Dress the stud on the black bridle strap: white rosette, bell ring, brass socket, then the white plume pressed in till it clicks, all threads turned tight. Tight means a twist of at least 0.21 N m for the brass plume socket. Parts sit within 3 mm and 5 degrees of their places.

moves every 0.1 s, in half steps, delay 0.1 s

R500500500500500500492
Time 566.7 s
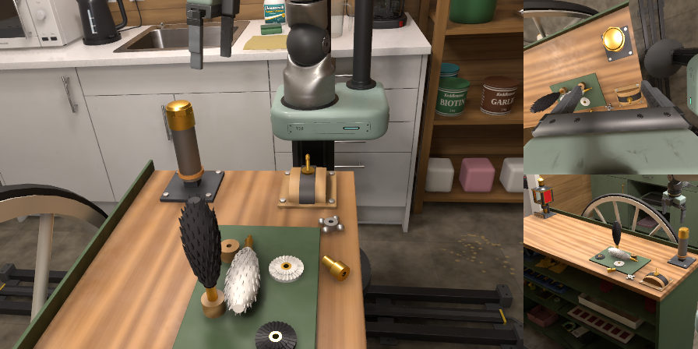C531 R473558452485599493534511593110e520483536

R505510491
R515524473500500500480
R524542453500496500500
R533554438500488503492
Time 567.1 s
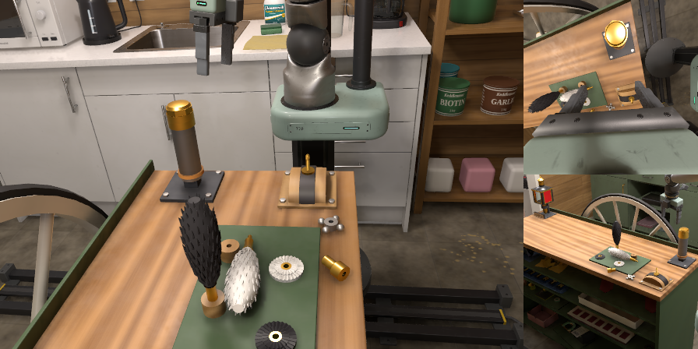C531 R476563446485599493533511594088e518484532

R533554438500478503500
R531548445498468504500
R527544451498464507500
R526542452499464506500
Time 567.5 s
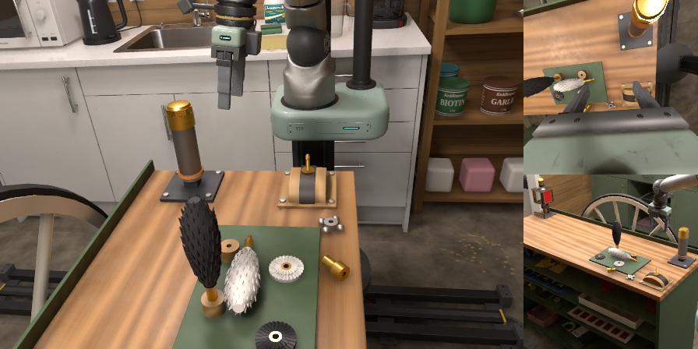C531 R483575434483598490512513599080e516487522

R525542450499466506500
R524542453499466508500
R527542453499464508500
R526542452501464507500
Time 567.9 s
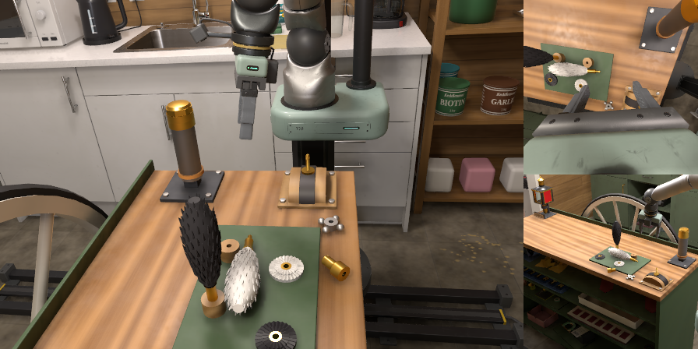C531 R489585421481597484480512597080e514490513

R523542451501466507500
R526542452499466508500
R526540452499466508500
R526540452499466508500
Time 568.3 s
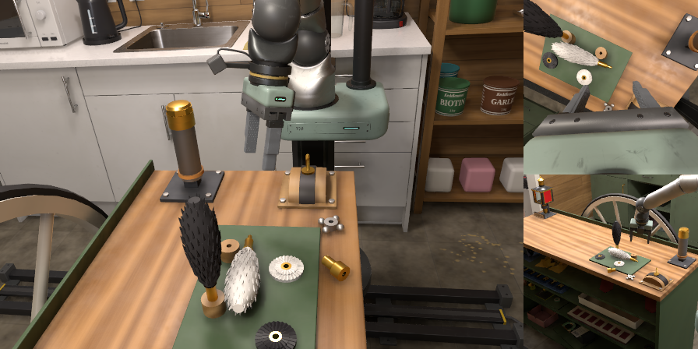C531 R494593412480596480458510590080e512495503

R526542452500466510500
R524542453500466510500
R526542452499466511500
R526542452499466511500
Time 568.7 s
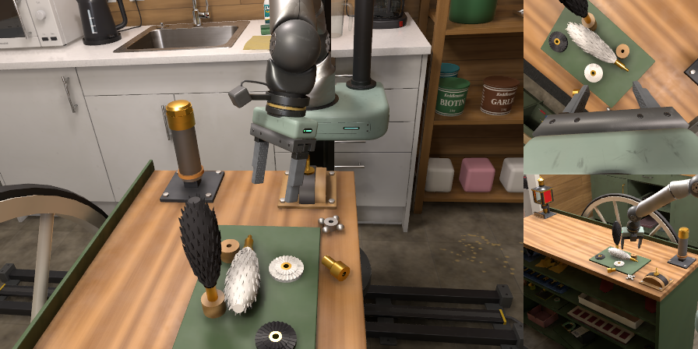C531 R499603401479594475435505576080e512501493

R523550449500470510500
R516564446502476509500
R509562457499484506500
R501544476498494501500
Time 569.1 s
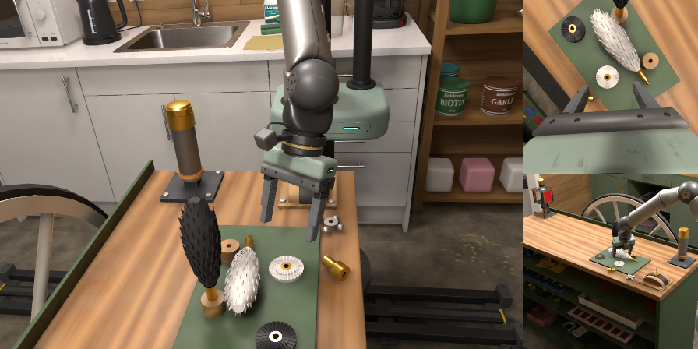C531 R503616390478593472421500562080e512511482

R495524491
R496516495
hold
R500502500
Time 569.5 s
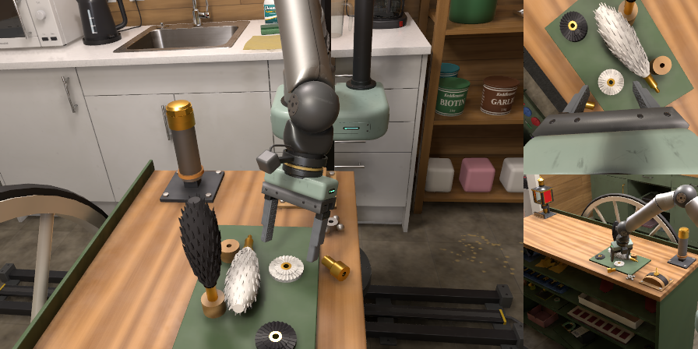C531 R502620388478593471421500562080e512514479

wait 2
R499502498
R495516494
R491532492
R491534489
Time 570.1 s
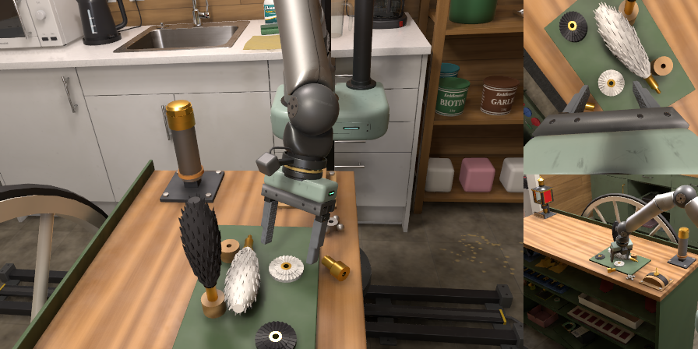C531 R502622388478593472421500562080e511516477

R494526492
R496518495
R498510497
hold
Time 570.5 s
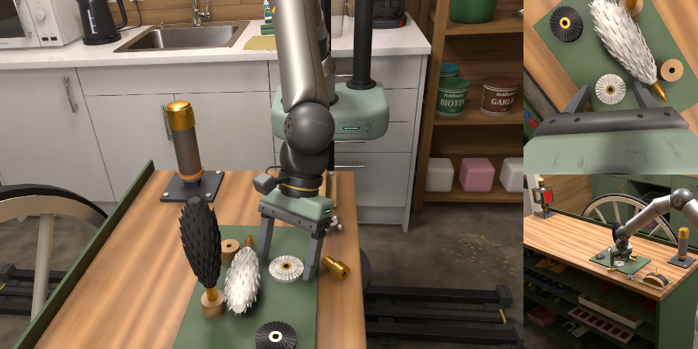C531 R500628386478593472421500562080e511519475

hold
hold
R500500500500500500473
hold
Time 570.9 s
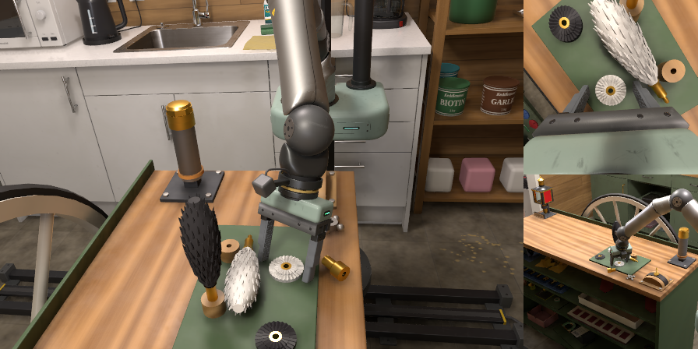C531 R500628386478593471421500562065e511519475

hold
hold
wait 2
R500476500
R502450506
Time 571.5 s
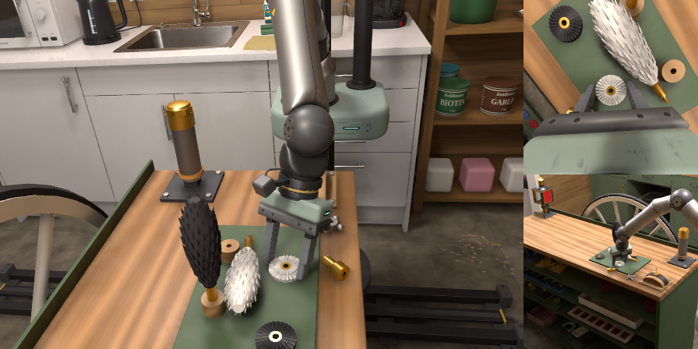C531 R500626386478593472421500562057e511518476

R509438531500496500500
R513440559500492500500
R516452582500488500500
R522466592502484499500
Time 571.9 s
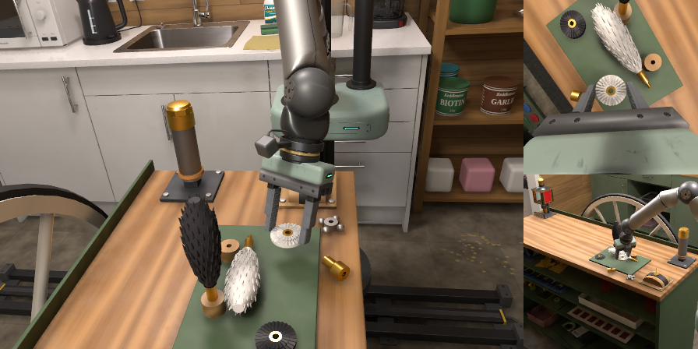C531 R503613398479593470418500557057e511505488

R523474597503484500500
R524474598503484500500
R524474598502482499500
R522474600502482499500
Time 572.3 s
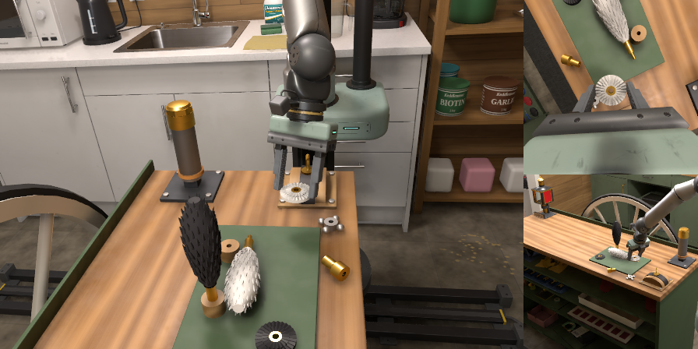C531 R509607419483593468411500546057e514493506

R521474598500482500500
R523476597500482500500
R521482595500486500500
R519490586502488499500
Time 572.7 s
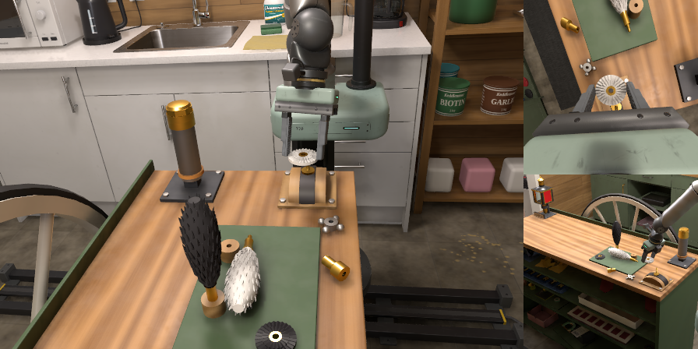C531 R514602441487593465406500534057e520485527

R514506557
R507522525
R504522505
R500512500
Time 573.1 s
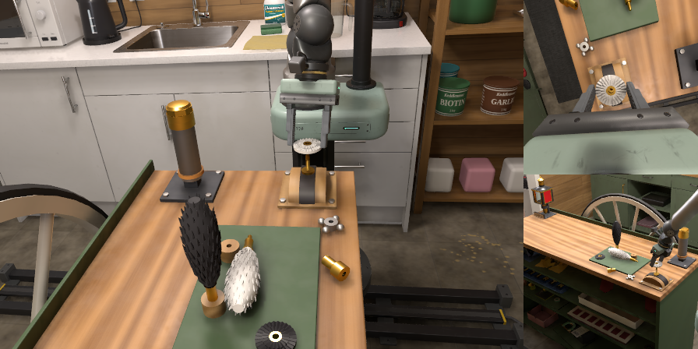C531 R516605449489593466405500531057e522484531

R499504498
hold
R500500500
hold
R500502500
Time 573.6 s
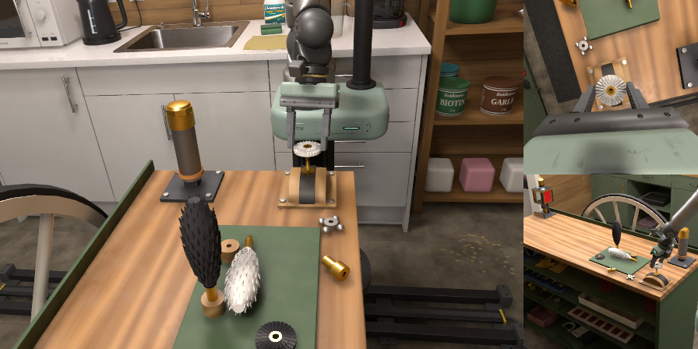C531 R516606449489593466405500531057e521484530

R500506500
R500508500498500501500
R499510498
R500512500
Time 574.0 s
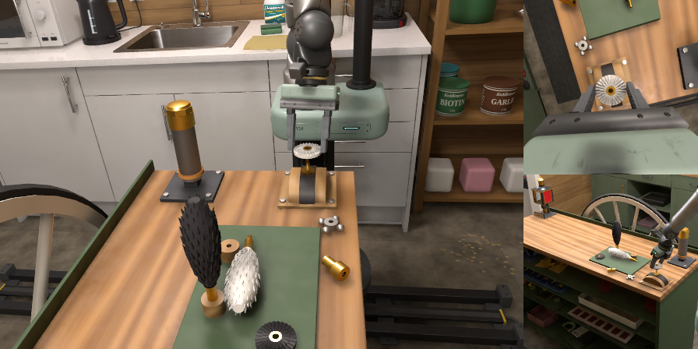C531 R516607449489593465405500531057e521485529

R500512500
R500510500
R500510500
R500512500
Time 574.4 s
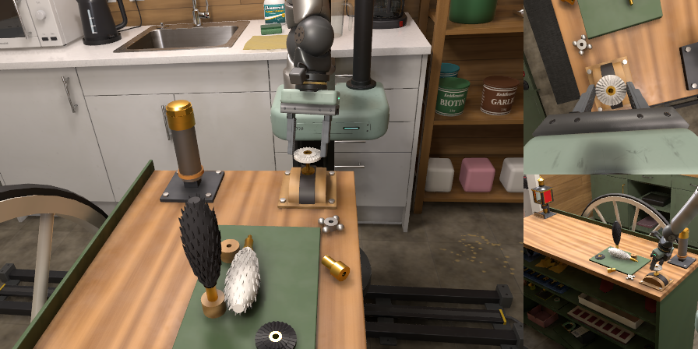C531 R516610449489593465405500532057e520485526

R500512500
R500510500
R498510501
R498512501
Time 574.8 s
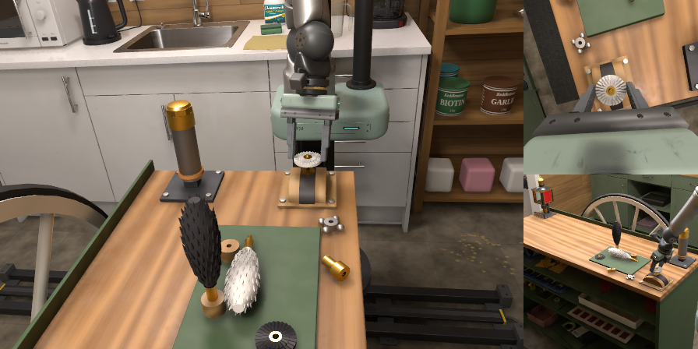C531 R516612449489593465405500531057e520486524

R500512500
R502510499
R500510500
R500512500
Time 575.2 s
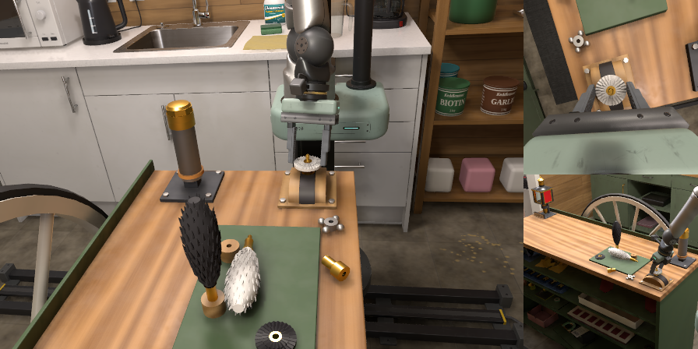C531 R516615449489593465405500531057e520486522

R500512500
R500510500
R500508500
hold
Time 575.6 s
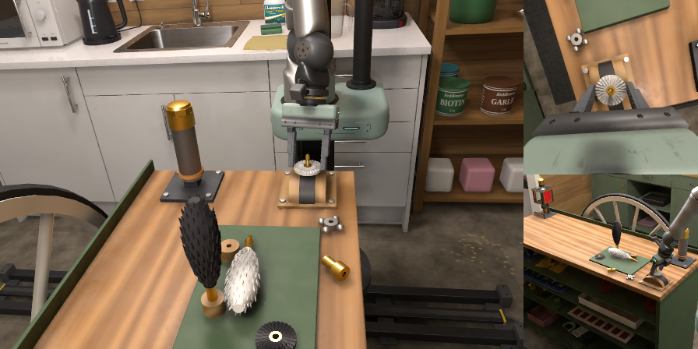C531 R516617449489593465405500531057e520487519

hold
hold
R500500500500500500520
hold
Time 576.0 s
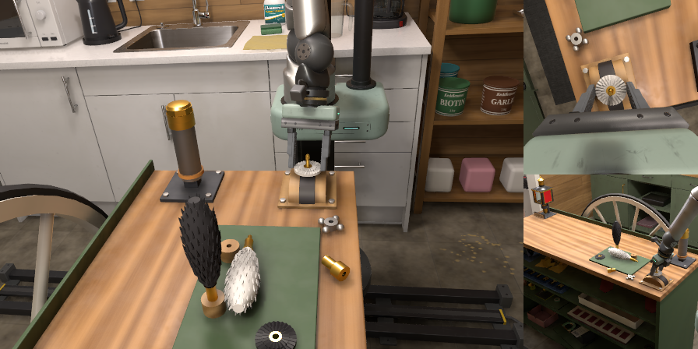C531 R516617449489593465405500531075e520487519

hold
hold
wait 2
R500474500
R502452493
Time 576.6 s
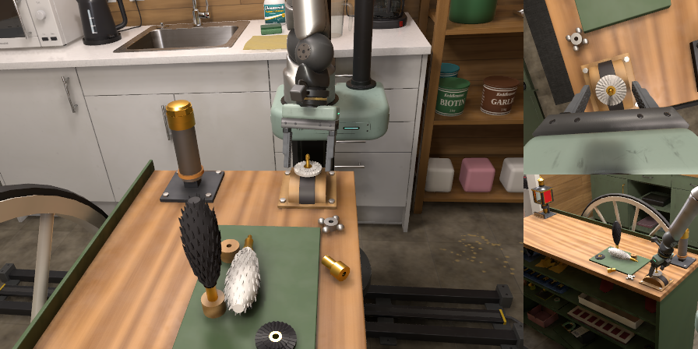C531 R516615449489593465405500531077e520487521

R513458465502508499500
R527480431504518499500
R535504412504526499500
R535520409503530498500
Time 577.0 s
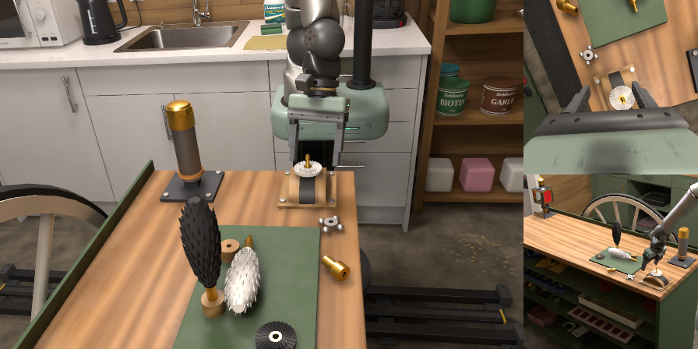C531 R521610436485594469410500543077e519489515

R530538413502528499500
R522548421503522500500
R510544449500512500500
R499536476
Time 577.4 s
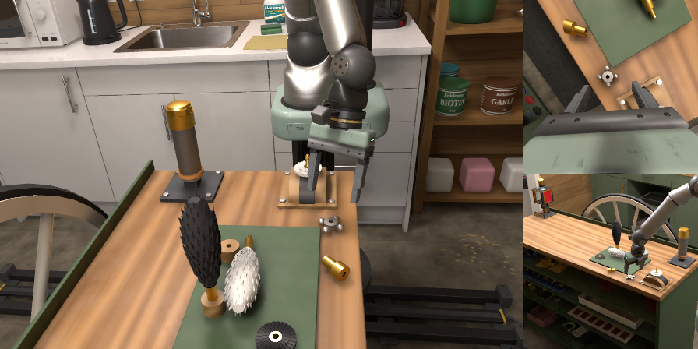C531 R525619419481595474418500557077e520499496

R497522492
R498512494500500500500
R499504498
hold
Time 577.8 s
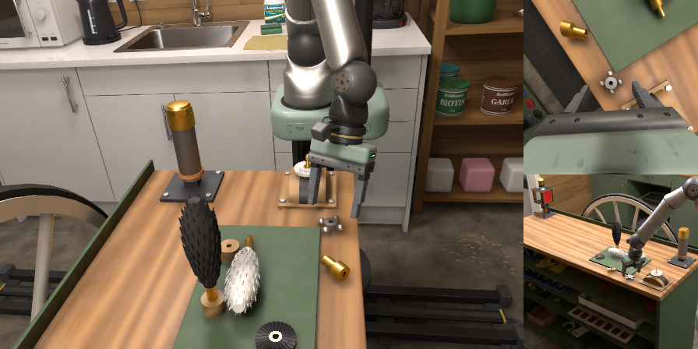C531 R525623418481595474418500558077e521501493

hold
hold
R496518495
R493534491
R493536488
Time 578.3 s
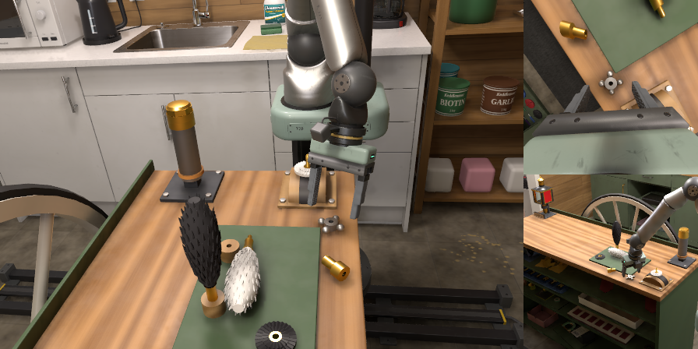C531 R524625417481595473418500557077e521502490

R495526491
R495518497
R496510498
hold
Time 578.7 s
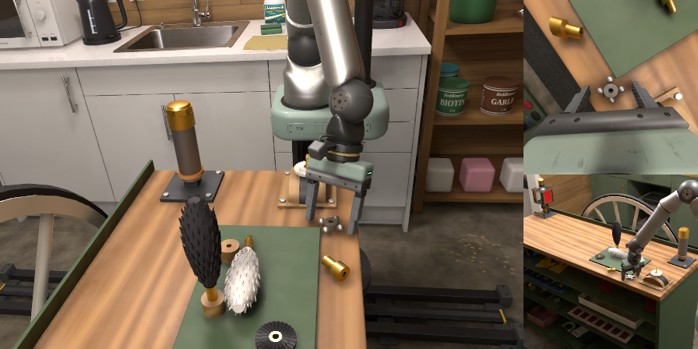C531 R523630416481595474418500557077e521505487

hold
R502500499500500500472
hold
hold
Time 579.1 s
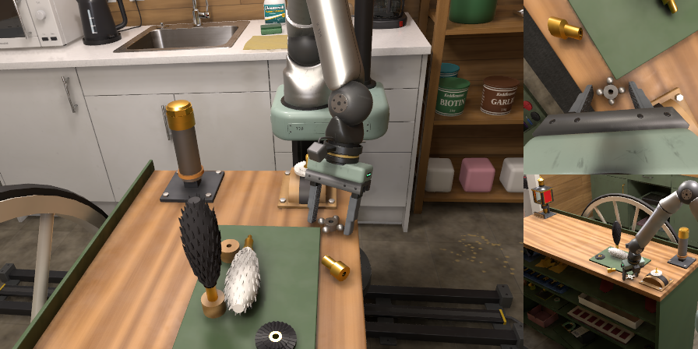C531 R523631415481594473418500557053e521505487

hold
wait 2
R500476503
R499450506
R493434523500492500500
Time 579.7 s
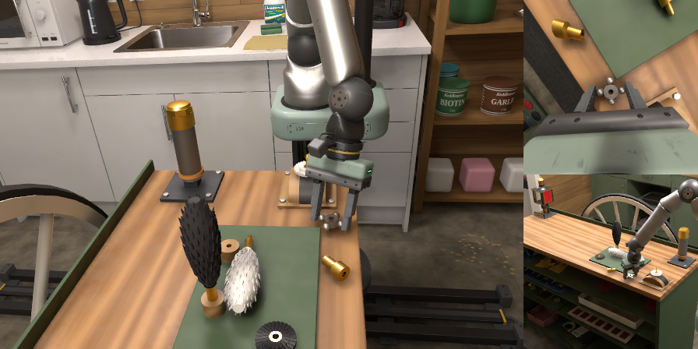C531 R523625416481594473418500558053e520502490

R491432543502482499500
R485438562502474499500
R484450574502468499500
R483456579502464499500
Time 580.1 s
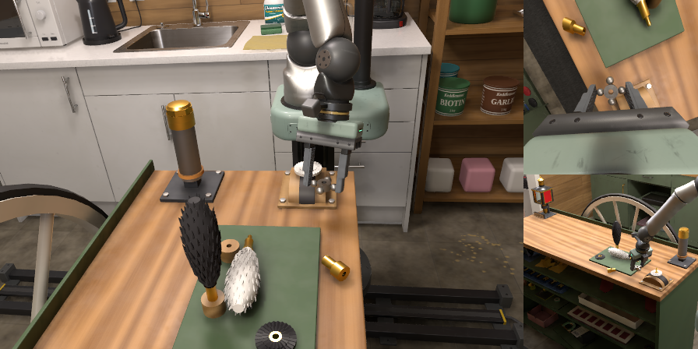C531 R520610431488595470407500538053e515492508

R483456579500464500500
R482462578500468500500
R484472571500472500500
R489496547500482500500
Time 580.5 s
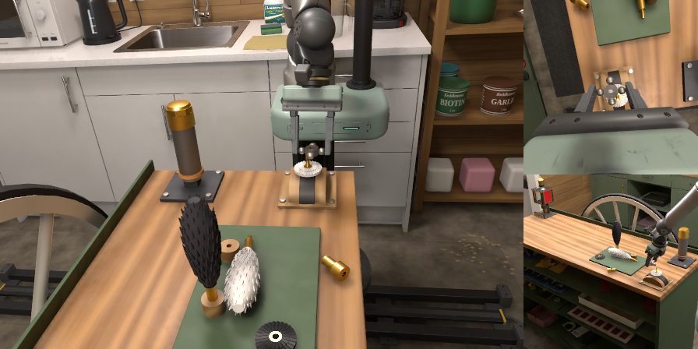C531 R516603447494594467401500516053e517485530

R494516522
R499520506502498499500
R501512502
R500506500
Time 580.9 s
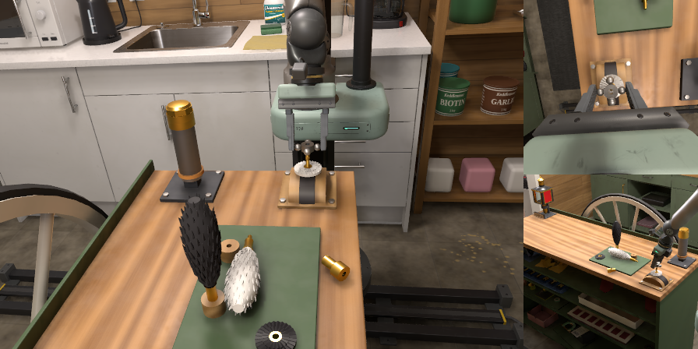C531 R516606449496595468401500514053e517485529

hold
hold
hold
R499504498
R499508498
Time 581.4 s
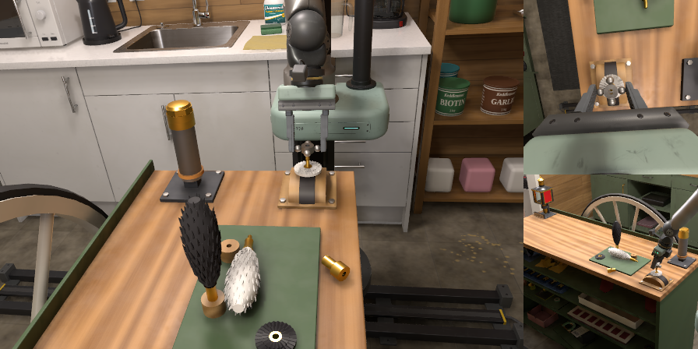C531 R516607449496595468401500514053e516485529

R499512498
R498512501
R498510501
R500510500
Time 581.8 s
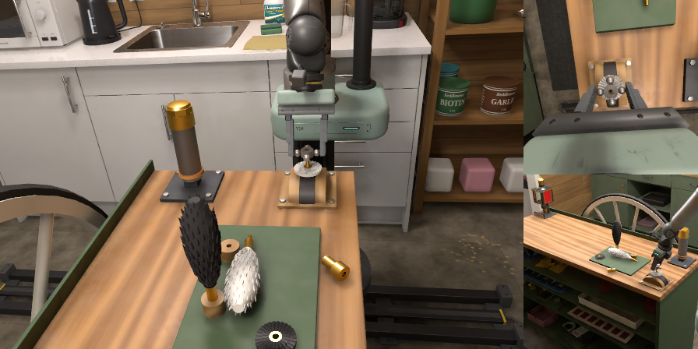C531 R516610449496595468401500514053e515486527

R502512499
R500512500
R500510500
R500510500
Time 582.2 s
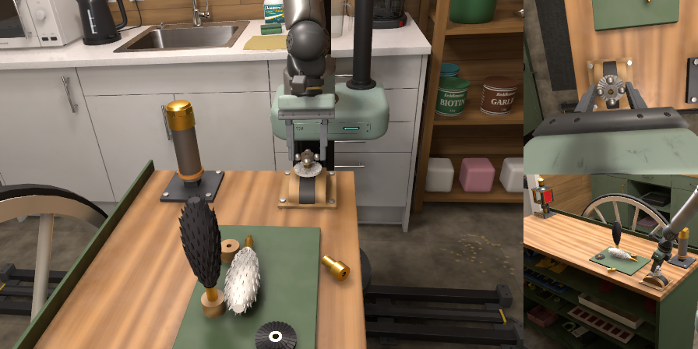C531 R516612449496595468401500514053e514486524

R500512500
R500512500
R500510500
R500508500
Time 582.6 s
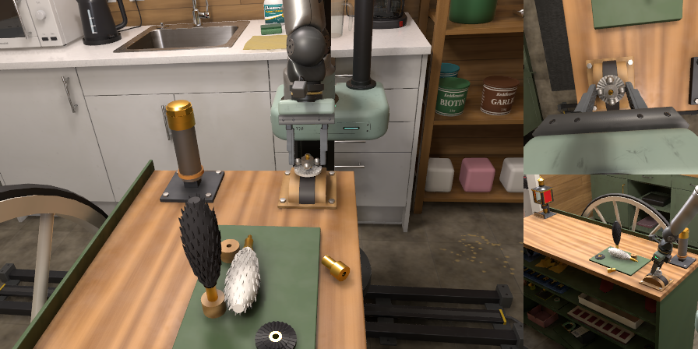C531 R516615449496595468401500514053e514487522

R500506500
hold
hold
hold
R500502500500500500520
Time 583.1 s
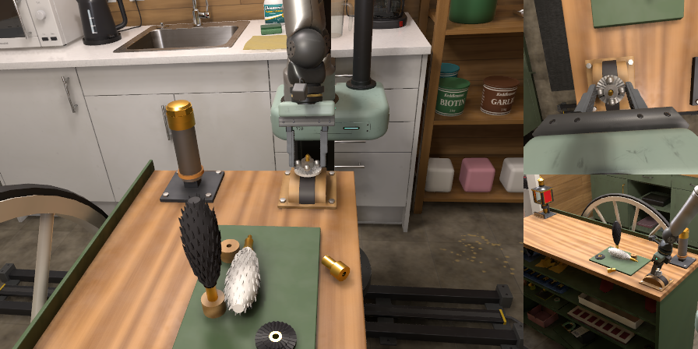C531 R516615449495595468401500514053e514487521

hold
hold
hold
hold
hold
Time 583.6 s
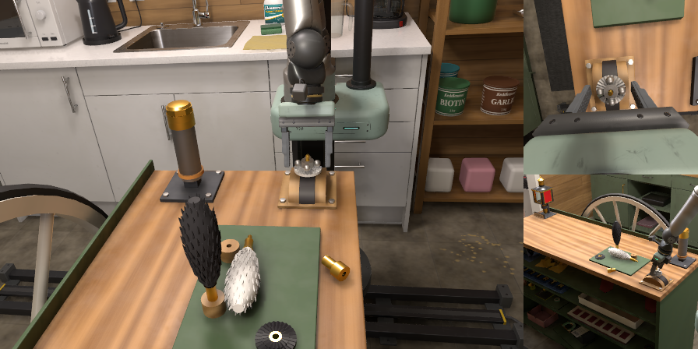C531 R516616449495595468401500514073e514487521

R500474500
R499450496499502498493
R498452478498512494500
R501468459497522490487
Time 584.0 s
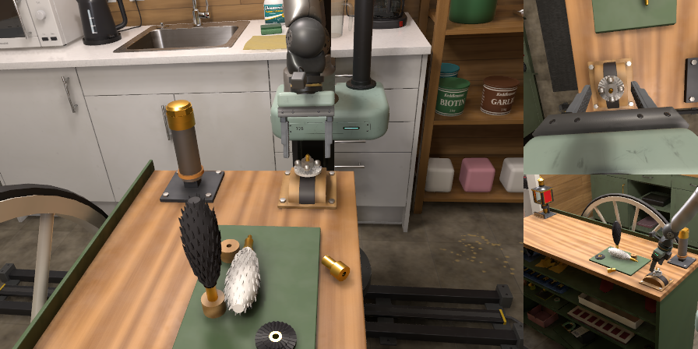C531 R516608447496594467402502518066e515486527

R502488458496528485500
R502500468496530482494
R501506472497530480500
R499506473495532481495
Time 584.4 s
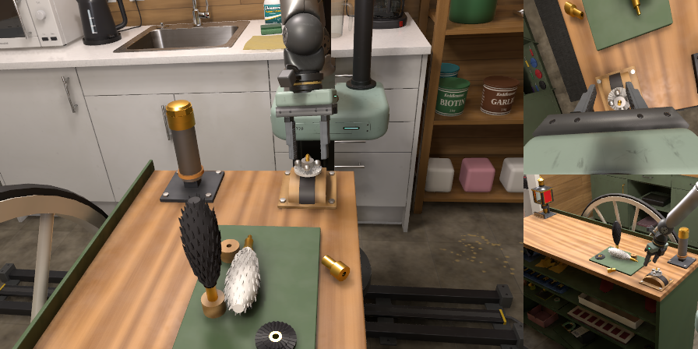C531 R516607438501593465411517542049e511487523

R500506474496532482500
R502504473498530481495
R500506474498530481500
R500506474498532481495
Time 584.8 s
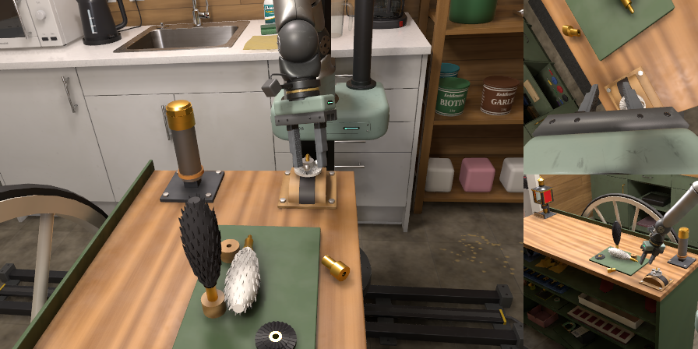C531 R516608433505592462425528559044e508489518

R502506473500530480500
R500506474500530480500
R500504474500530480500
R503504475500530480500
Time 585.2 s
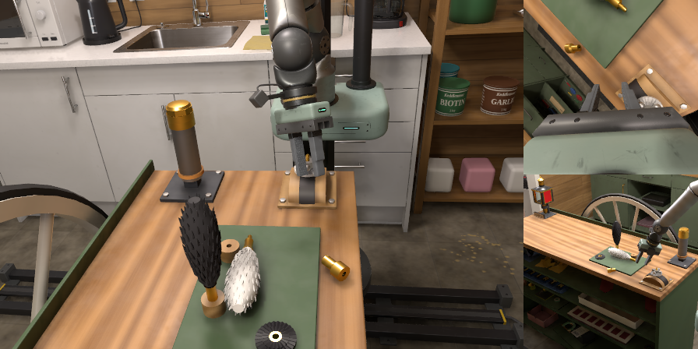C531 R516609427510591460446539575039e505492514

R500506474500530480500
R500506474501530479500
R500506474501530479500
R500506474502530480500
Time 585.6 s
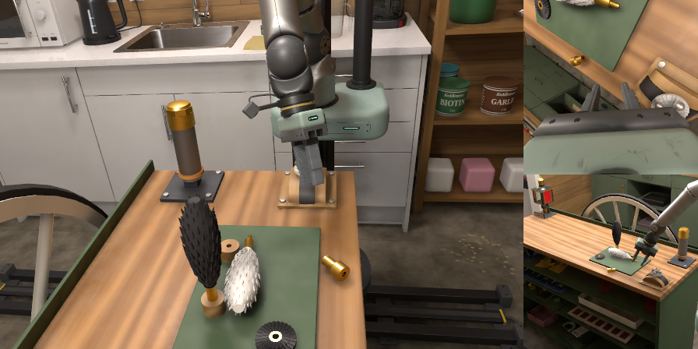C531 R516610421515589457472545585039e501494510

R503504475502530480500
R502504473503528478500
R500506474503528478500
R500506474504530479500
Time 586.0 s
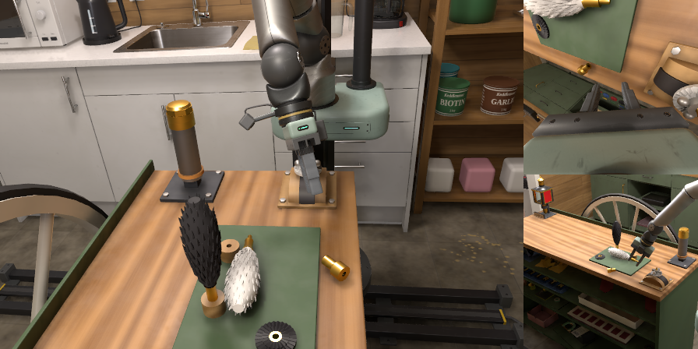C531 R516612415520587455500546589039e498497506

R503504475504528479500
R500504474504528479500
R499506476506528478500
R502506473506528478500
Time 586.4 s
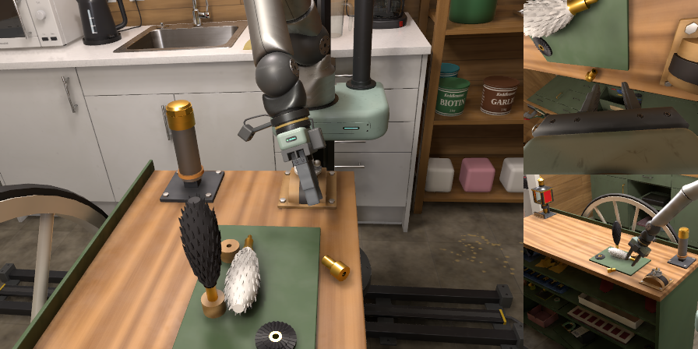C531 R516613409524585453526540588039e495501502

R500506474506528478500
R500504474506528478500e490514485
R501504476507528477500e490516485
R502506473507526477500e489516483
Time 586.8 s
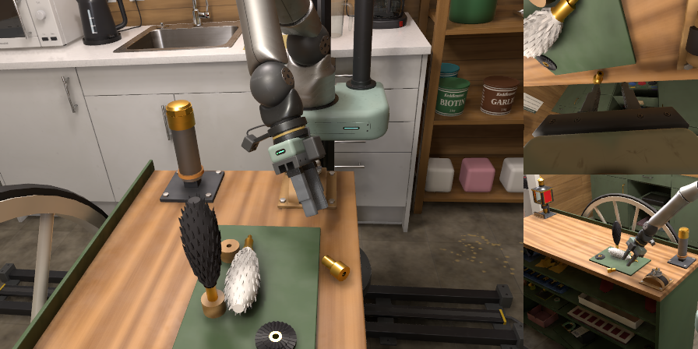C531 R517614404528583452551529581039e492504498

R500506474507526477500
R502506473507528477500
R502506473507528477500
R503510472507526477500
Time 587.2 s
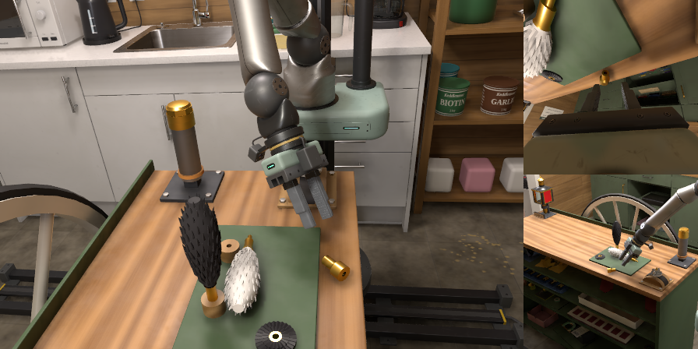C531 R517615398533580450571514569039e490508494

R507518464508524478500
R512526457508520481500
R513528465504512489500
R510526477
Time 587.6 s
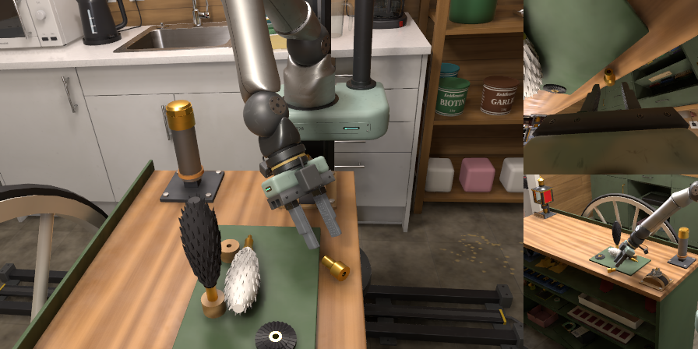C531 R519620390536578449582500558039e489515487

R508518484
R505510491
hold
hold
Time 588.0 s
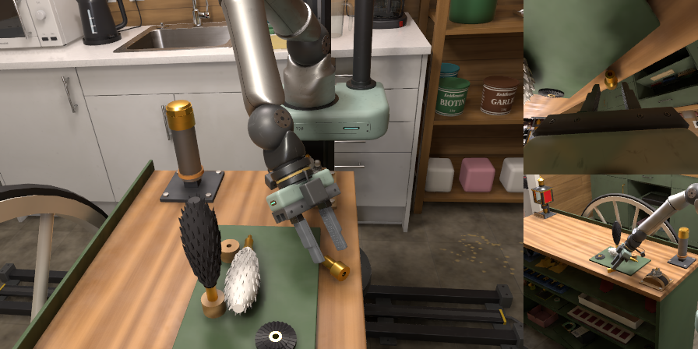C531 R520623387536578448582500558039e489517485

R507516492500500500509
R514530482500500500510
R515532480
R512522486
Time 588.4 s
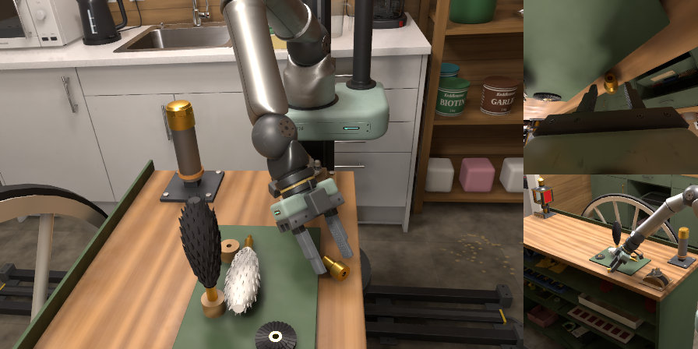C531 R522628384536578448582500558049e489522481

R507514492
R503510495
hold
R500502497
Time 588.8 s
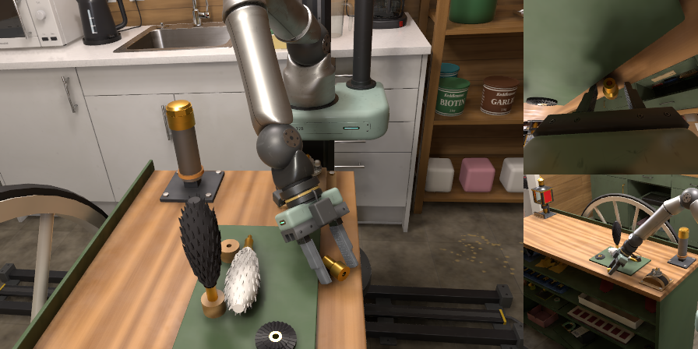C531 R523630383536578449582500558049e489524479

hold
hold
R500502497500500500460
R502502499500500500460
R502502499500500500460
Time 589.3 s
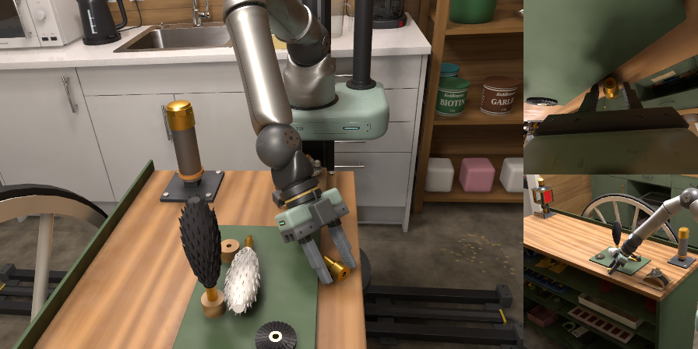C531 R523630383536578449582500558027e490524479

R503502500500500500490
R503502500500500500490
R503502500500500500490
hold
R500502500
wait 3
R501476502
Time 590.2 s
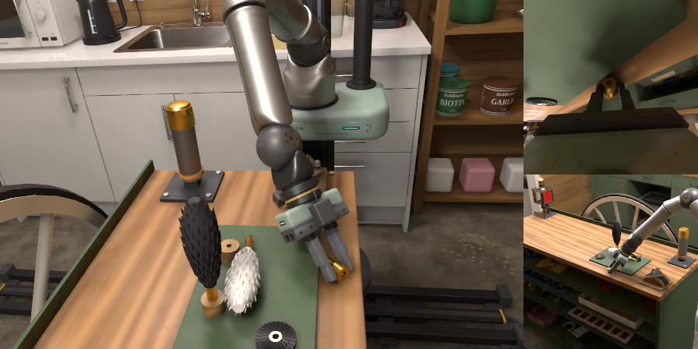C531 R523630383536578449582500558027e490524479

R501450504
R499440524499496511500
R495446542497492522500
R496464547495490529500
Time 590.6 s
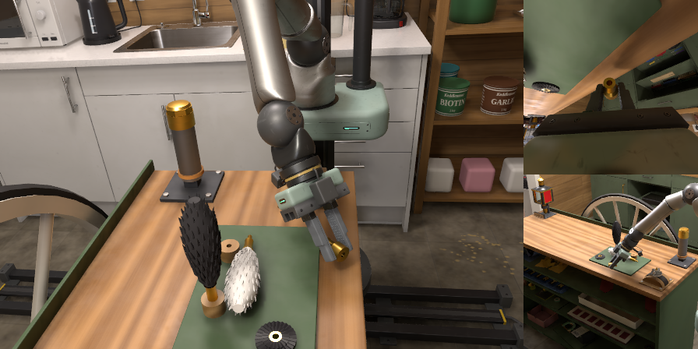C531 R523619388531580449579508560027e496512486

R494482541496488534500
R494492538499488534500
R494492538499488534500
R492490539500486536500
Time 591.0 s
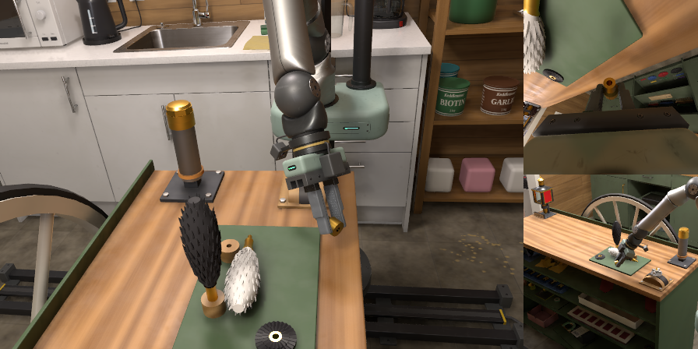C531 R521616397515585449569528567027e510503492

R492490539502486534500
R494490538503486533500
R494492538504486535500
R494490538504486535500
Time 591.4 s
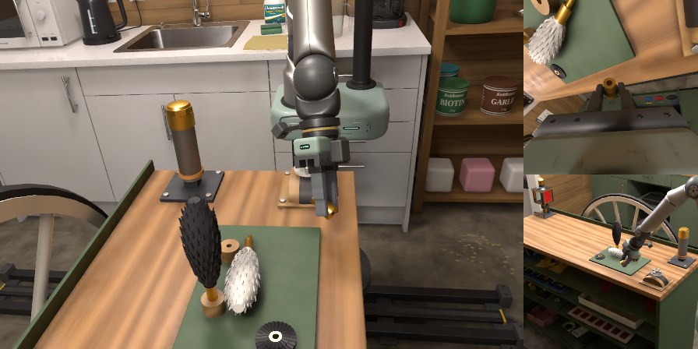C531 R520614405498588452551542575027e527497497

R494488538507486535500
R492490539507486535500
R494490538509486534500
R494490538510488533500
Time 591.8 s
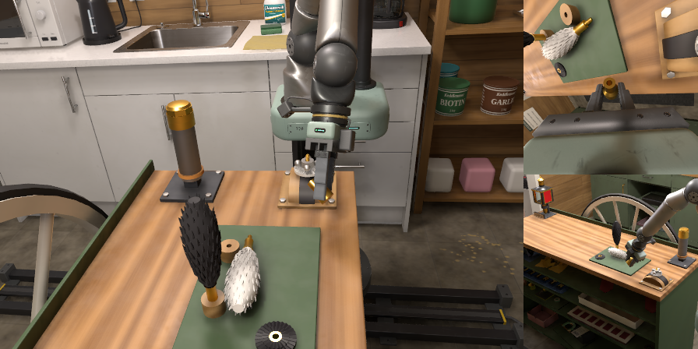C531 R519611414480587455530549582027e545496503

R494490538512488534500e582510527
R494490538513486533500e578512528
R492488539513486533500e568512528
R492488539515488532500e562514527
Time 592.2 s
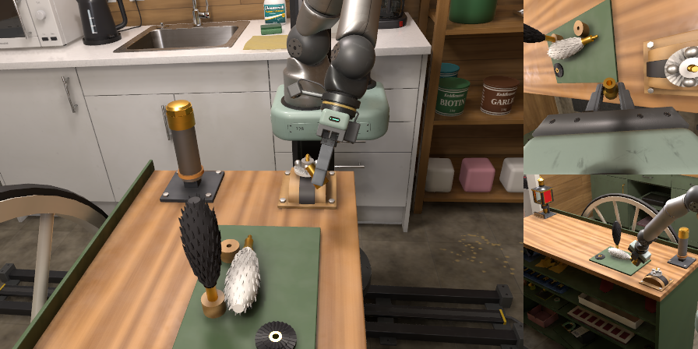C531 R517608423463584461510545589027e560498509

R495488539515488532500e559516527
R494488538518488532500e554516526
R495488539519488531500
R495488539521488530500
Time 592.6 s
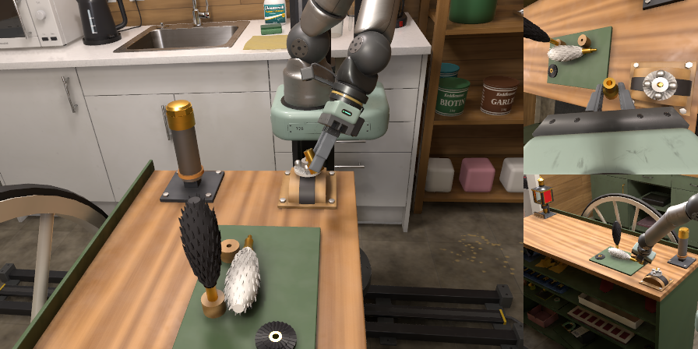C531 R516606431447579467491533594027e572501515

R495488539521490530500
R494488541519490528500
R495486542521490527500
R494488548524492527500
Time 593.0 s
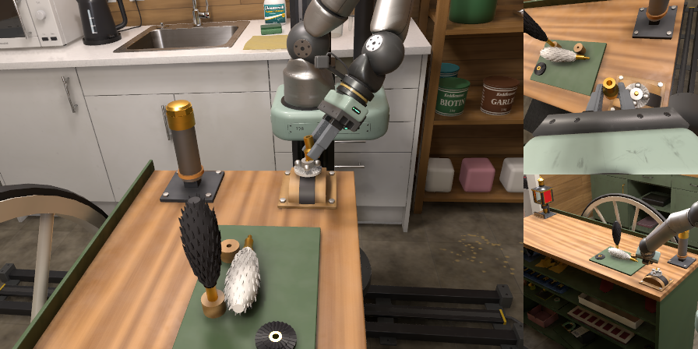C531 R515603441434570475478514597027e579503520

R496494554523494526500
R496508541512496516500
R497522522505498506500
R499522508
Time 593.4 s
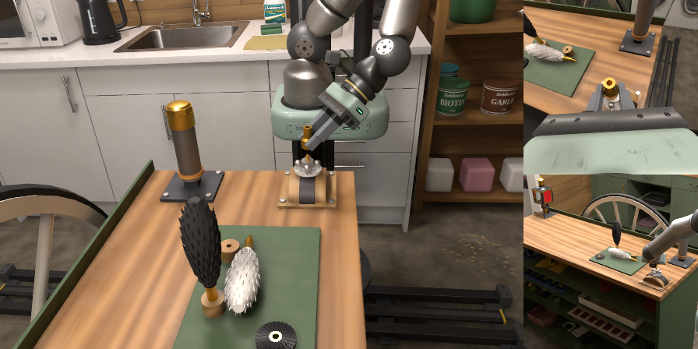C531 R515604449426564480474500596027e584506523

R500514503
hold
hold
hold
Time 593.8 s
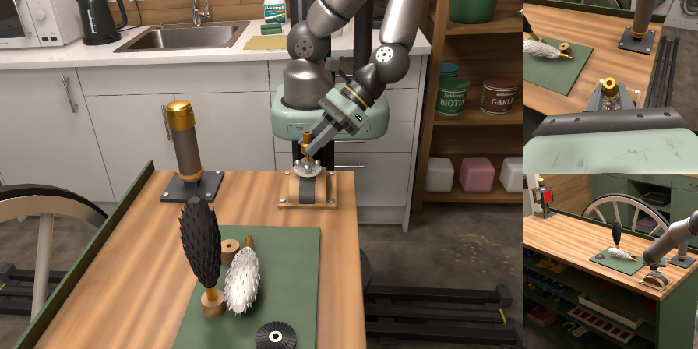C531 R515606450426564480474500596027e585507523

hold
R500504500
R500510500
R498512501500500503500
R498510501
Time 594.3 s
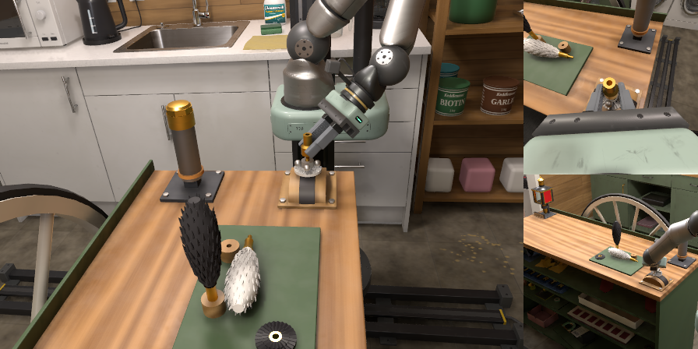C531 R515608450426564480474500596027e587509522

R500510500
R500512500e510512497
R500508500e510510497
R501504502
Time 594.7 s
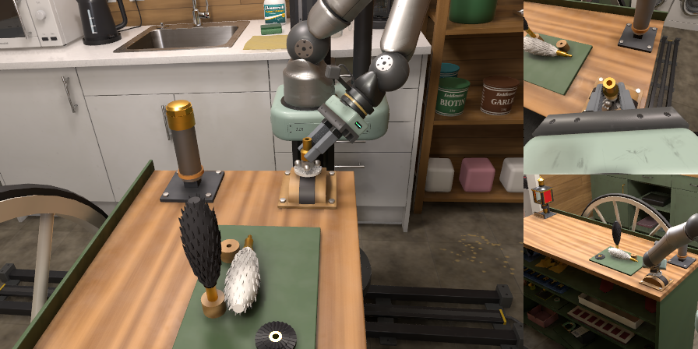C531 R514610450425563480474500596027e589511521

R501500502
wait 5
R500500500
hold
hold
hold
R500500500500500500525
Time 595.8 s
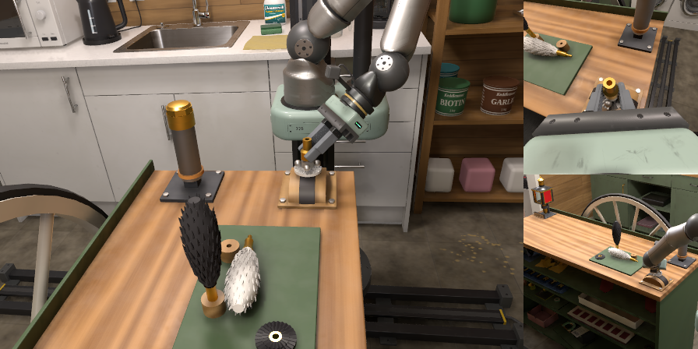C531 R514610450425563480474500596027e589511521

hold
hold
hold
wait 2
R501498502503498495500
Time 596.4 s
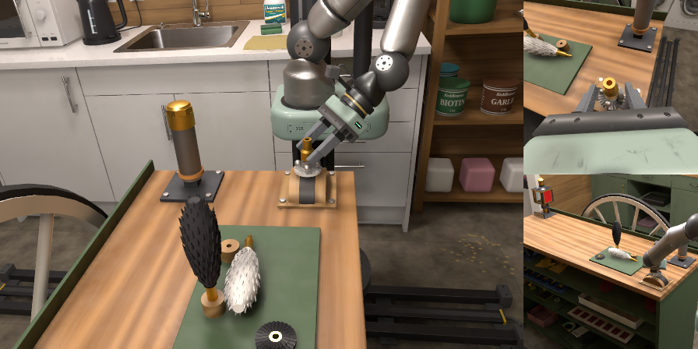C531 R514610450425563480474500596052e589511520

R501496502507498487500
R501496502511496479500
R503496500515494473500
R501494502515492470500
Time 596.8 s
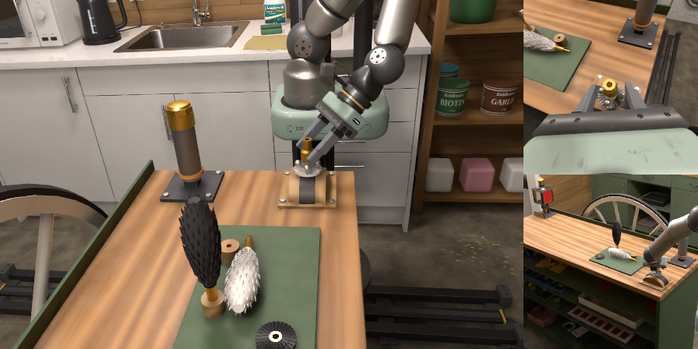C531 R515609450434573482471497596052e574500520

R501496502514492469500
R503498500514492469500
R503498500515492470497
R503500500514492469500
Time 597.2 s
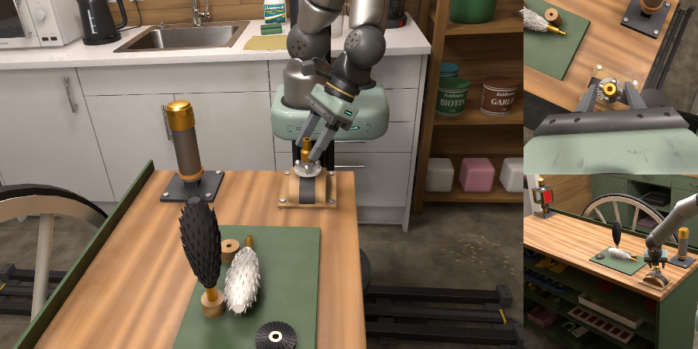C531 R515608450454588487464495593050e553491519

R503502500512492467500
R503504500512490470500
R503504500512490470495
R503506500511490469500
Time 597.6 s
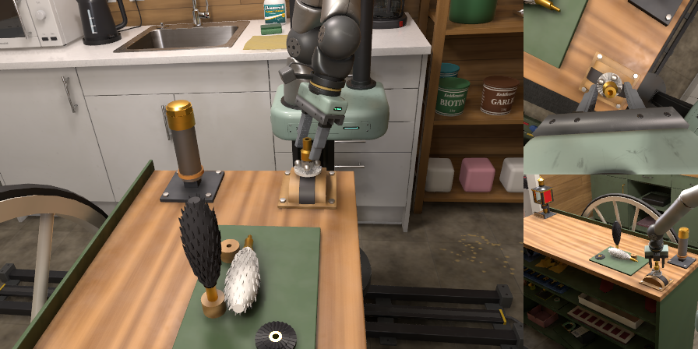C531 R516609450476597494456495590044e541489517

R502506499509490470500
R502506499507492477500
R501504502505496483500
R501502502503498490500
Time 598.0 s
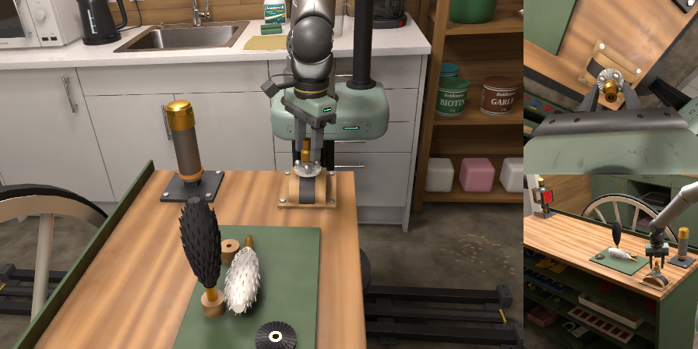C531 R516610450497600499451499587044e535489514

R500502500501498494500
hold
hold
hold
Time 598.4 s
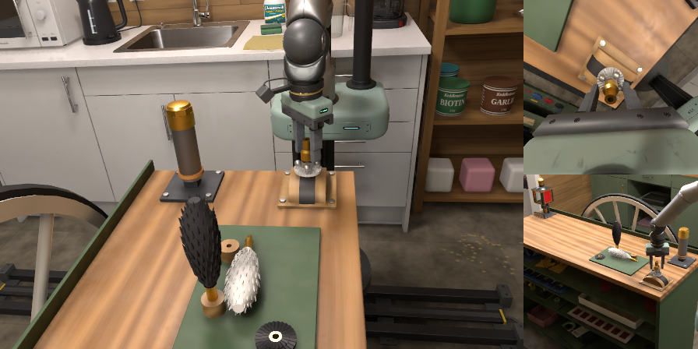C531 R516610450500600500450500586044e534489514

R500500500501528502476
R500500500501558502500
R500500500500580500500e522504496
R500502500500594500500
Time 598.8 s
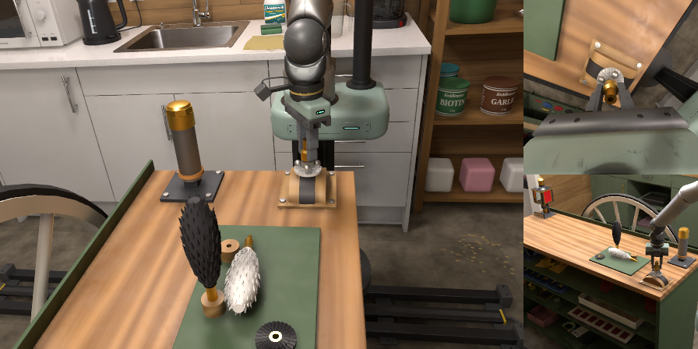C531 R516610450500600500477500597027e537490513

R500500500500600500500
R500500500500602500500
R500500500501602502490e529508495
R500500500500600500500
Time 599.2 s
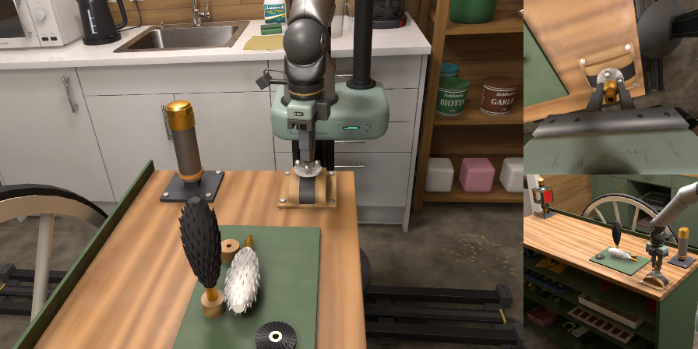C531 R516610450500600500560500580027e542491512

R500502500500600500500
R501502502500602500500e538512493
R501502502500600500500
R501502502500600500500
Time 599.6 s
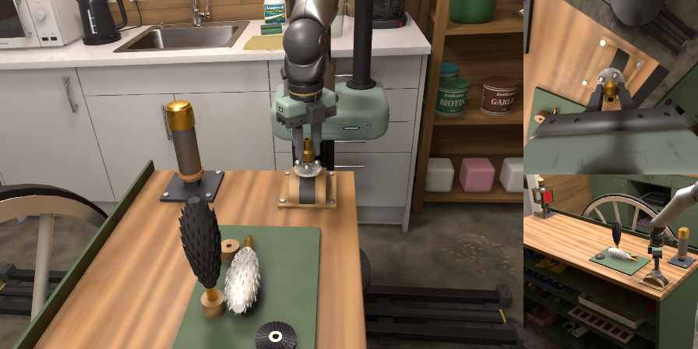C531 R516610450500600500597500525027e549493511

R501502502500602500500e541516491
R501502502500602500500
R501502502500600500500
R501502502502600499500e551528488
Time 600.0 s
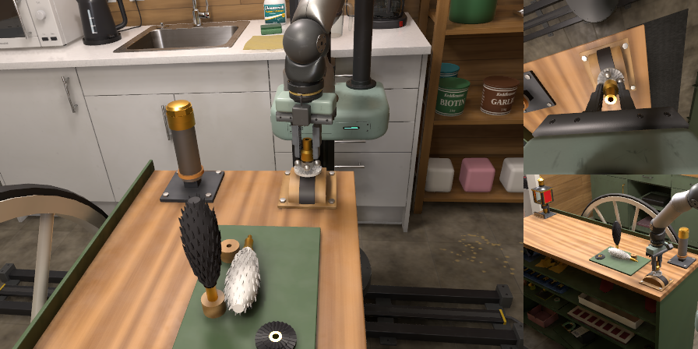C531 R516610450500600500586500450027e558497509

R503502500502600499500
R503502500500602500500
R503502500500602500500e553536486
R503502500500600500500
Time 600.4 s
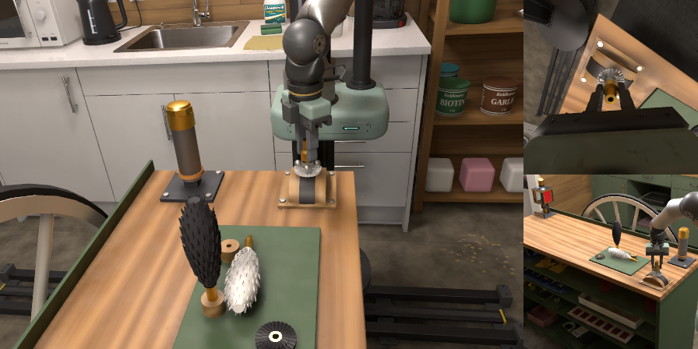C531 R516610450500600500526500403027e569504506

R503502500500600500500
R503502500500600500500e548544483
R503502500500600500500
R504502499500602500500
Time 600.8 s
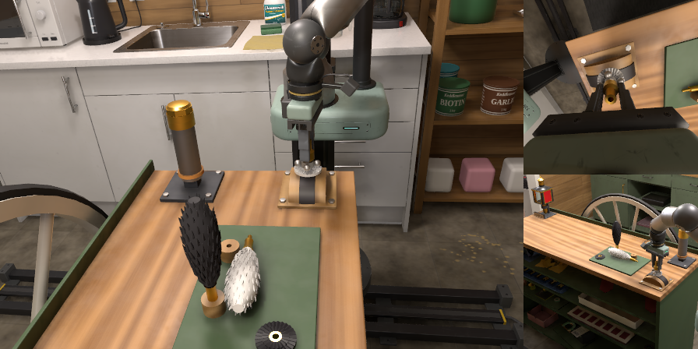C531 R516610450500600500451500413027e580513502

R503502498500602500500e540552484
R503502498500600500500
R503502498500600500500
R502502499500600500500e532550482
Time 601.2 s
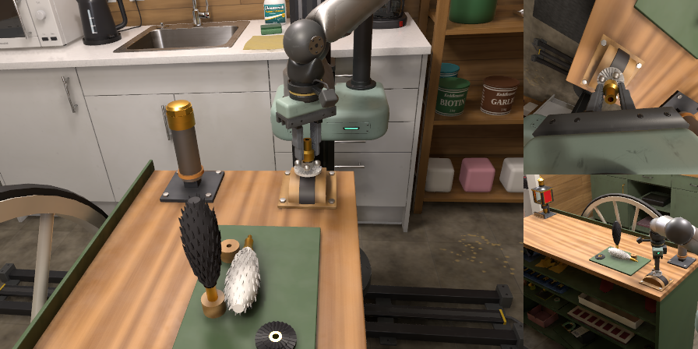C531 R516610450500600500404500472027e587523499

R502502499500602500500
R502502499500598500500
R502502499500580500500e517538489
R502502499500556500500
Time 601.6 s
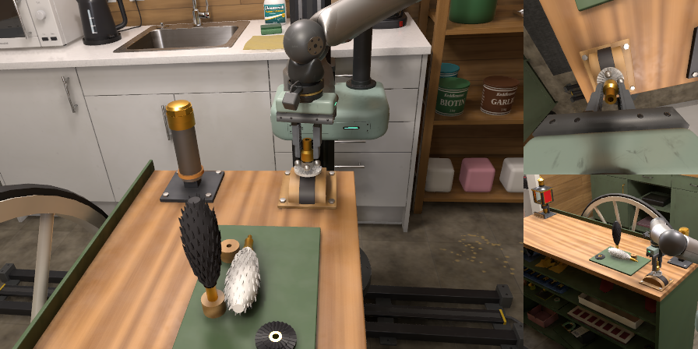C531 R516610450500600500411500545027e592533496

R502500499500530500500
hold
hold
R500500500500500500500
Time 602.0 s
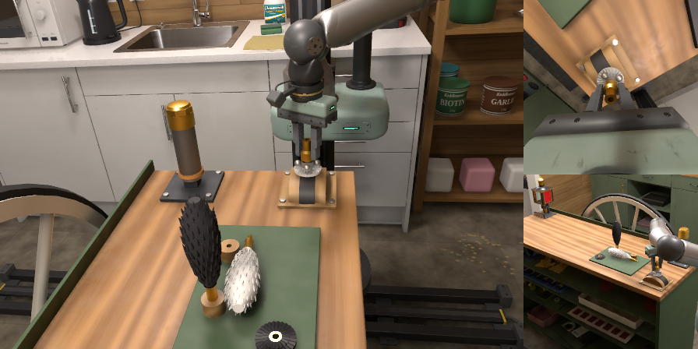C531 R516610450500600500421500562027e593535495

hold
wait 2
R502500499500470500512
R500502497500438500500
R499502498500418500500e482464509
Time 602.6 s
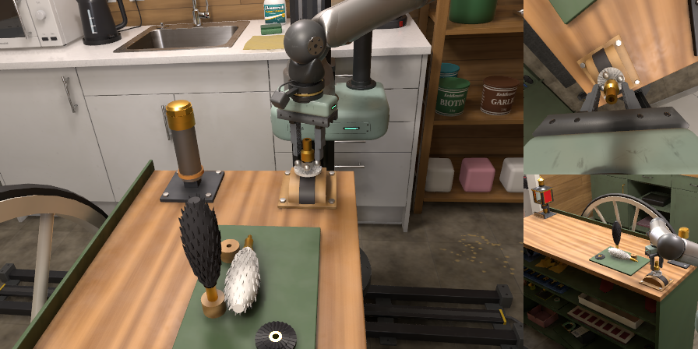C531 R516611450500600500406500535039e592531496

R500500500500404500500
R500500500500398500500e476456514
R500500500500398500500
R500500500500398500500
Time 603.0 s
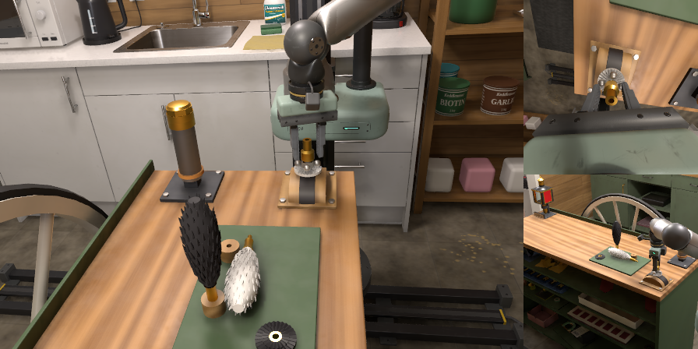C531 R516611450500600500405500468039e586522499

R498498501500398500500e466454514
R498500501500398500500
R500500500500398500500
R500500500500398500500e457458516
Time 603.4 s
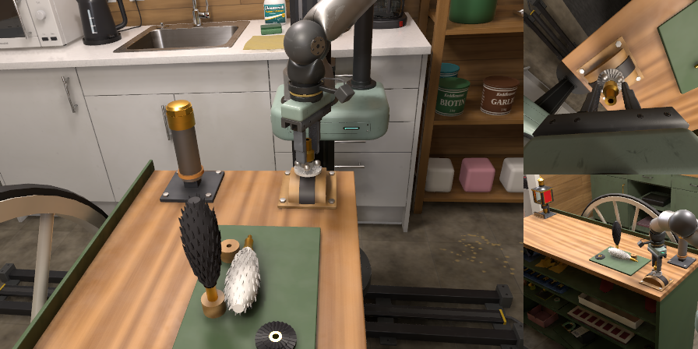C531 R516611450500600500465500406039e577511503

R500500500500398500500
R500500500500398500500e453460514
R500498500500396500500
R500500500500398500500
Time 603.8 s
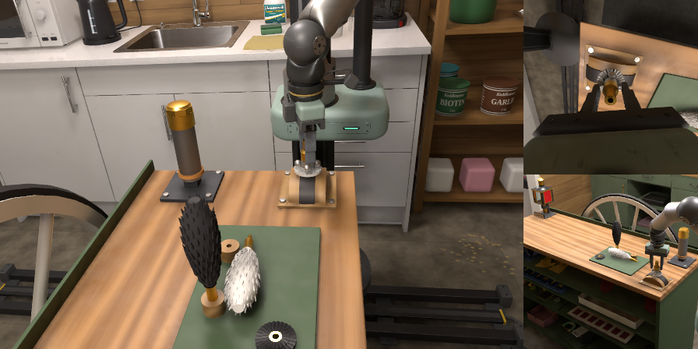C531 R516611450500600500542500409039e567502506

R500500500500398500500e453472511
R500500500500398500500
R500500500500398500500
R498498501500398500500e456480509
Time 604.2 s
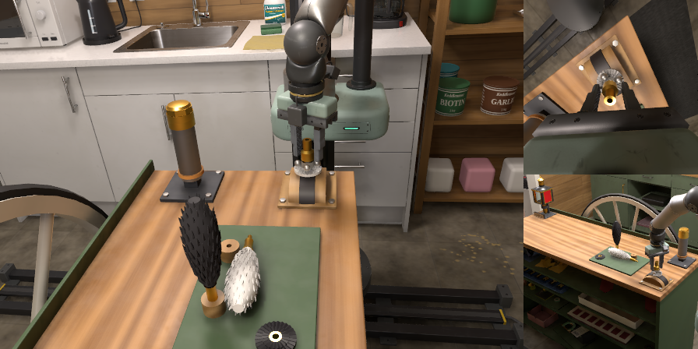C531 R516611450500600500594500466039e556496509

R500498500500398500500
R502500499500398500500
R500500500500398500500
R500500500500398500500e471490505
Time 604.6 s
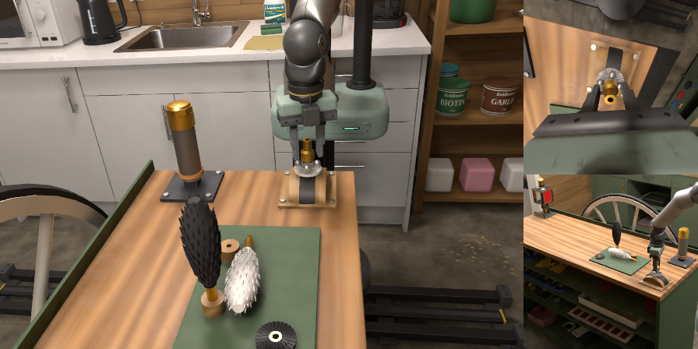C531 R516611450500600500590500543039e546492511

R500500500500398500500
R500500500500398500500
R498500501500402500500
R500500500500420500500
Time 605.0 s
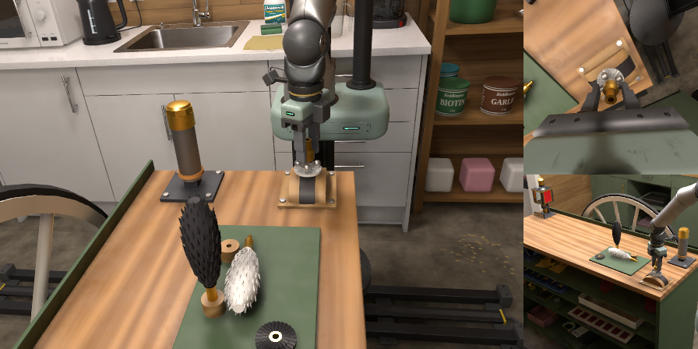C531 R516611450500600500543500590039e540491512

R500500500500448500480
R500500500500498500500
R501500502500546500500e519504498
R500500500500580500500
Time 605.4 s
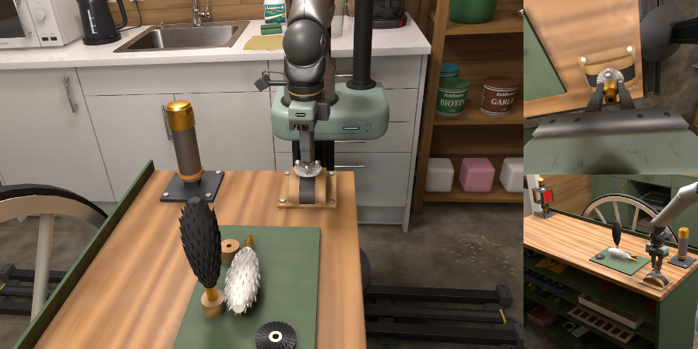C531 R516611450500600500538500593027e540491512

R500500500500596500500
R500500500500602500492
R500500500500602500500e536510494
R500500500500604500500
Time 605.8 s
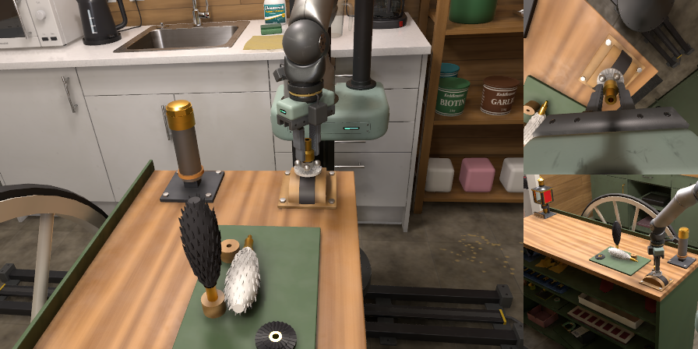C531 R516611450500600500591500541027e546492511

R500500500501602502500
R500500500500602500500
R502500499500604500500e545520490
R502500499500602500500
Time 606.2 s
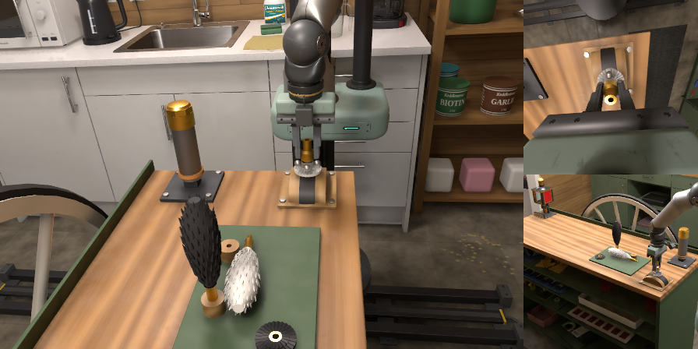C531 R516611450500600500593500463027e555496509

R502500499500602500500
R502500499500602500500e551530488
R502500499500602500500
R502500499500602500500
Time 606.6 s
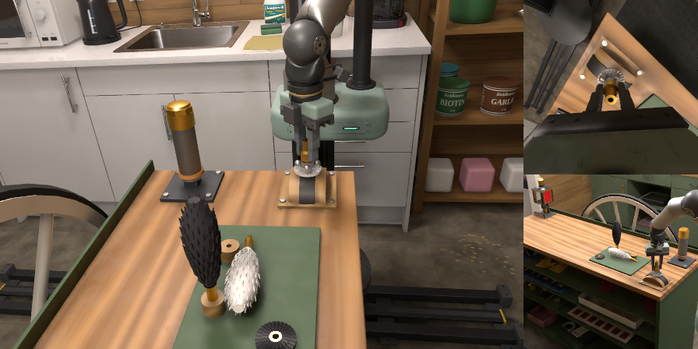C531 R516611450500600500539500408027e566502507

R502500499500602500500e553540484
R502500499500602500500
R502500499500602500500
R502500499500602500500e546546484
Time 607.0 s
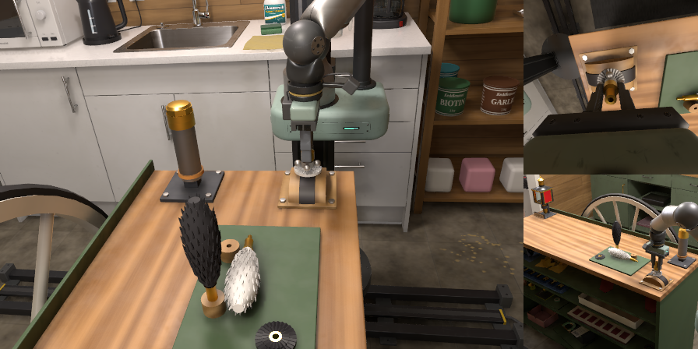C531 R516611450500600500462500407027e576510503

R502500499500602500500
R502500499500602500500
R502500499500602500500e538550483
R502500499500604500500
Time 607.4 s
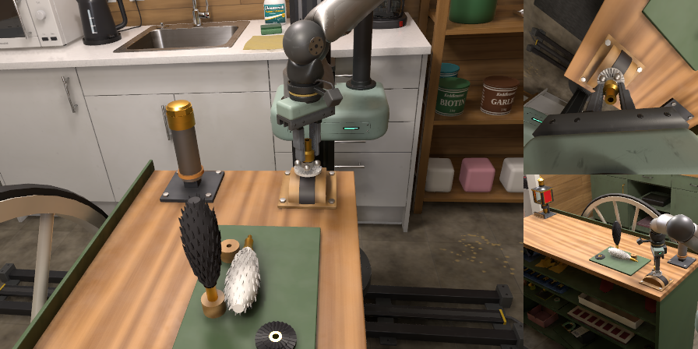C531 R516611450500600500408500461027e585521500

R502500499500604500500
R502500499500602500500e528550483
R502500499500598500500
R502500499500582500500
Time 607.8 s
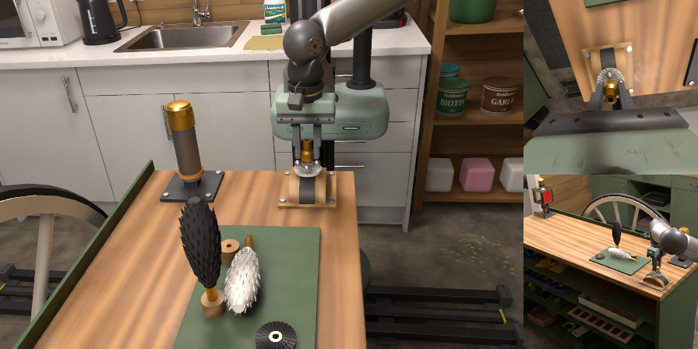C531 R516611450500600500407500537027e592531496

R502500499500558500500
R502500499500530500500
hold
hold
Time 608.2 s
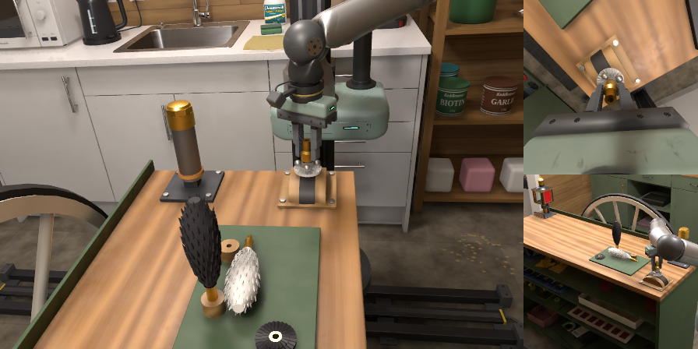C531 R516611450500600500421500561027e593534495

R500500500500500500500
hold
hold
hold
R500500500500500500500
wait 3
R500500500500494500512
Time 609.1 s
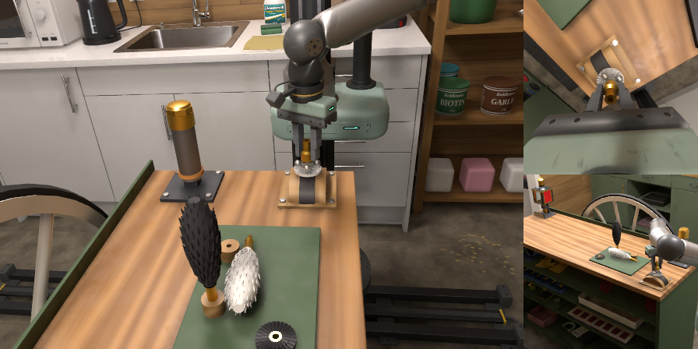C531 R516611450500600500422500562027e593534495

R502500499500468500500
R502502499500440500500
R498502501502418499500e482466506
R498500501500404500500
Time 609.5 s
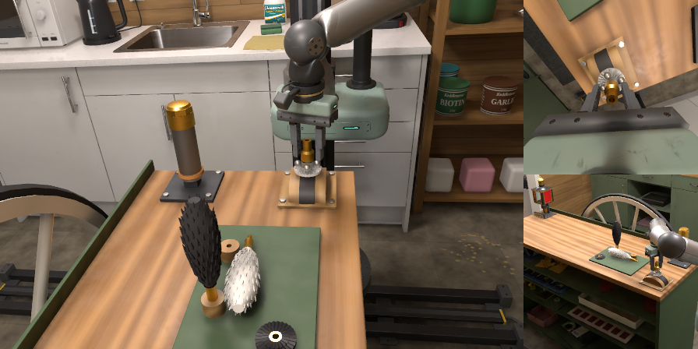C531 R517611450500600500406500534039e590529497

R500500500500398500500
R498500501500398500500e471454515
R499500498500396500500
R500500500500396500500
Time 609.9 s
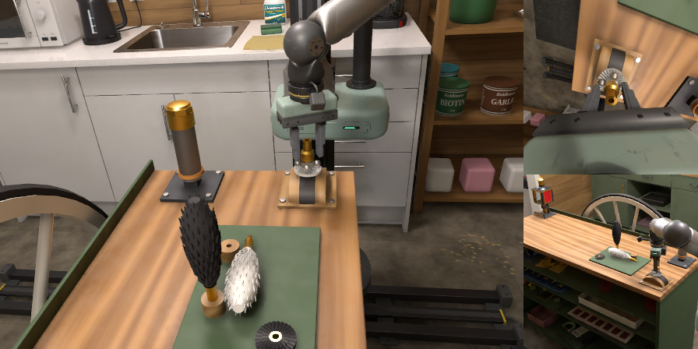C531 R516611450500600500409500458039e584519500

R500498500500396500500e464456516
R500500500500398500500
R500500500500398500500
R498500501500396500500e454458516
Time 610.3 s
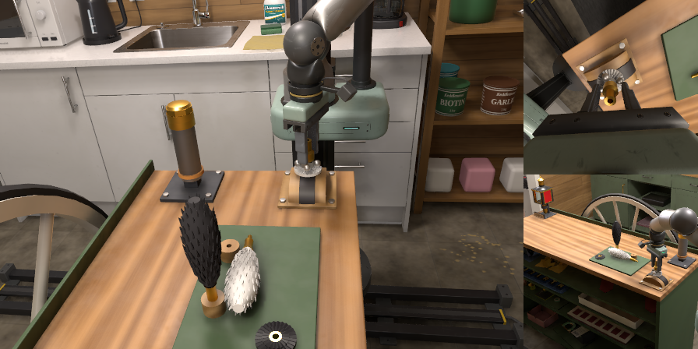C531 R516611450500600500466500406039e574509504

R500500500500396500500
R501500502500398500500
R498498501500398500500e451466513
R500498500500396500500
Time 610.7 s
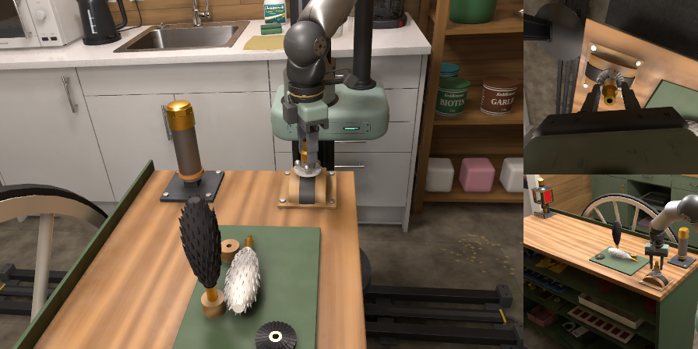C531 R516611450500600500544500410039e564500507

R502500499500396500500
R500500500500398500500e456478509
R500500500500398500500
R500500500500398500500
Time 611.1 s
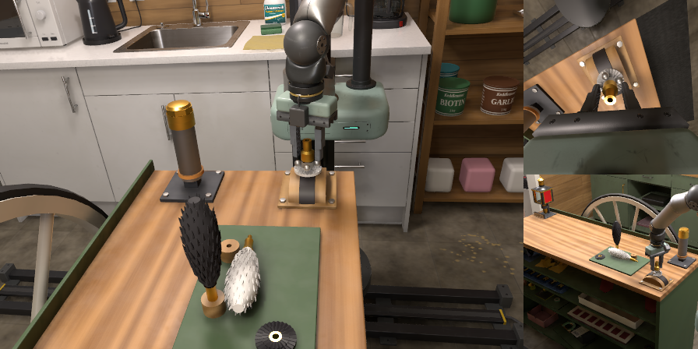C531 R516611450500600500595500469039e553495509

R498500501500398500500e462486507
R500500500500398500500
R500500500500398500500
R500498500500396500500
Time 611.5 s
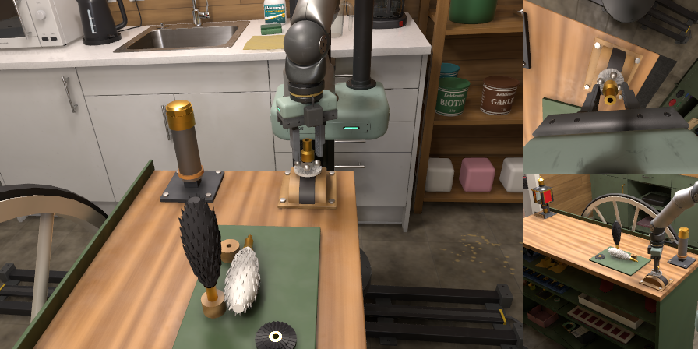C531 R516611450500600500589500546039e544492511

R500500500500396500500e475494504
R500500500500400500500
R500500500500420500500
R500500500500448500480
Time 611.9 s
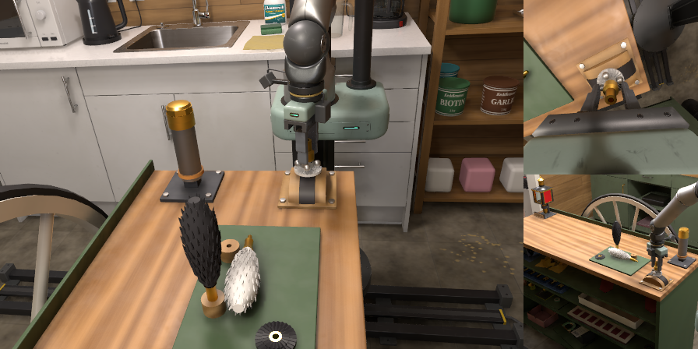C531 R516611450500600500532500595039e539490512

R500500500500498500500
R500500500500546500500
R500500500500580500500e525506496
R500500500500598500492
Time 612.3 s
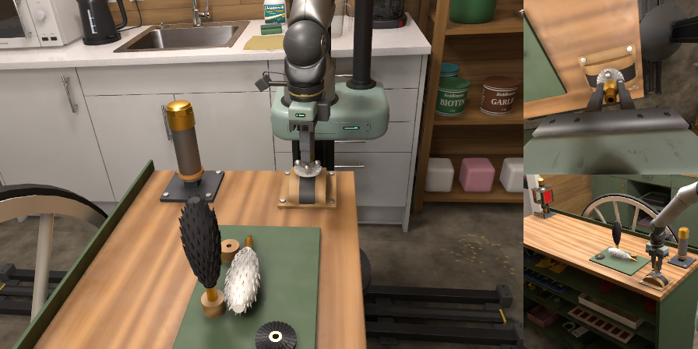C531 R516611450500600500542500591027e541491512

R500500500500604500500
R500500500500602500500
R500500500500602500500e538512493
R500500500500604500500
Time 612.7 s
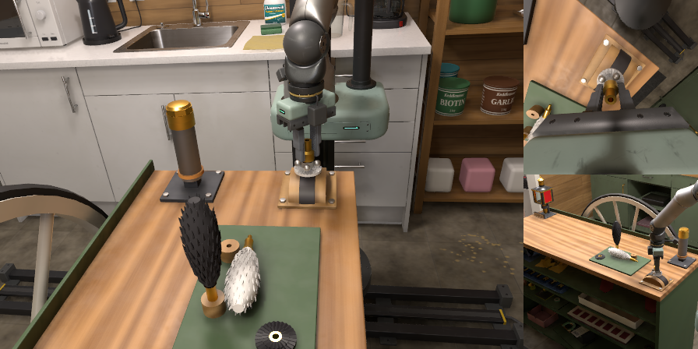C531 R516611450500600500594500535027e548493511

R500500500500604500500
R500500500500602500500e544518491
R502500499500602500500
R502500499500604500500
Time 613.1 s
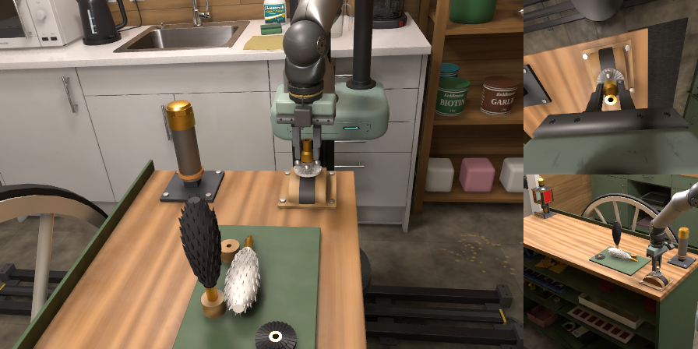C531 R516611450500600500590500457027e557497508

R502500499500604500500e551528488
R502500499500604500500
R502500499500602500500
R502500499500602500500e552538485
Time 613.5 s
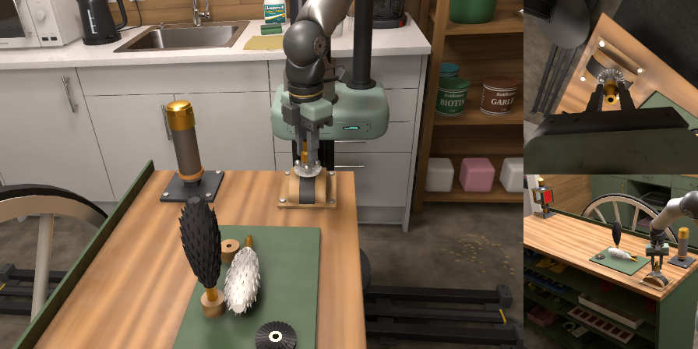C531 R516611450500600500532500405027e568503506

R502500499500604500500
R502500499500604500500
R502500499500604500500e549548485
R502500499500602500500
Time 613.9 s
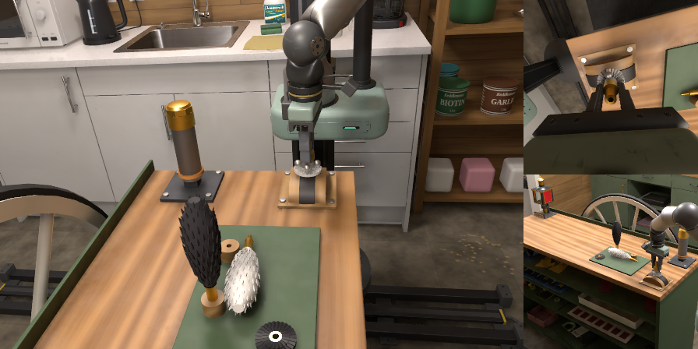C531 R516611450500600500454500411027e579513502

R503500498500602500500
R503500498500604500500e538550483
R502500499500604500500
R500500497500604500500
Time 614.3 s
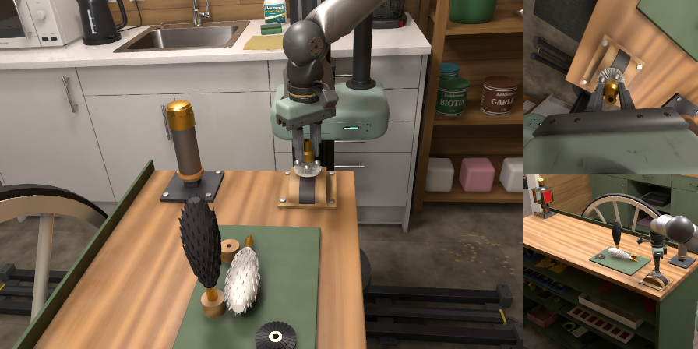C531 R516611450500600500404500471027e587523499

R500500497500602500500e528552483
R500500497500598500500
R500500497502582499500
R500500497500558500500
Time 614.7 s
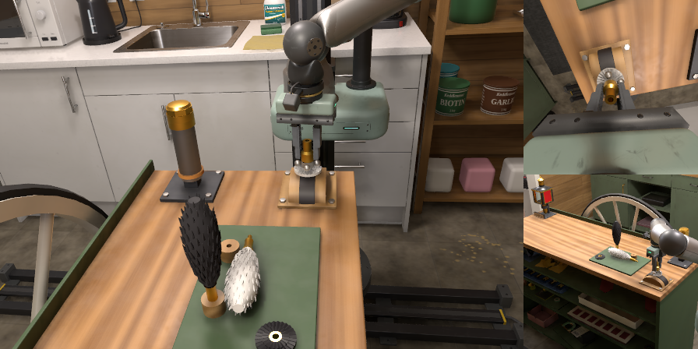C531 R516611450500600500410500544027e592532496

R500500497500530500500
R500500497500510500500
hold
hold
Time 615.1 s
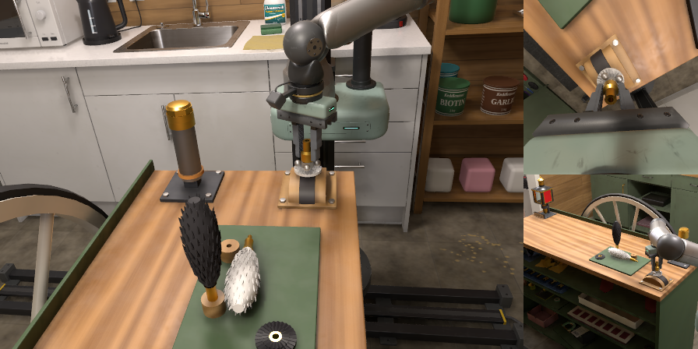C531 R516611450500600500421500562027e593534495

R500500500500500500500
hold
hold
hold
R500500500500500500500
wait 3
R502500499500468500512
R500500497500436500500
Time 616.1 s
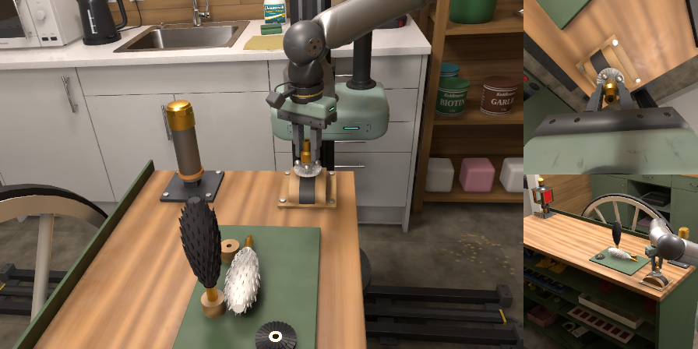C531 R516611450500600500420500560027e592532496

R500500497500416500500e482466509
R500500500500404500500
R500500500500398500500
R500500500500396500500e470454513
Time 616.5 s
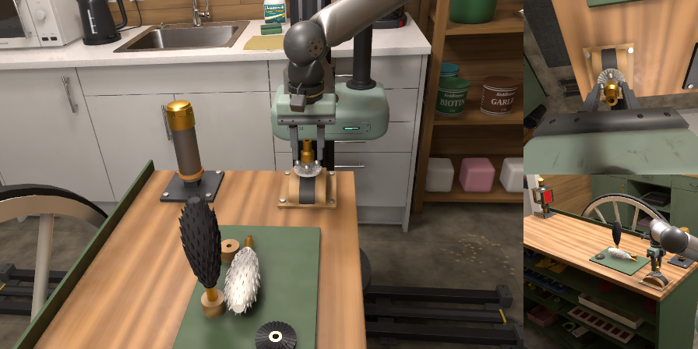C531 R516611450500600500400500496039e587523498

R500500500500396500500
R498500501500396500500
R498498501500396500500e461456515
R500498500500396500500
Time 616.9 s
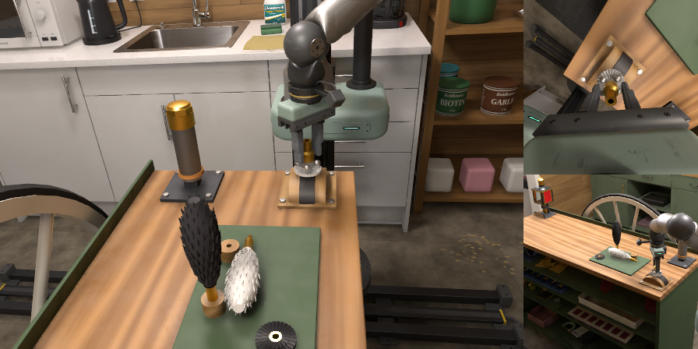C531 R516611450500600500433500425039e579513502

R502500499500398500500
R500500500500396500500e454460513
R500500500500396500500
R501500502500396500500
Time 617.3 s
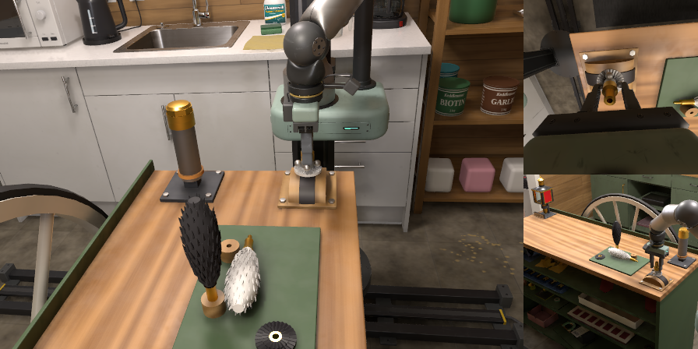C531 R516611450500600500507500400039e569504505

R498500501500396500500e450468514
R500500500500396500500
R502500499500398500500
R500498500500398500500e455478507
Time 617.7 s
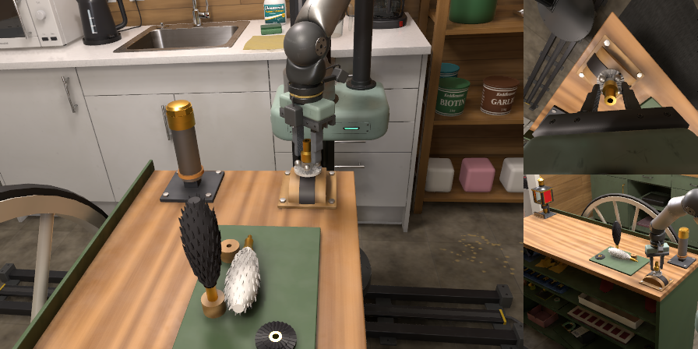C531 R516611450500600500577500436039e557497509

R500498500500396500500
R500500500500396500500
R498500501502396499500e464488506
R500500500500396500500
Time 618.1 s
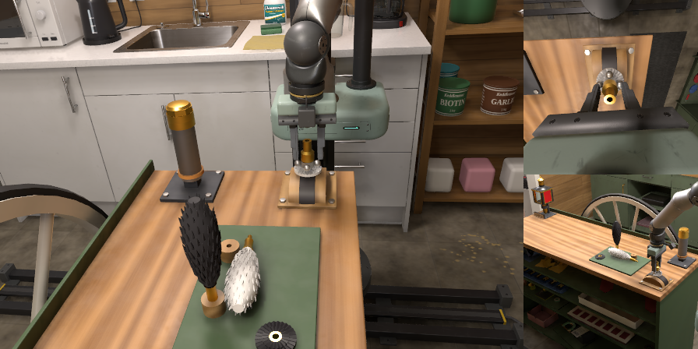C531 R516611450500600500599500511039e548493510

R500500500500398500500
R498500501500398500500
R500500500500396500500e475494504
R500500500500400500500
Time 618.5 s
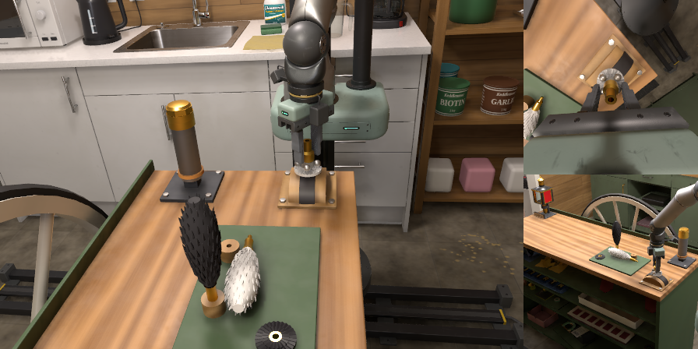C531 R516611450500600500562500579039e541491512

R500500500500418500500
R500500500500446500481
R501500502500498500500
R500500500500548500500
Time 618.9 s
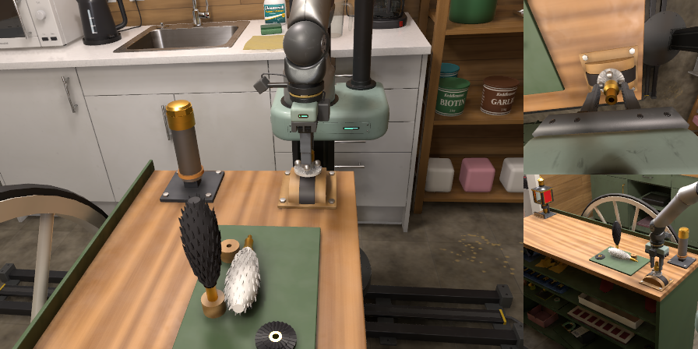C531 R516611450500600500516500599027e538490512

R502500499500582500500e523504494
R502500499500598500500
R502500499500604500500
R500500500500604500490e535510496
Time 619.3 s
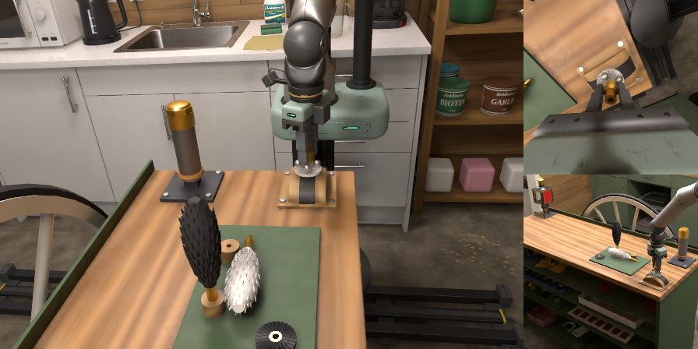C531 R516611450500600500571500570027e543491511

R500500500500604500500
R502500499500604500500
R502500499500604500500e539516492
R502500499500604500500
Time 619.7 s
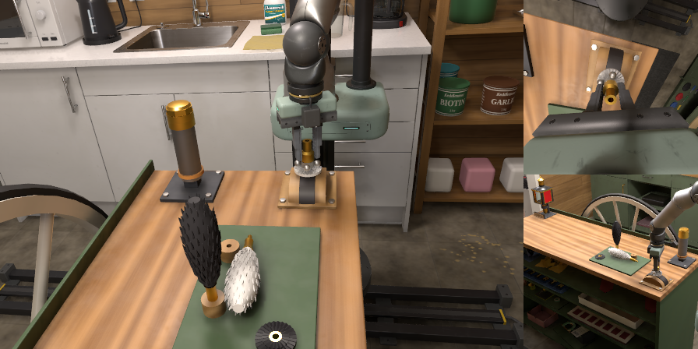C531 R516611450500600500600500497027e551494510

R502500499500604500500
R502500499500604500500e551524488
R502500499500604500500
R502500499500604500500
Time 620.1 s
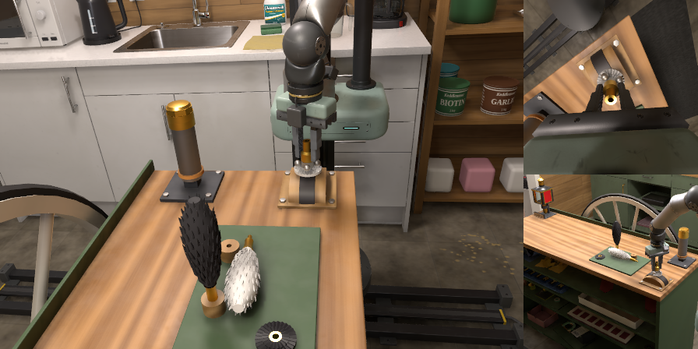C531 R516611450500600500560500420027e562499507

R502500499501604502500e553536486
R502500499501604502500
R502500499500604500500e553544484
R502500499500604500500
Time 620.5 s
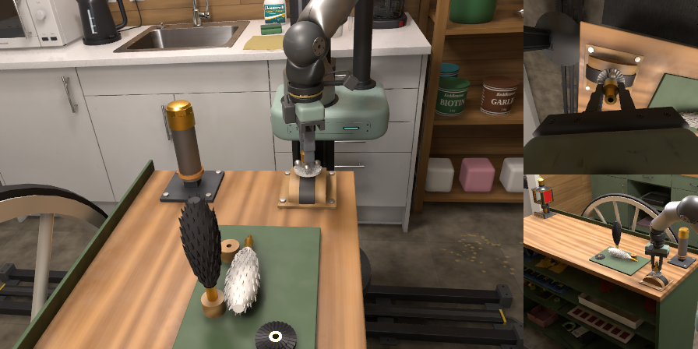C531 R516611450500600500494500400027e573507504

R502500499500604500500
R503500498500604500500e545548483
R503500498500604500500
R503500498500602500500
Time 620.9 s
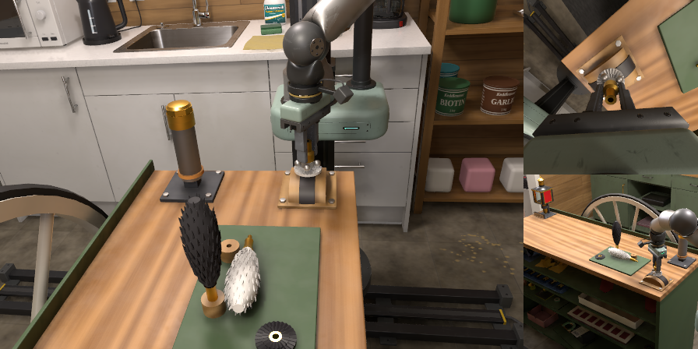C531 R516611450500600500424500435027e583517500

R502500496500602500500e535552483
R500500497500604500500
R500500497500604500500
R500500497500600500500e526548485
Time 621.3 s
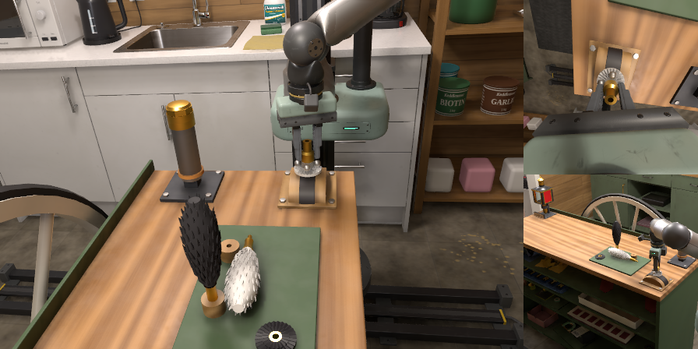C531 R516611450500600500400500509027e589528497

R500500497500582500500
R500500497500560500500
R500500497500532500500
hold
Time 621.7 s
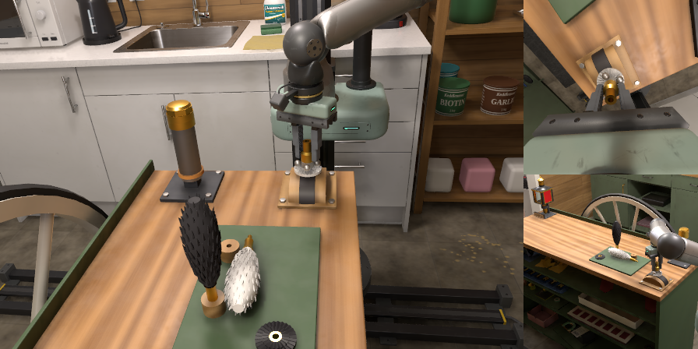C531 R516611450500600500420500560027e592534495

hold
R500500500500500500500
hold
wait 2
R500500497500470500512
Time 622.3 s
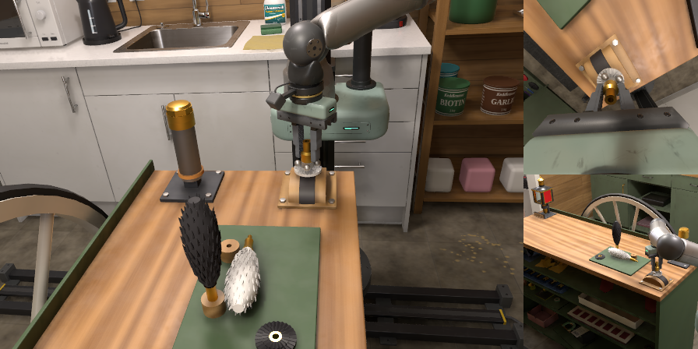C531 R516611450500600500421500562027e592534495

R500500497500440500500
R500500497500420500500e485466510
R500500500500406500500
R500500500500400500500
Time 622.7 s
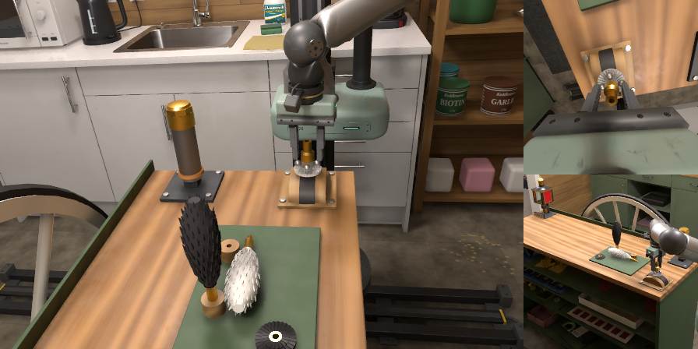C531 R516611450500600500400500508039e589526497

R498500501500400500500e471456515
R498500501500400500500
R500500500500400500500
R500498500500398500500e466456514
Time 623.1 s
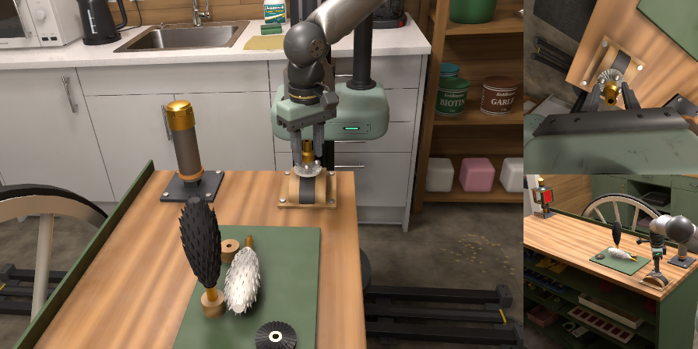C531 R516612450500600500423500436039e581516501

R500500500500398500500
R500500500500400500500
R500500500500400500500e456460515
R500500500500400500500
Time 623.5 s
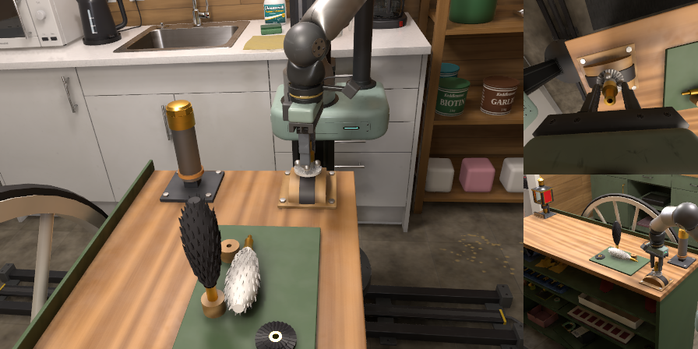C531 R516612450500600500490500400039e572507504

R500500500500400500500
R498498501500400500500e453468514
R501498502502400499500
R503500500502400499500
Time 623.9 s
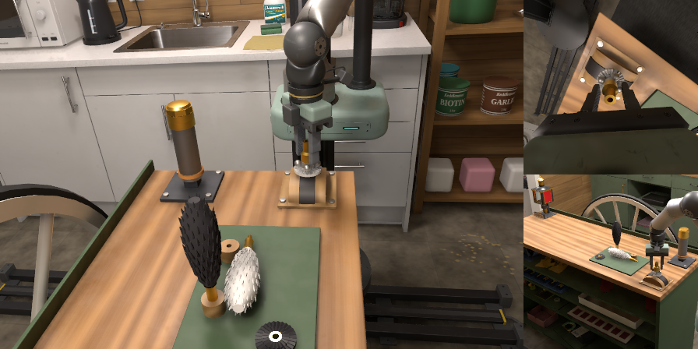C531 R516611450500600500563500422039e561499507

R499500498500400500500e456478509
R500500500500400500500
R500500500500400500500
R498500501499400498500e462484507
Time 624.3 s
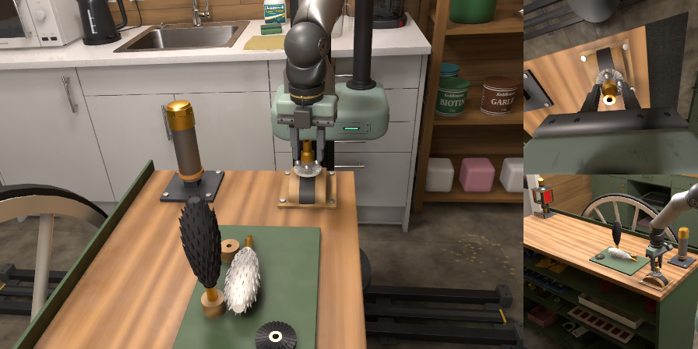C531 R516611450500600500599500488039e551494509

R500500500500400500500
R500500500500400500500
R500500500500400500500
R500500500500400500500
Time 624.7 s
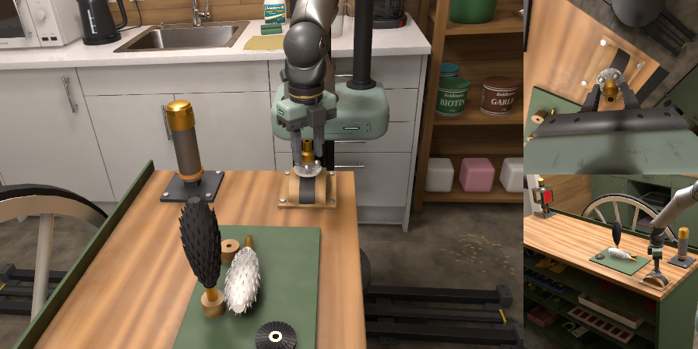C531 R516612450500600500579500561039e543492511

R500500500500400500500e478494504
R500500500500400500500
R501500502500404500500
R500498500500422500500
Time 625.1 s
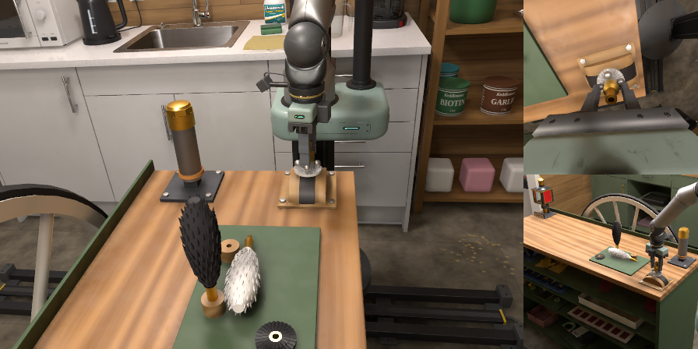C531 R516611450500600500515500599039e538490512

R500500500500444500500
R500500500500470500500
hold
hold
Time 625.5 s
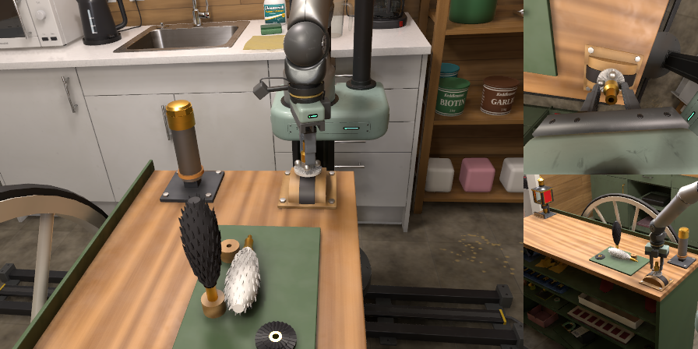C531 R516611450500600500488500599039e536490512

R502500499500502500480
hold
R500500497
hold
R500500497500500500491
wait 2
R500500497499528498500
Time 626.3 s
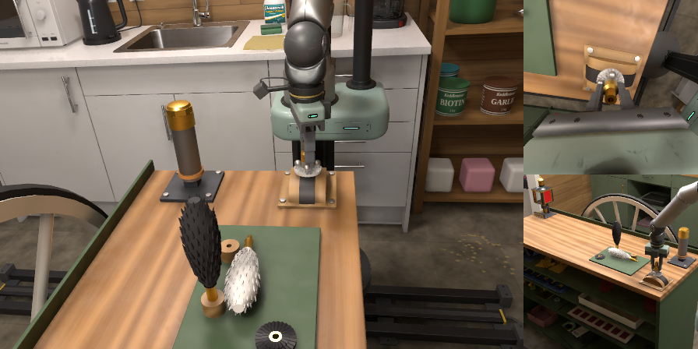C531 R516611450500600500488500599027e536490512

R500500497499558498500e516504498
R500500497500580500500
R499500498500596500500
R499500498500602500500
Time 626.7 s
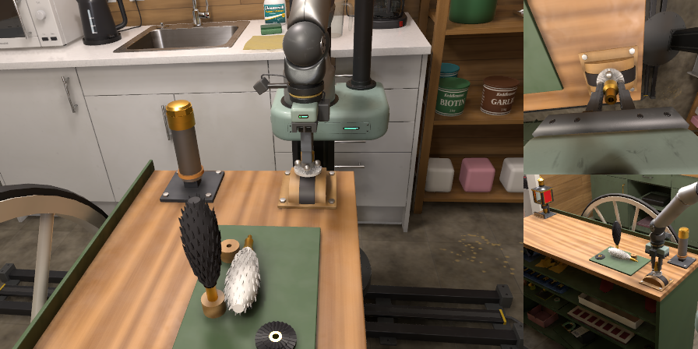C531 R516611450500600500535500594027e540491512

R499500498500602500500e531508494
R499500498500600500500
R499500498501600502500
R500500500501600502500e538512493
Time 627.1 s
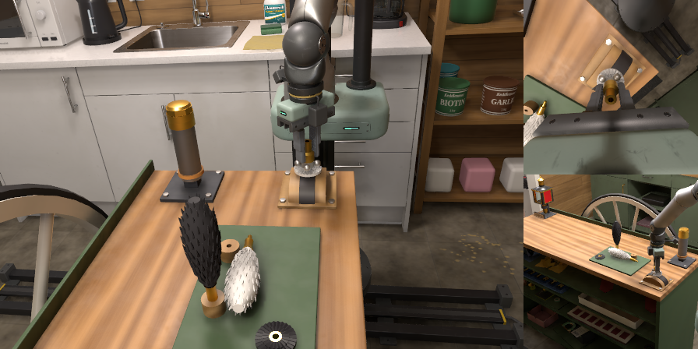C531 R516611450500600500591500542027e546493510

R502500499500600500500
R502500499500602500500
R502500499500600500500e545520490
R502500499500600500500
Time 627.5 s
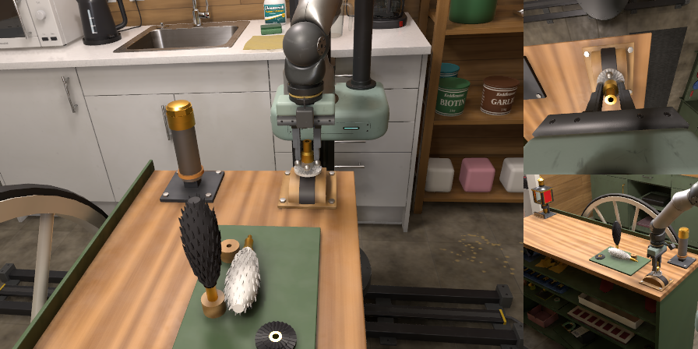C531 R516612450500600500594500466027e555496509

R502500499500600500500
R502500499500600500500e550528489
R502500499500600500500
R502500499500600500500
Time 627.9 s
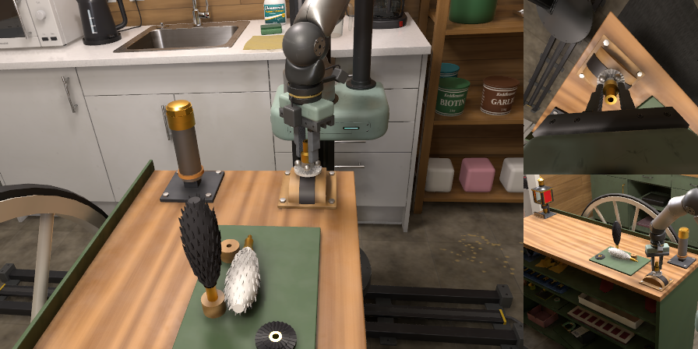C531 R516612450500600500535500406027e565502506

R502500499500600500500e553540484
R502500499500602500500
R503500498500600500500
R503500498500600500500
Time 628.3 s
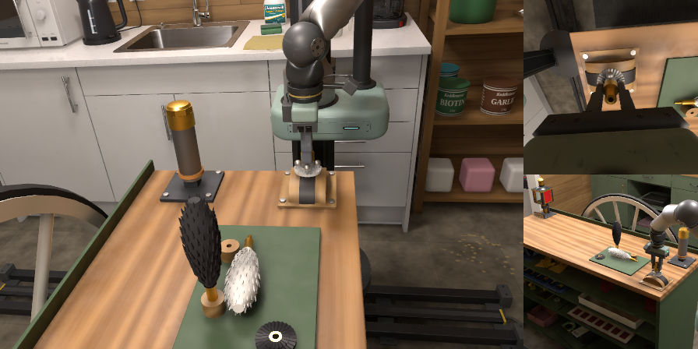C531 R516612450500600500468500405027e576510503

R500500497500602500500e545550483
R500500497500604500500
R500500500500496500500
hold
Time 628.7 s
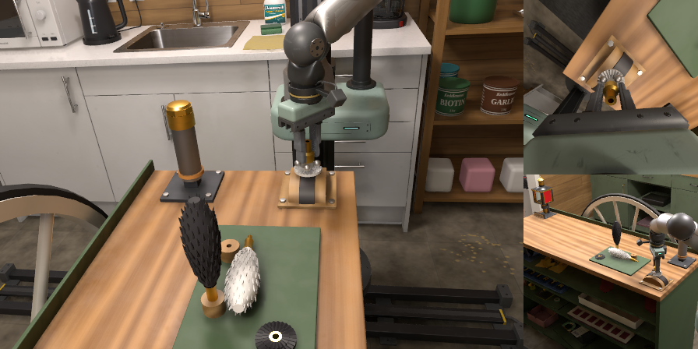C531 R516611450500600500417500444028e581516501

hold
hold
hold
R498500501500498500518
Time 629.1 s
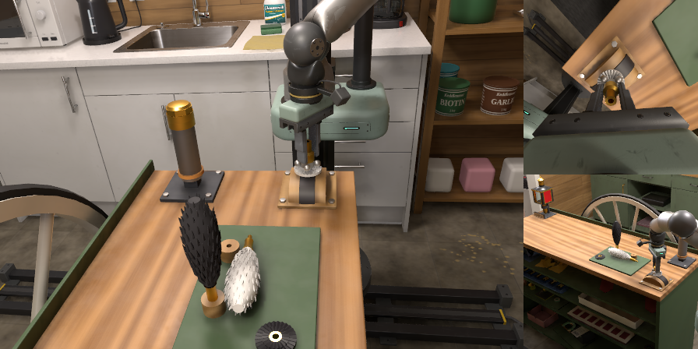C531 R517611450500600500429500429027e580515501

hold
hold
hold
hold
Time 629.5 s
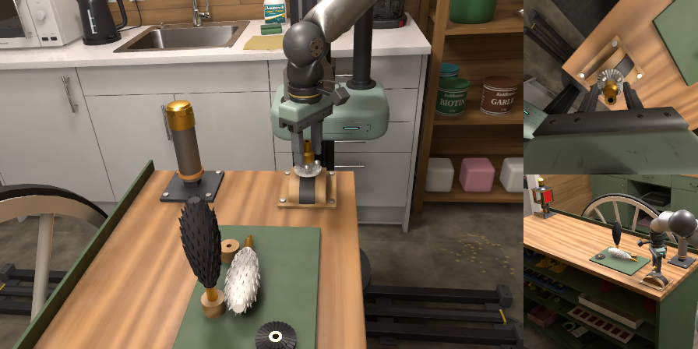C531 R516611450500600500430500429045e580514501

hold
R500474500
R499446498500500500495
R495422494498504501500e500482526
R489408483497510500490e499484521
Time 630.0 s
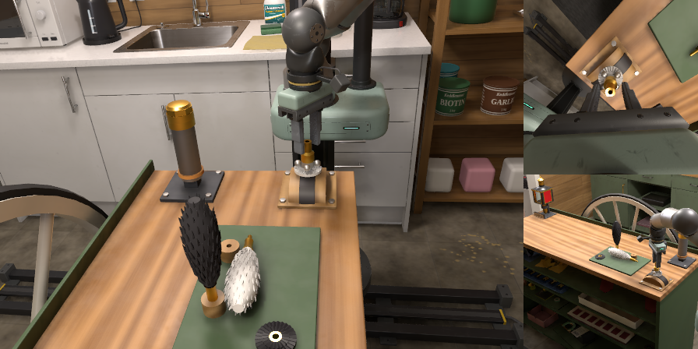C531 R516601449500600499429499430040e580511506

R482402471493520501500
R471406459490528500494
R462418446489532499500
R453434433488532497500
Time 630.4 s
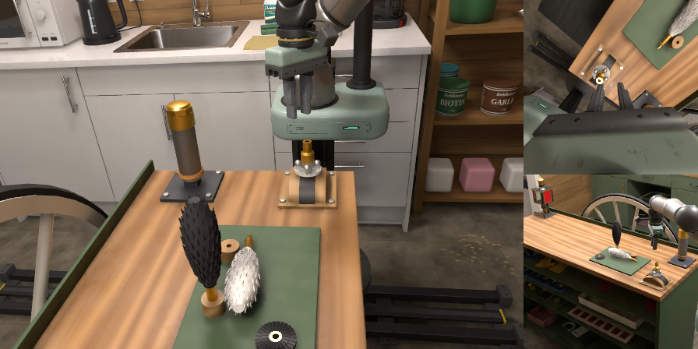C531 R510580441499600492417495445024e577509505

R444460422488532497500
R439490416486532495500e456524428
R441524419486532495500
R449552428486532495500
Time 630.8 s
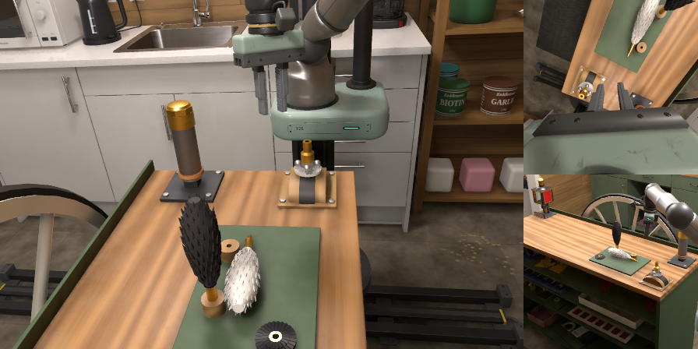C531 R497577423499599483406494467024e567514491

R461578444485532494500
R471594459487532493500e489542453
R478602469487530493500e494546457
R479604470487530493500e494546459
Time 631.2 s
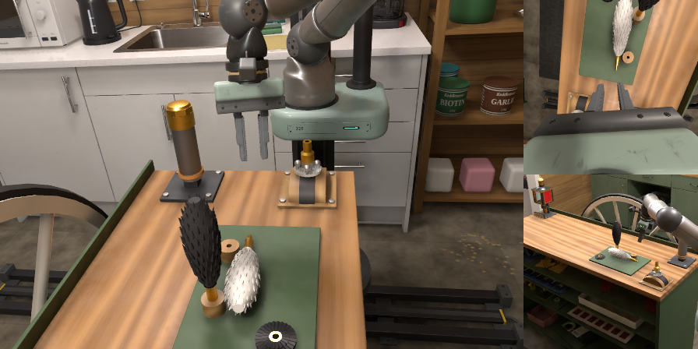C531 R489596413499596474400497492024e563523479

R483602472488524494500e490546462
R487596474492514496500e489546463
R492572481497506500500
R496546485500502500500
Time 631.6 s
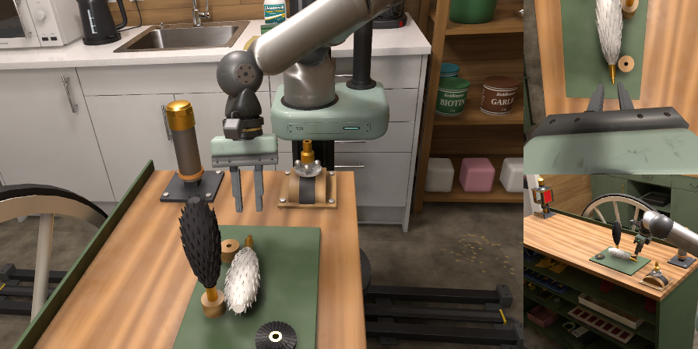C531 R486616407498595469400500504024e560532471

R499524493
R500512497
R502504499
hold
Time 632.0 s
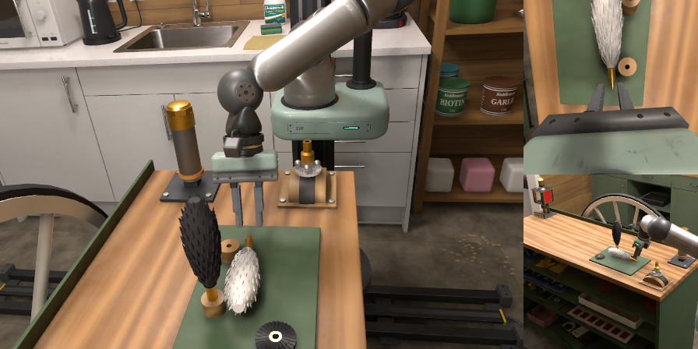C531 R486620406498595469400500504024e560534470

R500500500
hold
R500502500
R499516496
R498530491
R497534490
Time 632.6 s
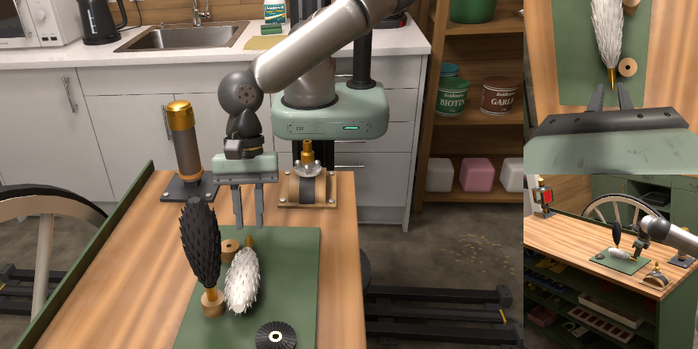C531 R486622406498595469400500504024e559536469

R498528491
R504518492
R505510491
R507504489
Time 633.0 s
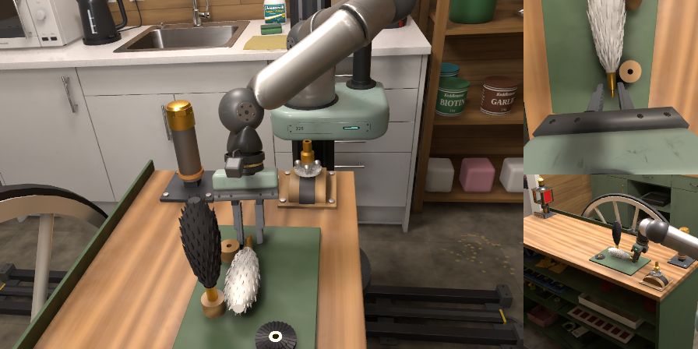C531 R486627404498595469400500504024e558539467

R507502489e506510498
R504502489
R504502489
R503500490
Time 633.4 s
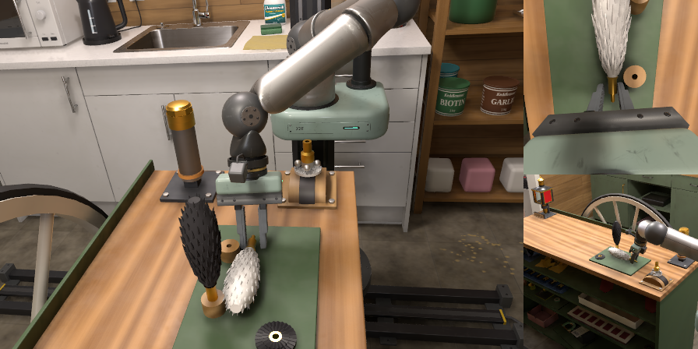C531 R487628401498595469400500504024e559541467

R502500493
R501500494
hold
R500500500
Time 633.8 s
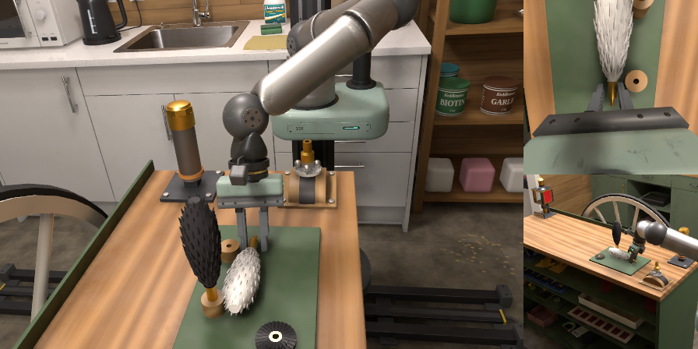C531 R488628400498595469400500504024e559541466

hold
R500500500500502500476
R500500500
hold
hold
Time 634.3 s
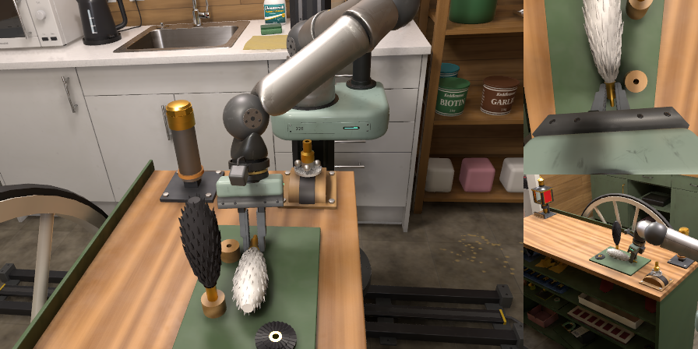C531 R488628400498595469400500505015e559541466

hold
hold
R500474500
R504446502499498498500
R519426505492494493500e507454528
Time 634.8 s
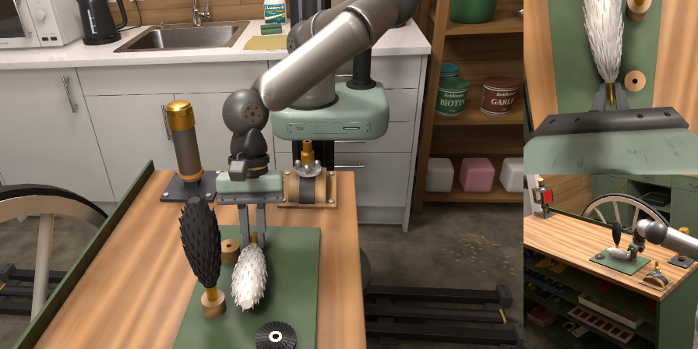C531 R488622400499595468400500505015e559537468

R533422507486488488500e508442537
R540432509480484485500
R542448508476480483500
R541456506474480483500
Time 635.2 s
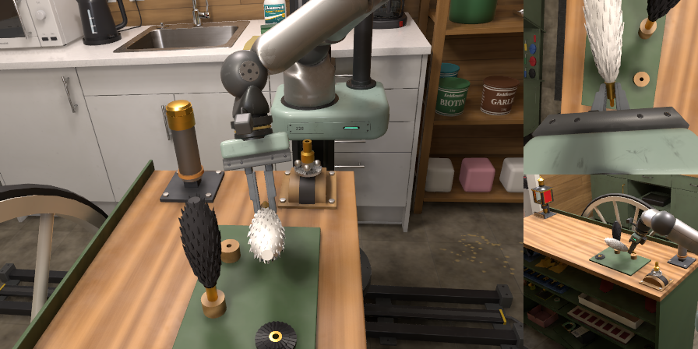C531 R496608402513589456401510492015e558524476

R540458509474480483500
R540458512474480483500e482458529
R540460515474482483500
R540464522472482484500
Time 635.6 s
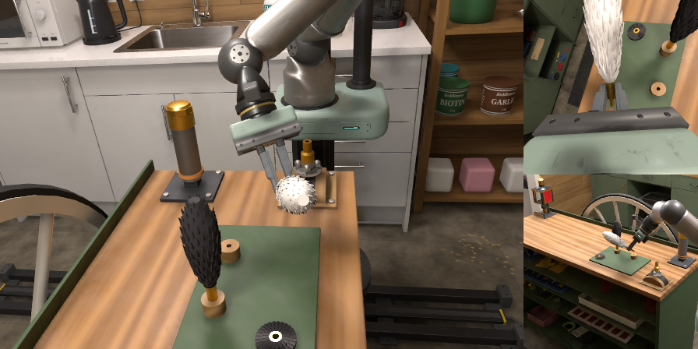C531 R506598404531575442405519474015e555514483

R538466529472482484500
R536472533472482484500
R534476537470484485500e480480516
R532482541470484485500
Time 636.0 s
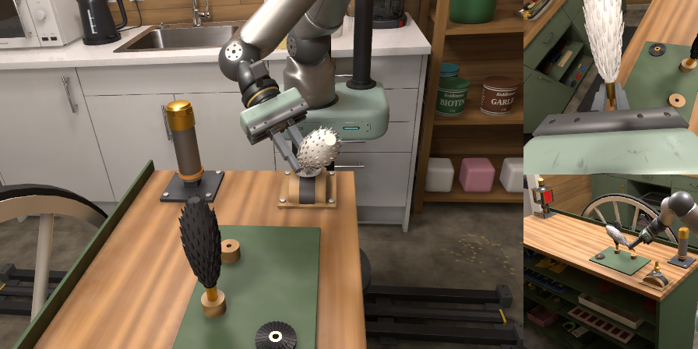C531 R514592411547556432412522458015e550507489

R530486545470484485500
R526490546468486485500
R524490547468486485500
R520490548469486486500e474512477
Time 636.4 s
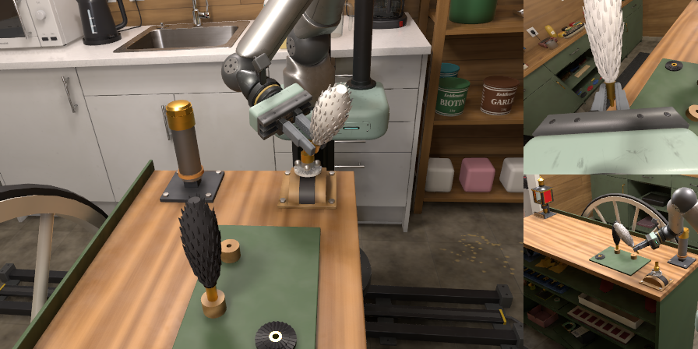C531 R520589421559533426420518443015e544505489

R514492550469486486500e463512476
R508494552468488485500e439508477
R501492553468490485500e423508479
R495492552469490486500e418512480
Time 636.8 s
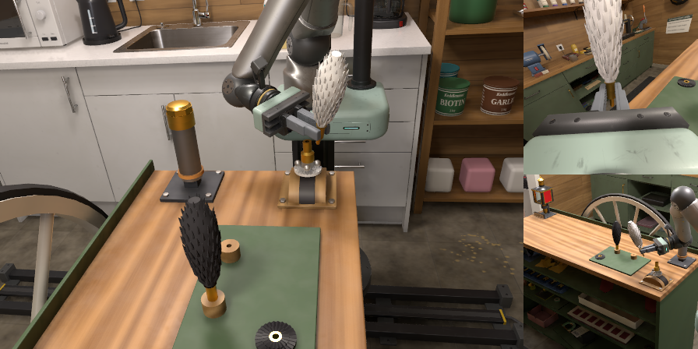C531 R522587433568507427426511433015e532507484

R488496553469490486500e413522477
R480502556472490487500e390520490
R477506559476492489500e368514510
R480512549481494492500e383516513
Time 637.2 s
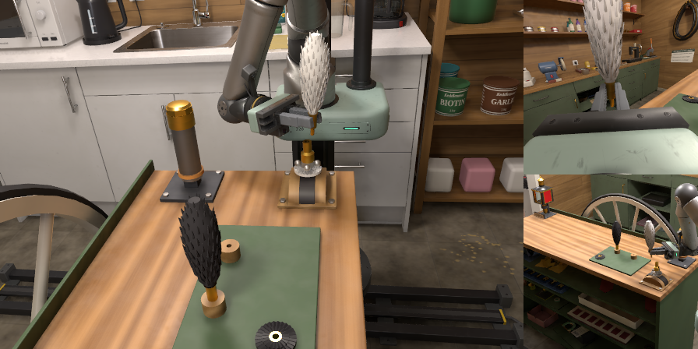C531 R519587445571485431431502428015e508511483

R489524529492496496500e421522503
R499526511499498498500e453520499
R500518503e473512501
R500510500e487506503
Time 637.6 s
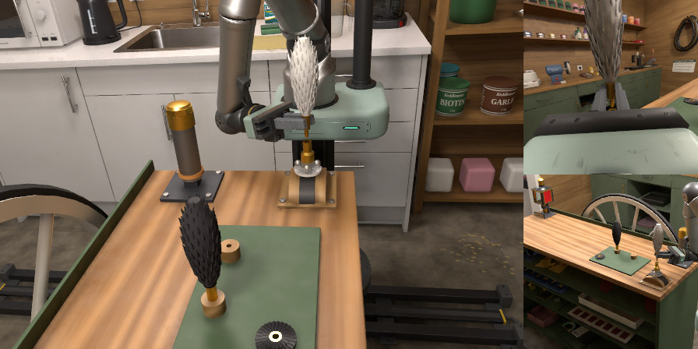C531 R517591449572480433432500427015e495515484

hold
hold
hold
R500504500
R502508499e490504500
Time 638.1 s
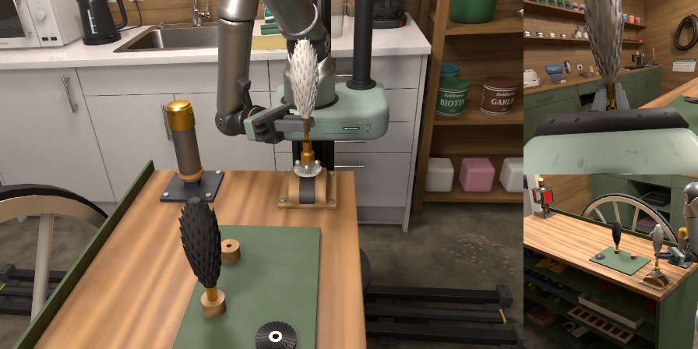C531 R518592449572481433432500427015e495515484

R502510499501500502500e487504503
R500512500e486506501
R500512500e484508500
R500512500e484510500
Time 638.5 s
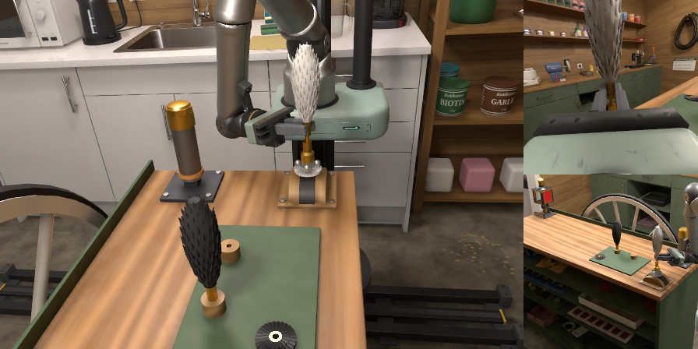C531 R518595449572481433432500427015e492517484

R500510500e486508501
R500510500e486508501
R500508500e488506501
hold
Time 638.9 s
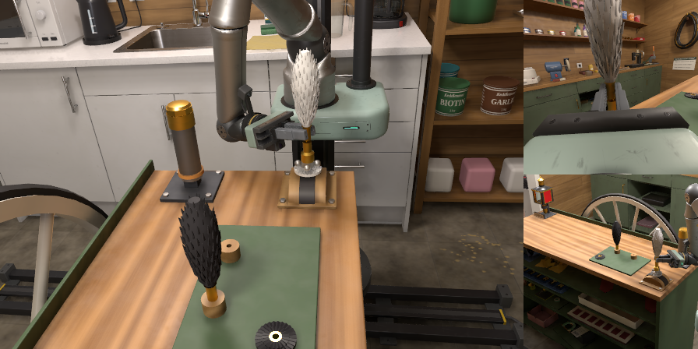C531 R518597449572482433432500427015e489518484

hold
R500506500
R500512500e483512501
R500516500e475512504
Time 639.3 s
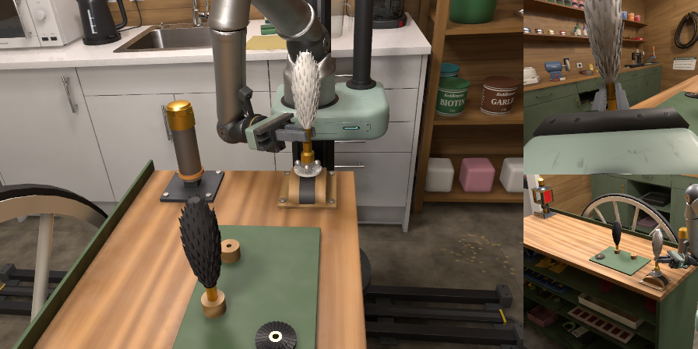C531 R518597449572481433432500427015e487519484

R500520500e478514502
R500520500502500503500e487512500
hold
hold
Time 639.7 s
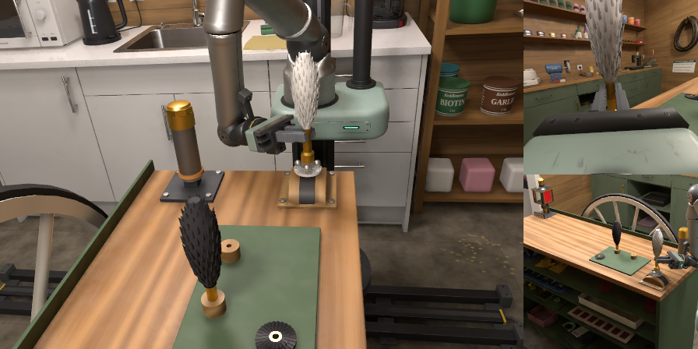C531 R518598449572478434432499427015e484520485

hold
R500514500
R500508500e491494512
R500504500e486490518
R500500500e490490516
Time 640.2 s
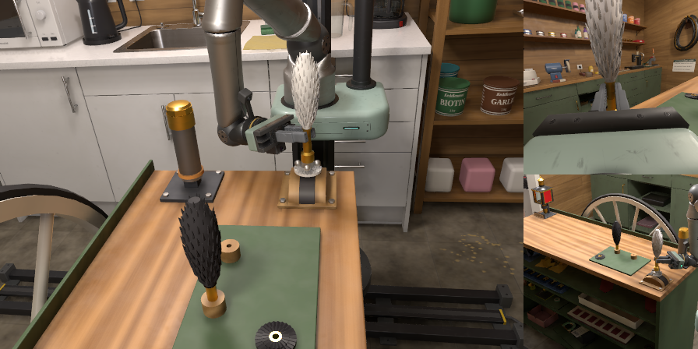C531 R518598449572480433432500427015e482520487

R500498500e496490511
hold
hold
R500500500500500500500
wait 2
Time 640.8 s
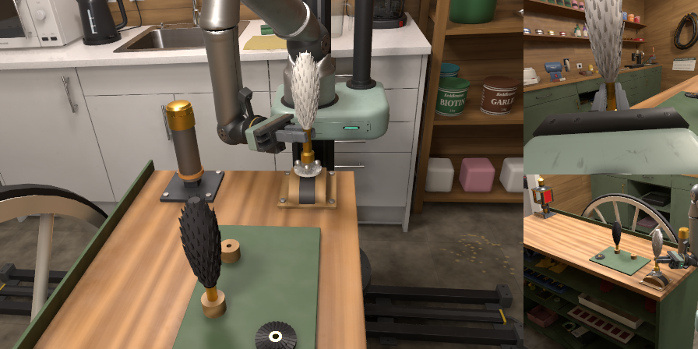C531 R518598449572481433432500427015e482519488

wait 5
R500500500500500500526
hold
hold
hold
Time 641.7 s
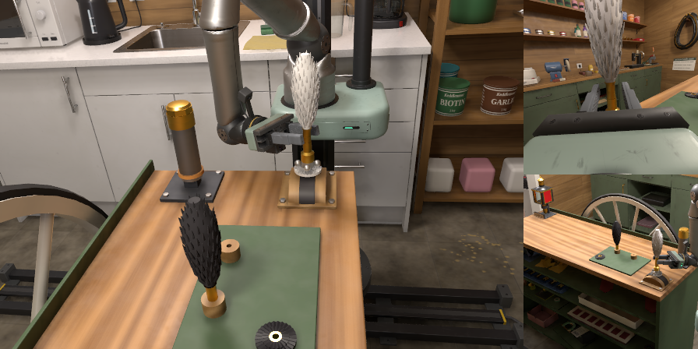C531 R518598449572481433432500427041e482519488

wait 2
R479502519501500502500e471498525
R460500536504500505539e451488551
R451484544510500513500e483454566
R455468540520498522500
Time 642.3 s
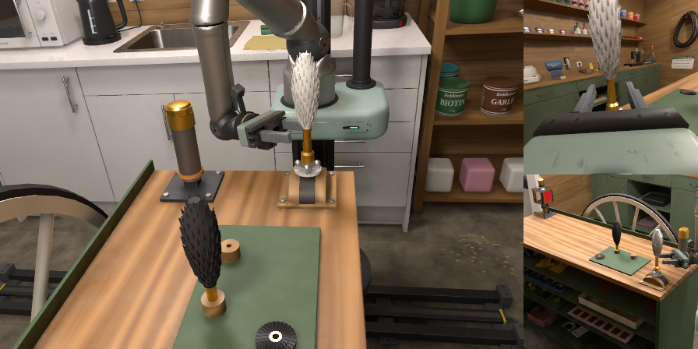C531 R511597455572487432432499427080e476514498

R460460539524500527500
R460460536524500527500
R463464531521500524500
R470468526518500519500
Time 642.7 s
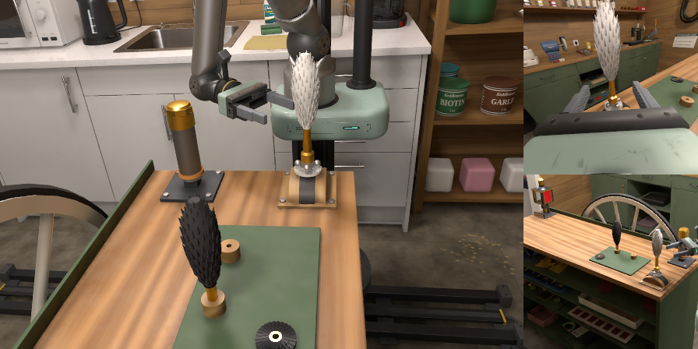C531 R502588464572514432432499427080e491496515

R474472523513500513500
R481478518507500509500
R487488510
hold
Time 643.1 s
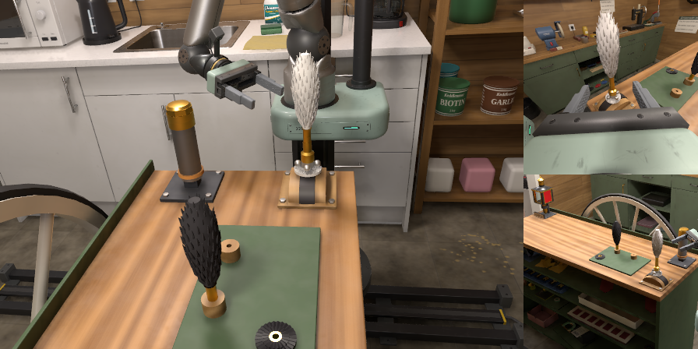C531 R498583468571524433432499427080e497491523

hold
hold
hold
hold
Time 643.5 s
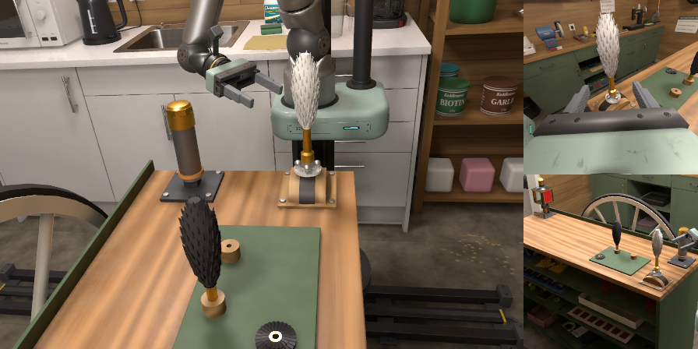C531 R498583468571523434432499427080e497491523

hold
hold
hold
hold
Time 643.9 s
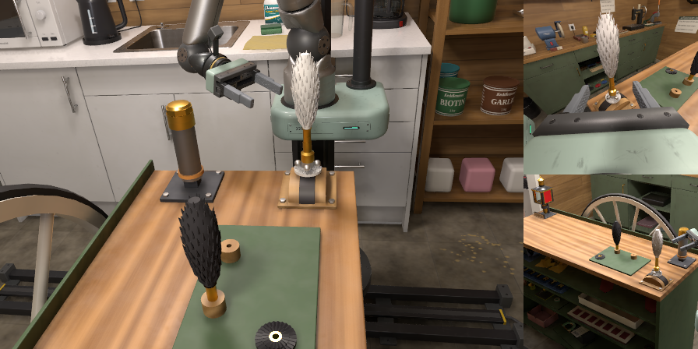C531 R498583468571523434432499427080e497491523

done
